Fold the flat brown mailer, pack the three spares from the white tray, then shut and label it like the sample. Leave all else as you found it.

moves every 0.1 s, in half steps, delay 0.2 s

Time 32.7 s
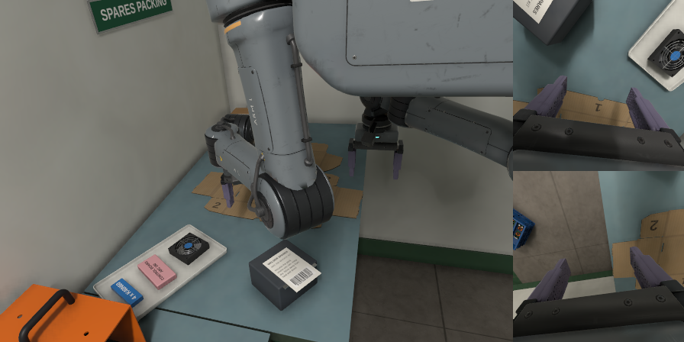C530 R560623443500600500405500530094e599571361 L480635438500600500404500530094e504574356

hold
R500494500 L500494500e500494500
R500480500e500480500 L500480500e500480500
R500464500e500466500 L500464500e500466500
R500456500e500458500 L500456500e503458501
R500456500e500458500 L500456500e503458501
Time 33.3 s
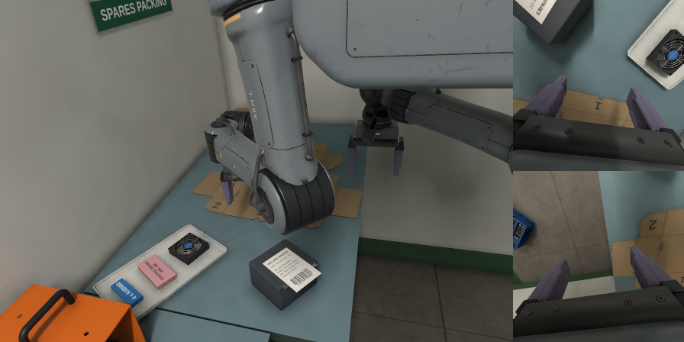C530 R560620443500600500405500530094e599570361 L480632438500600500404500530094e504572356

R500462500e500460500 L500462500e497460499
R500476500e500470500 L500476500e493470499
Le495488498
hold
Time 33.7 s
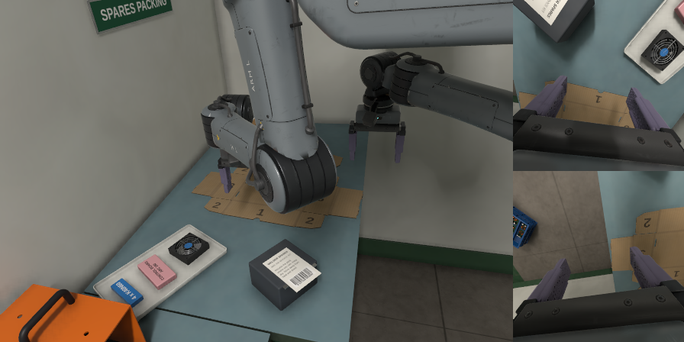C530 R560610443500600500405500530094e599560361 L480623438500600500404500529094e504563356

hold
hold
hold
R500500500500500500487 L537516518500508500486
R500500500500500500473 L575534533500518500472
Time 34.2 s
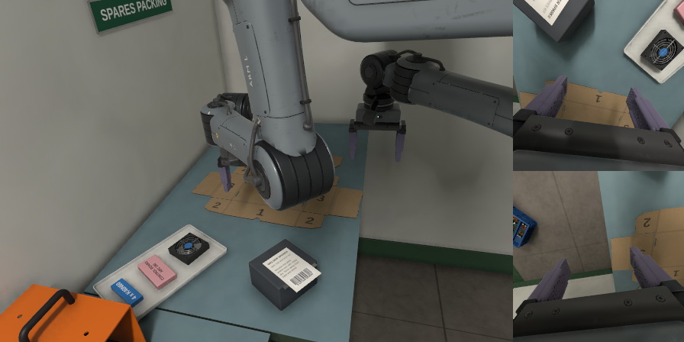C530 R560610443500600500405500530094e599559361 L480623438500600500404500530094e504561356

L588542535500520500500
R500500500500500500460 L588542535500520500460
L591540536500522500461
R500500500500500500460 L591540536501522497462
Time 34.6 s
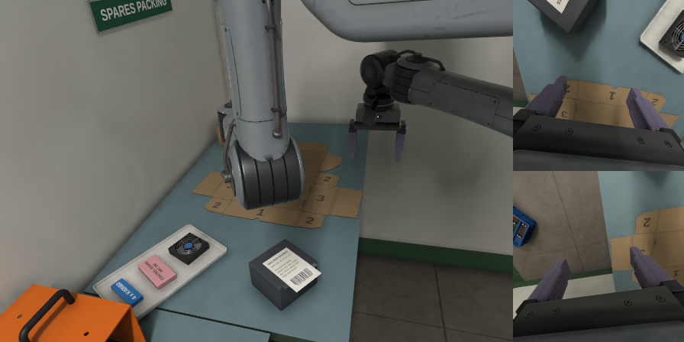C530 R560610443500600500405500530094e599559361 L493629444500600500408500539091e493562358

R500500500500500500469 L590540535501520497500
R500500500500500500470 L588540535500520500477
L589540537500520500500
R501500502500500500485 L589540537501520497485
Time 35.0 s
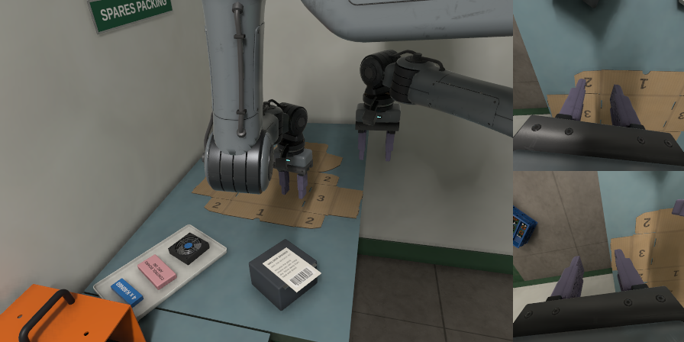C530 R560610443500600500405500530043e599559361 L512638451500600500415500553038e485563371

R500500500 L588540535501520497500
R500500500500500500486 L587538534500520500489
R500498500 L577534532500518500500
L564528527502514499500
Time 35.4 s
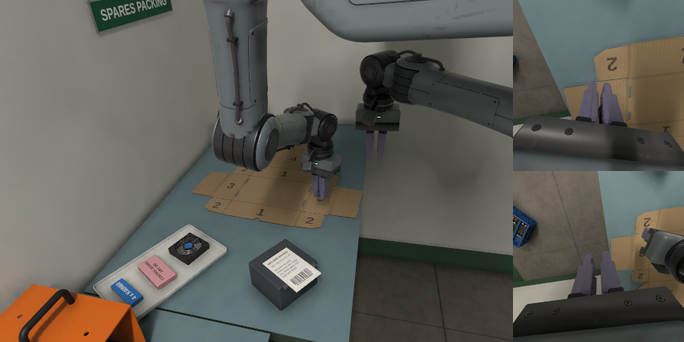C530 R560610443500600500405500530013e599559361 L532647460500600500425500566010e489562389

L536514514502510499500
hold
L499500498
hold
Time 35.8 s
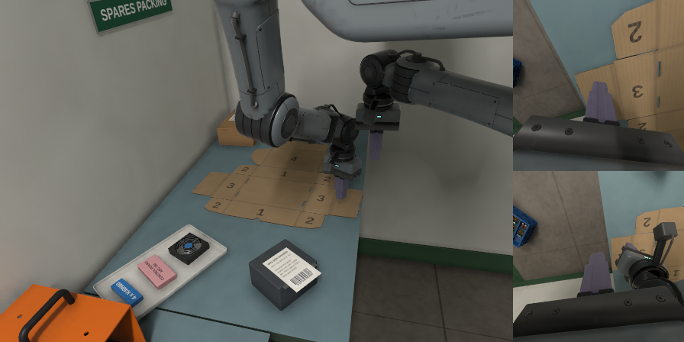C530 R560610443500600500405500530000e599559361 L545653465500600500432500574000e497559401

hold
R502504499499502503500
R507516492499504507500
R515530484499510512500
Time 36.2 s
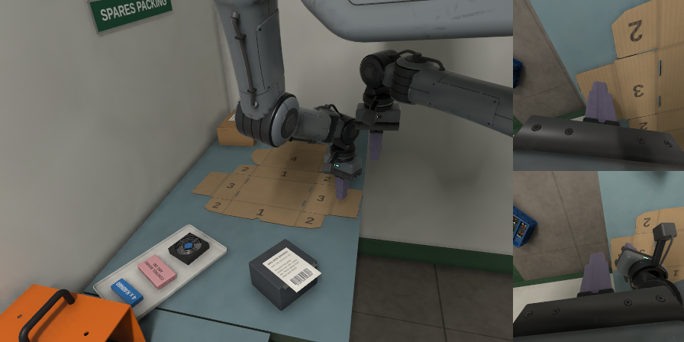C530 R560610443500600500405500530000e599559361 L545653465500600500433500574000e497559401

R527546474499516516500
R543560464501520520500
R563574450500524518500e488510419
R583584433501528511500e484506410
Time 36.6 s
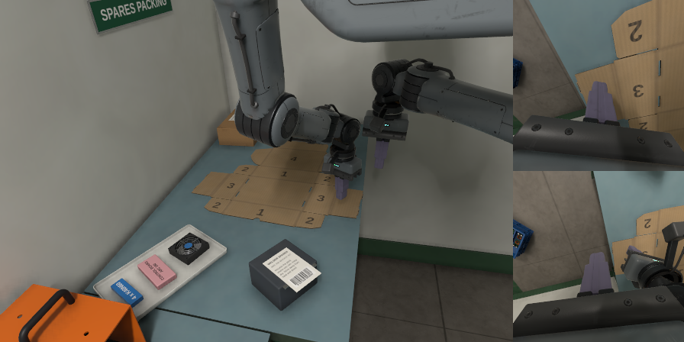C530 R563616440492600500408492537000e598560355 L545653465500600500433500574000e497559401

R602588416502532504500
R616590396500532496500e489496403
R626584380497528490500e489488408
R624572370497524484500e490484414
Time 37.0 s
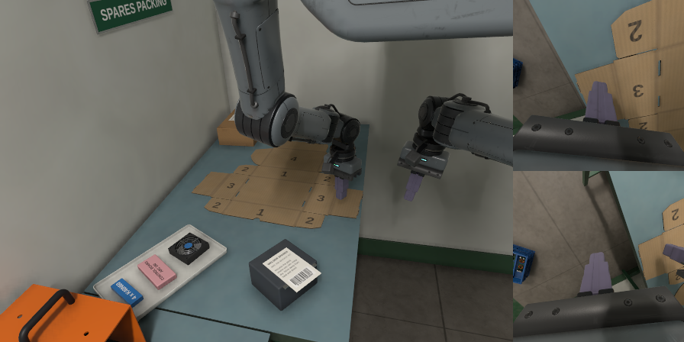C530 R581634426482598503419484556000e595562335 L545653465500600500433500574000e497559401

R613554375495520480500e493484426
R593538389493514481500e497486442
R568524419493510486500e498488459
R538512455
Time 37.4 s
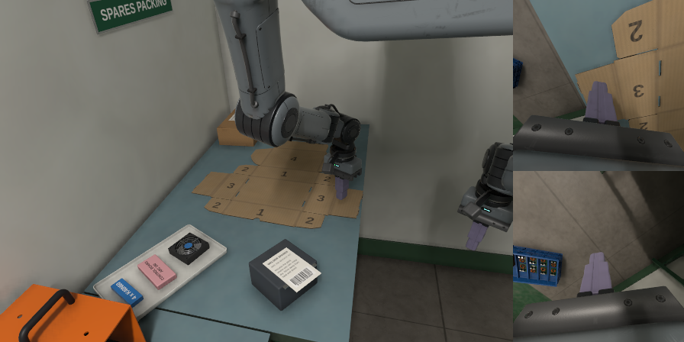C530 R608650398493600503429493570000e592559317 L545653465500600500433500574000e497559401

R513502485498502496500
hold
hold
hold
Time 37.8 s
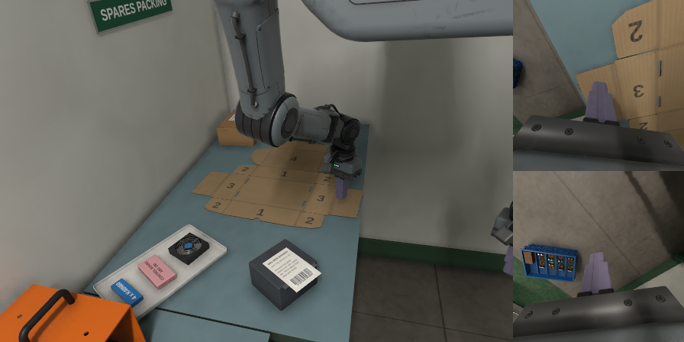C530 R618653386500600500433500574000e591557311 L545653465500600500433500574000e497559401

hold
B505503503
B513507509
B522511515
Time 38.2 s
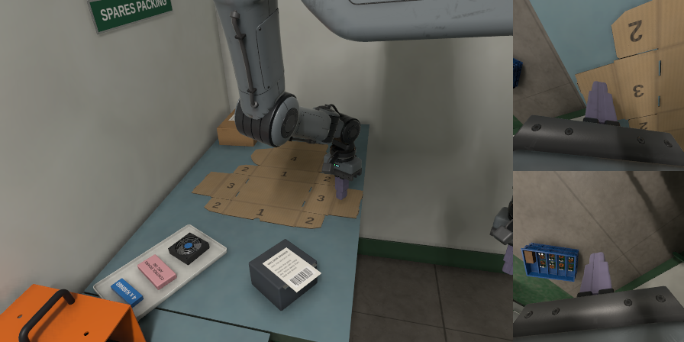C530 R617653386500600500433500574000e592557311 L545653465500600500433500574000e497559401

B530516519
B537520524
B543523529
B548527532
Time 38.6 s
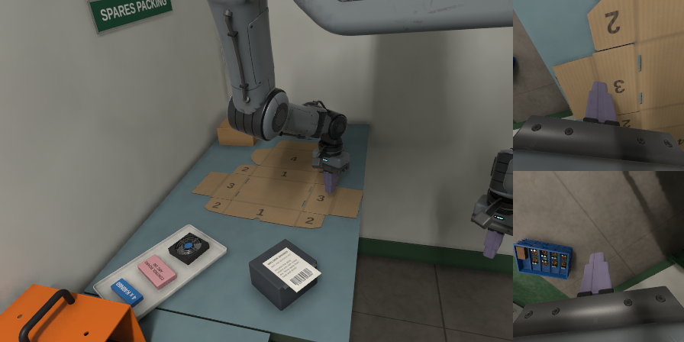C530 R613653401500600500429500570000e591557323 L537653476500600500429500571000e493559409

B553529535
B556531537
B558533539
B558533539
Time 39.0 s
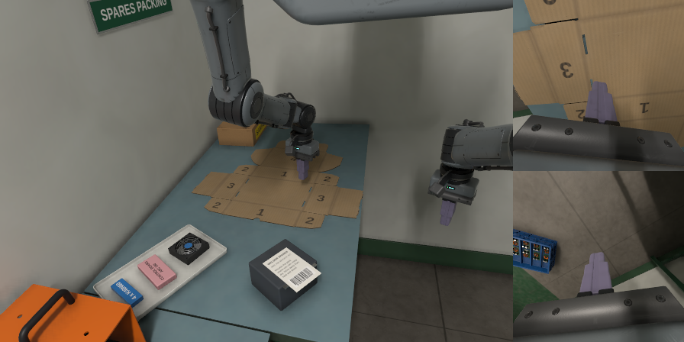C530 R601653433500600500422500563000e588557350 L518653499500600500422500563000e482559426

B558532539
B556532538
B554530536
B550528533
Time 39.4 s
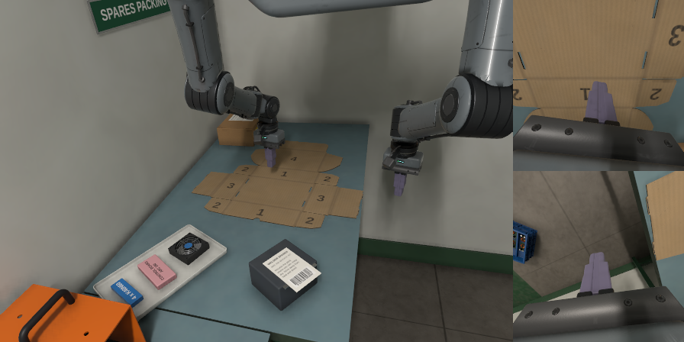C530 R584653467500600500415500553000e581557384 L493653524500600500415500553000e466559446

B545525530
B539521526
B532517522
B525513517
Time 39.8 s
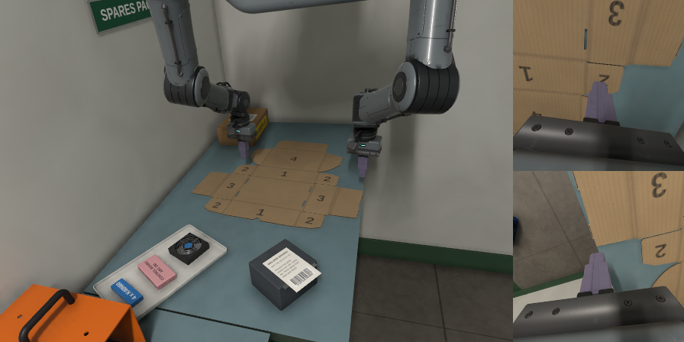C530 R566653494500600500410500544000e571557412 L470653541500600500410500544000e450559462

B517509511
B508505505
hold
hold
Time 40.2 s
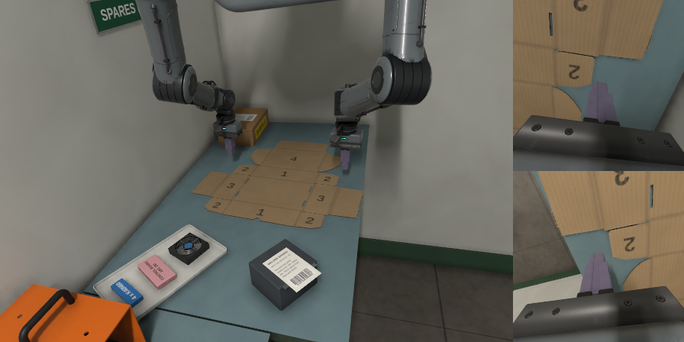C530 R557653506500600500408500540000e565557426 L459653549500600500408500540000e441559470

hold
hold
hold
hold
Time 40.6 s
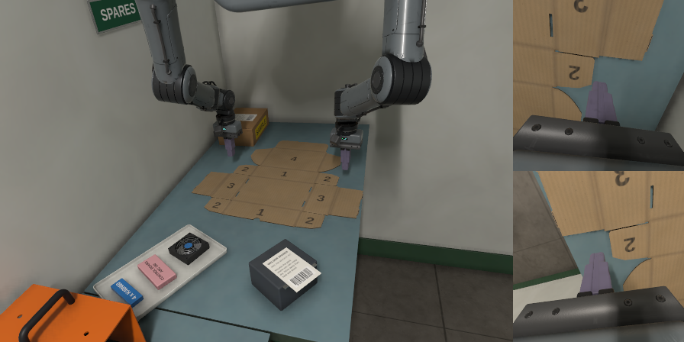C530 R557653506500600500408500540000e564557426 L459653548500600500408500540000e441559470

R496524502500498500500 L496524497500498500500
R492546506 L496546495
R490546507500498500500 L496546495500498500500
R494534505 L496534497
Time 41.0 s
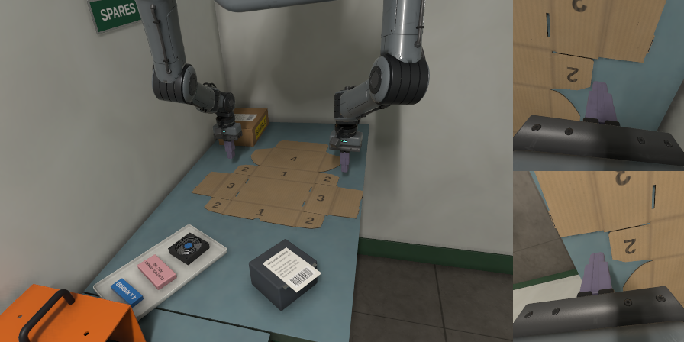C530 R556657506500600500408500539000e564557427 L458657547500600500408500539000e441558471

R498518501 L496518497
L497506499
R500500500
hold
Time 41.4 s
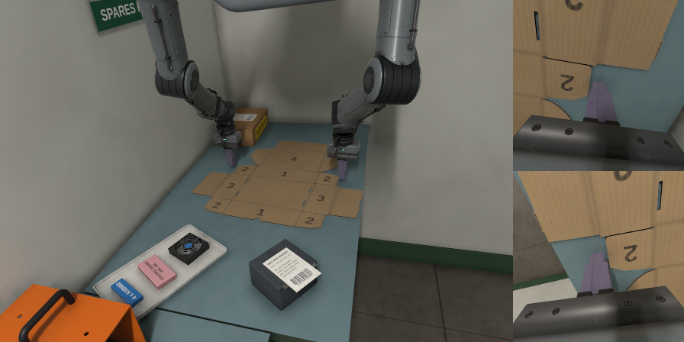C530 R555663507500600500408500539000e562559432 L458663547500600500408500539000e442557475

R500504500 L502502499
R500518500501498502500 L504520498497498499500
R498532501 L505534497
R493526503 L513524498
R488514503 L514512493
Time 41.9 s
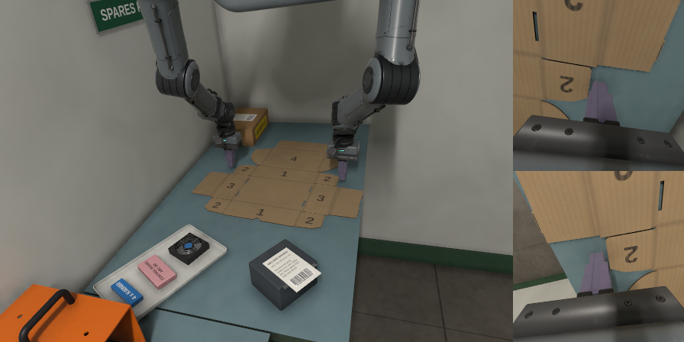C530 R555665507500600500408500538000e562559433 L458665547500600499408500538000e443556477

L512498492
L509484496
L513466494
L520452490
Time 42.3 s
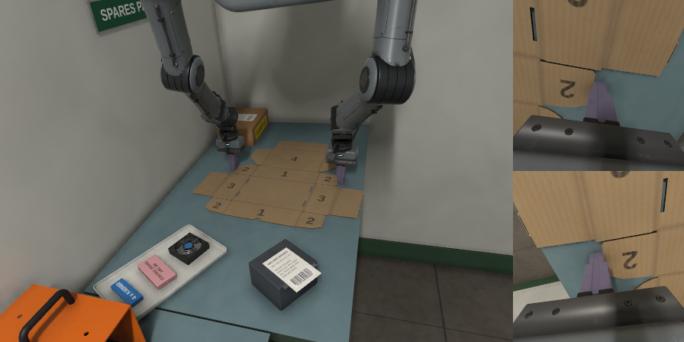C530 R554669507500600500408500538000e561560435 L460668546500600500407500538000e445556479

L531448485
L542454482
L553466477
L565482473
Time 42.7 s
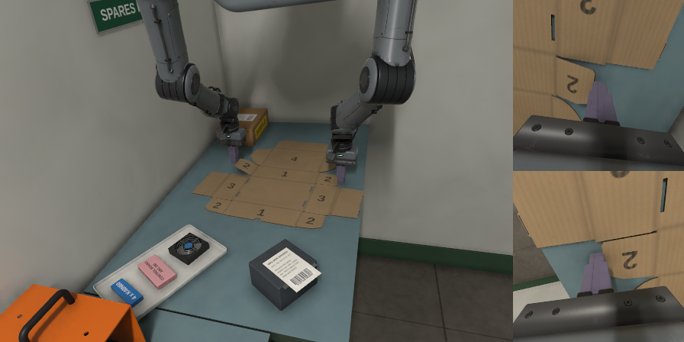C530 R554669507500600500408500538000e561560435 L462658545499600500407499537000e443559470

L583506465
L587526463
L572550470
L554570479
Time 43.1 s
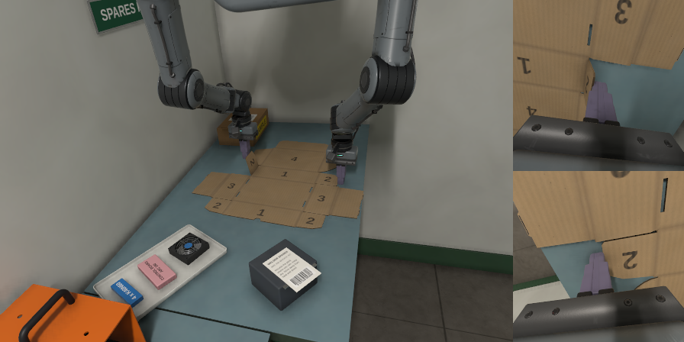C530 R554669507500600500408500538000e561560435 L473653541500600499407500538000e447561464

L524554491
R496502502500500500500 L505526497
R495502503 L500508500
R491502504
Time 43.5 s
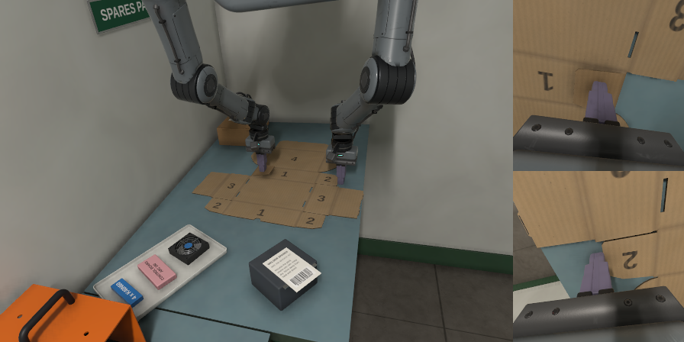C530 R554669507500600500408500538000e561560435 L488666535500600499407500538000e454559469

R490494503
R488484503
R483464506
R476448509
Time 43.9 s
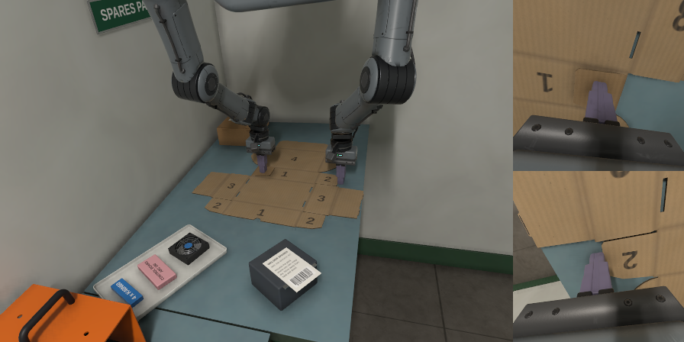C530 R554668507501600500408501538000e561560436 L488666535500600499407500538000e454559470

R465446515
R456452519
R442464523
R432480528
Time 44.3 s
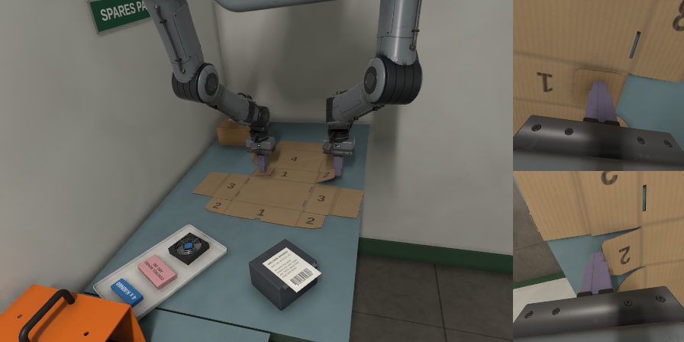C530 R551659508501600499408501538000e563559432 L488666535500600499407500538000e454559470

R416504533
R417522535
R429550532
R449570522e472504562
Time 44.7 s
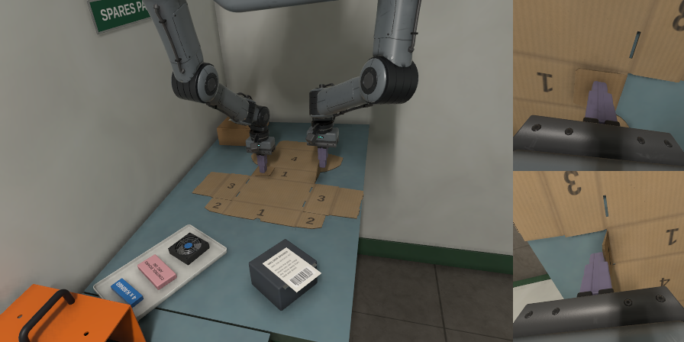C530 R538654514500600500408500538000e561560438 L488666535500600499408501538000e454559470

R474556510e489502543
R493526499 L498500496
R497478484 L490472485
R493444463 L477442467
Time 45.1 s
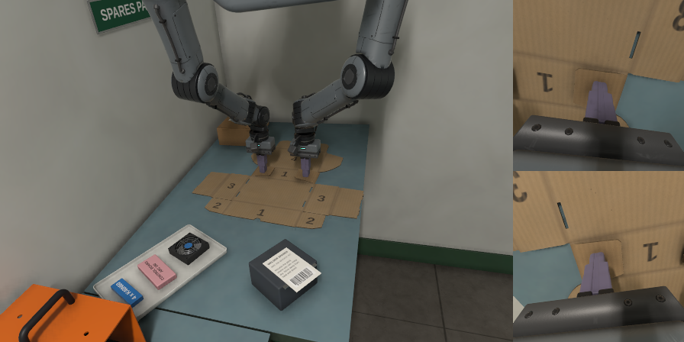C530 R526666519500600500408500538000e555561451 L488666535500600499408501538000e454559470

R492448433 L456448446
R496468413 L440470435
R501484404 L430486434
R506492402 L426492438
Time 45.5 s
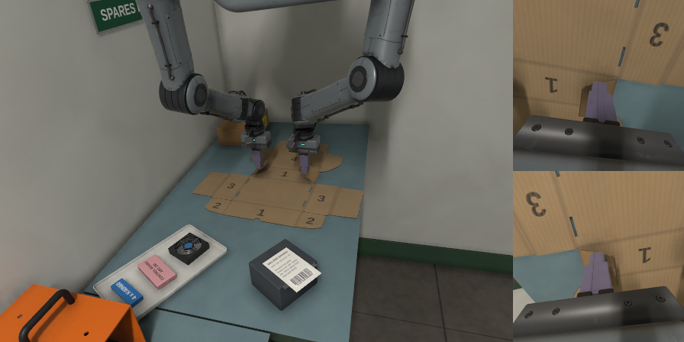C530 R524658512500600500408500538000e558561441 L483658528500600499407501538000e447562456

R514498405 L422496444
R521502406 L418502449
R525504408 L417506451
R523506409 L418506453
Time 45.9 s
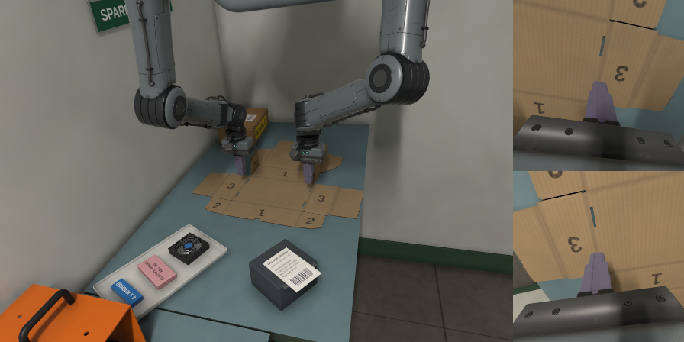C530 R526656490500600500408500538000e563556425 L467655515500600499407501538000e437562439

R525506408e527464441 L418506455
R526510410e528464447 L420510454
R519528420 L430528456
R513542434 L444542462
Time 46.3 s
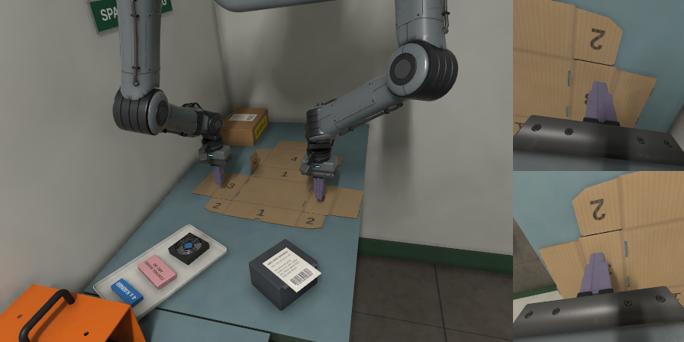C530 R531657470500600500408500538000e569549410 L449657504500600499407501538000e430560428

R507530463 L466528481
L491510495
hold
hold
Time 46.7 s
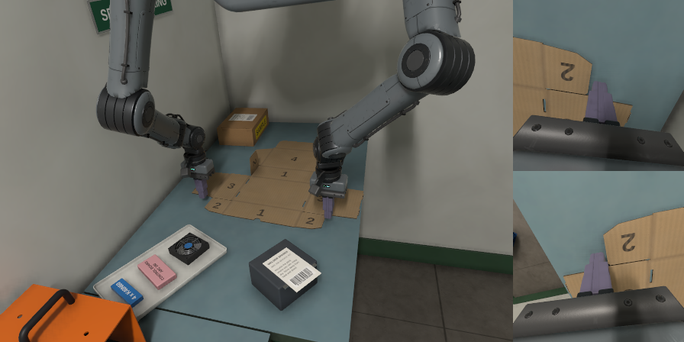C530 R534663456500600500407500538000e570545405 L437663496500600499407501538000e425557424

R497518499 L501516497
R496532497 L504530494502502499500
R493526499 L511526495
R488514503 L514512493
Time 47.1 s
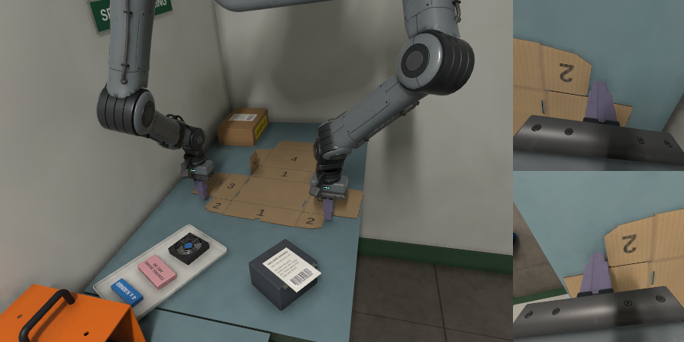C530 R534665456500600500408500538000e570545406 L437665496500600499407501538000e425558425

L511496495
L509484496
L513466494500500500500
L521452492
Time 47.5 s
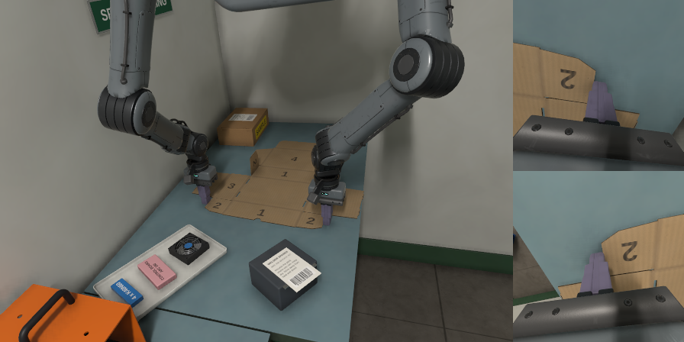C530 R533669456500600500408500538000e568547408 L439668495500600500408500538000e425558425

L532448487
L541454483
L551466478
L563480474
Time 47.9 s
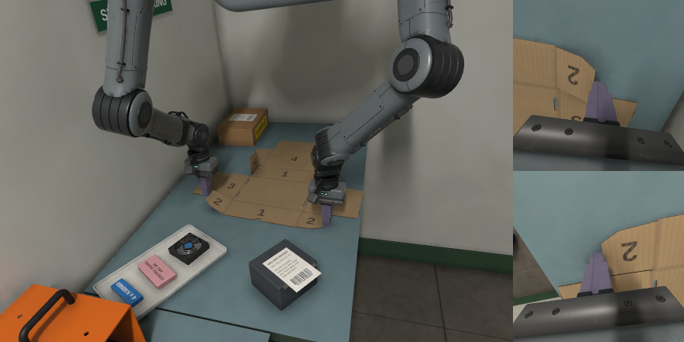C530 R533669456500600500408500538000e568547408 L442658494499600501408499538000e425556420

L581504466
L596532459
L588568462
L553572481
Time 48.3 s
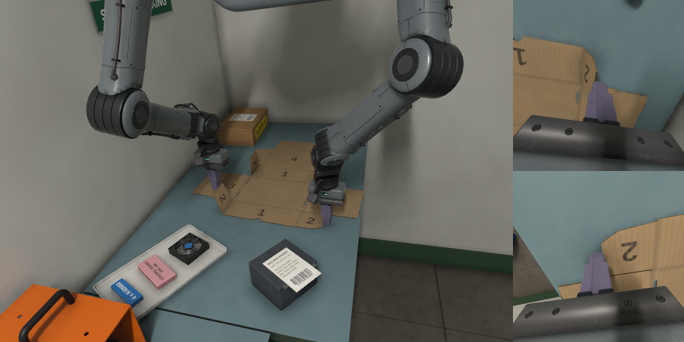C530 R533669456501600500408501538000e568547408 L453651489499600501407499538000e426554415

L526554490
R498500501 L511526495
R496500502 L504508498
R493500503 L502504499
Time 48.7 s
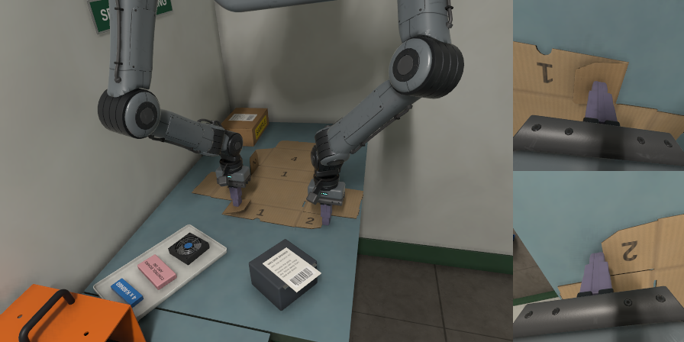C530 R533669456500600500408500538000e568547408 L466666484500600500408500538000e428557421

R493492503
R490482503
R485464505
R477450509
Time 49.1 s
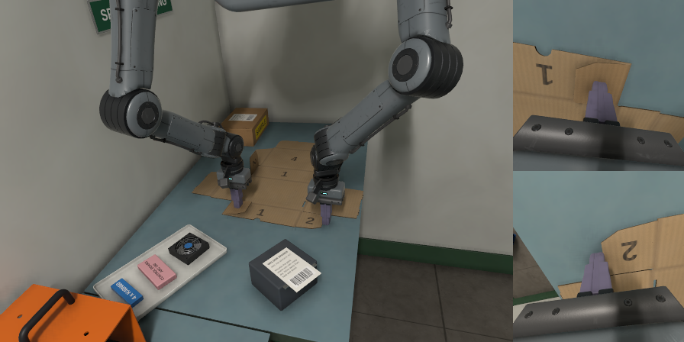C530 R533668456501600500408501538000e568547408 L467666483500600500408500538000e429558421

R467446514
R458452518
R444464522
R433478527
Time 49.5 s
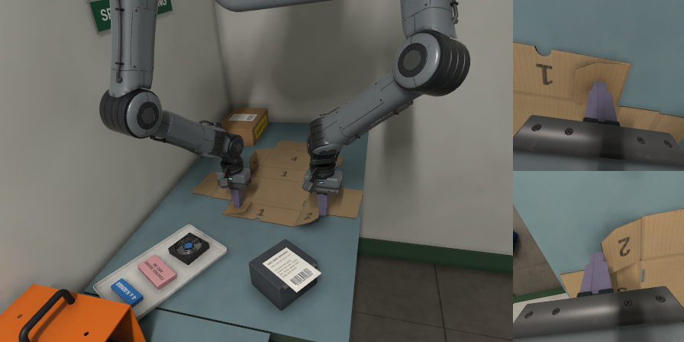C530 R530658457501600500408501538000e568545405 L467666483500600500408500538000e429558421

R417502535e466532545
R416522533e467540565
R430550529e472540576
R448570521e479534577
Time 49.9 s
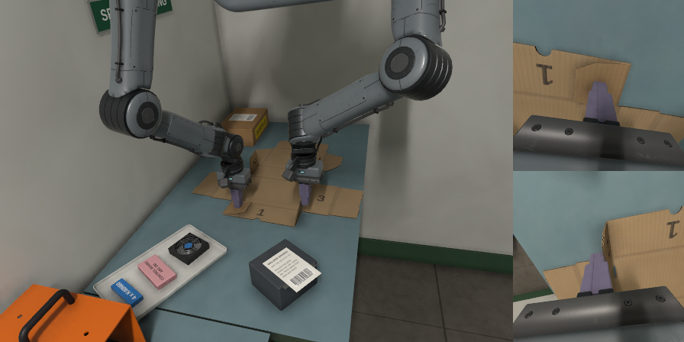C530 R516654463500600500407500538000e563548410 L467666483500600500408500538000e429558421

R477558511e487522551
R495532503e492508521 L504498500500502500540
R499498494 L520466506500516500540
R497478490502500499500 L539436512500534500540
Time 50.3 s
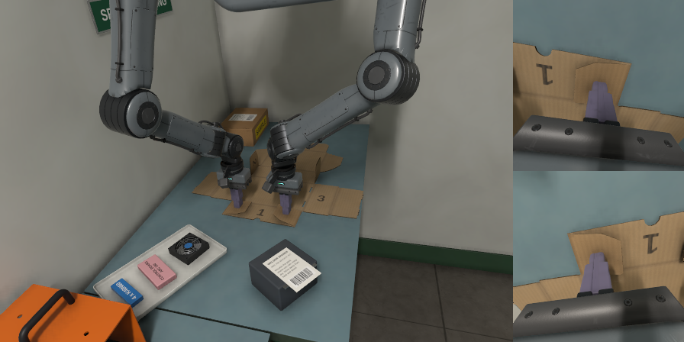C530 R504666468500600500407500538000e558556425 L467666483500600500408500538000e429558421

R496468487 L535448517500548500540
R495466485 L529478519500558500540
R494470478502500499500 L529494524500562500540
R492476475 L533498526500562500538
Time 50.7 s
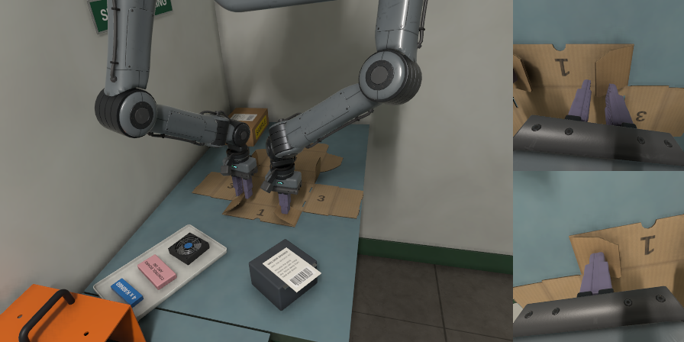C530 R504662466500600501408500538000e559555423 L473657486500600500419500559033e426557423

R492482469502500499500 L535500527498562501500
R490488465504500498500 L536500529498562501500
R492492464 L533500526499562498500
R491494462502500499500 L528504522499562498500
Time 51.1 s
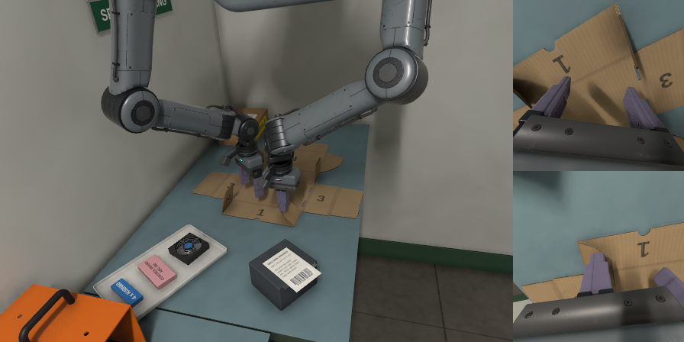C530 R502657460501600502407500538000e560553419 L480656491500600500455500589086e425559435

R490494465 L529516524500562500500
R492494469502500499500 L532530529500560500500
R495494476 L528540531500558500500
R495496480 L523544525499554498500
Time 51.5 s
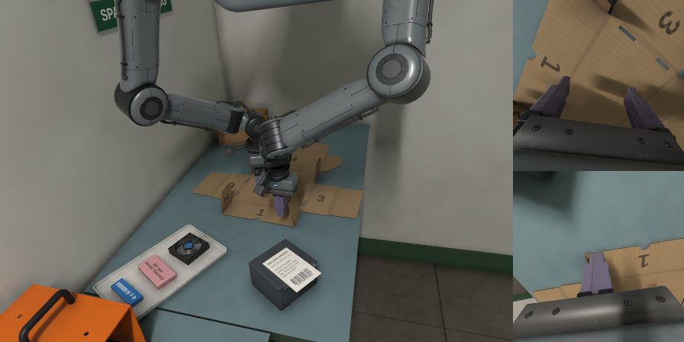C530 R500655452502600504407500538000e560551416 L487658497500600500502500600086e427560448

R497498490 L511536513499532498500
L502522504500510500500
L499510498
hold
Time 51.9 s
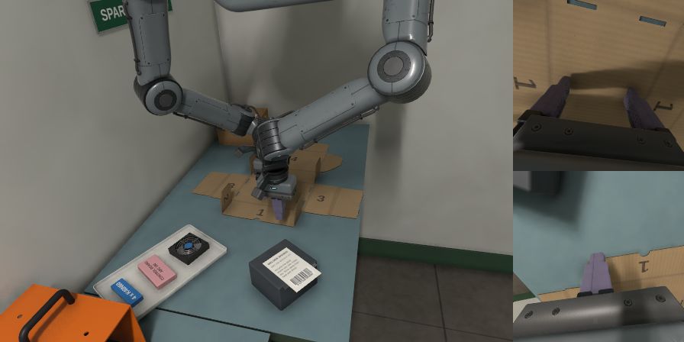C530 R499654448502600505407500538000e559550414 L492667502500600500538500592086e433560461

hold
R518520505 L502506499
R533538509 L500510500
R543544511 L500514500
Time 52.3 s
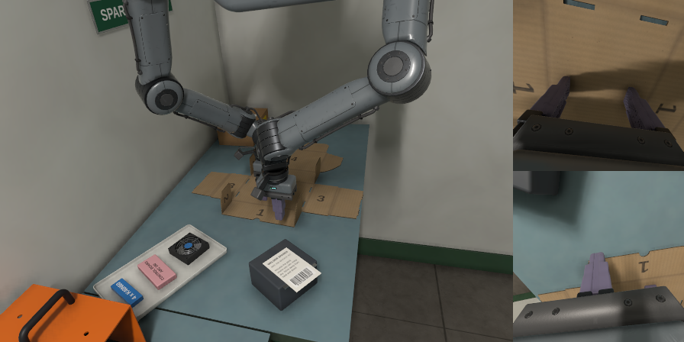C530 R499654448502600505407500538000e559550414 L491668502500600500539500592085e433560461

R539538512 L500516500
R529504515e527506500
R517464521e531500494
R514456524
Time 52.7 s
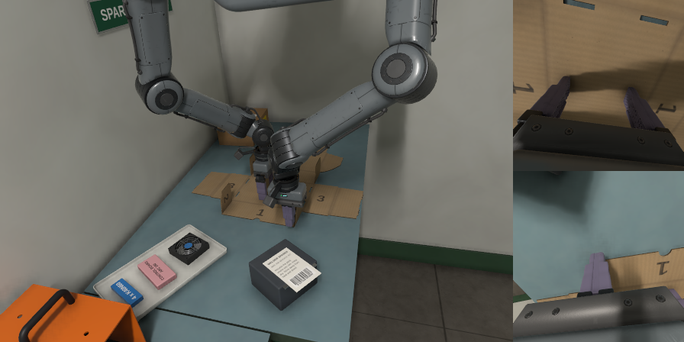C530 R507663450502600504407500538000e563551415 L491668502500600500539500592085e433560462

R514462533502502499500
R516466539
R519468544502500499500
R520474550500500500500
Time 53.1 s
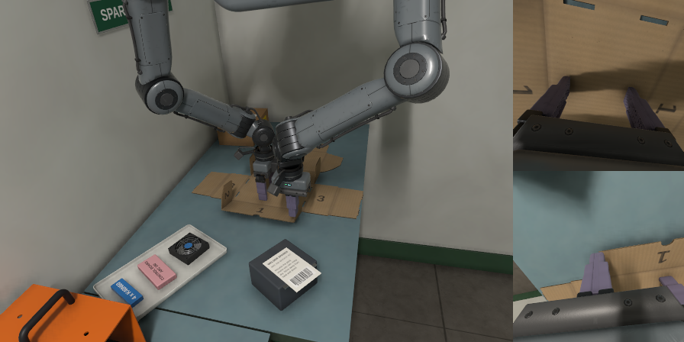C530 R509655454501600504408500538000e568551414 L491668502500600500539500592085e433560462

R522478556
R525484561498500501500
R524492564498500501500
R523502562498500501500
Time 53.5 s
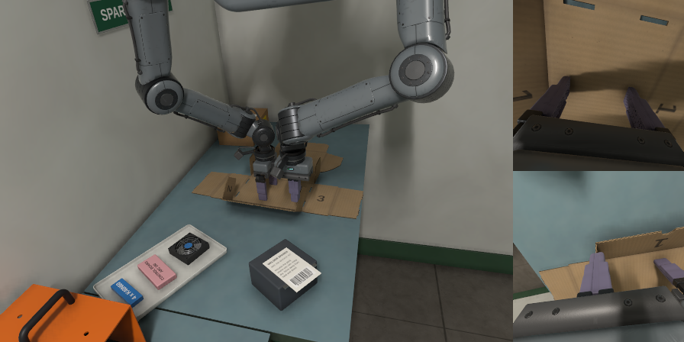C530 R512648462501600503408500538000e571552416 L491668502500600500539500592085e433560462

R524508555498500501500
R521512543
R516506534
R518478542505500497500
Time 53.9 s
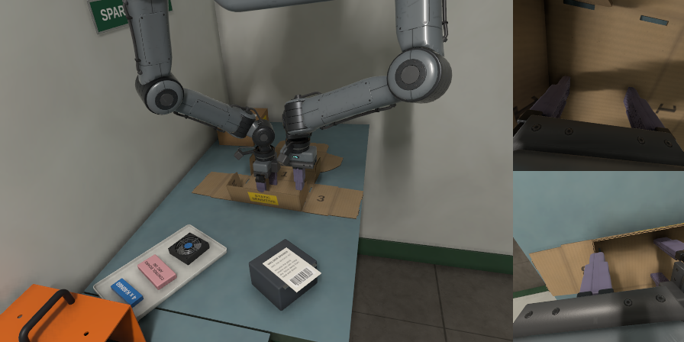C530 R517648475500600500407500538000e571555420 L491668502500600500539500592085e433560462

R526454559509500496500
R534466577507500497500
R538490588505500497500
R540500594505500497500
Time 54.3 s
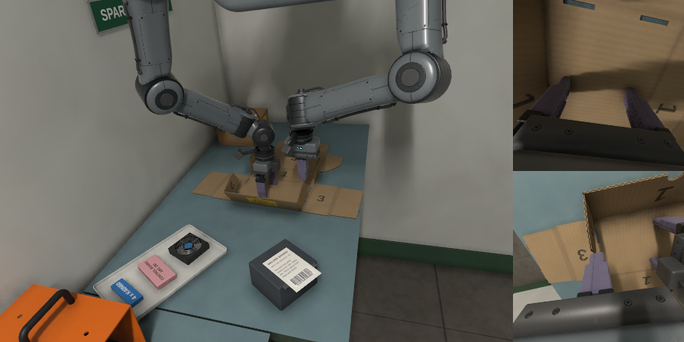C530 R521644485501600503408500538000e574557425 L491668502500600500539500592085e433560462

R540502594505500497500
R540502594505500497500
R540504594505500497500
R542508593507500497500
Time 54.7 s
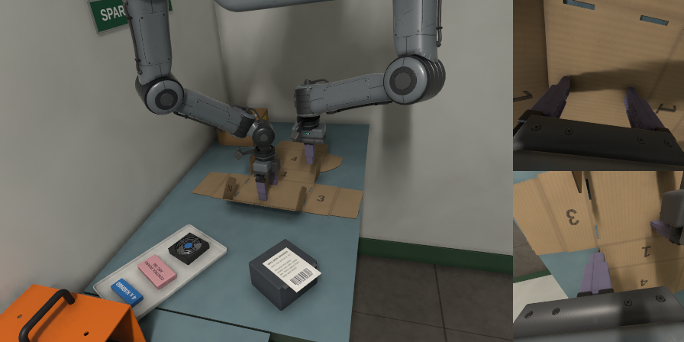C530 R529643505503600508408500538000e574560434 L491668502500600500539500592085e433560462

R540516587508500498500
R532546562
R520574533502500499500
R508582507
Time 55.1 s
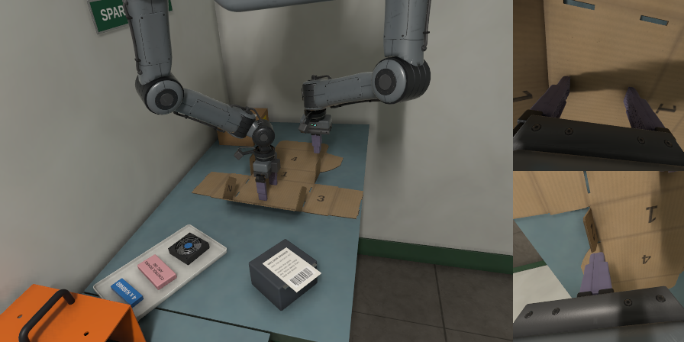C530 R538645525505599512408500538000e570562443 L491668502500600500539500592085e433560462

R504570494
R499520483
R497470479
R492458473e522498467
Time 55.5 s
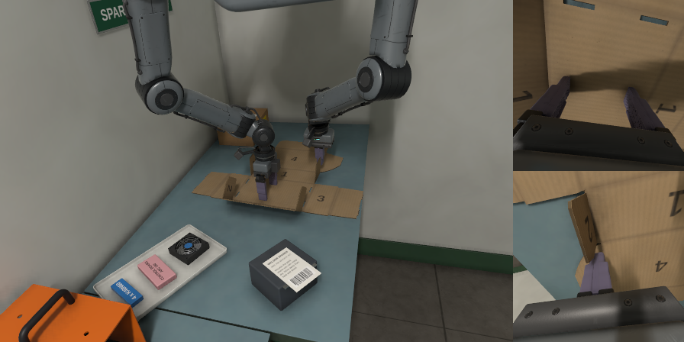C530 R540661529505599513408500538000e563562449 L491668502500600500539500592085e433560462

R489464468
R485470460502500499500
R483472455504500498500
R478474450505500496500
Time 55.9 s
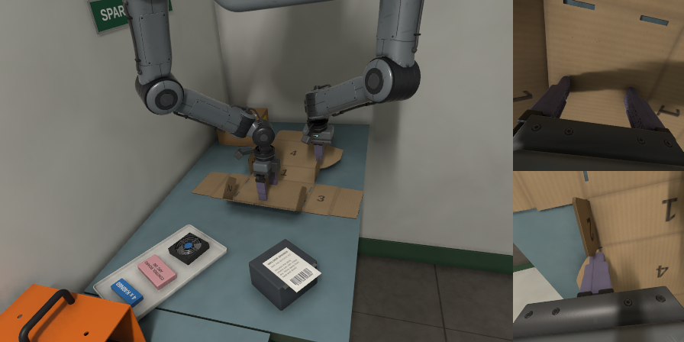C530 R539654525505599514408500538000e566562443 L491668502500600500539500592085e433560461

R476480445506500495500
R474486441507500497500
R472494438509500496500
R473504440510500497500
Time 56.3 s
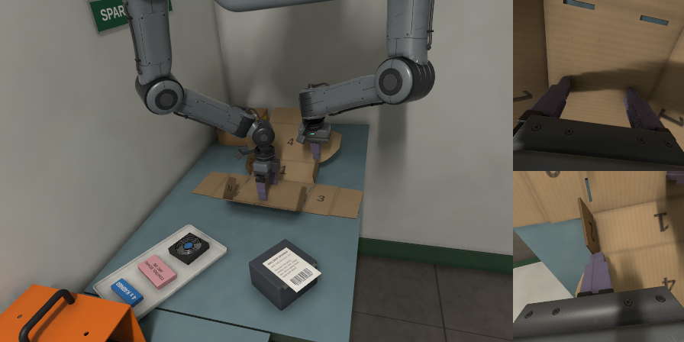C530 R535647517509597521408500539000e571561437 L491668502500600500539500592085e433560461

R475512443508500498500
R480516450504500498500
R485518460
R492518475
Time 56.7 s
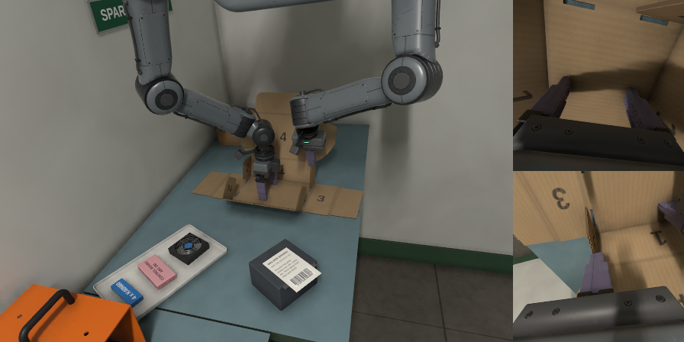C530 R529647505511595528408500539000e572559431 L491668502500600500539500592085e433560462

R497516490 L500510500
L495476498
L489434496
L478410491
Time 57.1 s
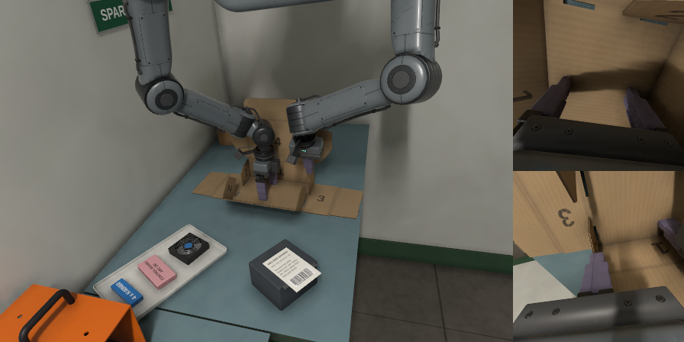C530 R527650500512595529408500539000e571558428 L491668502500600500539500592085e433560461

L465412483
L445424473
L431438467
L424444461
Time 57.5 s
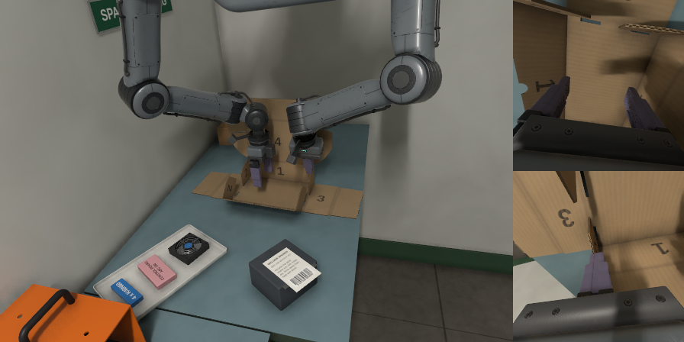C530 R527650500512595529408500539000e570558428 L487651500500600500539500592086e424559453

L429450463
L454470478
L483490493
hold
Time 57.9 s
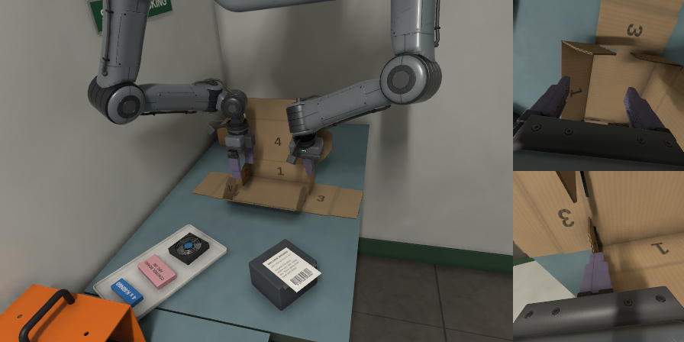C530 R527650500512595529408500539000e570558429 L472638492500600500539500592086e413555440

hold
hold
hold
L498502496
hold
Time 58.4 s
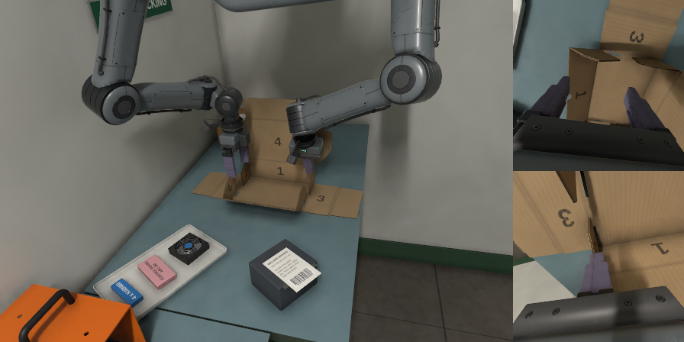C530 R527650500512595529408500539000e570558429 L470637492500600500538500592086e413555439

hold
hold
L469518504
L442538508
L448558512
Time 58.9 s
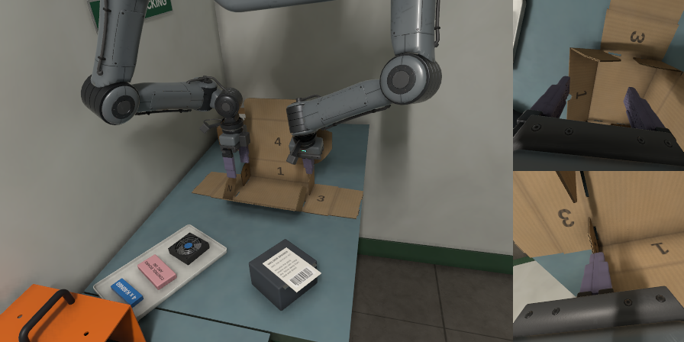C530 R527650500512595529408500539000e570558429 L470637491500600500538500592086e412555439

L478566515
L500534527
L514496538
L519484549
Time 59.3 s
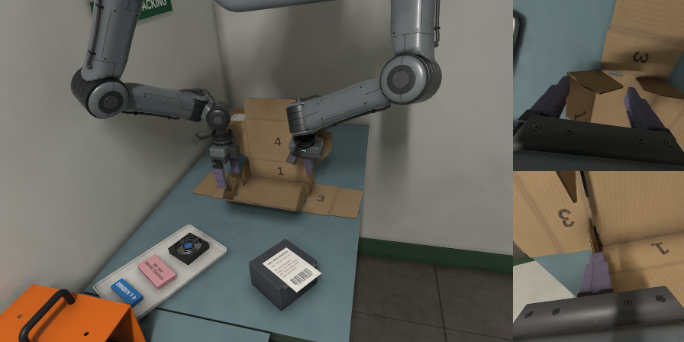C530 R527650500512595529408500539000e570558429 L461649494500600500538500592086e406552443

L523490553
L524498555
L521506548
L515512540
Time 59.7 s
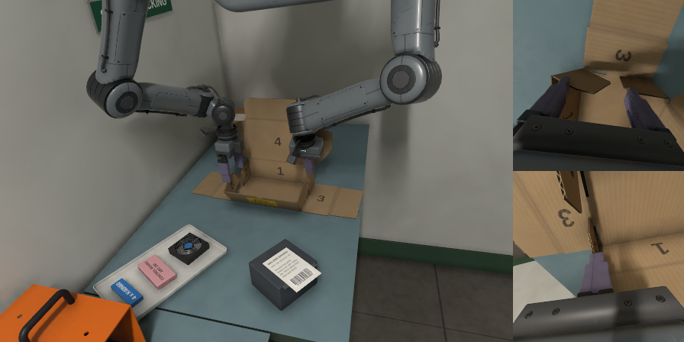C530 R527650500512595529408500539000e570558429 L465647504500600500538500592086e413555449

L512514530
L507512514
R504504494498500501540 L502512504
R514482473495500503540
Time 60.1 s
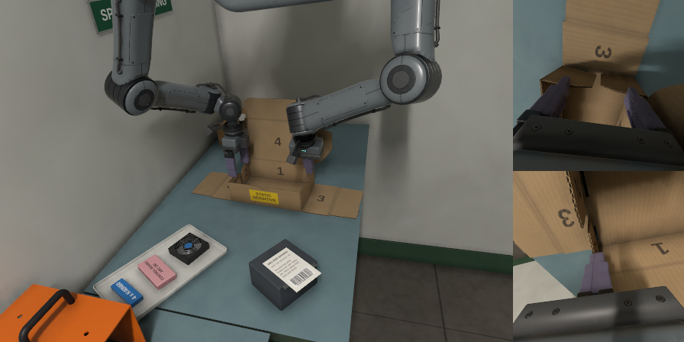C530 R527650500512595529408500539000e570558429 L469649513500600499539501592086e419557456

R529462450487500504540
R551474440483500506540 L500510496
R567498441482500509540
R575510440482500509540
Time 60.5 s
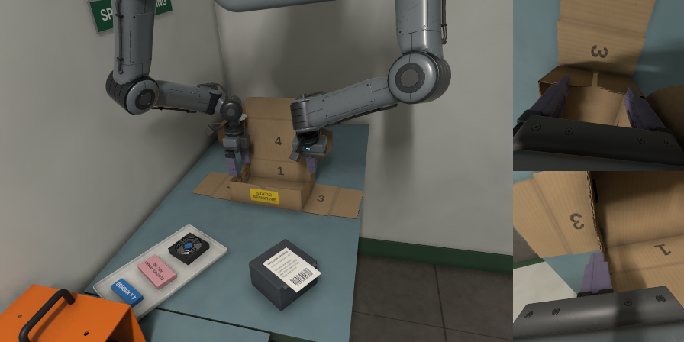C530 R530646494510597524408500539000e575556424 L469650514500600500539500592086e419557457

R574514442482500509540
R577520448485500505527
R580526453488500503500
R579532462491500504500
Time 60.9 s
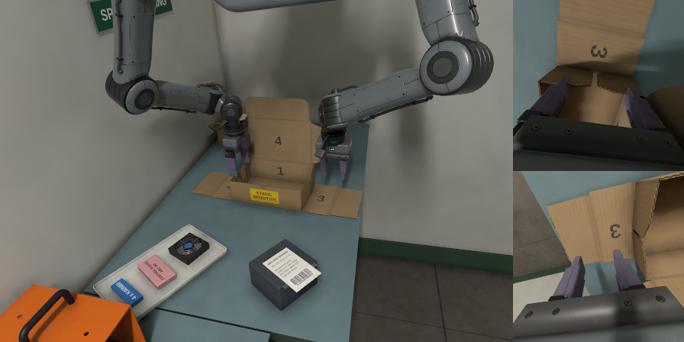C530 R545647481504599510408500539053e584548411 L469650514500600501539499592086e419556457

R581536466493500503500
R581538470495500503500
R574536474495500503500
R545522483
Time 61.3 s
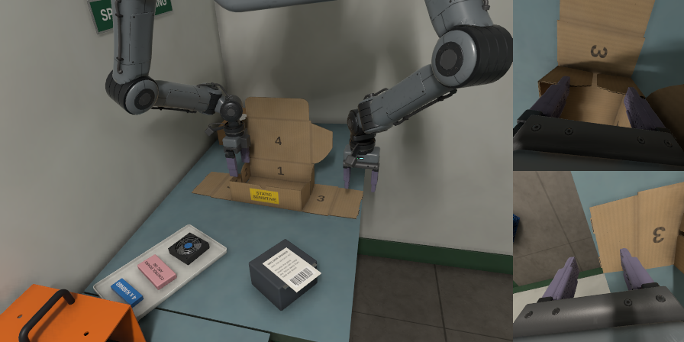C530 R563654472501600503408500539066e585542404 L469650514500600501539499592086e419556457

hold
hold
hold
R502500499
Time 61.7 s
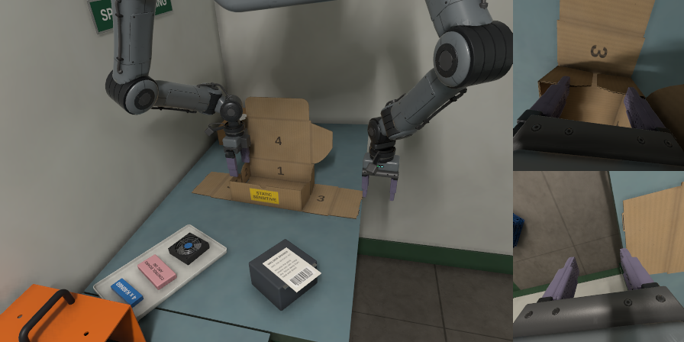C530 R573659469500600500408500539066e585542403 L469650514500600501538499592086e419556457

hold
R504500498
hold
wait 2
R498526501
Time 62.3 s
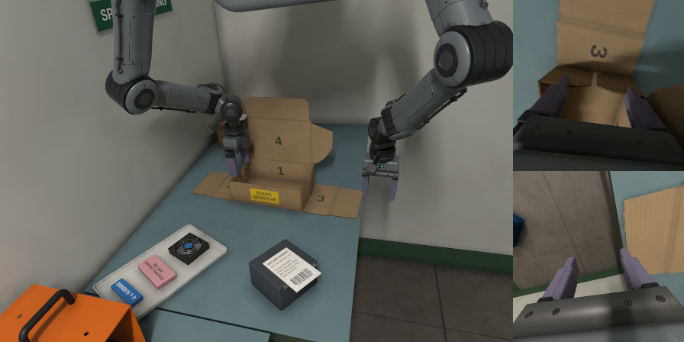C530 R574658469500600500408500539066e585542403 L469650514500600501538499592086e419556457

R495550503498500501500
R494548505
R495534503
R492516502
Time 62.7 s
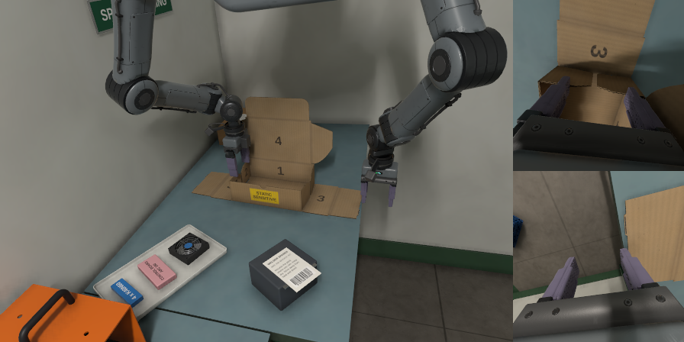C530 R573665469500600500408500539066e584545406 L469650514500600501538499592086e418556457

R487502504
R488488503
R491474504
R486460507e509486482
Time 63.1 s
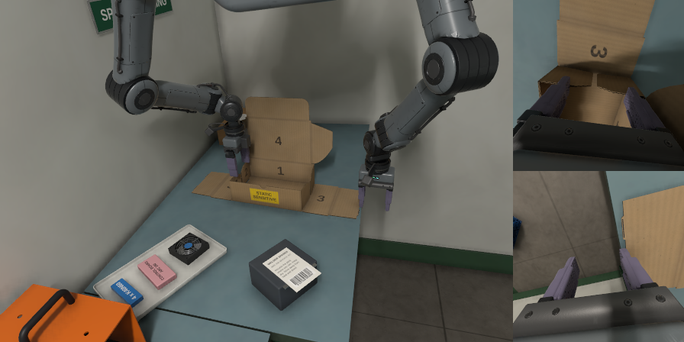C530 R571668470500600499408501539064e583547409 L469650514500600501538499592086e418556457

R477450511
R467448514
R458454518
R450466522
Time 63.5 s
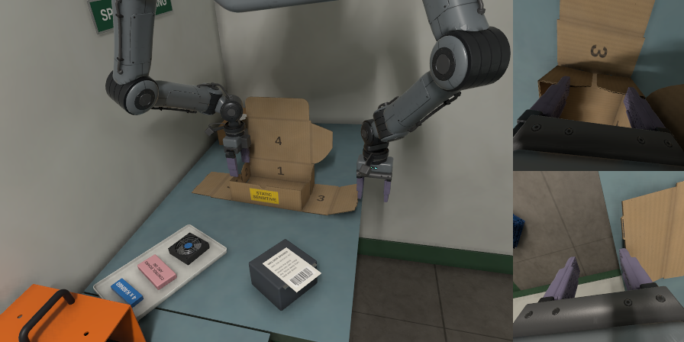C530 R569659471501600499408501539064e584544406 L469650514500600501538499592086e418556457

R447482523
R447510523
R459538517
R474552510
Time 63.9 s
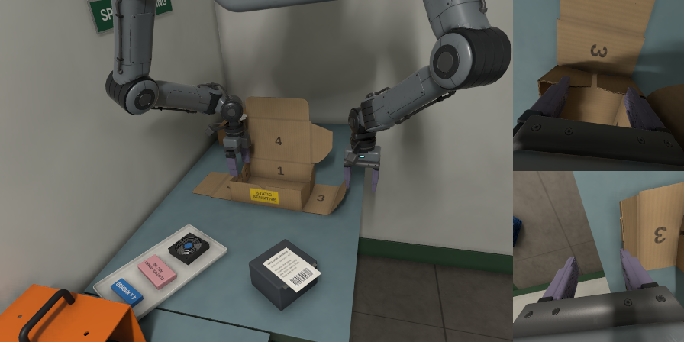C530 R560653475500600499408500539065e584544405 L469650514500600501538499592086e418556457

R481554507
R492540502
R498500501499500498500 L500500500500500500500
hold
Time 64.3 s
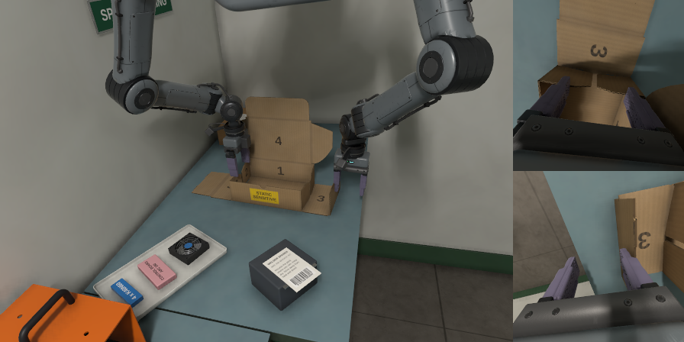C530 R554658477496600502408495538065e580547409 L469650514500600501538499592086e418556457

R493504503498500496500
hold
hold
R489504505503500505500 L496508495498500501500
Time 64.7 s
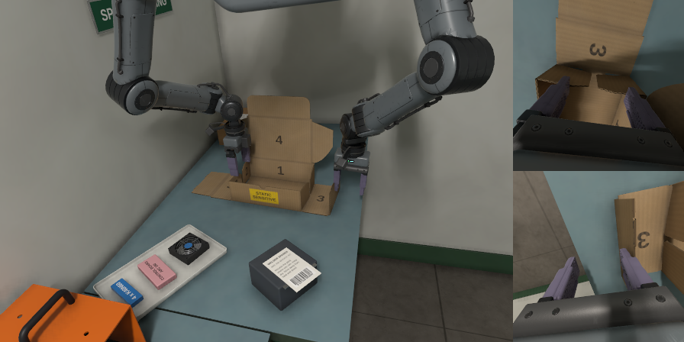C530 R554657477496600502408495538065e580547408 L470649515501600501538499592086e418557457

R481506507505502511500 L494514492496502502500
R487518504
R500530500498500496500
R514536493494500487500
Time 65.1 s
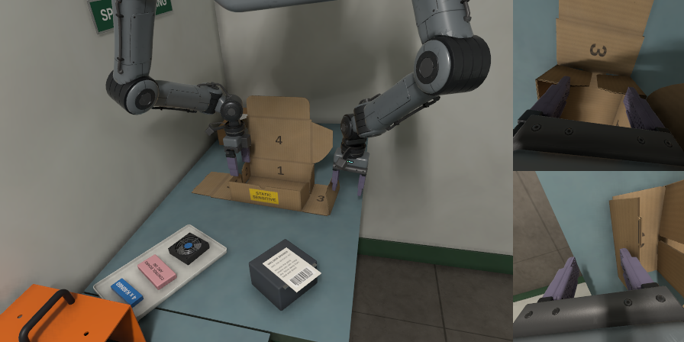C530 R551658478491600504408490539065e579547408 L469649514500600501539499592085e419556457

R514532493494500483500
R505506497496500487500
R488476503497500495500
R476454509
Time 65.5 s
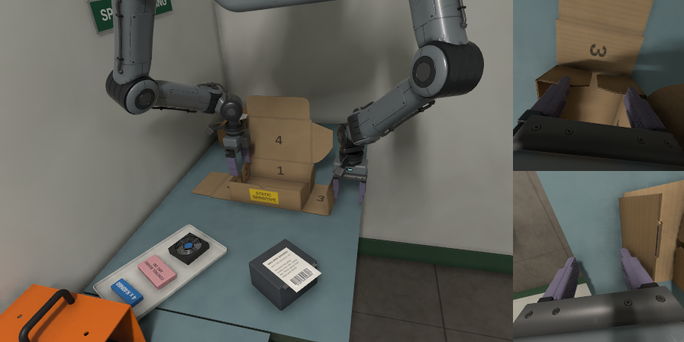C530 R554664477500600501408499539065e579550413 L469649514500600501539499592085e419556457

R463444515
R451446519
R442456523
R435468527
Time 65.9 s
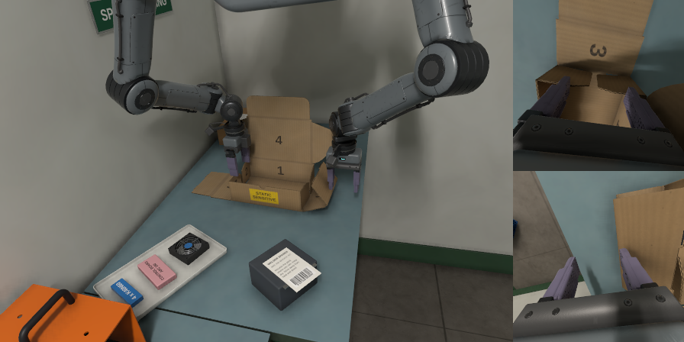C530 R549654479501600499408501539064e581550413 L469649514500600501539499592085e418556457

R432478528
R430488529
R432502528500500500483
R434524520492500502500
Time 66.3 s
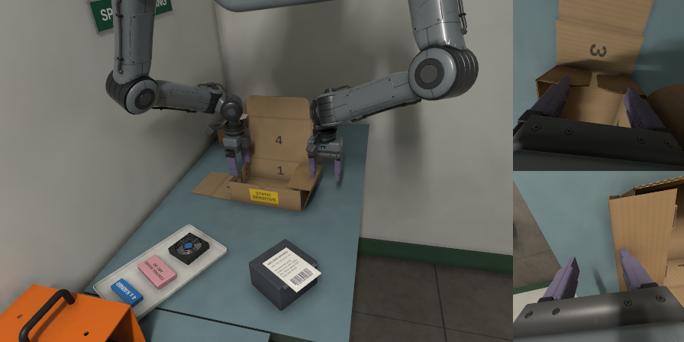C530 R535647485501600500408501539065e581553419 L469649514500600501539499592085e419556457

R440536509487500504500
R461526501490500503500
hold
hold
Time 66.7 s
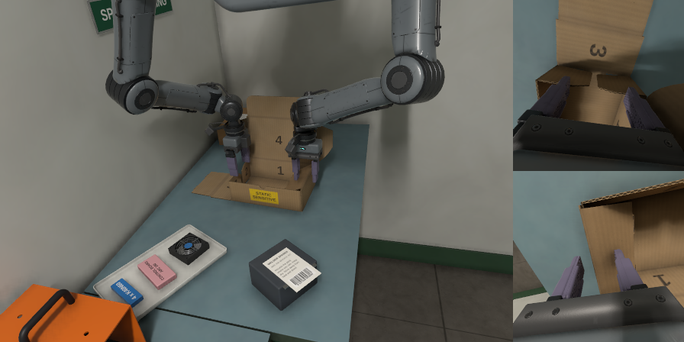C530 R521652489498600495408500539048e571558428 L469649514501600501539499592085e419556457

R501500497498500501500
hold
R501502497
hold
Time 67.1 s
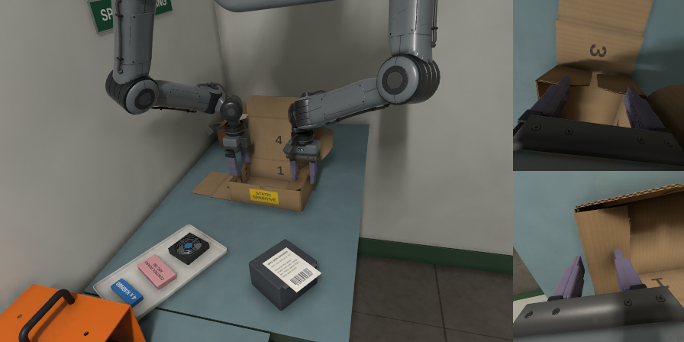C530 R521652489498600493408501539048e569558429 L469649514500600501539499592085e418556457

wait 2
Re520502510
Re540504519
Re542504522
Re537504522
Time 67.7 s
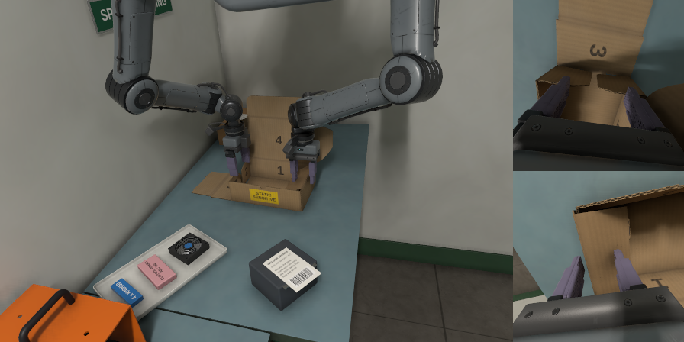C530 R521652489498600493408501539048e571558430 L469649514500600501539499592085e419556457

Re535504521
R501502497500500500463e530504521 L497514493498498501495
R491516486491500504500e492504506
R478536473476500509500e440502491
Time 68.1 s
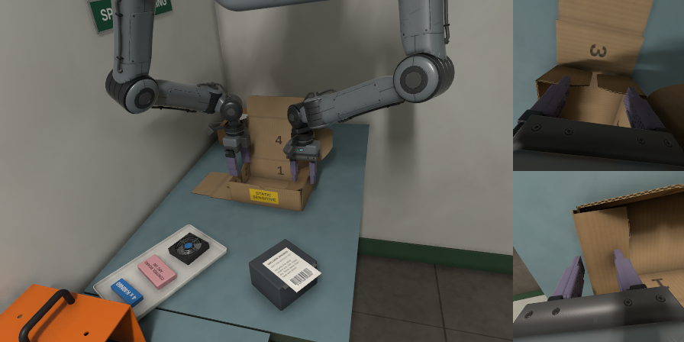C530 R521652489498600493408501539048e580559435 L469649514500600501539499592085e419556457

R477544458468500513500 L496514491496500502500
R483542451468500516500
R479542446469500515500
R482532449471498514500
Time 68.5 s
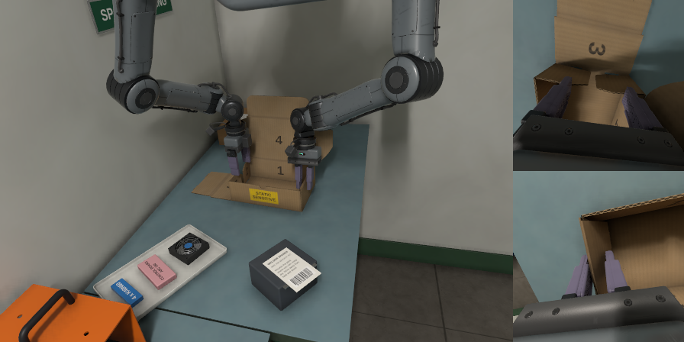C530 R520657485492597477408502539021e572559434 L470649515501600501539498592079e418556457

R486524458477498509500
R494518474
R497516479
R499518483495498498494
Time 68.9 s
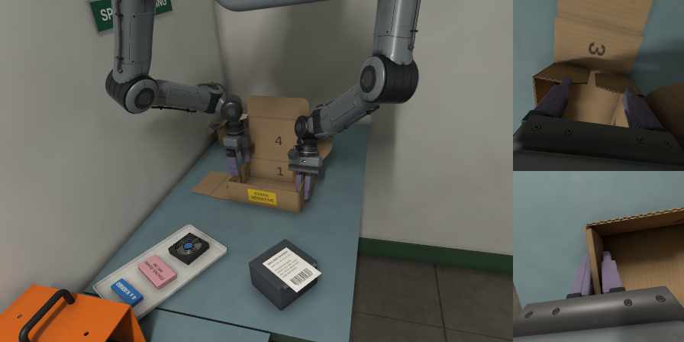C530 R518661479484591463408500539016e561559433 L470649515501600501539498592080e418556457

R499520485
R500522487
R500524487
R500526487
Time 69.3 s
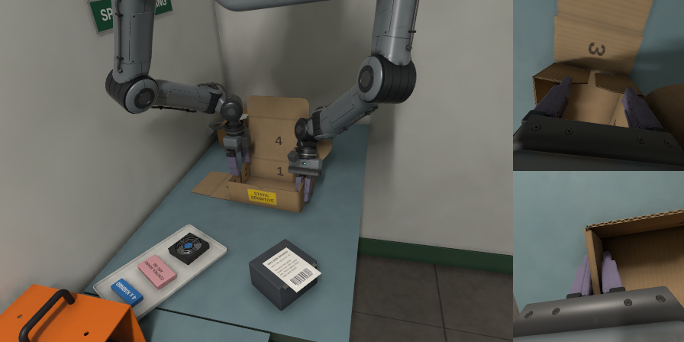C530 R518663478484591462408500539015e560559435 L470650515501600501539498592080e418556457

R500528487e503508525
R499532485
hold
R497526484
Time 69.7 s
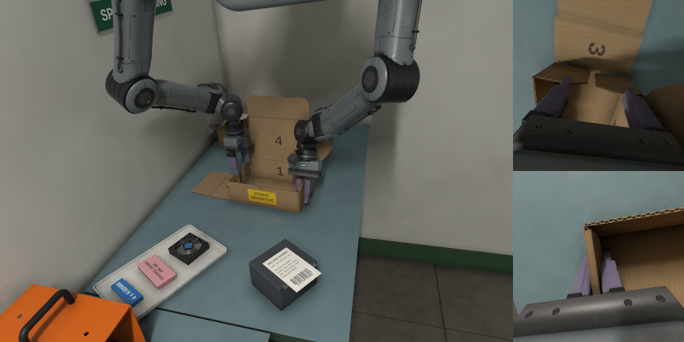C530 R518665479485592465408500538015e562559436 L470650515501600502539498592080e418556457

hold
hold
R497522484488500503510
R497522484488500503507
hold
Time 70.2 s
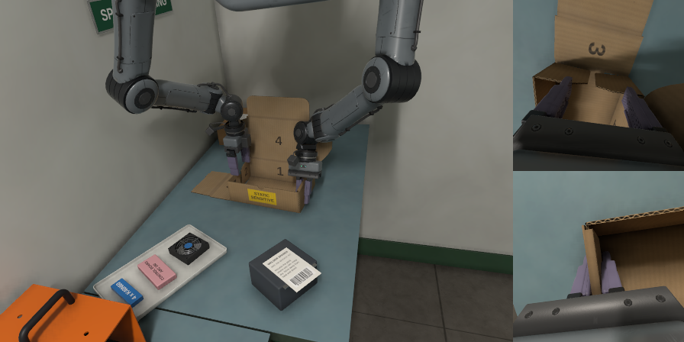C530 R518665479486593465407500538014e563560436 L470650515501600502539498592080e418556457

hold
hold
R499520483487500502500
R499518483
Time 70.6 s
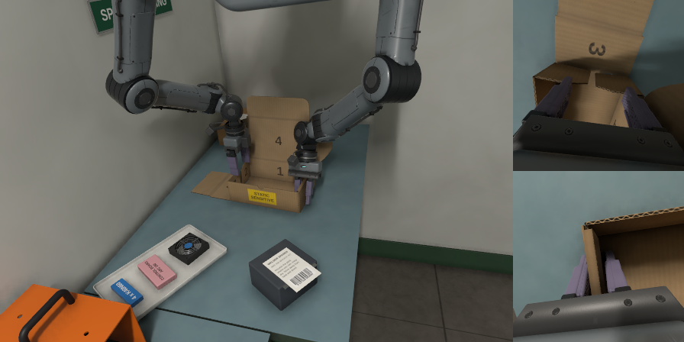C530 R518666479485593466408500538024e563560436 L470650515501600501539498592079e418556457

R499508480
R503490488493498499500
R511460510515498490500
R517432536536492483500
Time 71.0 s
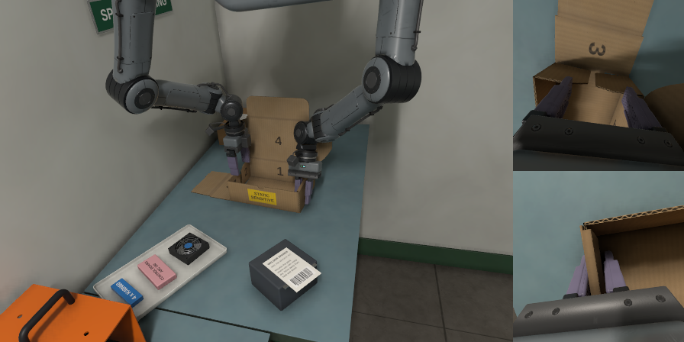C530 R518665479485593466408500539021e563560436 L470650515501600501539499592079e418556457

R518422542539474484500
R515432535529458486500
R508452527518448487500
R500470518508444489500
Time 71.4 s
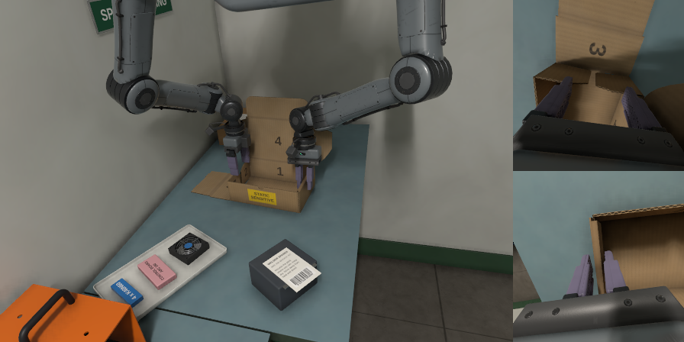C530 R521653484498599485405502531021e580559435 L470650515501600501539499592079e419556457

R490488507498442492500
R484502499494444492500
R483516497492450493500
R488524497493462495500
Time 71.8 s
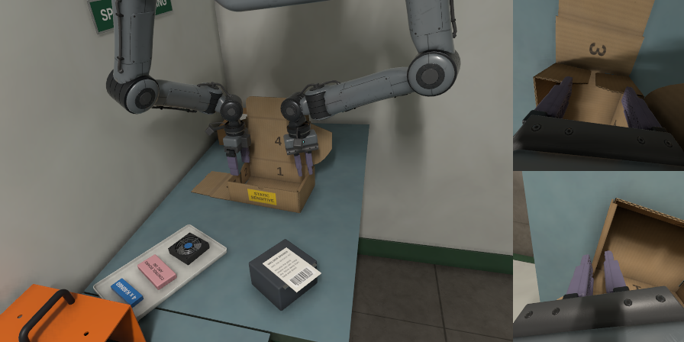C530 R521645489510599495401509490021e590560448 L470650515501600501539499592079e419556457

R492524497496480497500
R496522497
R503524496
R503530496
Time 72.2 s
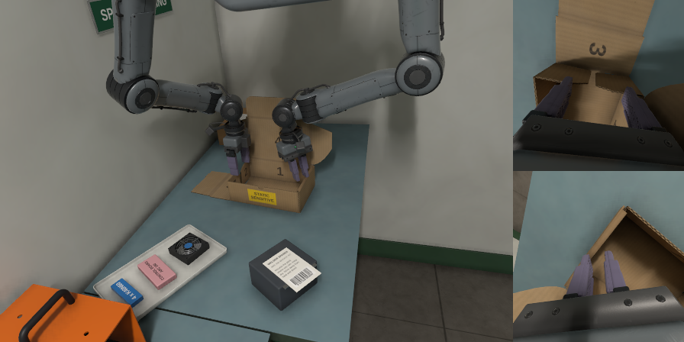C530 R518649489515599495408512462022e586562454 L470650515501600501539499592079e419556457

R503534496
R503538496
hold
hold
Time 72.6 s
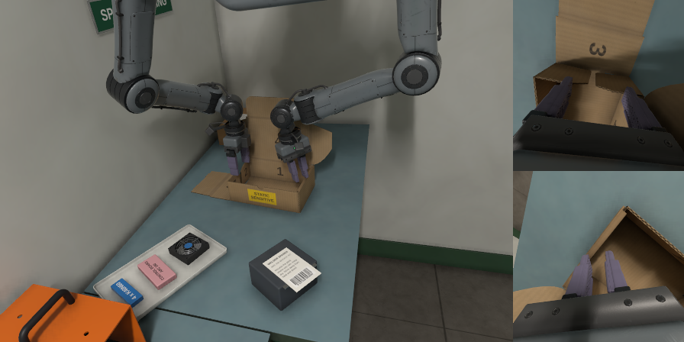C530 R518649489517598494409514461023e584562455 L470650515500600501539499592079e419556457

R500510491503516507503 L480486492496474502487
R498484486505534511500 L466462494498448501500
R499480485509550514503 L468462502500440500500
R512486497511562513500 L475478508498440501500
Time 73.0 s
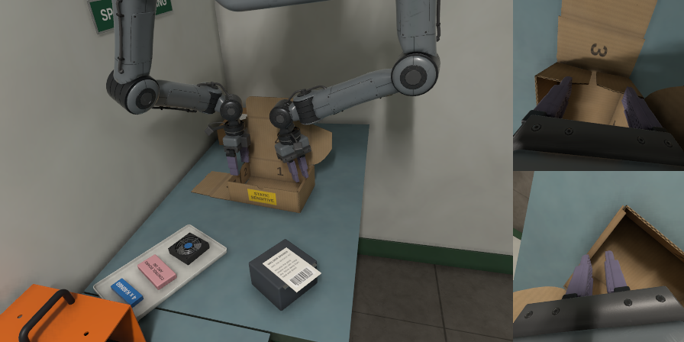C530 R518649489518598494407515466022e584562455 L468648514500600500532500595080e419557456

R520500504511564510500 L477488513500440500500
R516510501511564510495 L475494512500440500500
R508532498509558509500 L472494511498440501500
R506550499507546505486e489498481 L477498511500440500500
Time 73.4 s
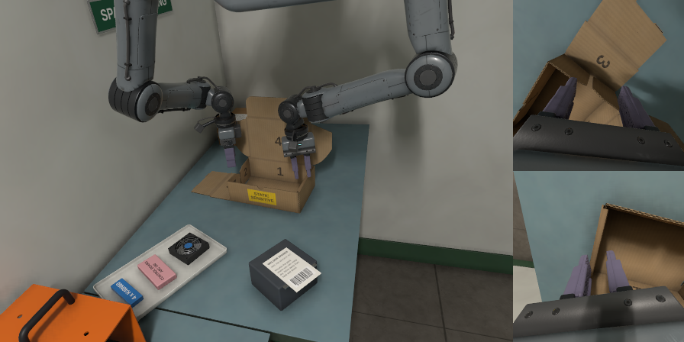C530 R520646487507600496401507508026e589561446 L462642516501600500486500599066e423559448

R513536496504526505500e501496488 L474516506501444502500
R523514489e517492485 L467534505501446502500
R536510483e521492483 L458542509500450500500
R541510480 L449542518500454500500
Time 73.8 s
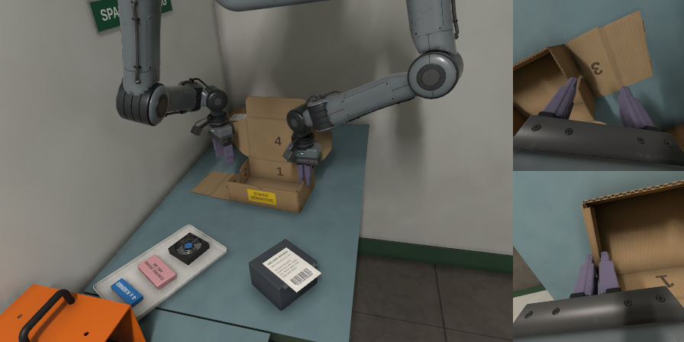C530 R522653487500600500409500542009e589559441 L456643518500600500444501583066e427560444

R540510481498498496496 L440538531500462500500
R539510479 L433538536500468500500
R541510478 L430538538503470501500
R541510478 L436534533503474501500
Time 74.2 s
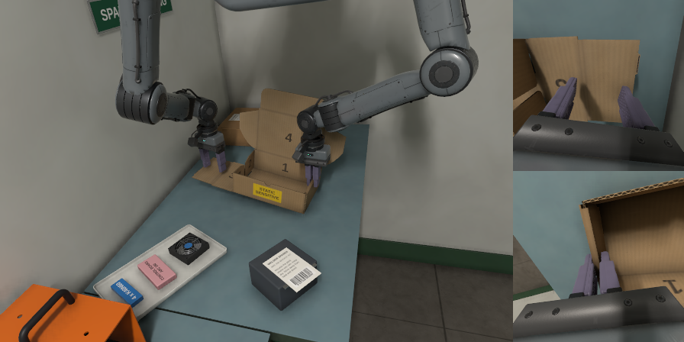C530 R528653484499600501409498542011e594557436 L444652522501600499419501558066e427560446

R530512484 L462520518500484500500
L489506505
hold
L503502496
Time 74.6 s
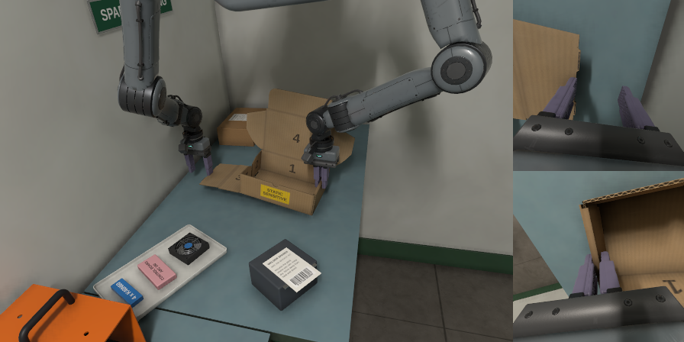C530 R533653482498600501409498542011e598555433 L431658529501600500409501542066e425559454

R514510493
R514508493
R512506492
R510502493
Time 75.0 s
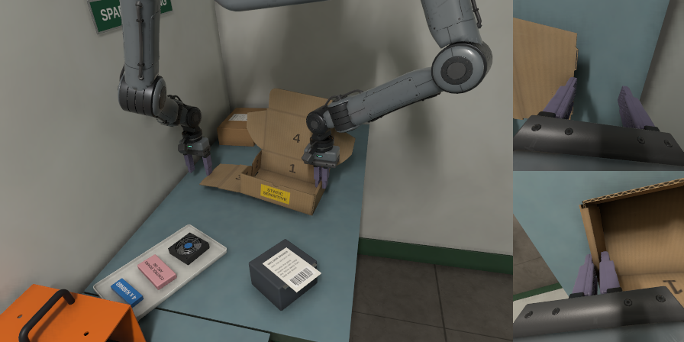C530 R533653482498600501409498542011e598555433 L431658529501600500409501542066e425559454

R506500495
hold
hold
R500498500500500500497
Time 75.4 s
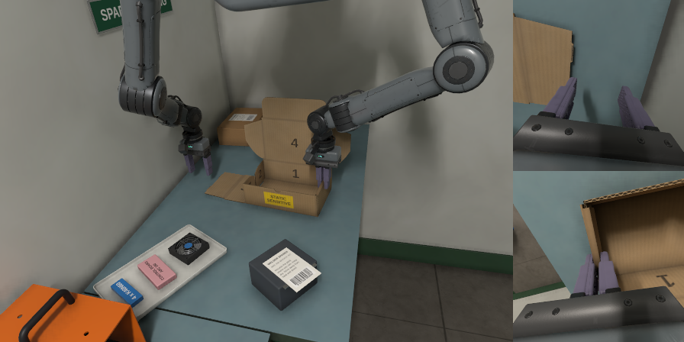C530 R535653481500600500409500542009e598555433 L431659529501600500409501542066e425559454

hold
L502516499
L506540499
L509548500
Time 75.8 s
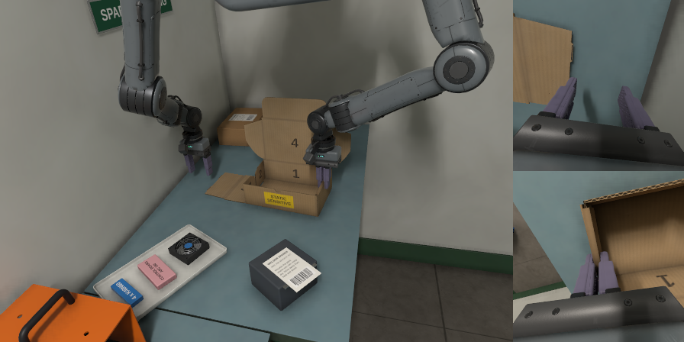C530 R535653481500600500409501542009e598555433 L431659529501600500409501542066e425559454

L509540500501500502500
L508526498
L513510494
L513496494
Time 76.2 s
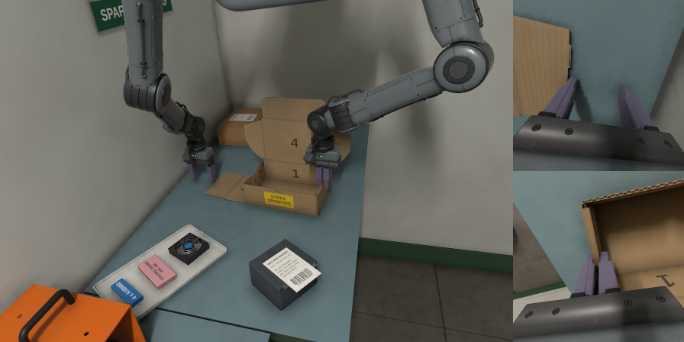C530 R535653481500600500409501542009e598555433 L433668529500600500409500542066e427559459

L511484495
L509468496
L514454493
L523450489
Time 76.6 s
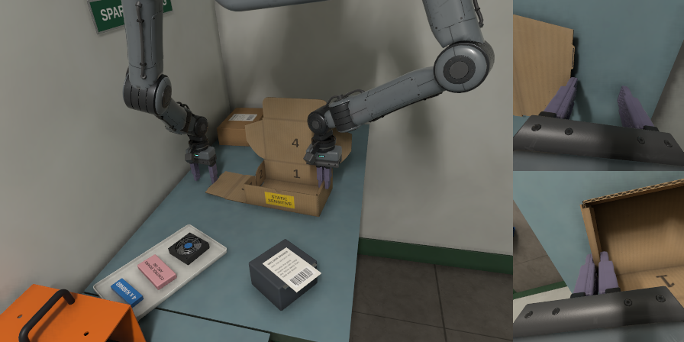C530 R535653481501600499409501542009e598555433 L435666528499600500409499541065e427559457

L532454484
L541462480
L549474477
L551488476497502495500
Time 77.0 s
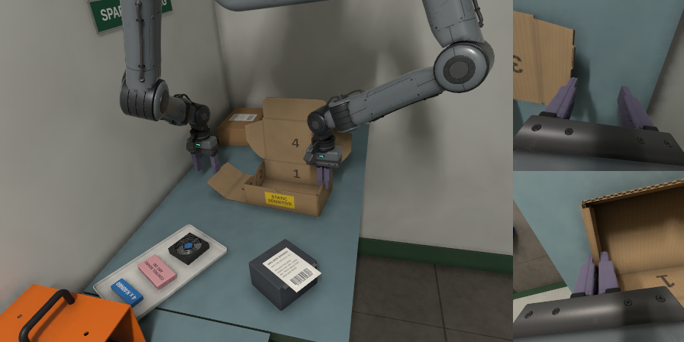C530 R535653481501600499409501542009e599555433 L439655526499600500409499542064e427560450

L554504474494502487500
L544514477493500486500
L535524481493500486500
L523532489
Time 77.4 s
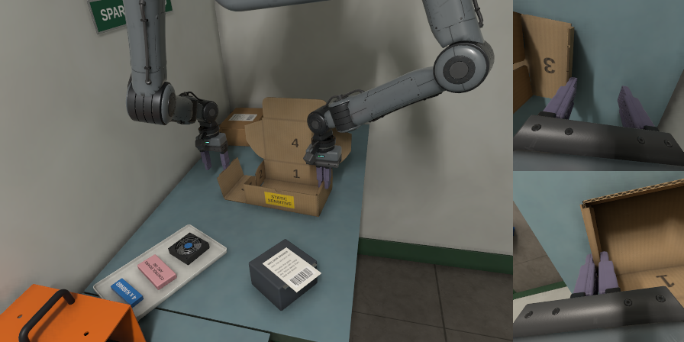C530 R535653481501600500409501542009e598555433 L449653521505600498409505542065e432561445

L507536497500500500500
R498500501500500500500 L491536504504500509500
L483536506508500516500
L490520503508500516500
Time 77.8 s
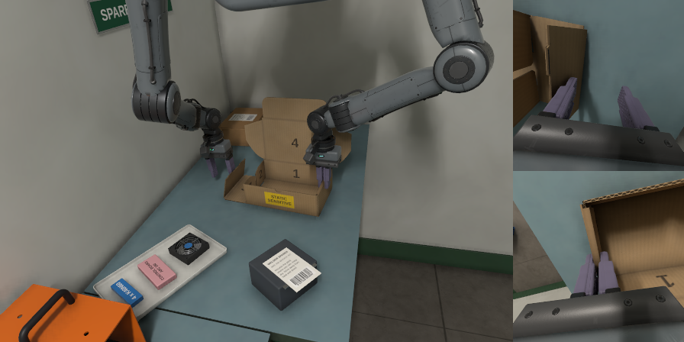C530 R535653481501600499409501542009e598555433 L453660520509600496410510542065e434562447

L505492496
L516464492502500504500
L527448487
L542446482
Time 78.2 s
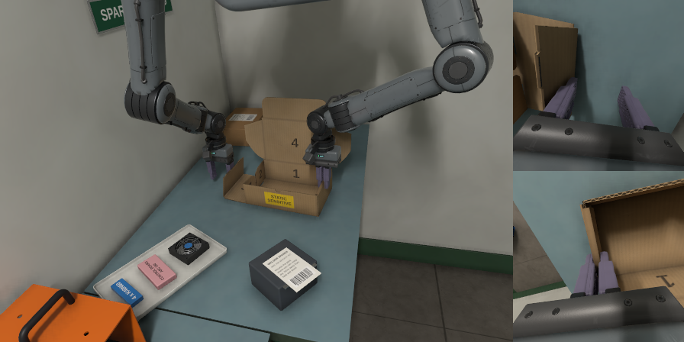C530 R535653481501600499409501542009e598555433 L452661520500600500409500542065e431561447

R498500501 L553452477
L560462473
L563474470
L567486468
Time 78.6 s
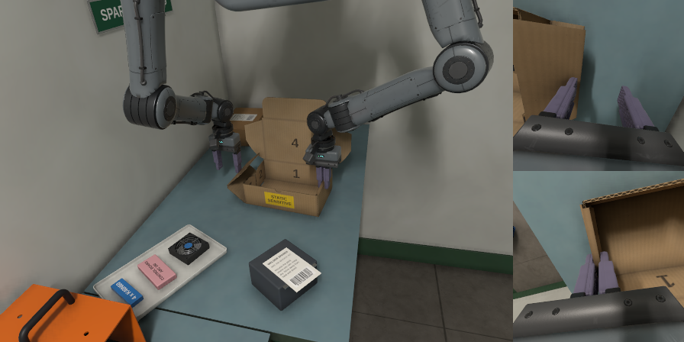C530 R535653481501600499409501542009e598555433 L461650516499600500409499542065e433561439

L569496467
L565510464496500502483
L557528462489500505500
L539534466487502506500
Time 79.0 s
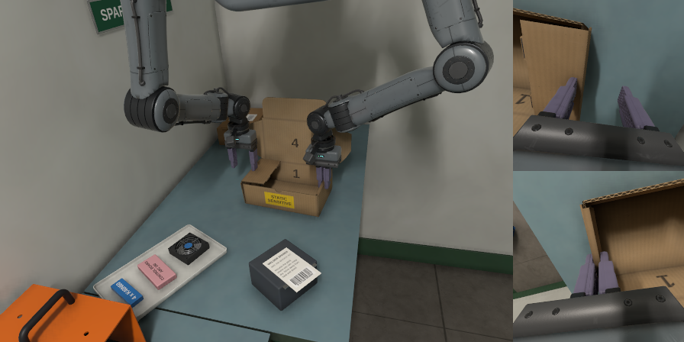C530 R535653481501600499409501542009e598555433 L475647509500600500409500542066e435561435

L516520481
L500506496
hold
hold
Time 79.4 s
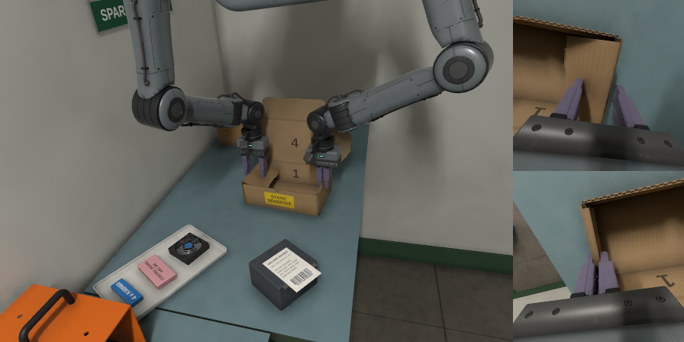C530 R535653481501600500409501542009e598555433 L482652504497600494409500542049e438562438

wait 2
L496522478486500507463
L491542458471500514500
L482544458468500516500
L469538464469500515500
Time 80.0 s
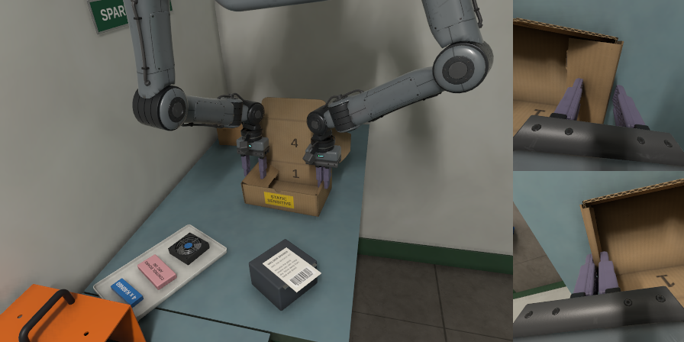C530 R535653481501600499409501542009e598555433 L482653502496599490409500542049e440562439

L471526472471500514500
R498500501500500500504 L477522471475500512500
L483520473482502509500
L489514481
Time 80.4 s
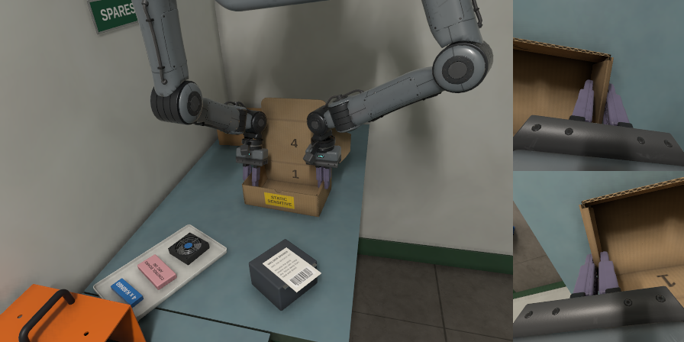C530 R535653481501600499409501541009e598555433 L477660497486594469409500542017e447563446

L491514486
L492518488499502503494
L494520492
L497520493
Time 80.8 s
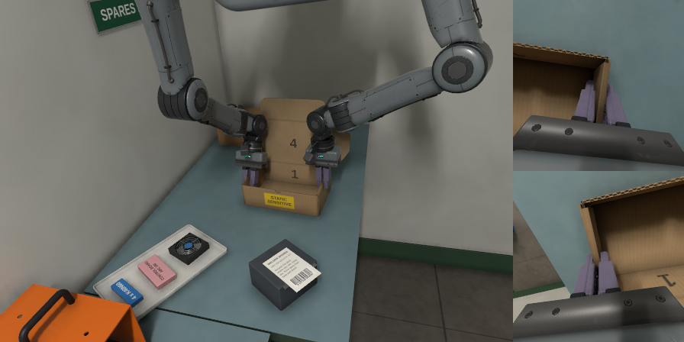C530 R535653481501600499409501540009e598555433 L476662495483591462409501542016e449563449

L497522493
L497524493
L496528491
L496528491
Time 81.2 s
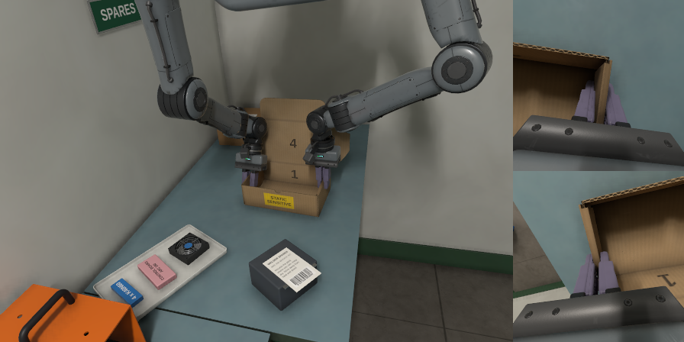C530 R535653481501600499409501540009e598555433 L475664494483591463409500542016e449563450

L497524488
hold
hold
L496518487
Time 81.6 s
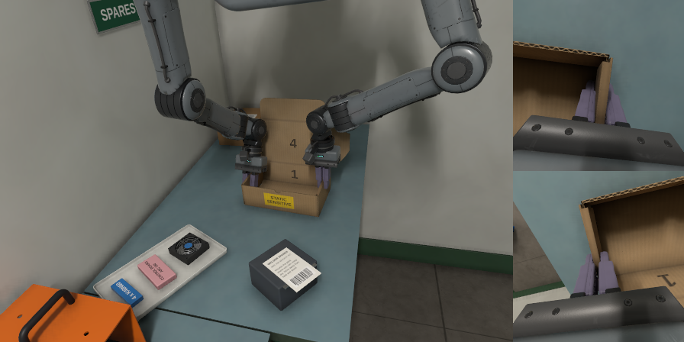C530 R535653481501600499409501540009e598555434 L475665495484593466410500543015e448563450

L496518487489498505510
L496518487489498505507
hold
hold
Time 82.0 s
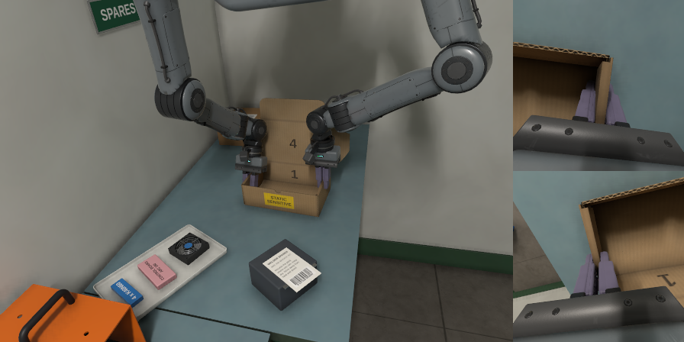C530 R535653481501600499409501540009e598555434 L475665495484593466410500543015e448563450

hold
hold
L496514487
L496506487
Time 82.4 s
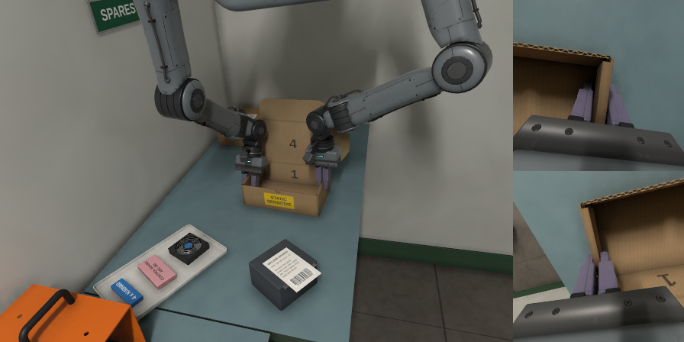C530 R535653481501600499409501540009e598555433 L475666495484593467410500543022e448563450

L497492490491498504500
L503464507511498495500
L512436530533502486500
R499500498 L515424541539520484500
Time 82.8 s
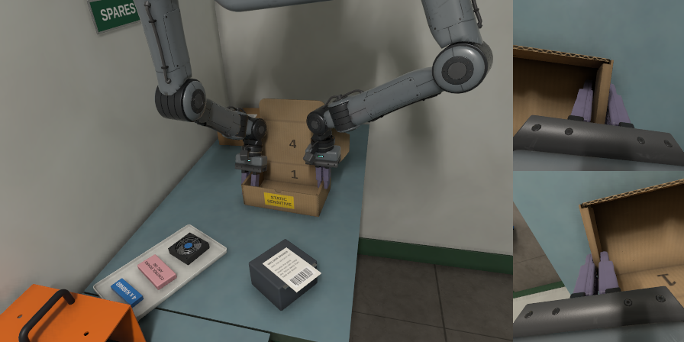C530 R535653481501600499409501541009e598555433 L476664495485593466409500542022e448563449

L519428544533538486500
L519444535525550492500
L518462520517554499500e445490529
L515482504509556505500
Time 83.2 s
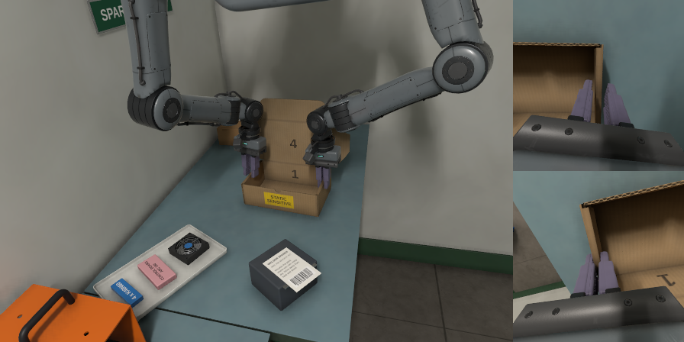C530 R535653481501600499409501541009e598555433 L479648503492600494419497559022e436562438

L513496494503558507500
L512512488500552509500
L508522489500544509500
L505524496500526504500
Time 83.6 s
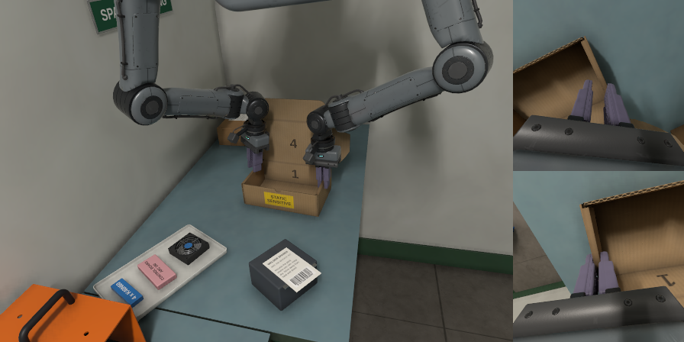C530 R535653481501600499409501541009e598555433 L482645503488599505451490587022e426560446

L499522498499508503500
L502520499
L501526497
L499530498
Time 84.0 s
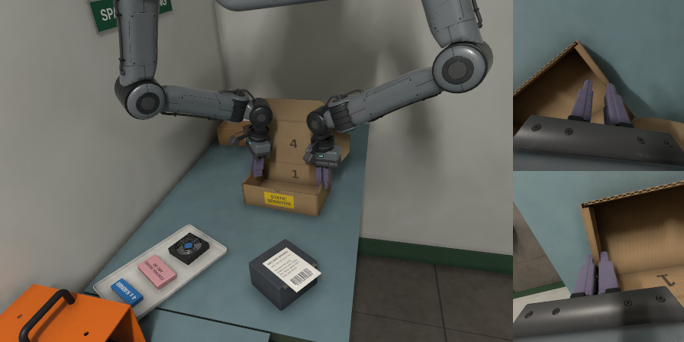C530 R535653481501600499409501541009e598555433 L483649502485599507467488594022e424559453

L499534498
hold
L499534498497500495500
hold
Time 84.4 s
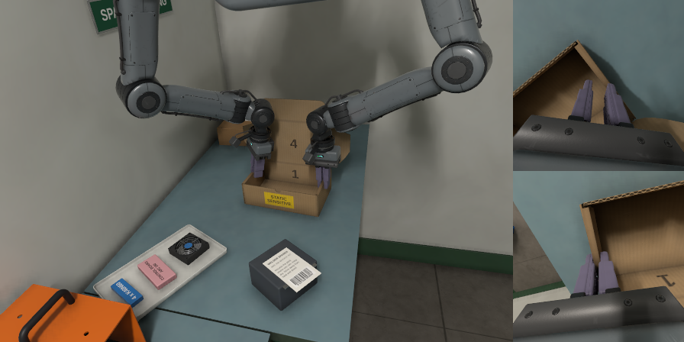C530 R535653481501600499409501541009e598555434 L483649502483598508467487593022e424558454

hold
L494496501497498493513
L482460504497494493524
L461448512497474490500
L446458517500450487534
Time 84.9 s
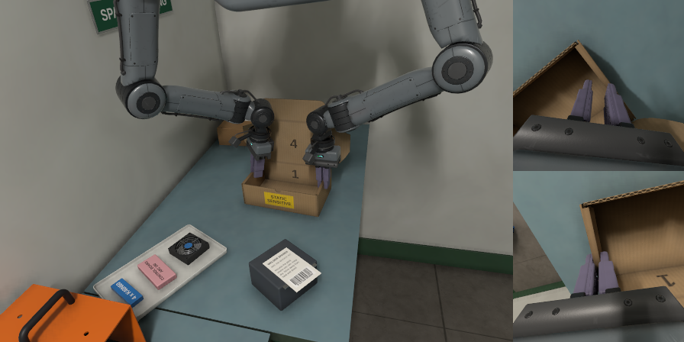C530 R535653481501600499409501541009e598555434 L483649502484598507466488593022e424559453

L433470519500440487500
L430474520499440489500
R500494500 L437478521500446491500
R500488500 L447480523500456491500
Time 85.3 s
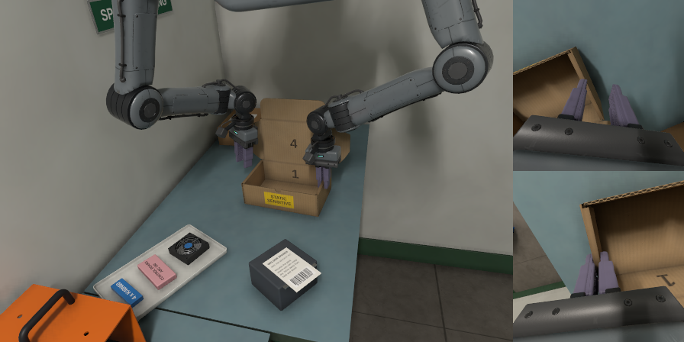C530 R535653481501600499409501541009e598555433 L472639506491600503438492578044e426560437

R500484500 L448482525500458491500
R501480502 L453484522499462494500
R500486500 L471490514499476498500
hold
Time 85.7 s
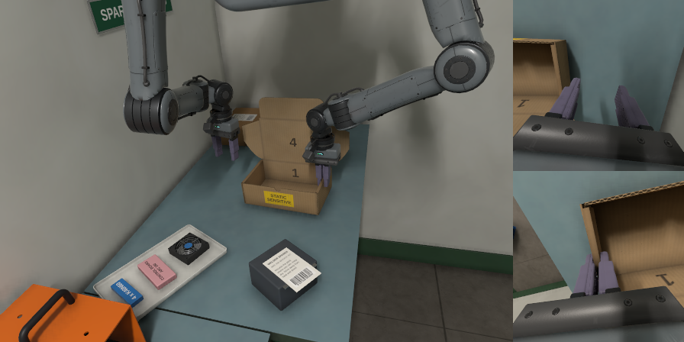C530 R535651481501600499409502541009e599555433 L459635510499600500414499550056e438561428

hold
R500500500503500501500
hold
hold
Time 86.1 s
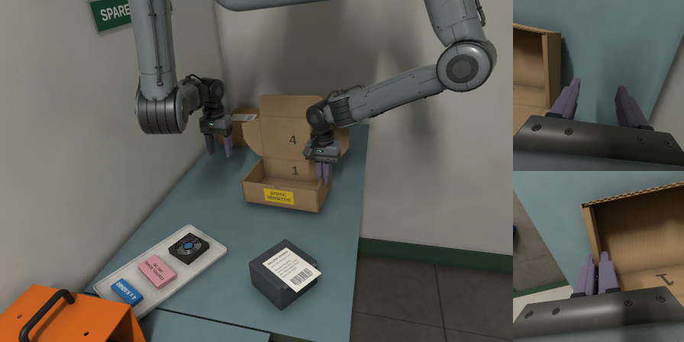C530 R535649481501600499409502541009e600554433 L455633512500600500409500541056e442561428

hold
hold
R498500501
R496502502
hold
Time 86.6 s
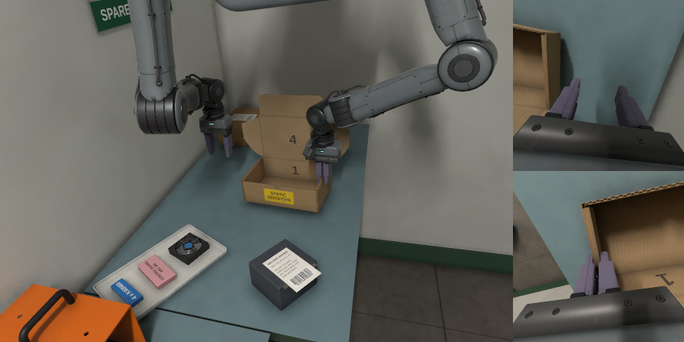C530 R535649481501600500409501541009e600554433 L455633512499600500409500541056e442561428

hold
hold
B500500501
B499496508
B498489522
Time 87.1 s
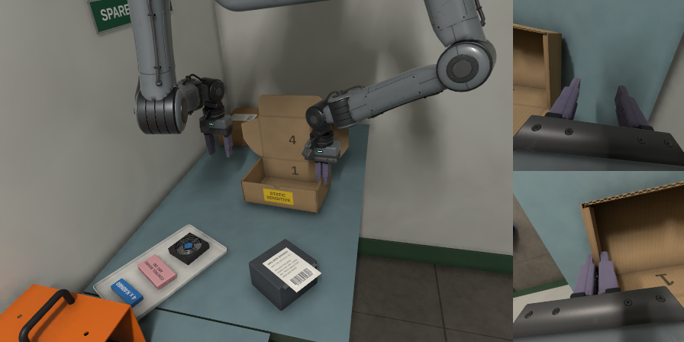C530 R534649481501600500409501541009e600554434 L455633512499600500409500541056e442561428

L503502501 B498481539
B498474552
B497469561
B496466566
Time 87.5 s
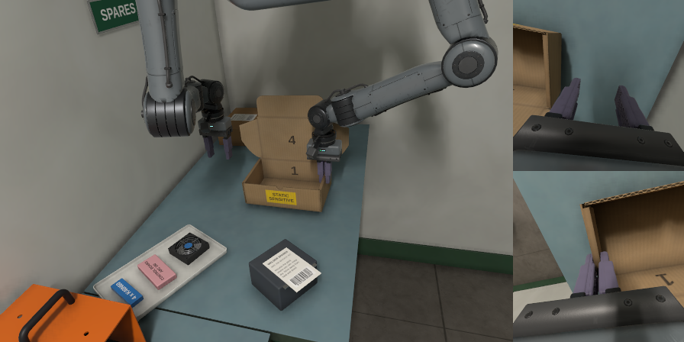C530 R537649483501600500406501533009e605554439 L455633507500600500406500533056e447561424

L502500499 B497466568
B497467566
B497470559
B497476548
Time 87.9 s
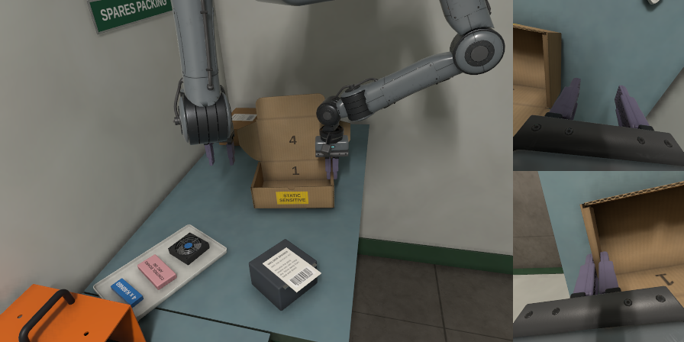C530 R543649488501600500401501514009e618554459 L458633495500600500401500513056e467561412

B498483535
B499491520
hold
hold
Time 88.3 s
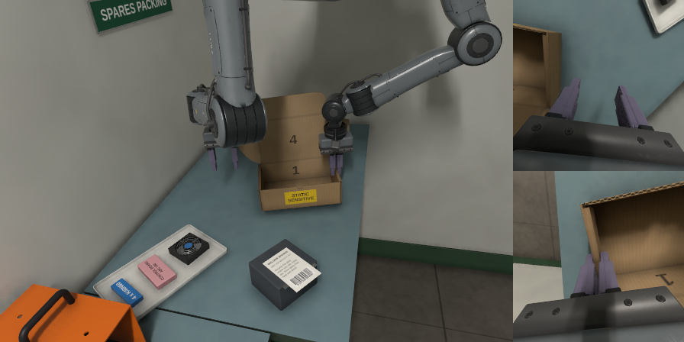C530 R546649492501600500400501500009e625554475 L461633488500600500400500500056e483561406

hold
hold
hold
hold
R470500525500484500500 L489502485500486500500
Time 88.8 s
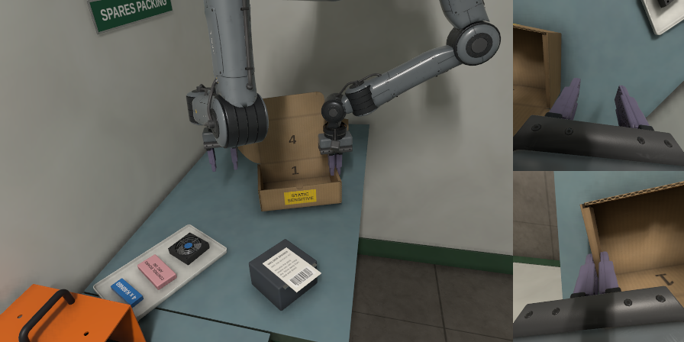C530 R546649492501600500400501500009e625554476 L460633488500600500400500499056e483561406

R441500553500470500500 L475506472500472500500
R425498565499466503500 L468506466500468500500
R429498561499464503500 L470506465500468500500
R432498561501464502500 L474508464500468500500
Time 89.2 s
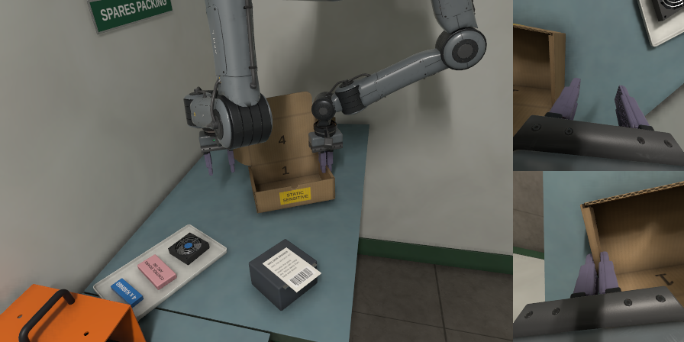C530 R537649500501600500401501485009e619557479 L457634484500600499401500486056e485561404

R431498564501466502500 L471508467501468502500
R428498563500464500500 L471508467501468502500
R433502559500466500500 L471506467500470500500
R447514547499474503500 L471506467500468500500
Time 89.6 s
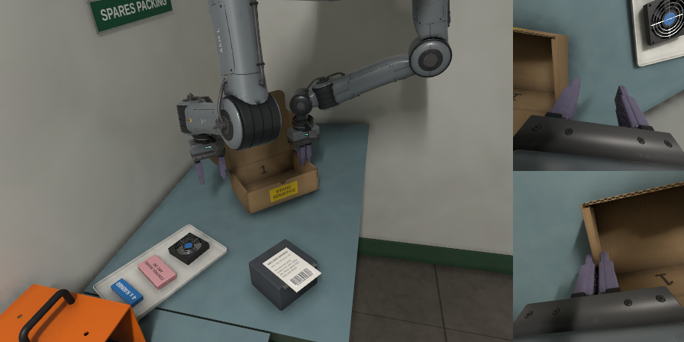C530 R522649513501600500409501458009e604562485 L451636476500600500408500462056e489560400

R466526532498482501521 L475506470500470500500
R485520514 L485504478500482500500
R494506505501498502500
hold
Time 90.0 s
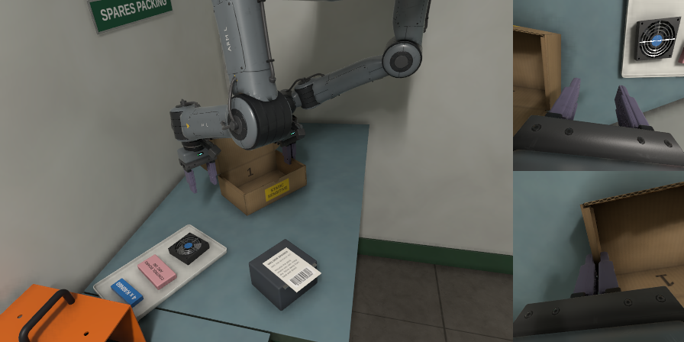C530 R512653522501600500418501442009e590563494 L445637469500600500418500442056e493559399

R502500499
hold
hold
hold
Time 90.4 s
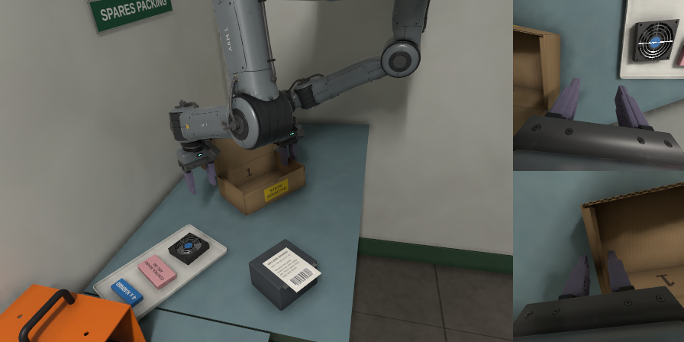C530 R511653523500600500418500442030e589563494 L445637469500600500419500442056e493559399

R500490500 L523500533500498500500
R500478500 L536502556500496500500
R501468502 L510508517500492500500
R500462500 L471514458500490500500
R504462498 L451518421500492500500
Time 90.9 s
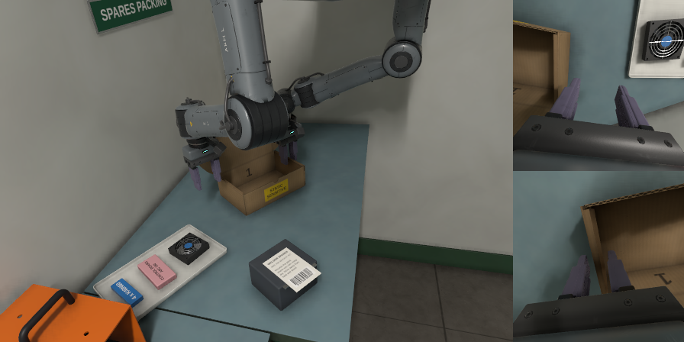C530 R512651523500600500418500442030e590563493 L449637475500600500420500440056e491560400

R513464505500500500505 L443516414500494500500
R523470511 L442516412500494500500
R529480515500500500510 L442516412500492500500
R532488516 L442514410500494500500e496500497
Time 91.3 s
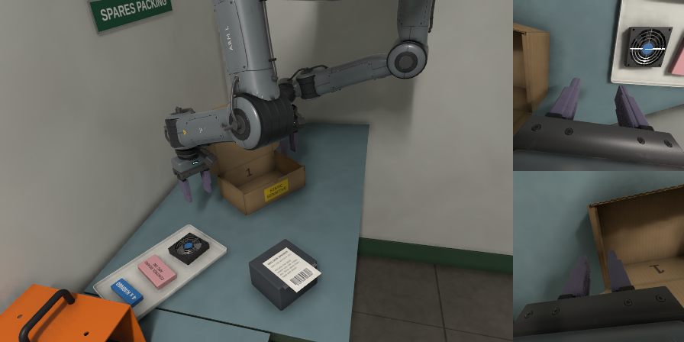C530 R513642523500600500418500442030e593563490 L440641462500600500424500435056e494559397

R535492517500500500505 L441514413500494500500
R537496518 L440514411500494500500
R537496518499500498504 L442516412500494500500
R537496518 L442516410498494501500
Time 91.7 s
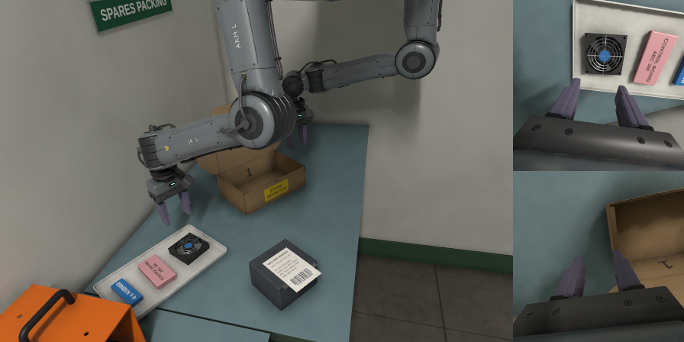C530 R520639527500600500418500442045e598563487 L427644442500600500427500432056e494558397

R536496516500500500504 L440514411498494501500
R535496518 L441514413500492500500
R533496518500500500503 L442514415500492500500
R527496514 L443514414500494500500
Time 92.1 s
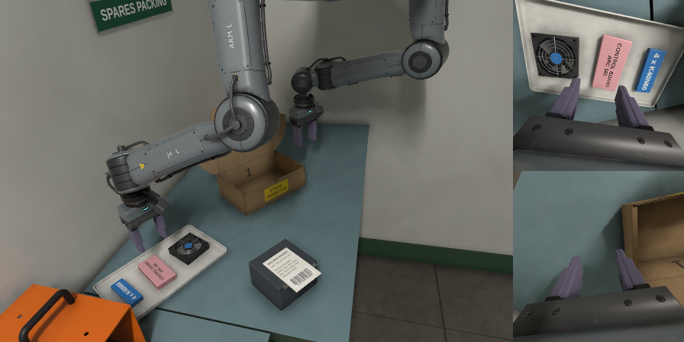C530 R528638530500600500418500442053e602562484 L414648422500600500430500428056e487558395

R520498508 L449512422501496502500
R511500504 L469506455
L491502486498498501500
hold
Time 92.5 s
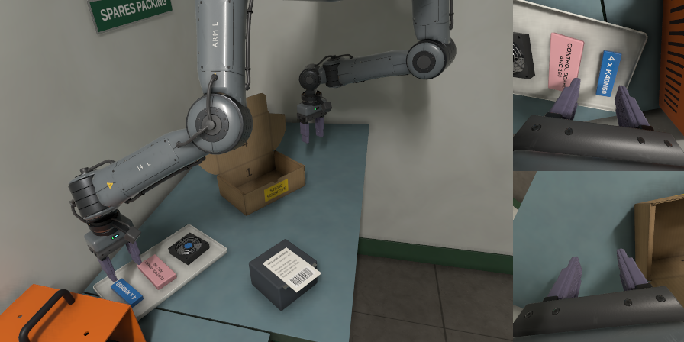C530 R534637533500600500418500442056e604562481 L402651403500600501434501425056e476557391

hold
L501538502
L499572503499500498474
L499572503
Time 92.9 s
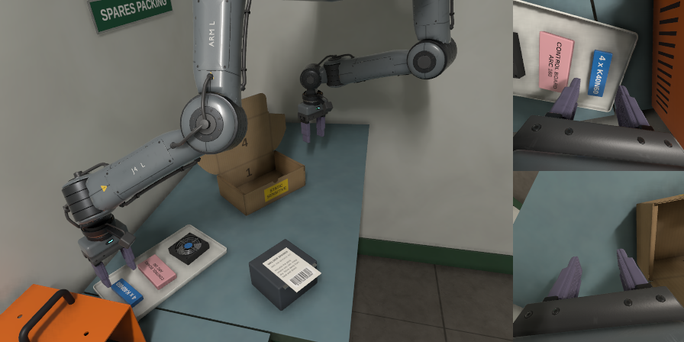C530 R535637534500600500418500442056e604562481 L400651402500600500434500425056e475556390

L498554501
L501530497
hold
hold
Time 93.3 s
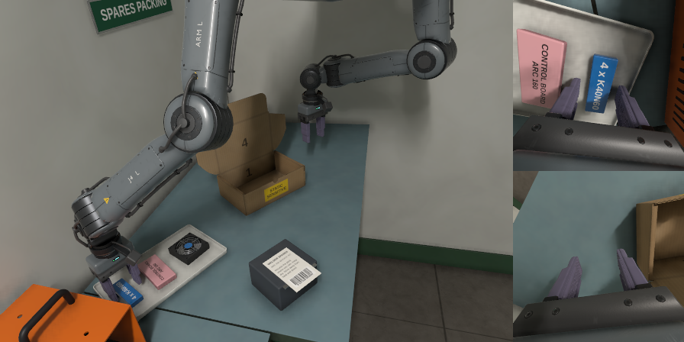C530 R535637534500600500418500442056e604562481 L400666402501600500434500425056e467556393

hold
hold
L500500500500500500496
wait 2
L499460503
L504422509
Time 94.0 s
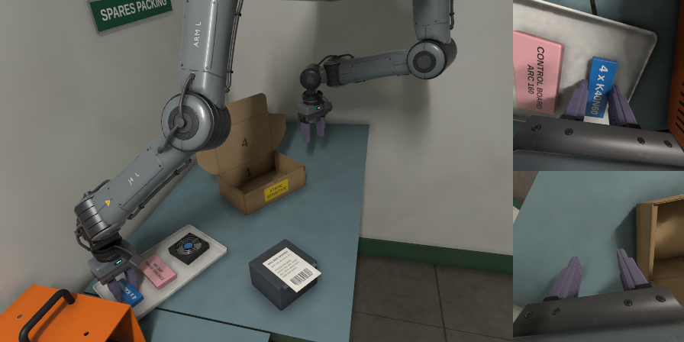C530 R535637534500600500418500442056e604562481 L400667402500600500434500425034e467556393

L526424527500502500500
L549442552500504500500
L566464573500504500500
L572480581500504500500
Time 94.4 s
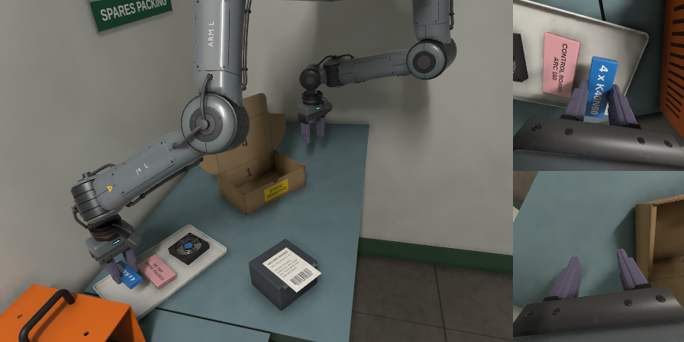C530 R535637533500600500418500442056e604562481 L404653406500600500434500425034e475556391

L575486582500506500500
L573486583502506499500
L573486583502504499500
L573488583500504500500
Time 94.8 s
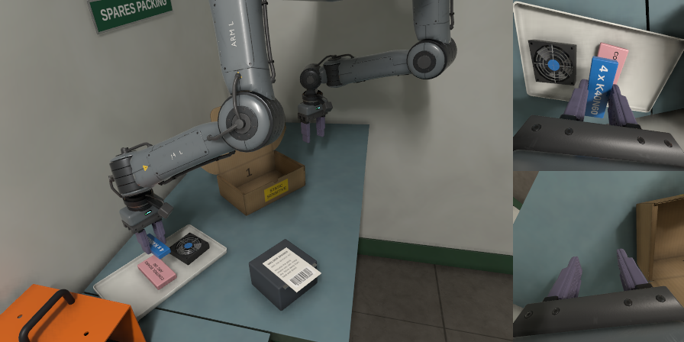C530 R535637534500600500418500442056e604562481 L420648424500600499431499428034e490557393

L572488581500506500500
L572486581500506500500
L570486582500504500500
L570486582502504499500
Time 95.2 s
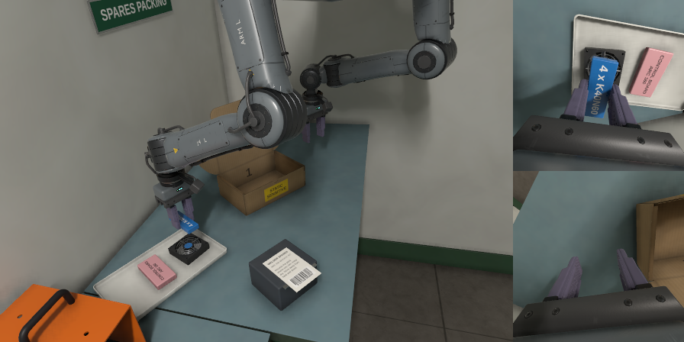C530 R535637534500600500418500442056e604562481 L436645442500600499428499430034e499556392

L572486581502506499500
L572486581500506500500
L572488581499506498500
L570490582501506497500
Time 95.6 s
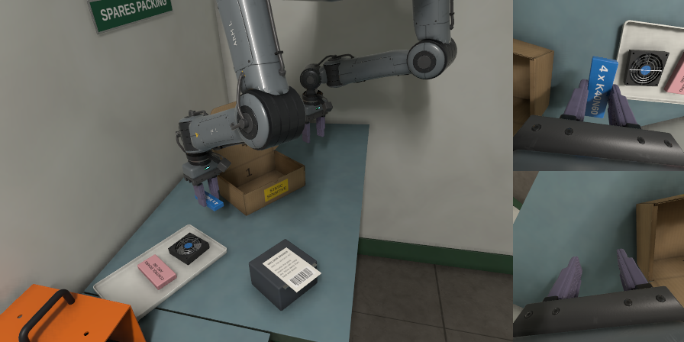C530 R535637534500600500418500442056e604562481 L452642460500600500426499433034e498555390

L573494583502506499500
L572498581500504500500
L572498581500504500500
L573500583500506500500
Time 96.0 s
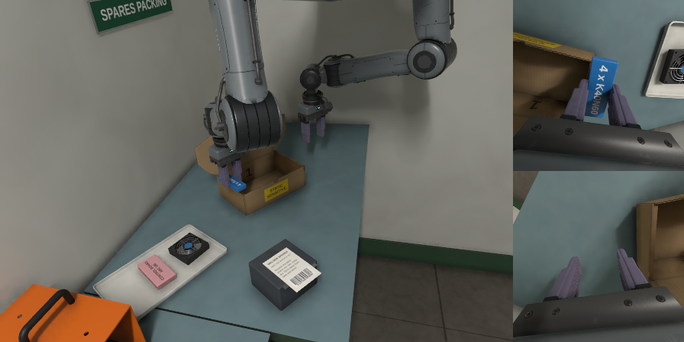C530 R535637534500600500418500442056e604562481 L468640478500600499423500436034e490558393

L573500583
L573498583502504499500
L573498583502506499500
L572504581500506500500
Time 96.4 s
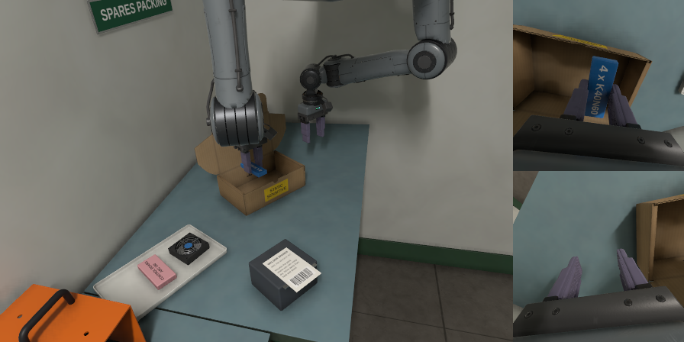C530 R535637534500600500418500442056e604562481 L483640497499600499421499439034e483562407

L565524575499504498500
L554548563501504497500
L534576535
L512596512
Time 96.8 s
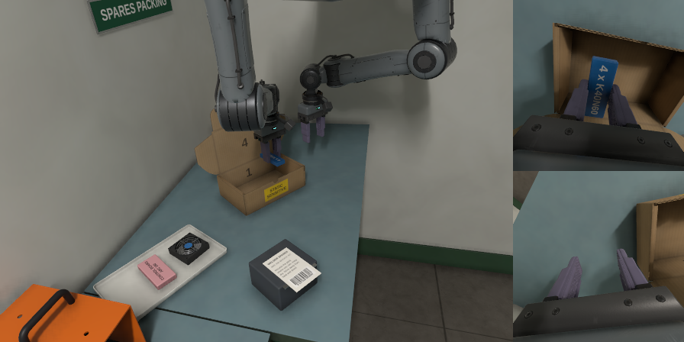C530 R535637534500600500418500442056e604562481 L498644514500600499419499442034e484563426

L500594500
L499578498500500500510
L499544498500500500508
L500514500
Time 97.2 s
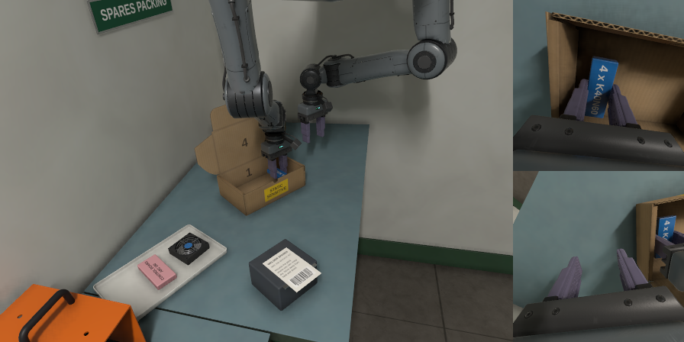C530 R535637534500600500418500442056e604562481 L501663517500600499418500443034e488561440

hold
hold
hold
hold
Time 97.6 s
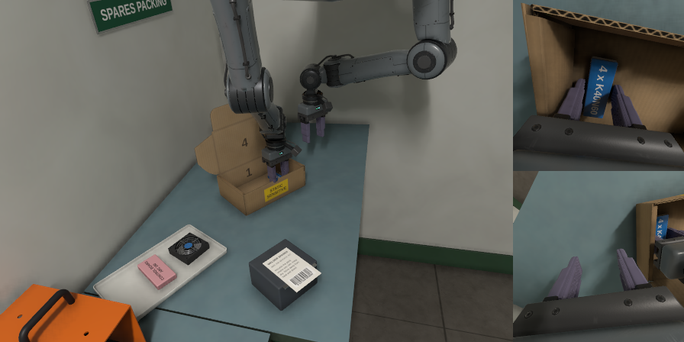C530 R535637534500600500418500442056e604562481 L501667517500600499418500443042e489560444

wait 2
L500458500
L499418498
L495400494
L489400487500500500506
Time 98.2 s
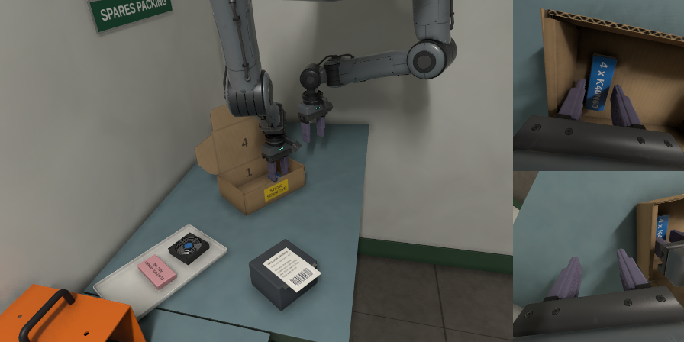C530 R535637534500600500418500442056e604562481 L501660517500600500418500443042e488561441

L469422464500498500500
L445454436498496501513
L431480420
L427494417500498500517
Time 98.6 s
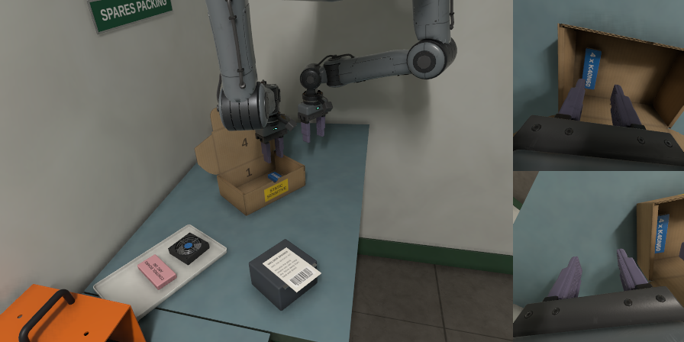C530 R535637534500600500418500442056e604562481 L497642511500600500419500442042e485563427

L428500415500496500500
L428502415500496500507
L427502417e509482431
R500500500500502500500 L427502417498496501507e513482438
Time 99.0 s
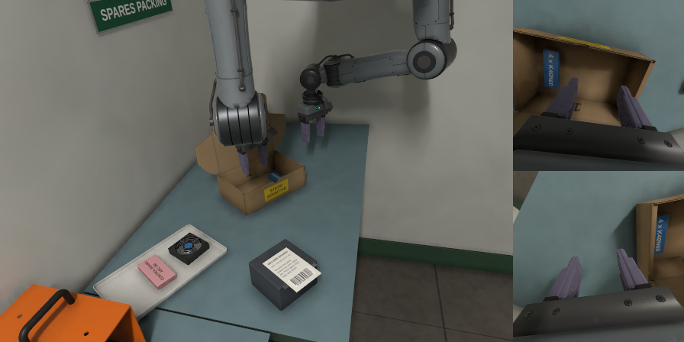C530 R535637534500600500418500442056e604562481 L481640493500600500420500440068e484562407

L427502417e526482448
L430504418500496500500e537482458
L430508418e538484468
L428512419500496500500e535488481
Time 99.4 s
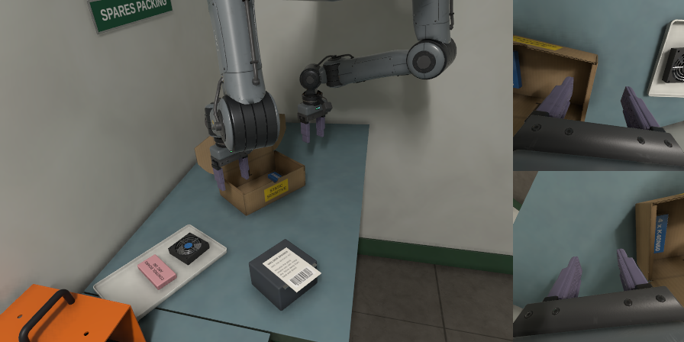C530 R535637534500600500418500443056e603562481 L465640474500600500422500438076e489558394

L428514419e531492490
L430516418498496501500e523496498
L428518419
R500498500 L428518419501496502500
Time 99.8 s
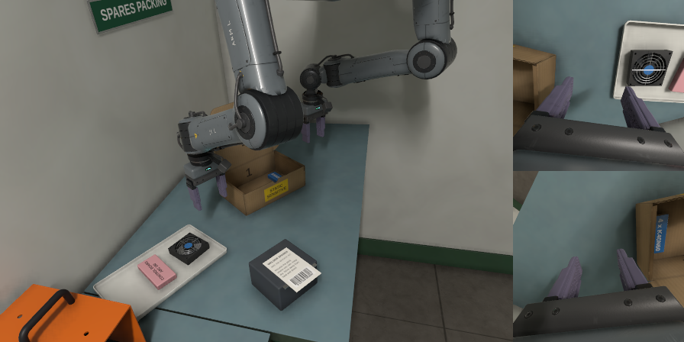C530 R535637534500600500418500443056e604562481 L449643456501600500423501436076e497555390

L427516417501496502500
R500500500 L429516416498496501500
L428516419
L429516421500498500500
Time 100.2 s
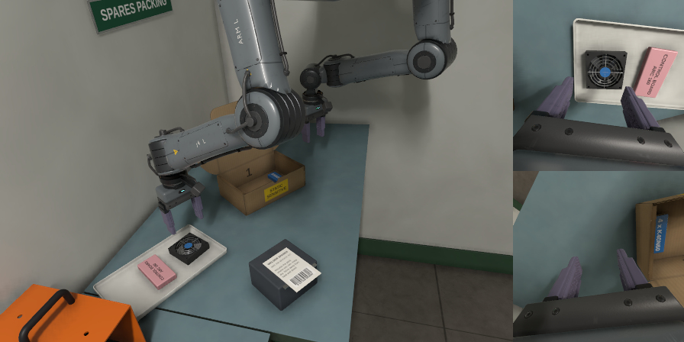C530 R535637533500600500418500443056e604562481 L433647437500600500425500434076e498556391

L433514426500496500500
L445512436
L467508463
hold
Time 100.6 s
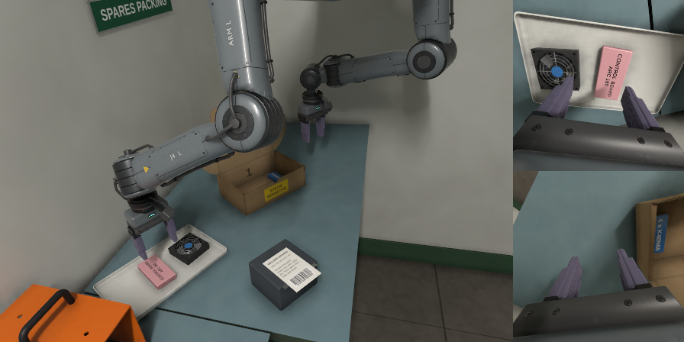C530 R535637534500600500418500443056e604562481 L418651420500600500427500432076e490557391

hold
hold
L500536500500498500500
L502572499500498500476
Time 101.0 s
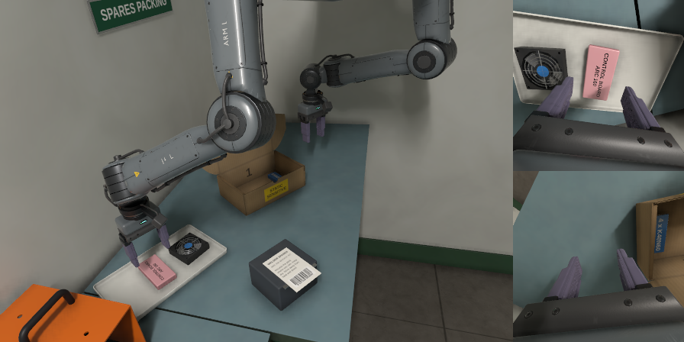C530 R535637534500600500418500443056e604562481 L415651418500600500427500432076e486557390

L502572499500498500500
L500554500
L500528500
L500508500
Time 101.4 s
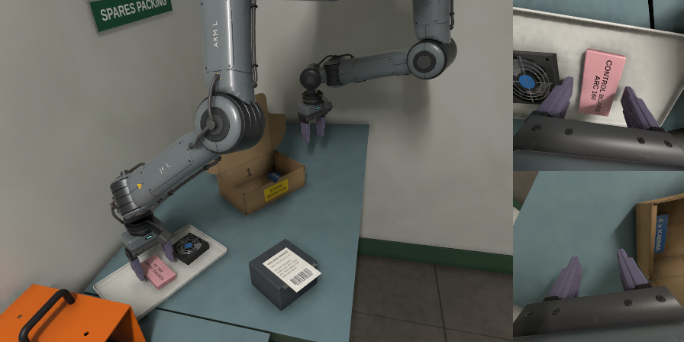C530 R535637534500600500418500443056e604562481 L416664417500600500428500431076e481557391

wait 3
L500500500500500500496
hold
hold
L501460502
L505422506
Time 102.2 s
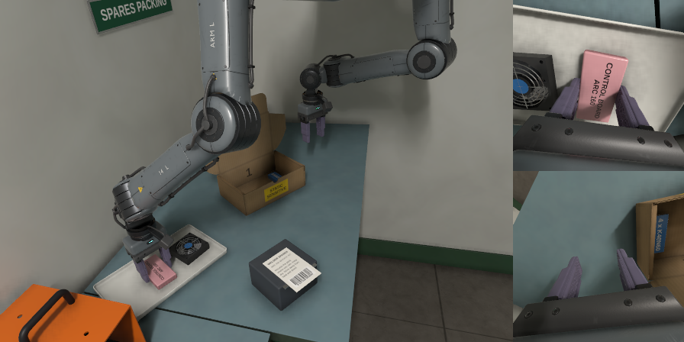C530 R535637534500600500418500443056e603562481 L416667417500600500428500431056e479557392

L524422526500502500500
L546440554
L560460575500504500500
L567474583
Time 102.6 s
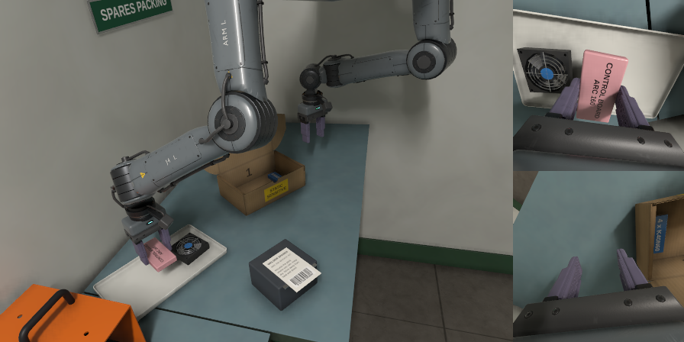C530 R535637533500600500418500443056e603562481 L419653422500600500427500432056e487556390

L567480583500504500500
L569482584500504500500
L569482584500504500500
L567482583500504500500
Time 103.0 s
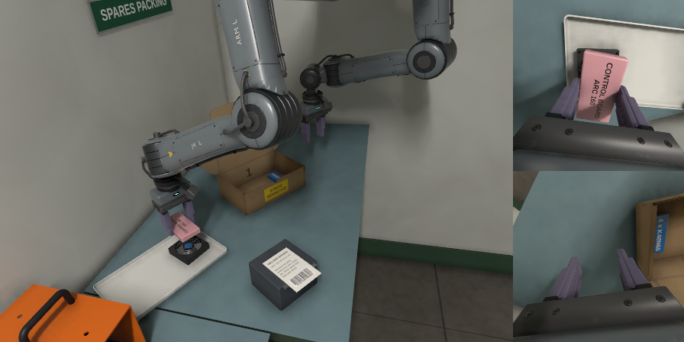C530 R535637534500600500418500443056e603562481 L434647440500600500425500434056e497556391

L567482583502504499500
L567482585502504499500
L567484585500504500500
L567486583500504500500
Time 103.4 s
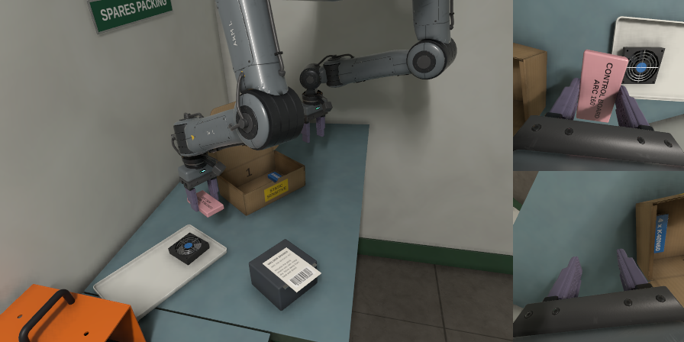C530 R535637534500600500418500443056e603562481 L449643458500600500423500436056e498555390

L569490584500504500500
L570494586500504500500
L567496585502504499500
L569500584501504497500
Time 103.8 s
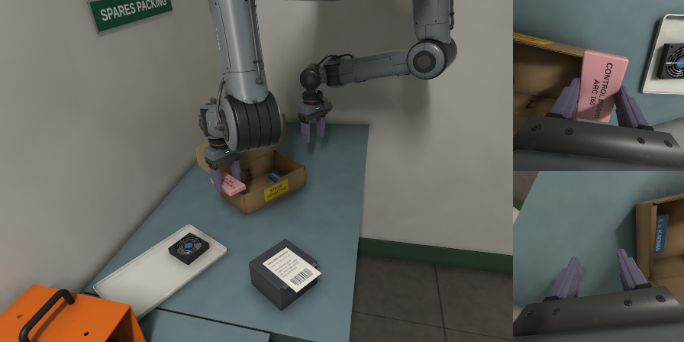C530 R535637534500600500418500443056e604562481 L464640477499600499421499438056e490558394

L570500586499504498500
L567502585500504500500
L560522575
L553548564502504499500
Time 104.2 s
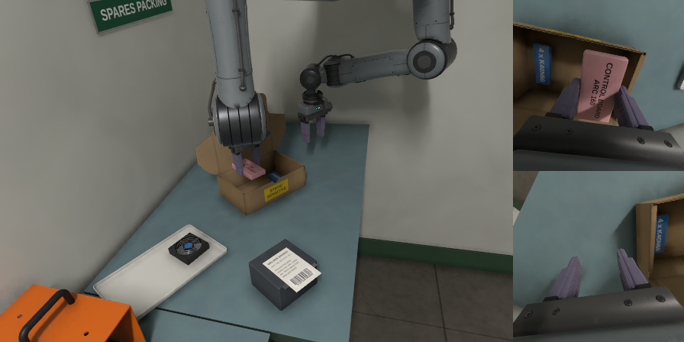C530 R535637534500600500418500443056e604562481 L479640496500600499419499441056e484562407

L532578540
L511596515
L502592499
L501578497500500500510
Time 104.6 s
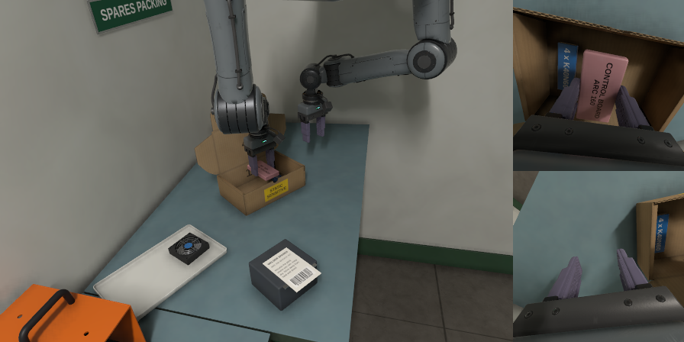C530 R535637534500600500418500443056e604562481 L488653508500600499418499442056e483563423

L500544500500500500507
hold
hold
hold
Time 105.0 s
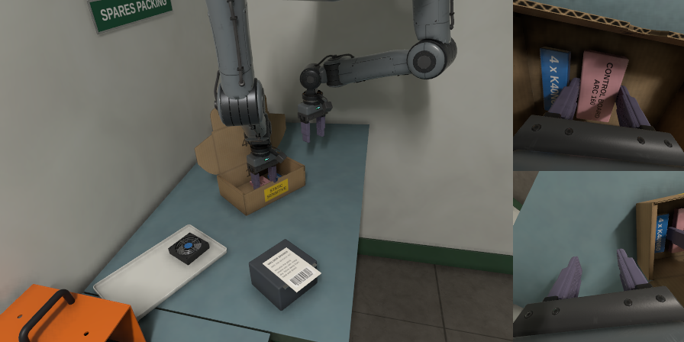C530 R535637534500600500418500443056e604562481 L489667508500600500418499442065e484563432

hold
hold
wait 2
L500462500
L500422500
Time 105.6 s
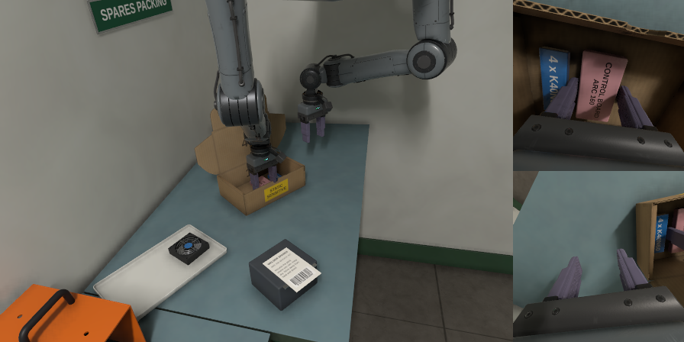C530 R535637534500600500418500443056e603562481 L488667508500600500418499442063e484563432

L497402495
L492400488500502500507
L476422467500516500500
L458450445500530500515
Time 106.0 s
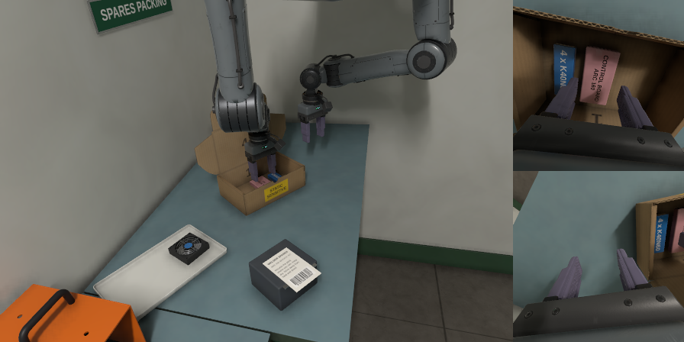C530 R535637534500600500418500443056e603562481 L488653508500600500418500442063e483563424

L444476425498540501500
L438492417498544501508
L434500414499546498500
L434502414499546498508e500482436
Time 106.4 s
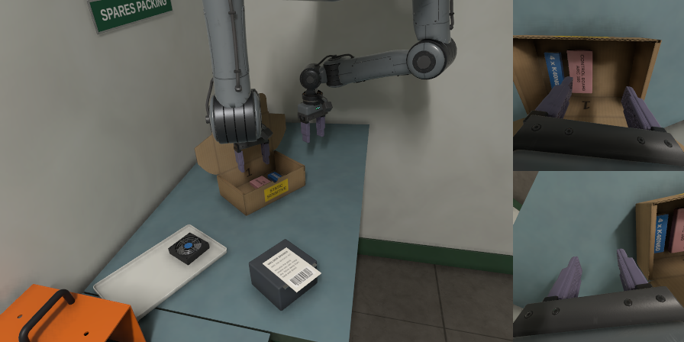C530 R535637534500600500418500443056e603562481 L480640497500600500408500460078e482562409

L436504413500544500500
L434506414500544500500
L437512415500544500500
L438518417500544500500
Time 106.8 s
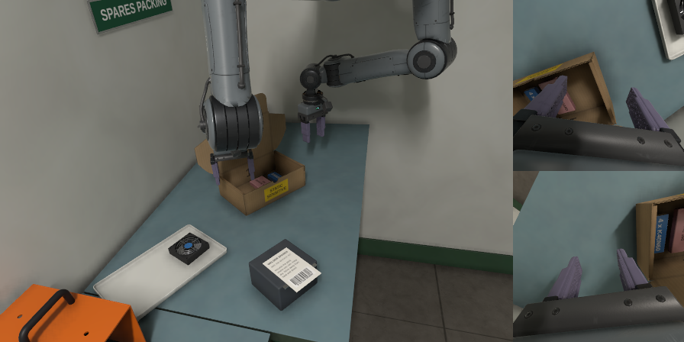C530 R535637534500600500418500443056e603561481 L466640478500600500400500494094e482558395

R498500501 L436522418498544501500
L436526418498544501500
L438526417500544500500
L439526418500544500500
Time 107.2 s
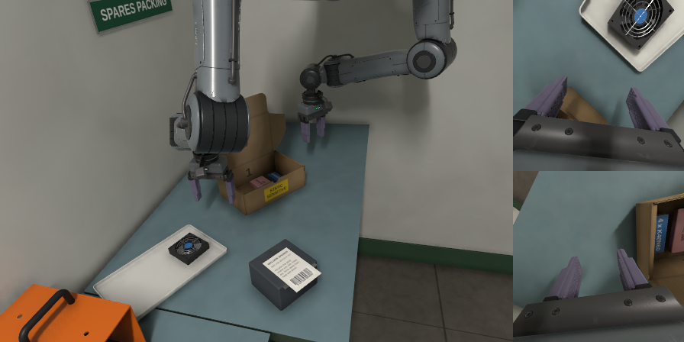C530 R535637534500600500418500443056e603561481 L452644459500600500404500528094e475553384

R500500500501498502500 L444524425500540500500
L452520437500534500500
L473512462500520500500
hold
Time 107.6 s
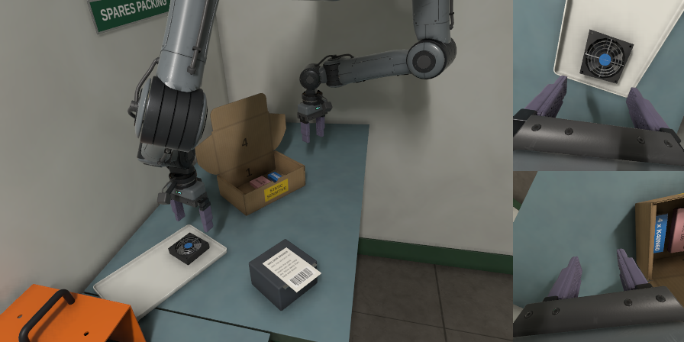C530 R534637534499600500418500442056e604561481 L438650441500600500418500558094e460544375

hold
hold
L495536503500498500500
L491572504499496498482
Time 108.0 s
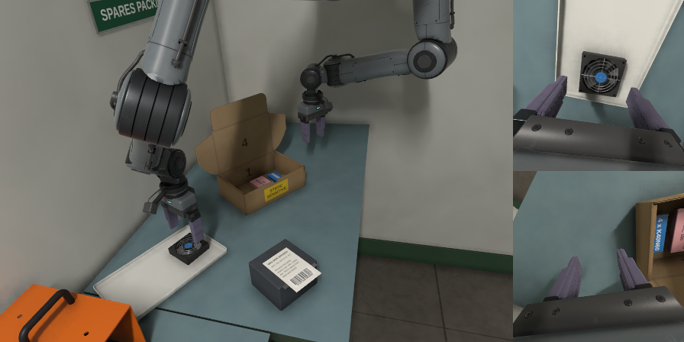C530 R535637534499600500418500442056e604561481 L435651436500600500424500565094e457541373

L497572504
R500500500 L499554503
L499530498
hold
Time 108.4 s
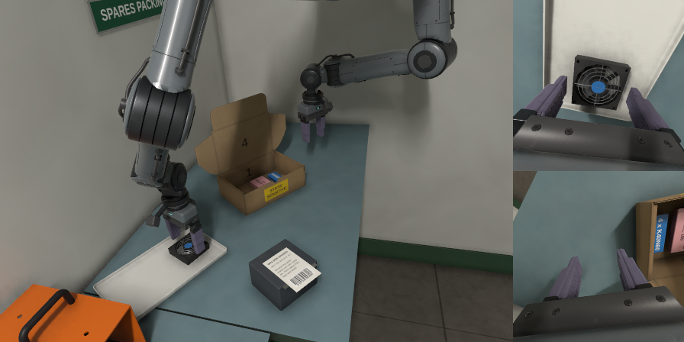C530 R535637534499600500418500442056e604561481 L434663437501600500423501564091e457546379

hold
L502468499500500500495
L504432505
L514420524500502500500e507486472
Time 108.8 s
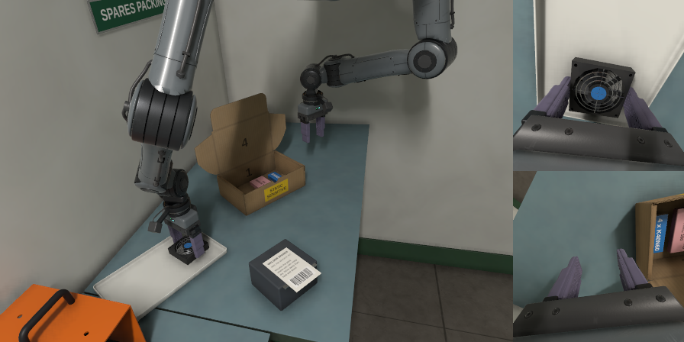C530 R535637534499600500418500442056e604561481 L434666437500600500423501564080e457547381

L530430550500506500500e513502494
L548448572500510500500e515518517
L555464582500510500500
L556472584500510500500
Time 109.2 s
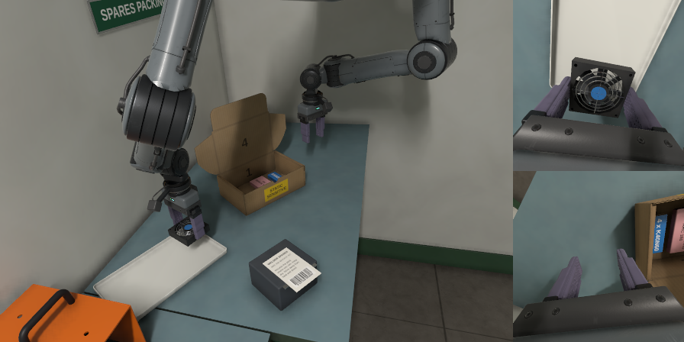C530 R535637533499600500418500442056e604562481 L437651442500600500424500565080e458544376

L554474585500512500500
L554474585500512500500
L554476585500512500500
L556482584500510500500
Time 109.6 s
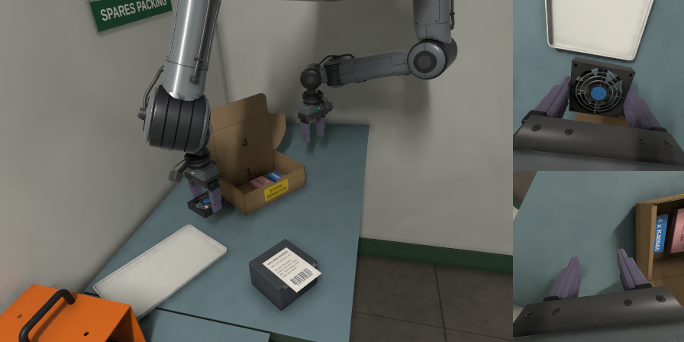C530 R535637534499600500418500442056e604562481 L449644461500600500430500572080e461551386

L557488586500510500500
L557494586500510500500
L556504584500510500500
L549530574502508499500
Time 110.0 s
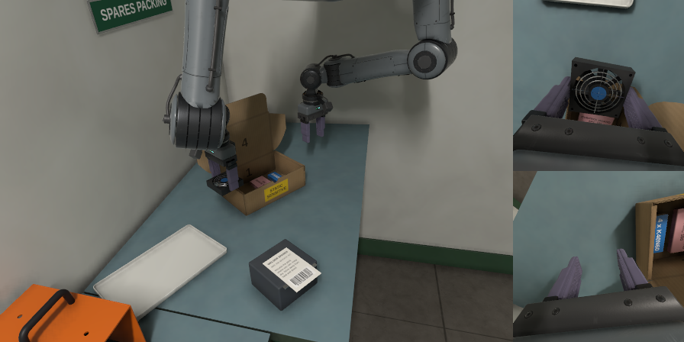C530 R535637534499600500418500442056e604562481 L462640480500600500436500577080e466558400

L539556559502508499500
L522580532
L507594510
L499590498
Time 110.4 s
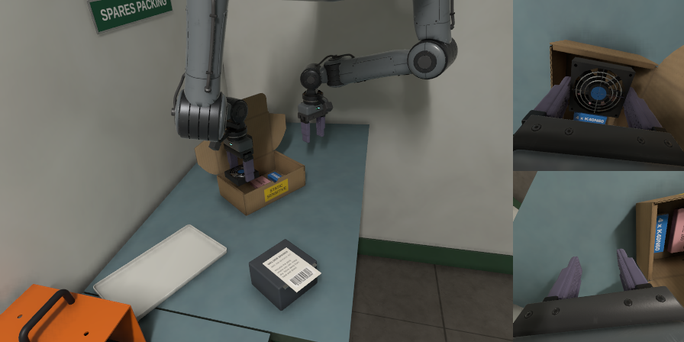C530 R535637534499600500418500442056e604562481 L473646496500600500442500581080e464561416

L498574496500500500510
L499542498500500500507
hold
hold
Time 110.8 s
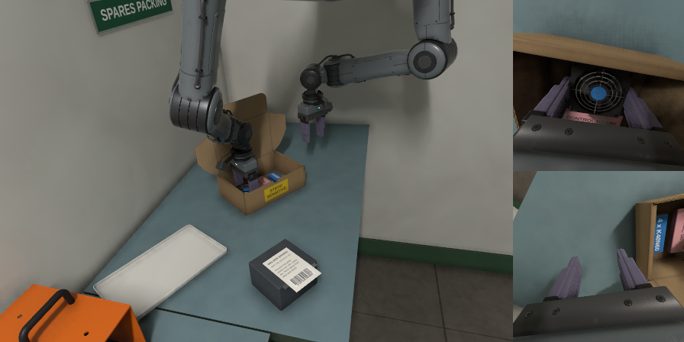C530 R535637534499600500418500442056e604562481 L474665497500600499442500582080e461560426

hold
hold
hold
L499500498
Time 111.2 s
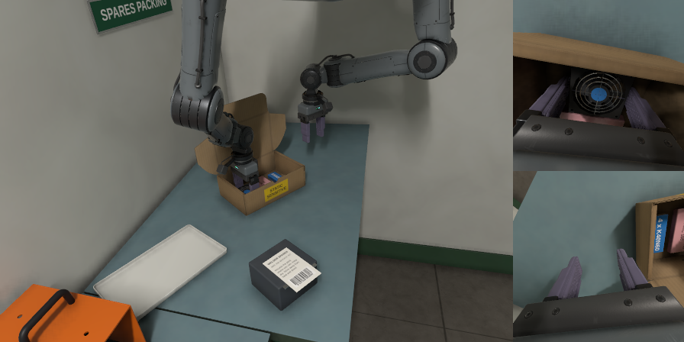C530 R535637534499600500418500442056e604562481 L474667498500600500442500582087e461560427

hold
hold
hold
R519492526499478498500 L500478500
R538484553499454498497 L500454500
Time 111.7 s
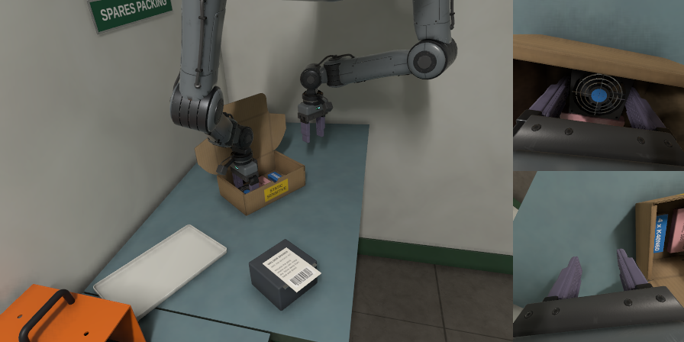C530 R535637534499600500418500442056e604562481 L474667497500600500442500582087e461560426

R546480564500444500500e483502515 L499440503
R547480562500444500500 L501434502
R547480562500446500500 L500432500
R545482561500446500500 L500432500500500500491
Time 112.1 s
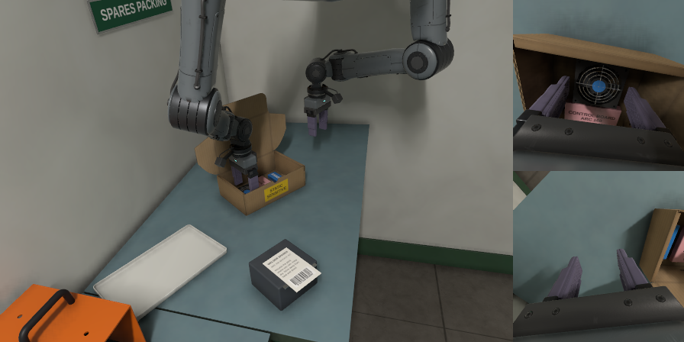C530 R541634543500600500438500422056e601562482 L473658497500600500442500582087e461560422

R545482561499444498500 L500432500500508500500e538508482
R545480562499444498500 L503434501497518499475
R544480563500446500500e463500538 L502438499497528499500
R545480561499446498497e467498533 L501442502497534499478
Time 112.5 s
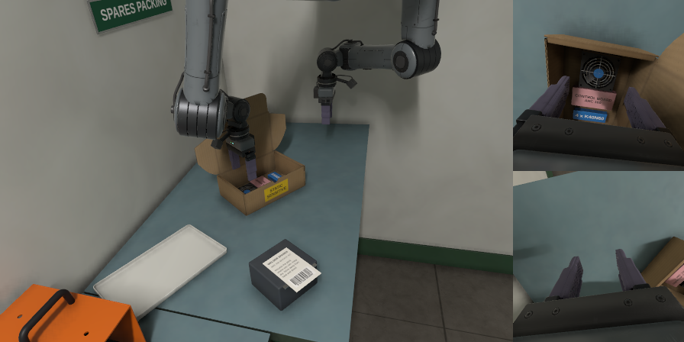C530 R552630556500600500476499403053e595563488 L473643497500600500444500583086e466561416

R541482553499450498500e473496531 L500452500497534499500
R536484547500458500500e483496528 L500464500497528499500e565504515
R522492527500474500500e493498517 L500480500498516501500e543502506
R506498508
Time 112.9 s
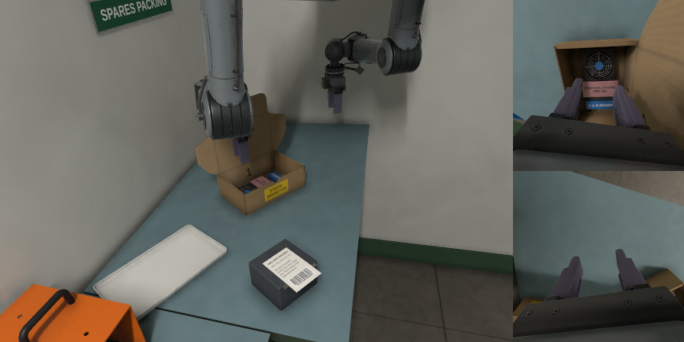C530 R561626570500600499516499401053e587562496 L473630497501600499465501594050e479563419

L499500498
hold
hold
hold
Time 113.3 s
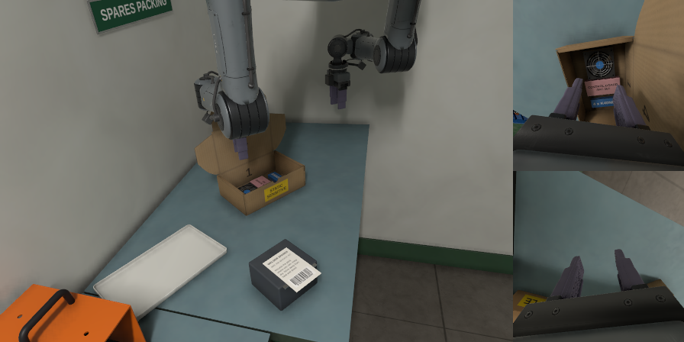C530 R564625573500600499528499404050e586562498 L473628497500600498472502596050e484563419

hold
B499501501
B494503509
B484507525
B472511542
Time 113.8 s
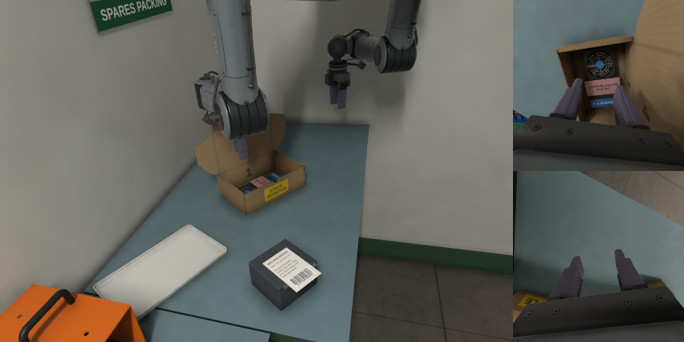C530 R564625573500600499528499404050e586562498 L473628497500600498471502596050e484563419

B463514554
B458516562
B457516564
B459515560
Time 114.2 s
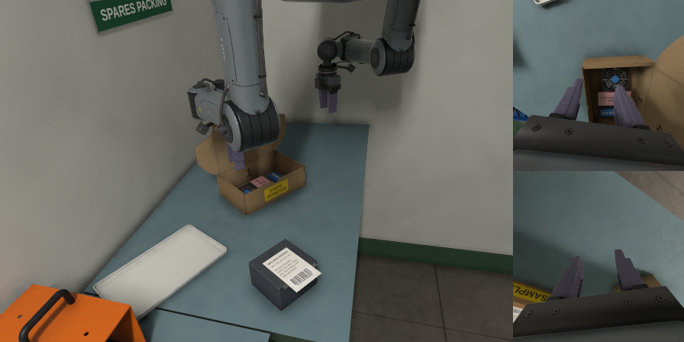C530 R551625563500600499539499408050e582562491 L470628477500600498461502592050e490563401

B466513550
B476510536
B487505520
hold
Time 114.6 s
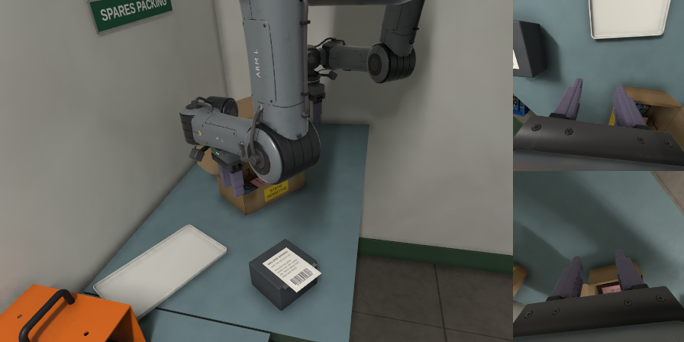C530 R534625544501600499555498416050e577562479 L470628444501600498445502583050e503563374

hold
hold
hold
hold
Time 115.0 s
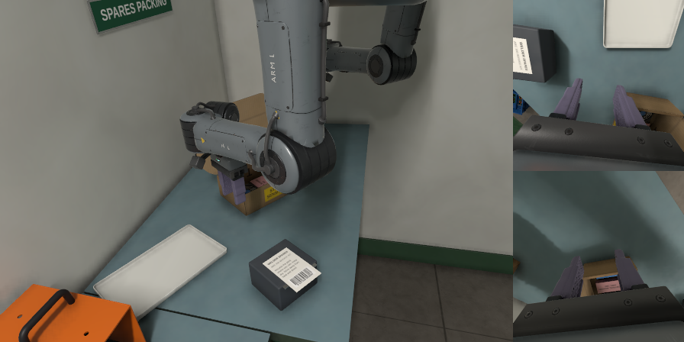C530 R531625541501600499557499418050e577562477 L471628439501600498442502581050e506563369

hold
R496498506 L475496532
R490498511 L449492564
R482494522e492498511 L435488582
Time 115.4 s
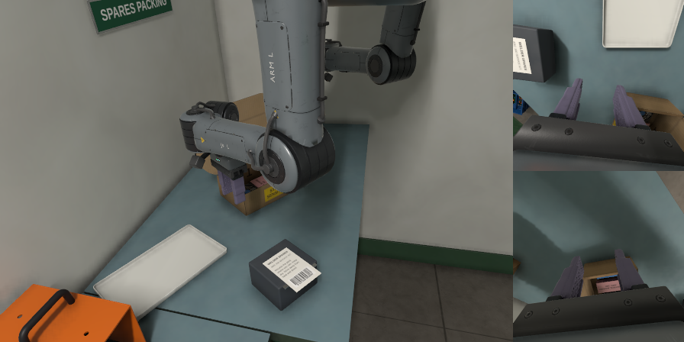C530 R531625541501600499557499418050e577562477 L470628439501600498442502581050e506563369

R482494522 L440490579
R482496518 L441492577
R480494523 L438490579
R479494526 L438488579
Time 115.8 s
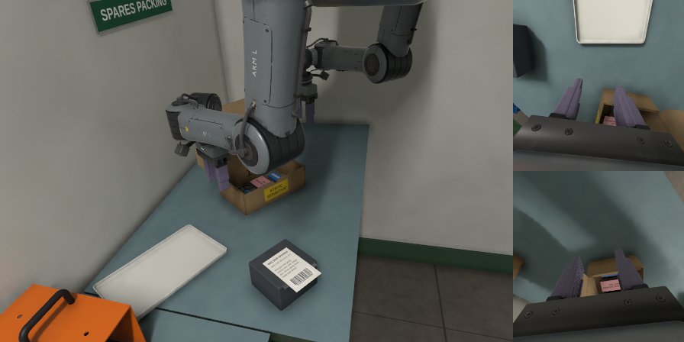C530 R528624544501600499557499418050e575562480 L458626455501600498442502581050e495562384

R478494524 L440490578
R479494521 L440490579502502499500
R482494522 L440490578
R484496519 L441490577
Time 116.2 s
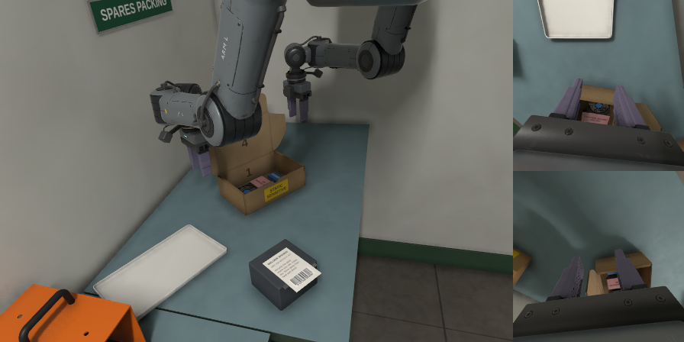C530 R523623549501600499557499418050e572560486 L445624472501600498442502581050e478554399

R489496514 L448492572
L467496542
L490500511
R503502496
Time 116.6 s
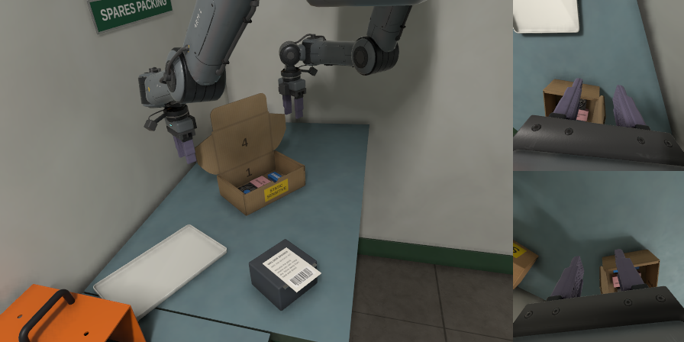C530 R520622553501600499557499418050e570559490 L432622489501600498442502582050e464539416

L501502497
hold
hold
hold
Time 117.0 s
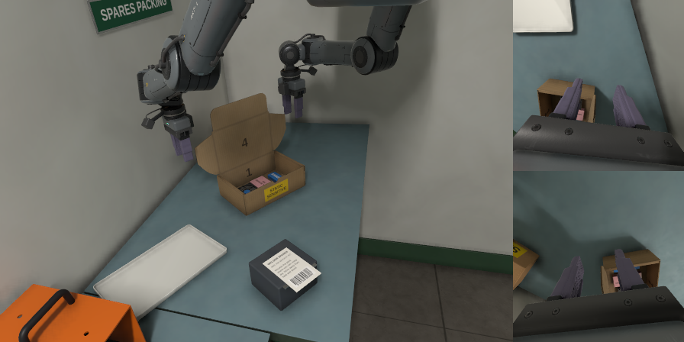C530 R520622554501600499557499418050e570559491 L430622491501600499442502582050e464537418

R501500502
hold
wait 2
R482500486 L519498513501500502500
R465500473500500500460 L536498525502500504460
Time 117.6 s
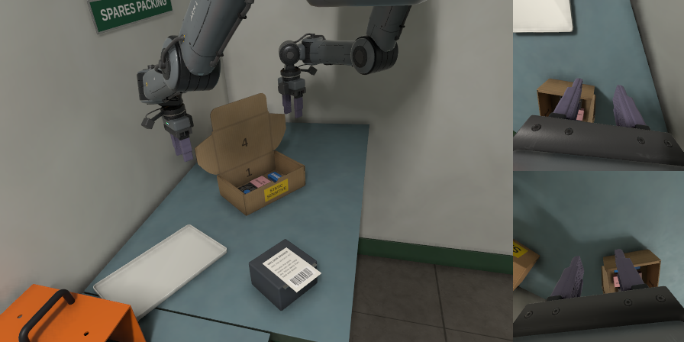C530 R520622554501600499557499418050e570559491 L430622491501600499442502582050e464537418

R458500469500500500460 L545500529501500502460
R459500471500500500460 L542502528500500500460
R467500478 L531500523500500500460
R480500485 L519500513500500500470
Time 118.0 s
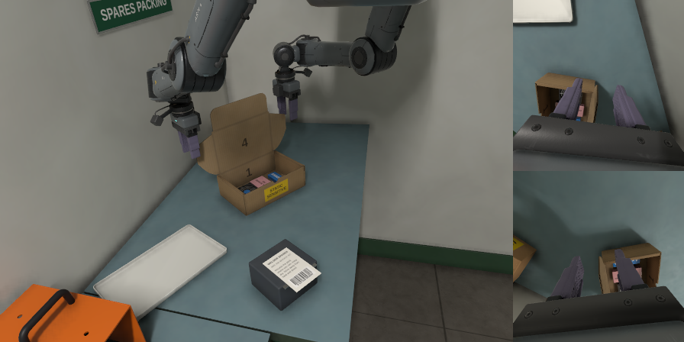C530 R514622549501600499557499418050e569559489 L437622495500600499442501582045e467538420

R490500494500500500461 L510500506
R499500498500502500500 L504500500500498500500
R506500495500516500500 L506500495502486499500
R509502487501532502500 L510502489502470499500
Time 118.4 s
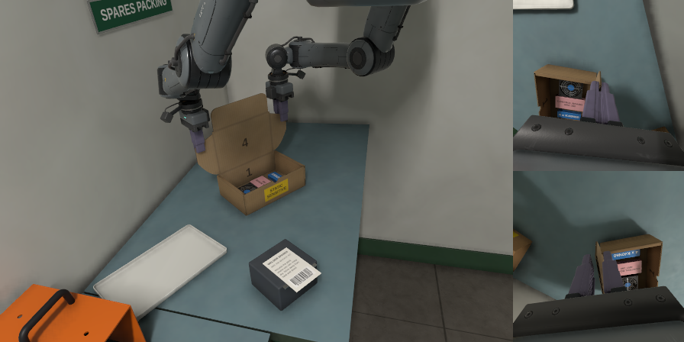C530 R508621546501600499557499418011e567559489 L441621499500600499442500582003e469537422

R509502478501546502500 L515500484500452500500
R509502472501558502500 L521500483500440500500
R508502465501568502500 L527502483503434501500
R504502463501572502500 L532502483503428501500
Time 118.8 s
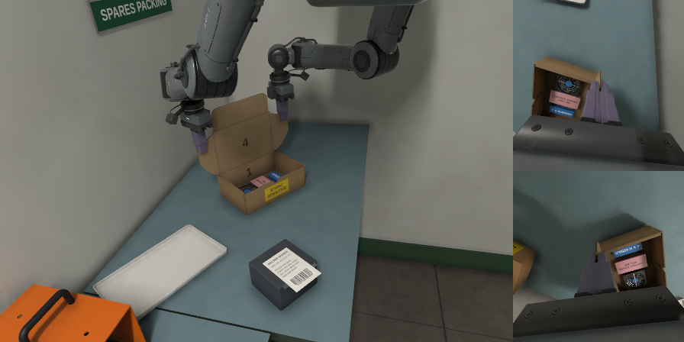C530 R510621543500600500538500407002e569560484 L444621497500600500426500567002e472542418

R500504462502572504500 L535502485504426500500
R497504461503572505500 L536504492505428502500
R493506461503572505500 L538504495507428501500
R489506463503572507500 L539504497509428500500
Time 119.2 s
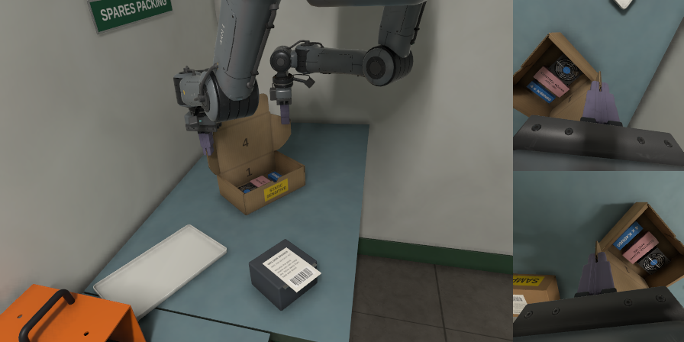C530 R511622536498600502486502401002e575562475 L450622493498600502402498520002e481551410

R485506465503572510500 L538506502509428500500
R483506468503570510500 L537506507511428499500
R483506473503564510500 L531506509511436499500
R484508476503554512500 L526506508513446498500
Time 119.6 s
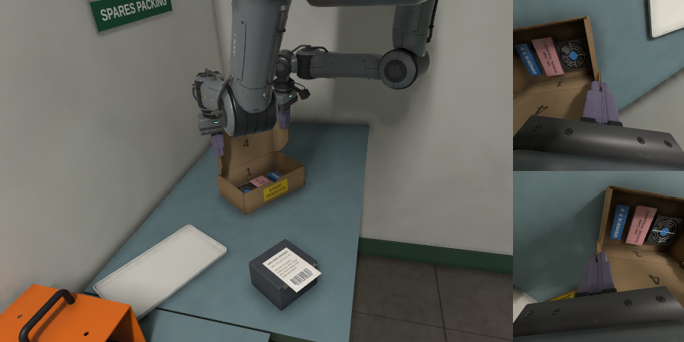C530 R509623528495600507435502424002e584563471 L458623492495600507406497465002e489556403

R496514478512532516500 L522514494519468507500
R508522476523510520500 L520522482526490517500
R516528473531500523500 L521528474533500522500
R517534470534498526500 L521534474535502523500
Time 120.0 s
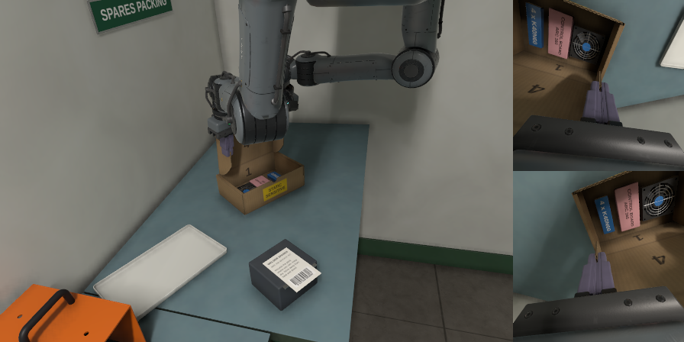C530 R506624523489598516411498454002e592562472 L463624493489598515427502432002e493558398

R517540472537498527500 L519540475538502524500e499508419
R518546473538500528500 L520544477539502526500
R516546477537500527500 L517544481539500526500
R512546483535500523500 L512544483536500525500
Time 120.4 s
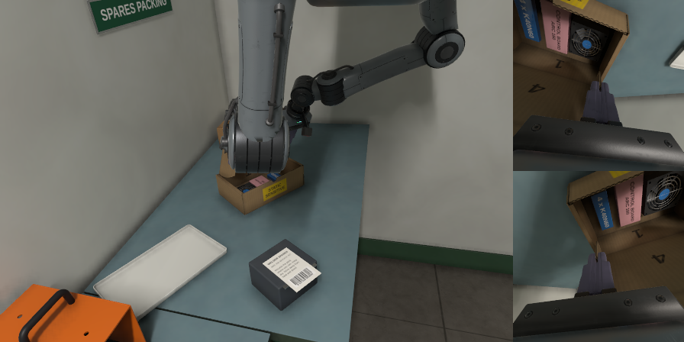C530 R510631517471586541412493453002e611555489 L467632487471587541426507433002e492562378

R507540488532500520500 L507538488531502523500
R505534491526500517500 L505532493525500519500
R502520495513500509500 L504518498514500511500
R499508498504500503500
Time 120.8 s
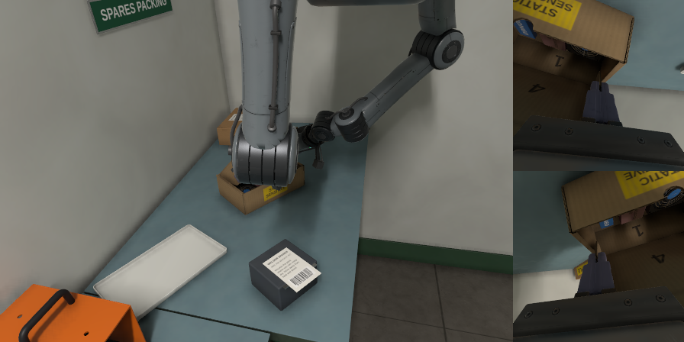C530 R513641514456565562414489451002e607558484 L470641483456565562424510436002e496562372

R497502499
hold
R499502498500500500512
hold
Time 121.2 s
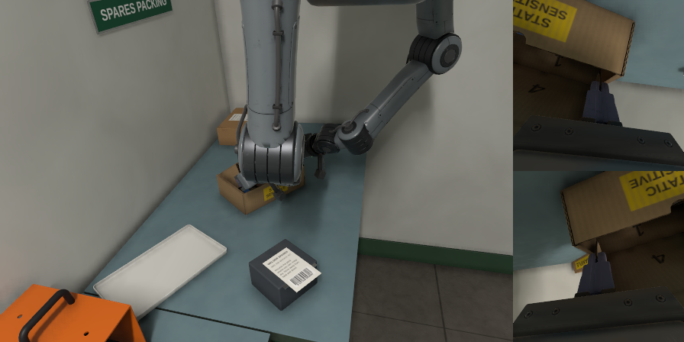C530 R514643513453559566414488450002e605559481 L471643483454559566424511436002e498563373

hold
hold
R500498500502498499500
R507492497505492493500
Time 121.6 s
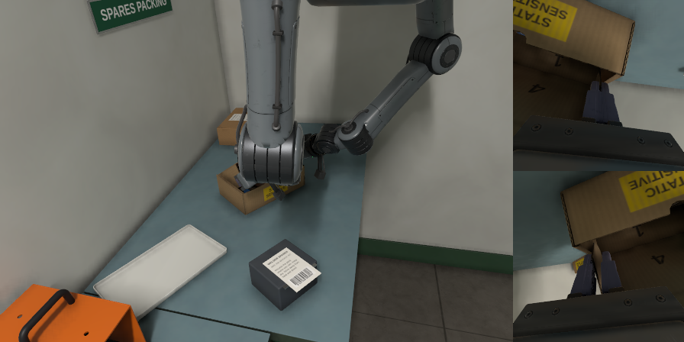C530 R514643513454559566414488450014e605559481 L471643483454559566424511436002e498563373

R518482491508488485497
R541462480508486485500
R558444477507486486486e566470531
R564442509507478481500e572454563
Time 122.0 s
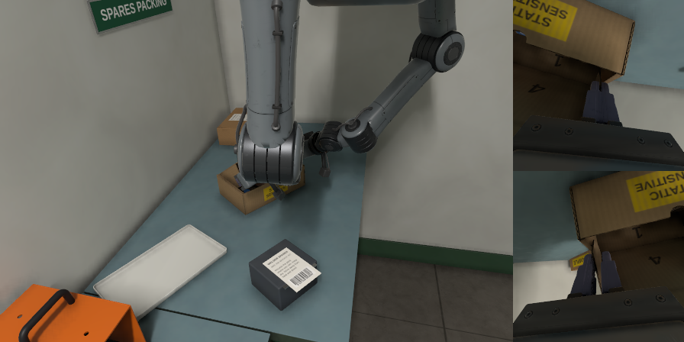C530 R516640511454559566417497444014e607558482 L471643483454560566423511437002e497563373

R554448547506468475500 L500500500
R527462556508460465500
R497476544510454460500
R473482537511450457500
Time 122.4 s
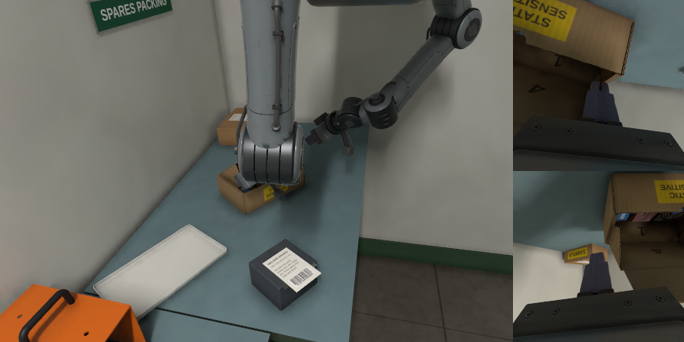C530 R529629515451565559431513429000e622548495 L471643483454559566424511436002e497563373

R465482543511448457500
R460482546511450457500 L499500498502500499500
R456484543511450457500
R443494534509452458500
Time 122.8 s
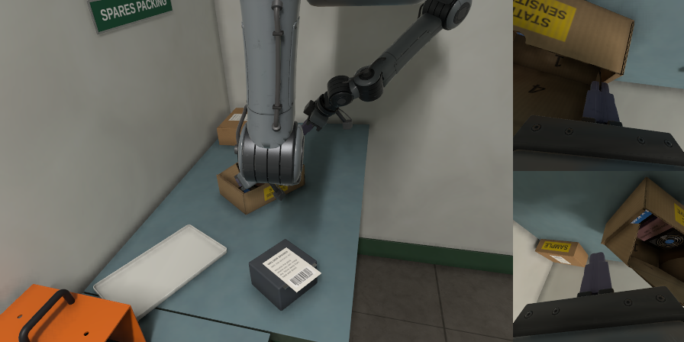C530 R523624524454576547471536412000e623538512 L471643483454559566423510437002e498563373

R430506525508454461500
R413520508507462468500
R403530497505470473500
R397536494504472476500
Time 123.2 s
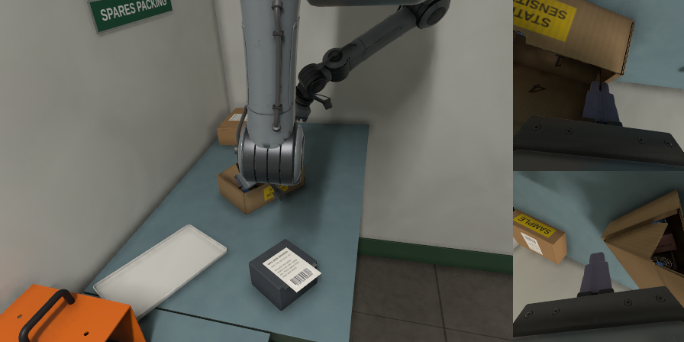C530 R509624532464585538515546412000e613537520 L471643483454559566423511436002e497563373

R398536496504472476500
R404538495507474477500 L500500500
R411544490506476480500
R426564484503486488500
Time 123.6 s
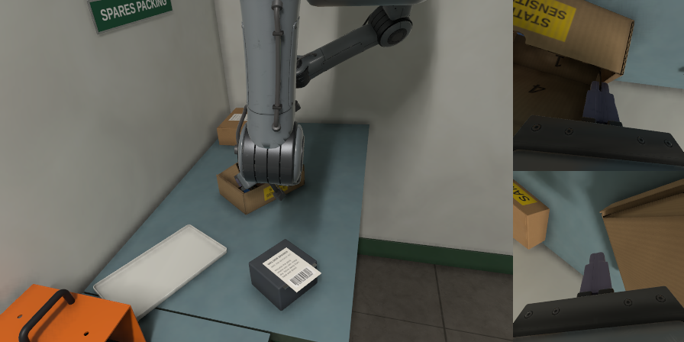C530 R487632531472589535542544420000e588546517 L471643483454559566424511436002e498563373

R444580480500496496500 L500500500502500499512
R472568487 L499500503
R491546500 L496500506
R501532506 L494500505499504503500
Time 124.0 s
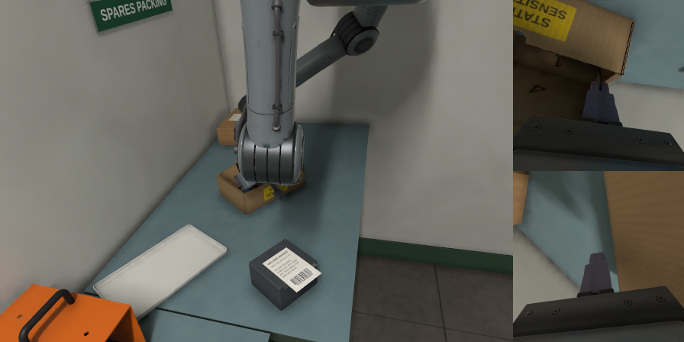C530 R472646527477591534552541426000e563549510 L471643483454559566424511436002e498563373

R496520506 L494498501495508507500
R497510504 L498494492493508508500
L507484483492508506500
L524466462494506505500
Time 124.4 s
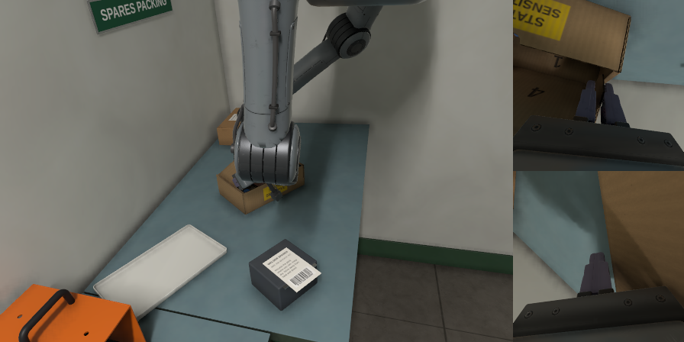C530 R470652529476591534552541425000e557549506 L469643483454560566421506439014e496563373

L542450444497504504495e497494428
L561444446498502501500e506494435
L571444459496500500486
R504502498 L580444477495502498500
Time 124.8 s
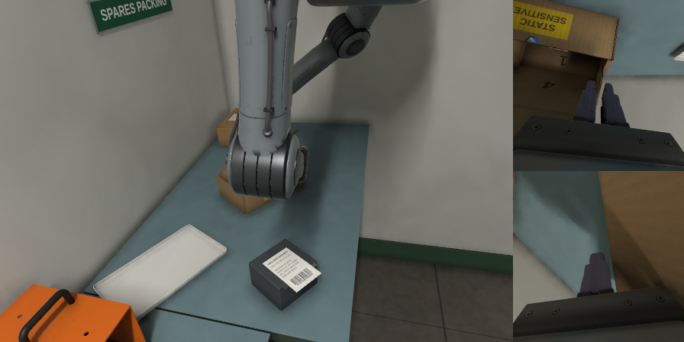C530 R470652529476591534552541425000e556549506 L476634474455561565418501442014e495562363

L582444492495502498500
L571442519496500500500
L558440543497500499500
L542440564
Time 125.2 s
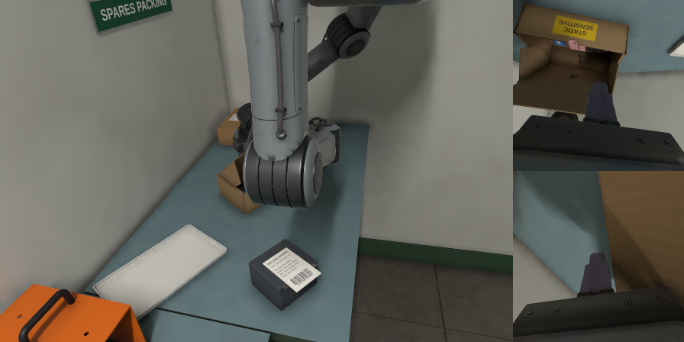C530 R471652529476591534552541425000e556549506 L493622471456564563418500443000e501561355

L531446569e528506568
L515466546
L504490513
hold
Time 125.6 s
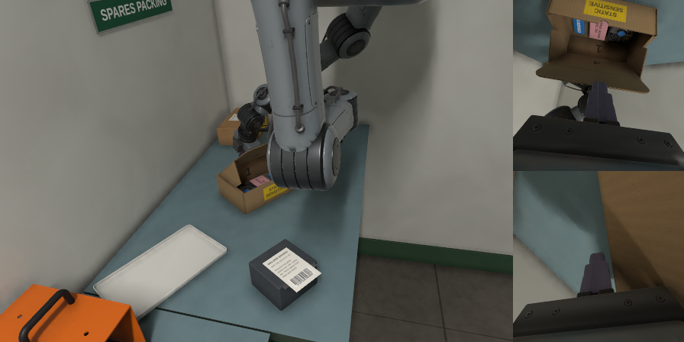C530 R471652529477591534552541425000e556549506 L502609484457564563418500443000e509563367

hold
L492512511
L488524521500498500500
L489520519
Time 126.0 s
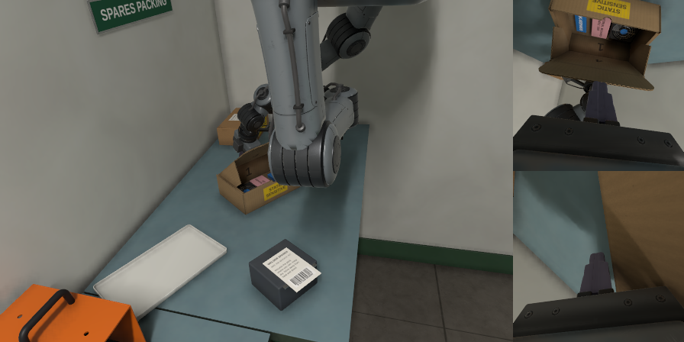C530 R471652529477591534552541425000e556549506 L502609485457564563418500443000e510563369

L496516506
L501522497
L502532495
L504546494
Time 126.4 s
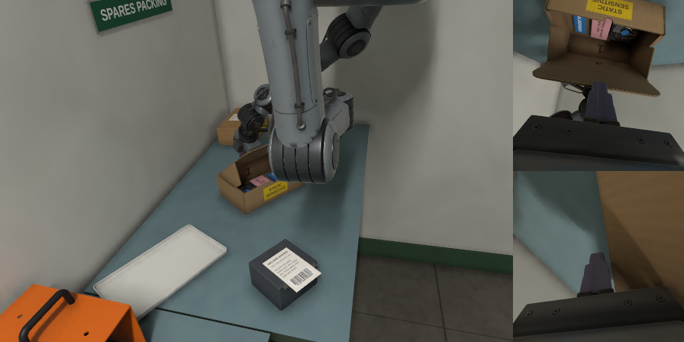C530 R471653528477591534552541425000e556549506 L500613487456564562418500442000e510563372

L504560494
L496568502
L485572516
L474568533e489500547
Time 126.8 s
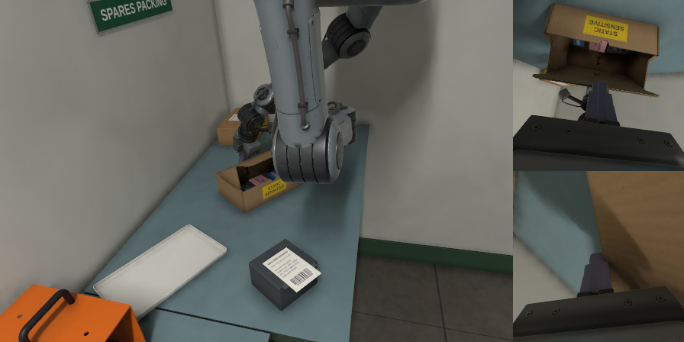C530 R470652529476591535552542425000e556549506 L502624485456565562418500442000e511563371

L470560539
R503504496 L469544542
R501506497 L473534537
R497516504 L483526524
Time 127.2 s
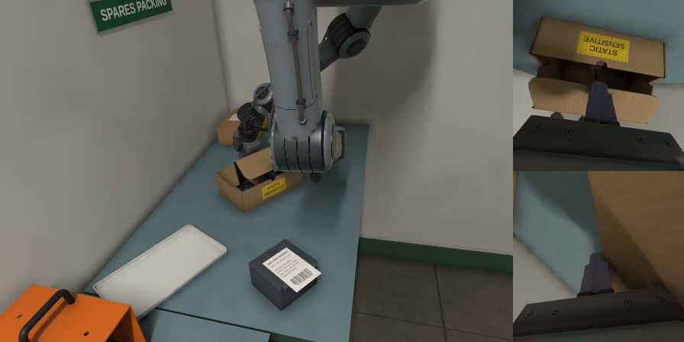C530 R471652529477591534552541425000e556549506 L498638491456565562418500442000e511563379

R495526507 L492524511
R496532506 L496522502
R500538504 L501518497
R496538506 L505512491
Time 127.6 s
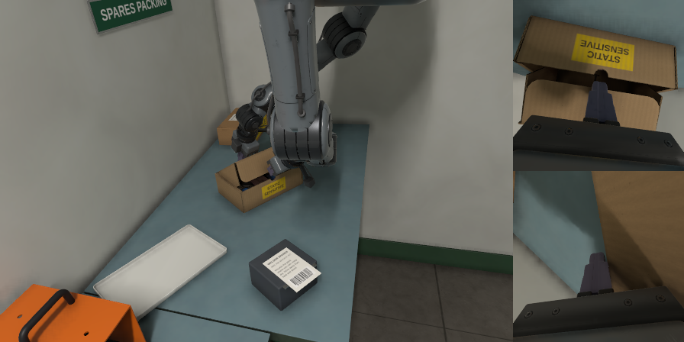C530 R469654531477591534552541425000e553548505 L495644495456564563418500442000e511562387

R496532506 L509504487
R499522503 L517480474
R503514501 L520454468
L512432483
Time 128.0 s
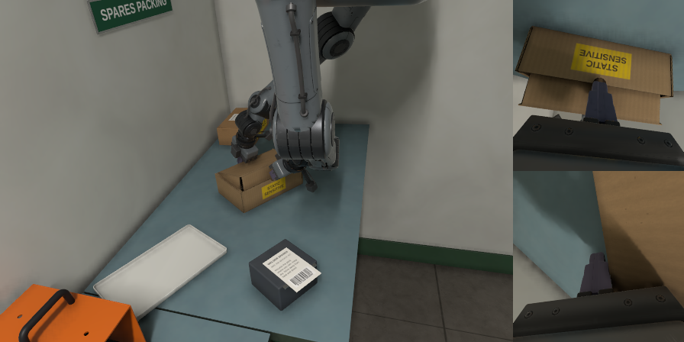C530 R468660532477591533552540425000e544546499 L497646492456565562418500442000e512561387

L494422510e482502476
L472446540
L463486553
L474526539
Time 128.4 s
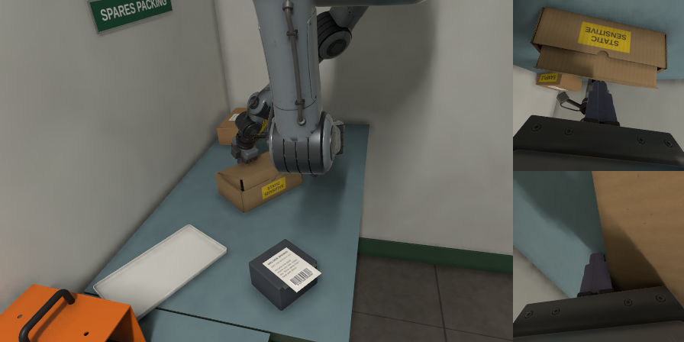C530 R468660532477591533552540425000e542546498 L497631491456564563418500442000e510563378

L491554513
R505504497 L499560498
R506498495 L502550499
R508484489 L505540496
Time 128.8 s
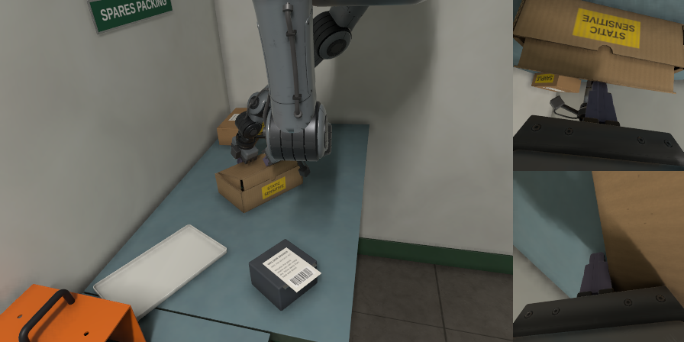C530 R468660532477591533552541425000e542546498 L492638499456564563418500442000e509562387

R510468484 L503530496
R512454483 L499520498
R512454483 L500512500
R506472490e529498524
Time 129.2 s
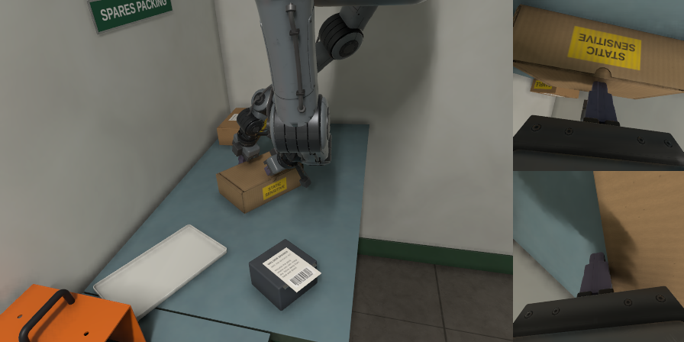C530 R470655530477591534552542425000e551548502 L492646498456564563418500442000e511561392

R502490499 L500502500
R498498501
hold
hold
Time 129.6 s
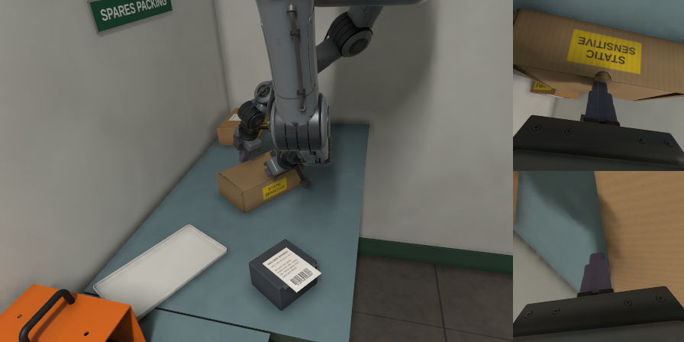C530 R471650528476591534552542425000e558548508 L492647498456564563418500442000e511560393

hold
R502492499 L507466486507506505518
R503482496 L511430472519512511526e473516415
R505474491 L497420466527518516500e453512407
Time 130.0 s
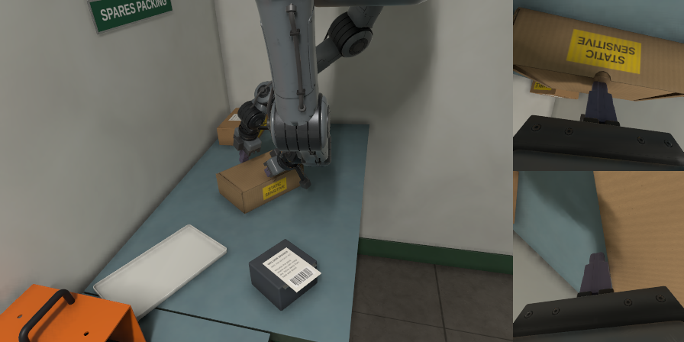C530 R471650528476591534552542425000e558548508 L492646498456564563418500443000e511560393

R504468494 L474420475533520518500e439506414
R509466500 L454418478536522516500e424498419
R516468501 L442416477538524515500e414490426
R522474500494500496500 L435416471539524517500e413480433
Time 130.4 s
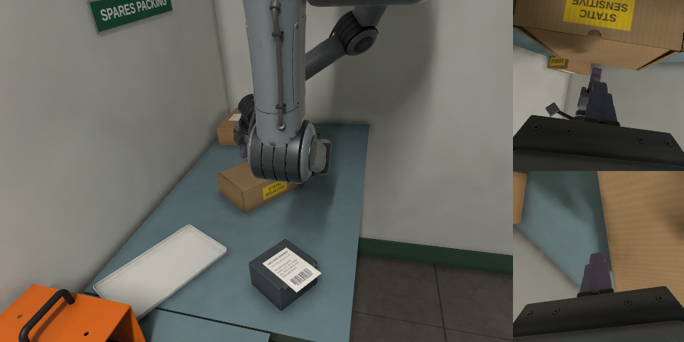C530 R473644527476591534552542425000e562548510 L490628492459544580411501454000e502563374

R526480503490500494500 L439422465537522513500
R529482506489500492500 L457446452537514498500
R532484507489500492500 L475474439535506481500
R535482508490500494500 L493496430530498466500
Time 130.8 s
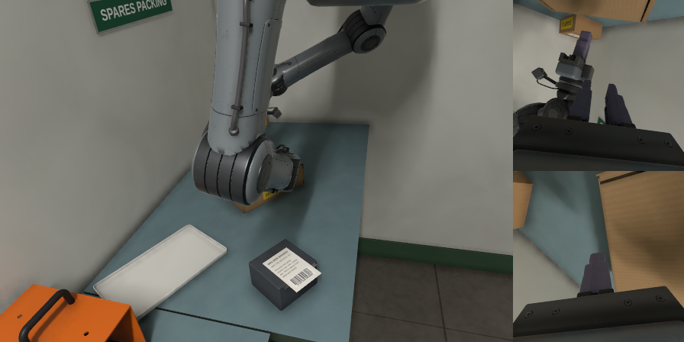C530 R478638528479593530553537424000e569548513 L477611484471516594405503470026e484559359

R532482507490500494500 L499510428525492455500
R530482503489500492500 L505518422525490450500
R530484499489502492500 L505520418525488450500
R528484489490502494500 L503522414523488451500
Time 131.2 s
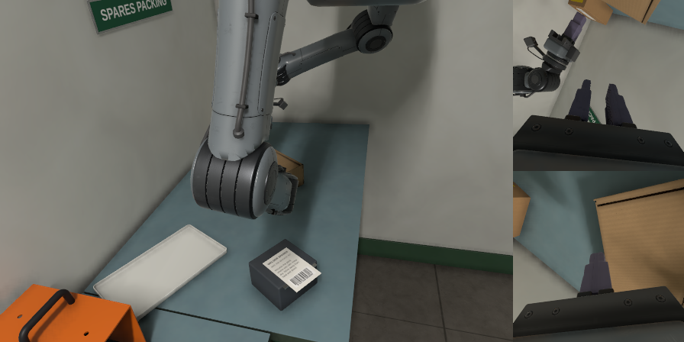C530 R485634529484596523555528421000e574549513 L475611469471504596411536471026e485557348

R523484478493504495500 L504522416522490449500
R512486470496506497500 L504522416522490449500e541490465
R503490465 L503522414523490451500
R499494465500504500500 L504522416525490450500
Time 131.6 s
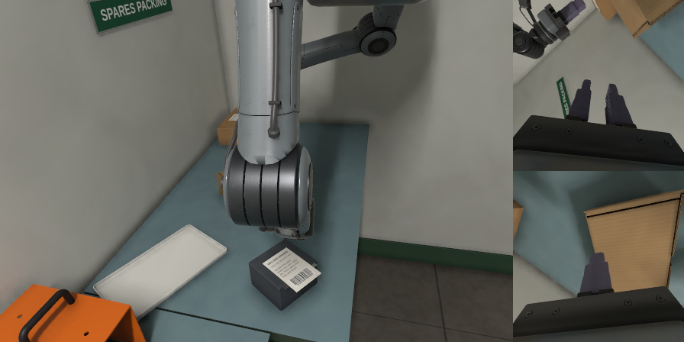C530 R490630526489598517554521418000e577551511 L476616450464500593434571475026e496555338

R497496466500506500500 L504524416525488450500
R497496470 L504524416522488449500
R497496475500504500500 L505524418523490451500
R499496479 L503522423520490455500
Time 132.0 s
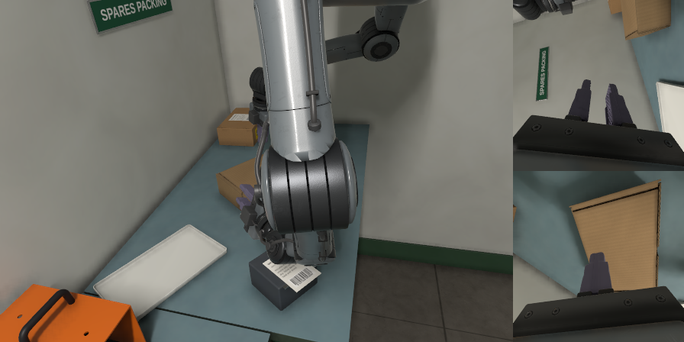C530 R490629518489598517551520416000e578553507 L477621431456498590468594486026e506553332

R499498483500502500500 L505518436518492463500
L502510463512496479500
R499500498
hold
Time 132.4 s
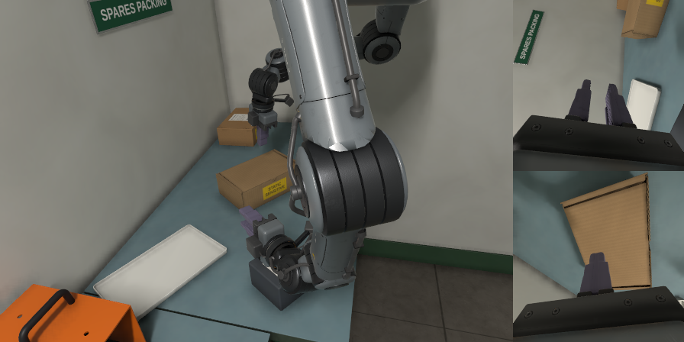C530 R490628514490598517549520415000e578554504 L478626415450500587499600499026e516549327

hold
L500500500
hold
hold
hold
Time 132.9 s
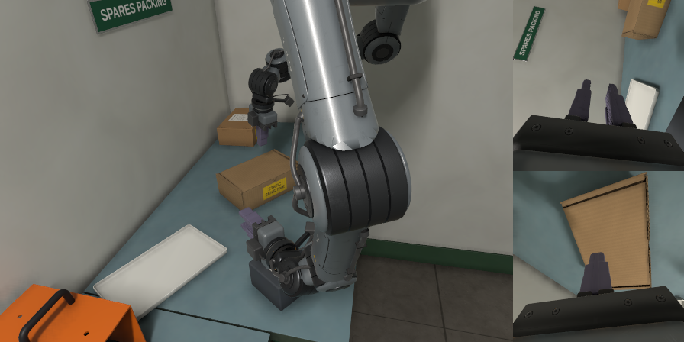C530 R490628514489598518549520416000e578554504 L478626415450500587500600500026e517549327

L501500502
L499500503499500498500
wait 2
B497500501
B487500505
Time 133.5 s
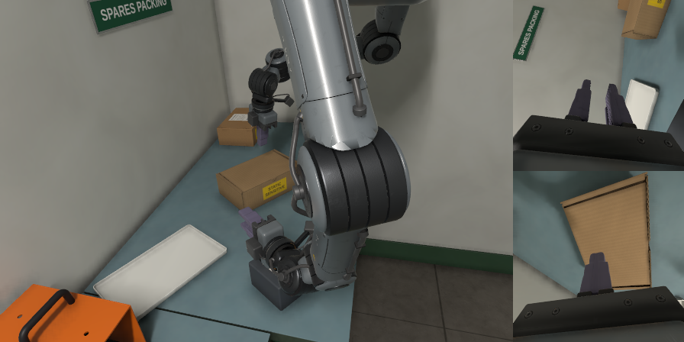C530 R490628514489598518549520416000e578554504 L478626416450500587500600500026e517549327

B472500511
B458500516
B449500519
B443500521
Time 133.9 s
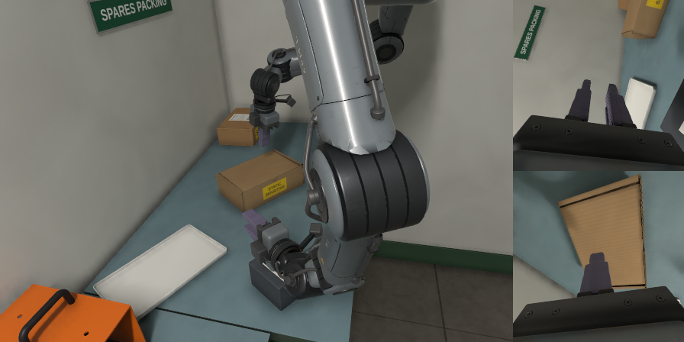C530 R492628510489598517551521416000e581554501 L482625411449500586500600500026e522549323

B442500522
B444500521
B451500519
B461500515
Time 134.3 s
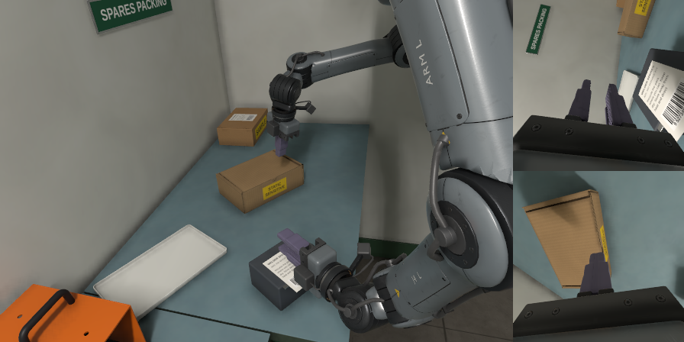C530 R506628490488598517556520420000e594554487 L502626391443500582501600500026e547549306

B474500510
B488500505
hold
hold
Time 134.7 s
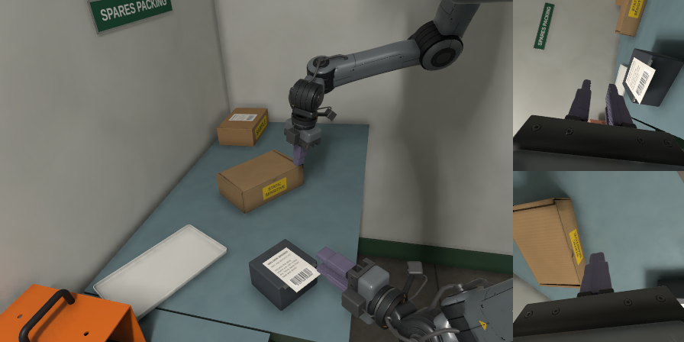C530 R517628476488598516560520422000e604554477 L517626377439501579501600500026e566549294

hold
L504500498
hold
hold
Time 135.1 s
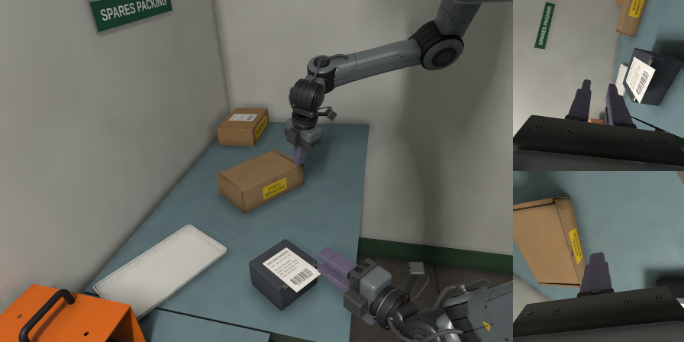C530 R516628476487598516560521423000e604554477 L517626377439500579500600500026e567549294

L499524498
L501548497
L502558499
L499554498500498500500
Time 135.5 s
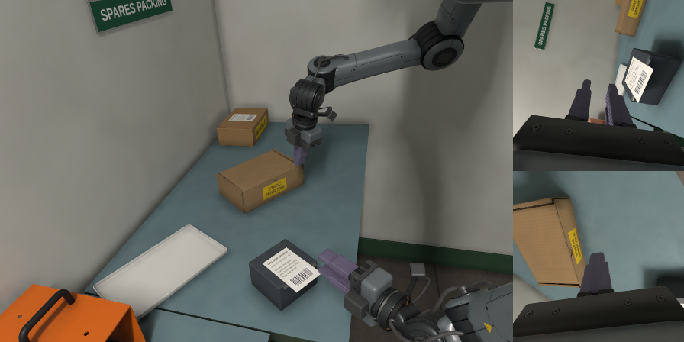C530 R516628476487598516560520423000e604554477 L517628376439500579500600500026e567550296

L499532498
L500510500500500500500
hold
hold
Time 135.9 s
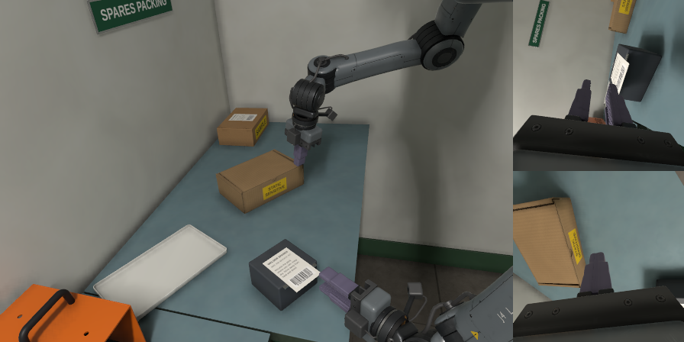C530 R516628476487598516560520423000e604554477 L518638376439500579500600500026e567556307

L488536517
L474570533498498501474
L462556556500498500500
L458528560
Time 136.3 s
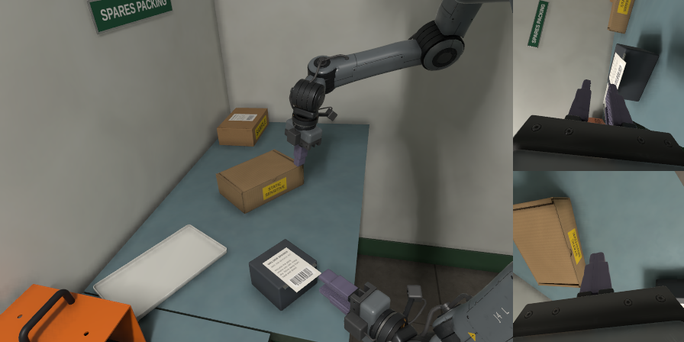C530 R516628475487598516560520423000e604554477 L517642377439500579500600500026e566557312

L469512537
L487504515
hold
hold
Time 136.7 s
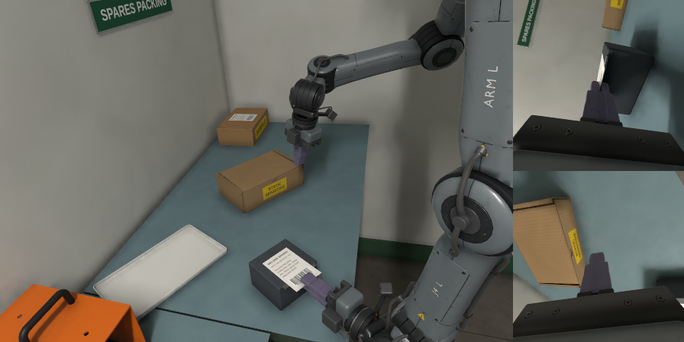C530 R516628476487598516560521423000e604554477 L509650387438500578500600500000e557562331

L495470504
L495438504
L496416511
L501412517
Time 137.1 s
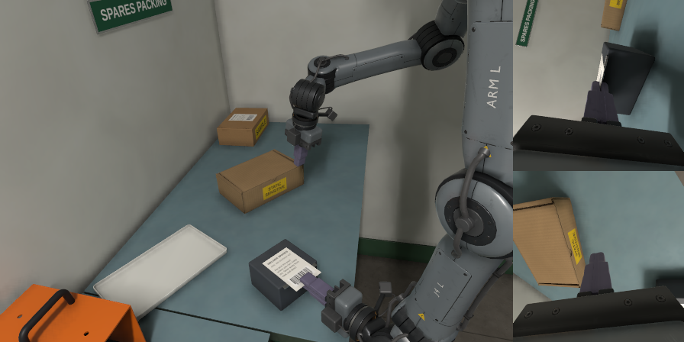C530 R516628476487598516560520423000e604554477 L509647387438500579500600500000e559562326

L498438547499500498500
L489474579496500495500
L483494599493500495500e475514532
L483500599493502495500
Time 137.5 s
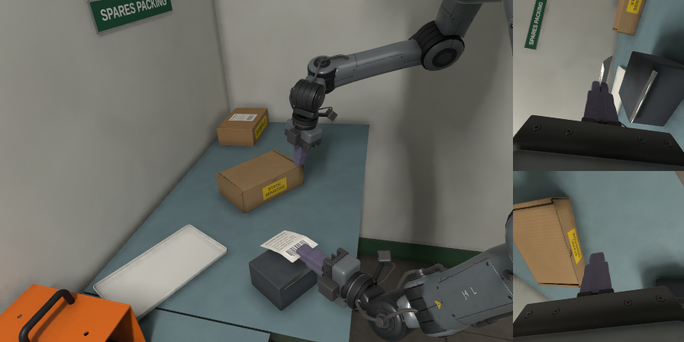C530 R516628475487598516560520423000e604554477 L508631393438502578501600499000e562556307

L483502595493502495500
L485500594492502493500
R500498500 L484500596490500494500
L483500595491500495500
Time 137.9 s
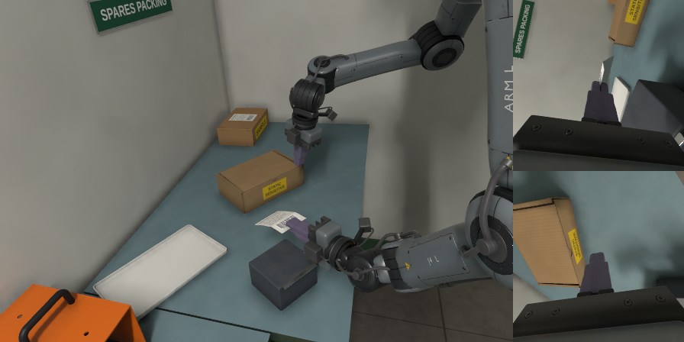C530 R516628476487598516560520423000e604554477 L504630414439508579505600494000e557560316

L486500587493502495500
L488502572496502495500
R501500497 L493502541496500497500
L498500514
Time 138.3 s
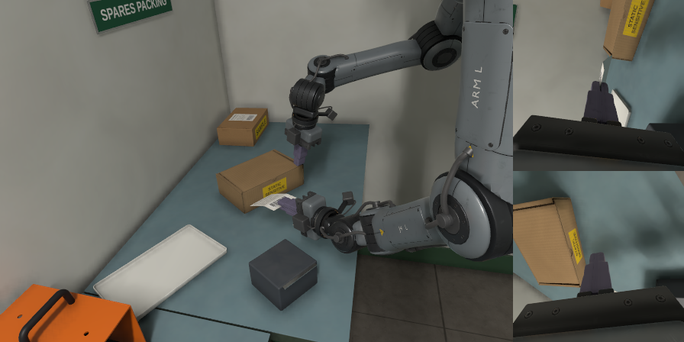C530 R516628476487598516560521423000e604555477 L500630435439515578509599488000e554563329

hold
hold
hold
B504496499
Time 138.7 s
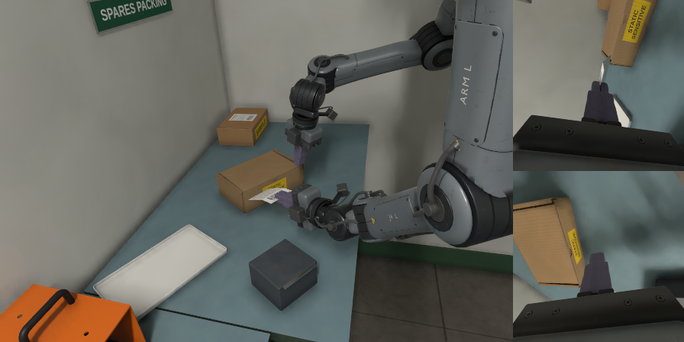C530 R516628475487598516560520423000e605555477 L499631440440517578511598486000e553563334

B512488498
B522479496
B530470494
B537464492
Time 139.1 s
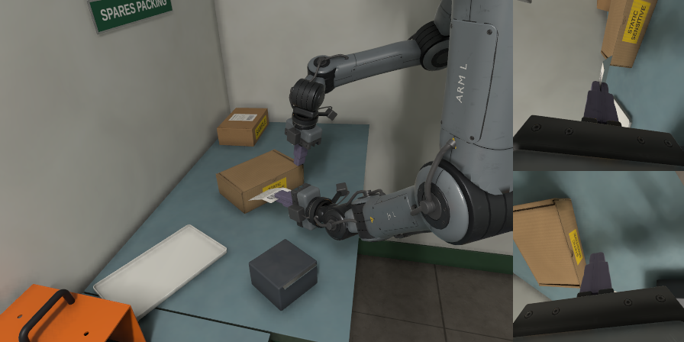C530 R516628478487598516560520422000e604555480 L499631443440518578511598486000e552563337

B541459492
L499500503 B542458492
L501500502 B542458492
B539461492
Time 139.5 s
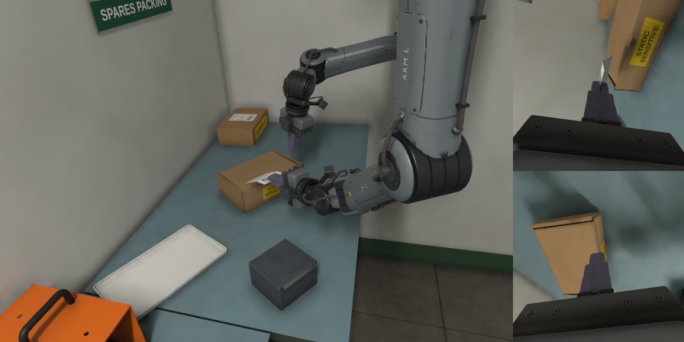C530 R513628501488598516558521421000e601555501 L495630467442517579510599486000e547563359

B534467493
B526474494
B518482496
B508492498
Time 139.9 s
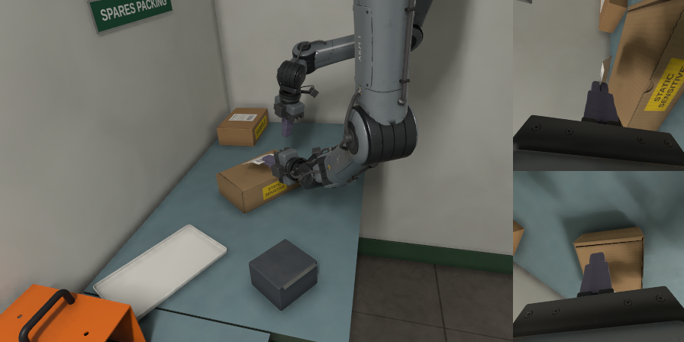C530 R511628528488598517556521420000e599555525 L492630494444517581510599486000e541563384

hold
hold
hold
hold
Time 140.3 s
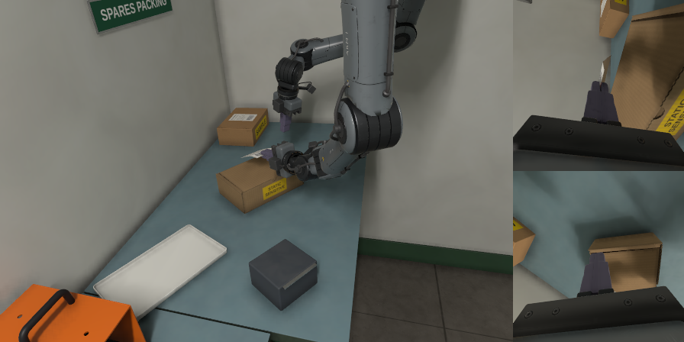C530 R510628535488598517555520419000e598555531 L491630501444517581510599486000e539563391

hold
hold
R467510478 L500518500
R434520459 L498536501
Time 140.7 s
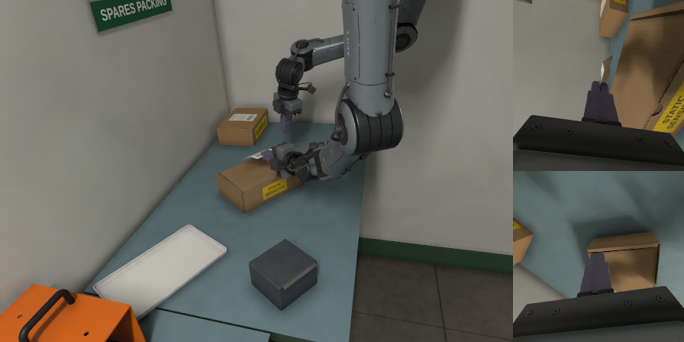C530 R510628534488598517555520419000e598555531 L491630500444517581510598486000e539563391

R419522450 L494542501
R424524452 L496542502
R428532452 L499538503
R433538452 L498534501
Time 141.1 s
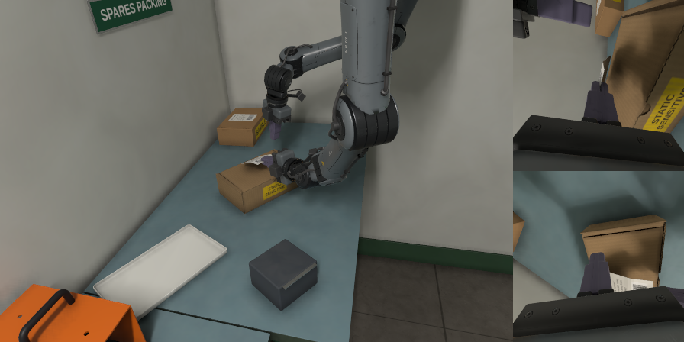C530 R499631527488598517555520419000e587554528 L491637500444517581510599486000e539563397

R443536461 L500528500
R457534470 L503520501
R476538483 L502512499
R492540493 L500504500
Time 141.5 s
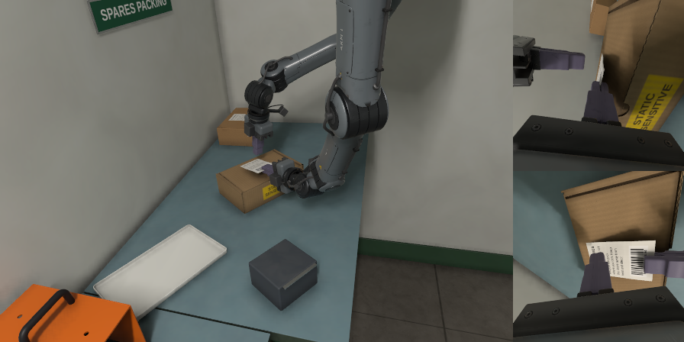C530 R484639517489598517556520419000e570550522 L491644501444517581510599486000e538562407

R500536500
R500524500 L500500500500500500514
R500512500
R500510500
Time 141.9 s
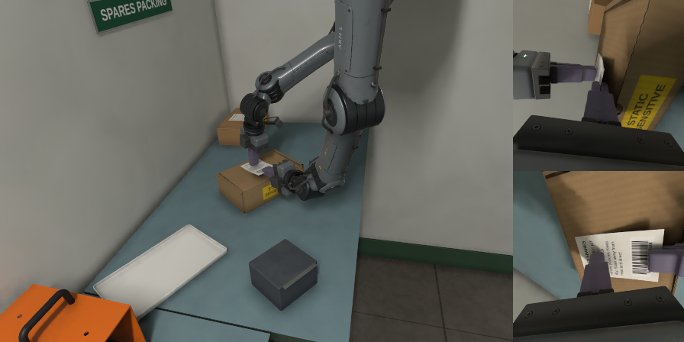C530 R481648515488598517556520419000e562547516 L491646501444517581510599486000e537562410

L499496498
L499492498
R502508499 L501492497
L503494496
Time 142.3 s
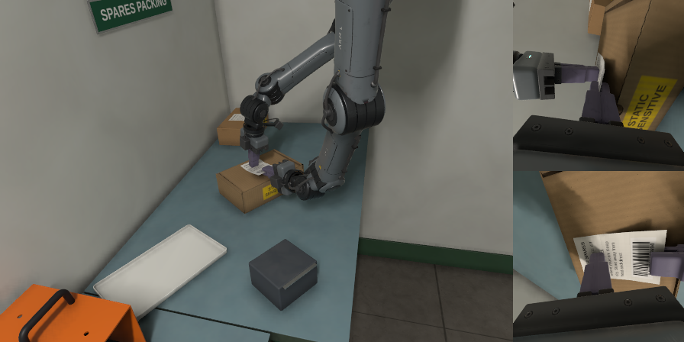C530 R481648515488598517556520419000e562547516 L491645501444517581510599486011e537562409

L509492487
L516490473
L529486455
L537480447
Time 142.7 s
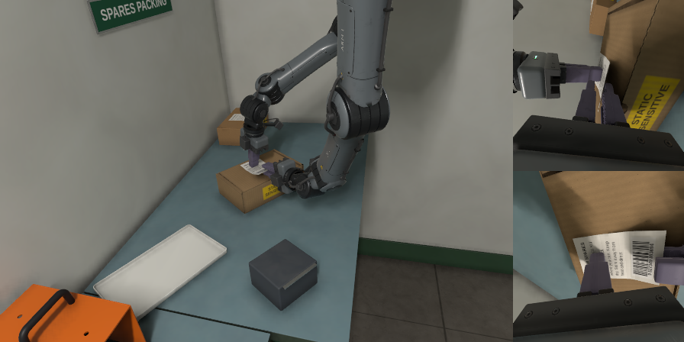C530 R481648515488598517556520419000e562547516 L492643500444517581510599486015e539562405

R502498499 L527488463
R503490496 L507496488
R511482486
R519482475
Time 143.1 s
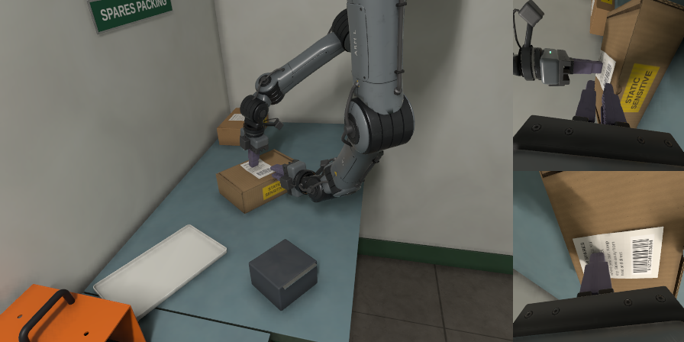C530 R481648515488598517556520419000e562547516 L498641490444518581510598485015e544563391

R523498469
R519512471
R511520481
R505520493
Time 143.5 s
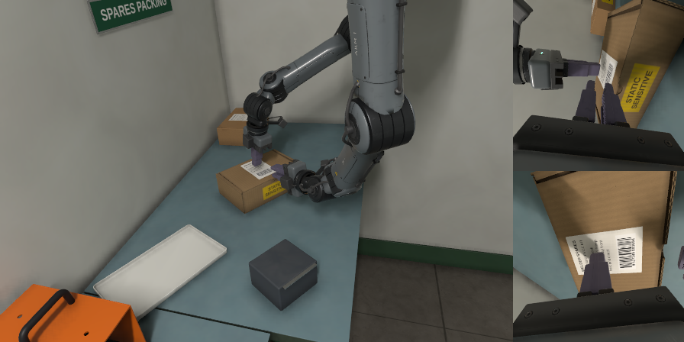C530 R484646510488598517555520419000e567550517 L498640491444517581510599486015e544563391

R500512500
hold
R500498500
R502488499
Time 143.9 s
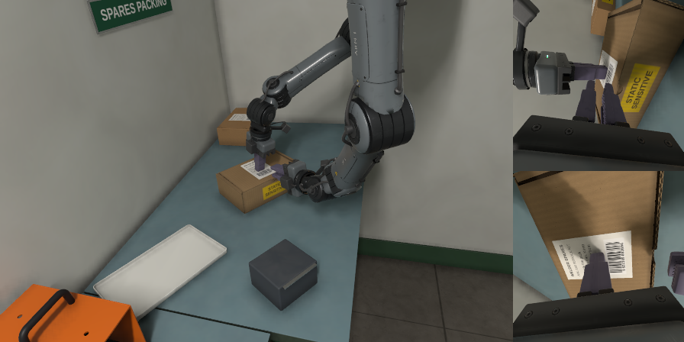C530 R486648508488598517555520419000e567550516 L498640491444517581510599486015e544563391

R509480487
R518482473
R524498466
R523512469
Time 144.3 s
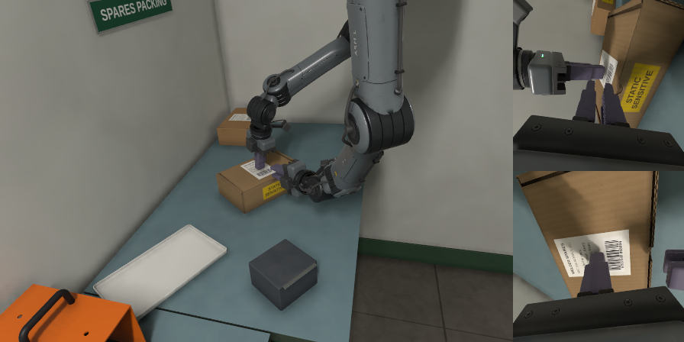C530 R487646507488598517556520419000e570551517 L498640491444517581510599486015e544563391

R511518481
R504520494
R498514501
hold
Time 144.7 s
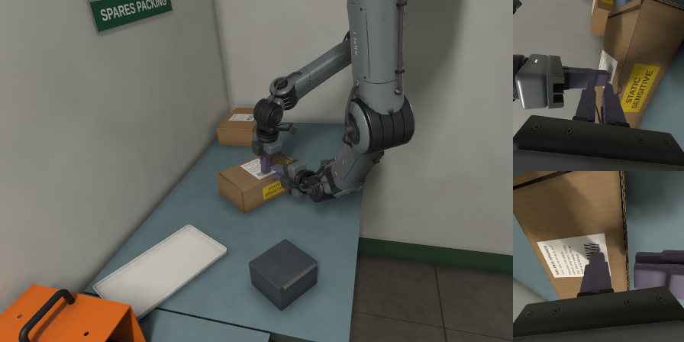C530 R491648501488598517555520419000e573553515 L498640491444517581510599486015e544563391

R501506502
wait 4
L499500498
L498500496
hold
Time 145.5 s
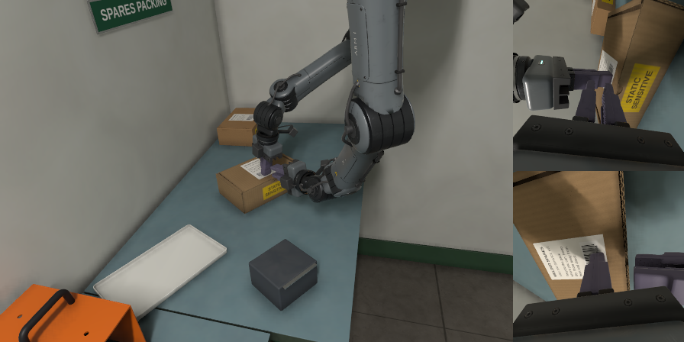C530 R491649501488598516555520419000e572553515 L498640491444517581510599486015e544563391

hold
hold
R504470503 L509486487500500500526
R510434506502500499540 L520472473e506494448
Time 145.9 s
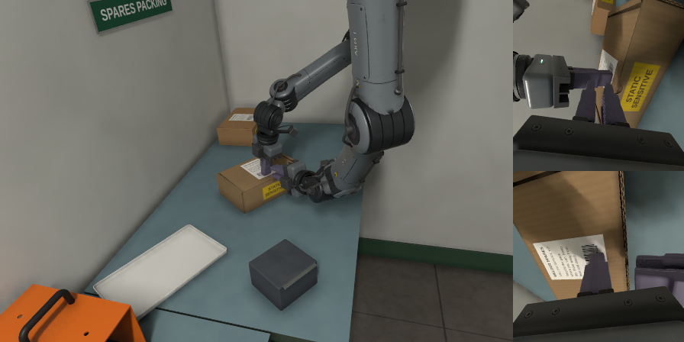C530 R491649501488598516555520419000e572553515 L498641490444517581510599486015e543563391

R534428519 L528464462e508490434
R559442536 L526460461e513488434
R576454548500500500500 L528460462e514486436
R579460549 L527462463e513484443
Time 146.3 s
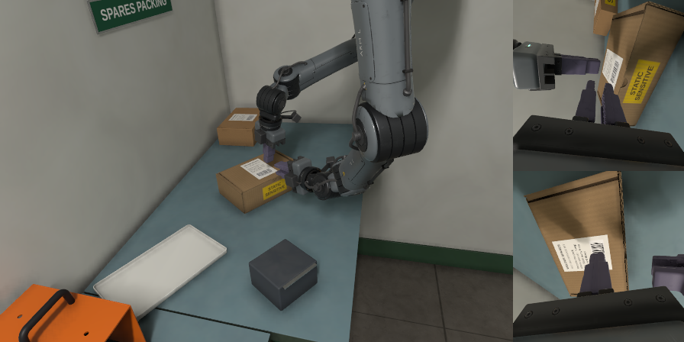C530 R496636503488598517556521419000e580555518 L502634484444517581510598486017e545561381

R570466544 L521468470e509486454
R558472537 L514476478e507488468
R533484522 L506486488e504494485
Le501498497
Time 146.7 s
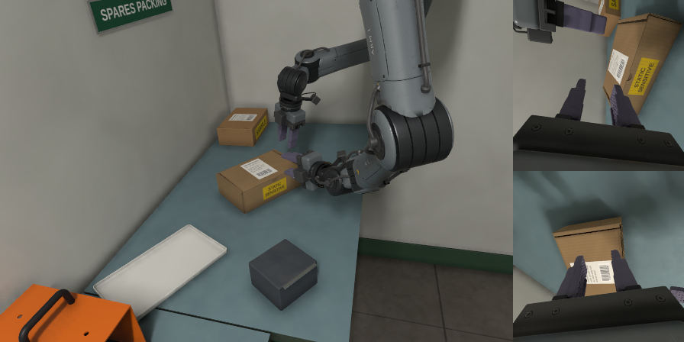C530 R512628513488598517556521419040e599558522 L507627477444518581510598486041e547558368

R501500502
hold
hold
hold
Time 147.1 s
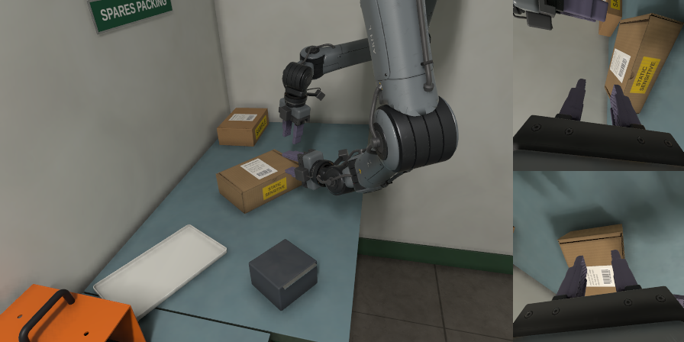C530 R514627515488598517556521419040e604559521 L508625476444517581510599486041e548557366

R499502498 L500500500
R498502496
hold
hold
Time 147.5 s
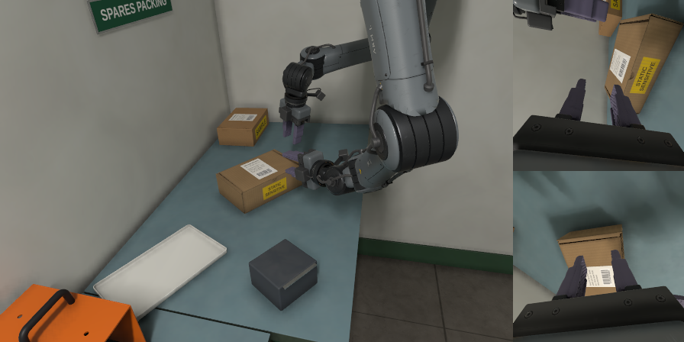C530 R515627515488598517556521419040e604559521 L508625476444517581510599486041e548557366

hold
hold
hold
hold
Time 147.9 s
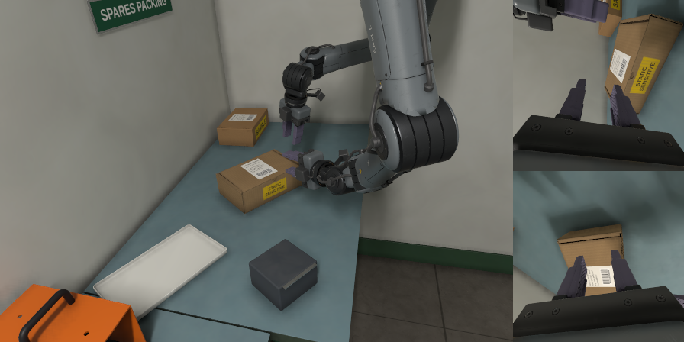C530 R514627515488598517556521419040e604559521 L508625476444517581510599486041e548557366

hold
hold
hold
hold
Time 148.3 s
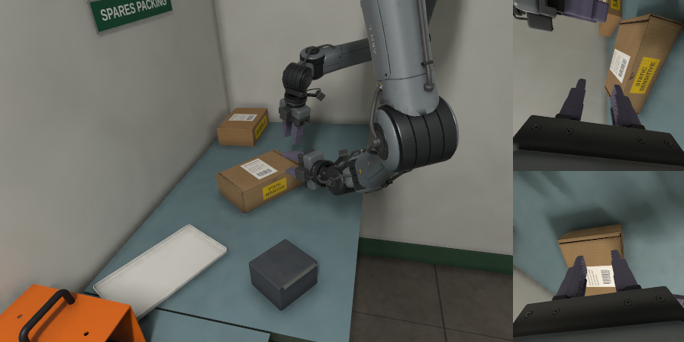C530 R514627514488598517556521419040e604559521 L508625476444517581510599486041e548557366

done
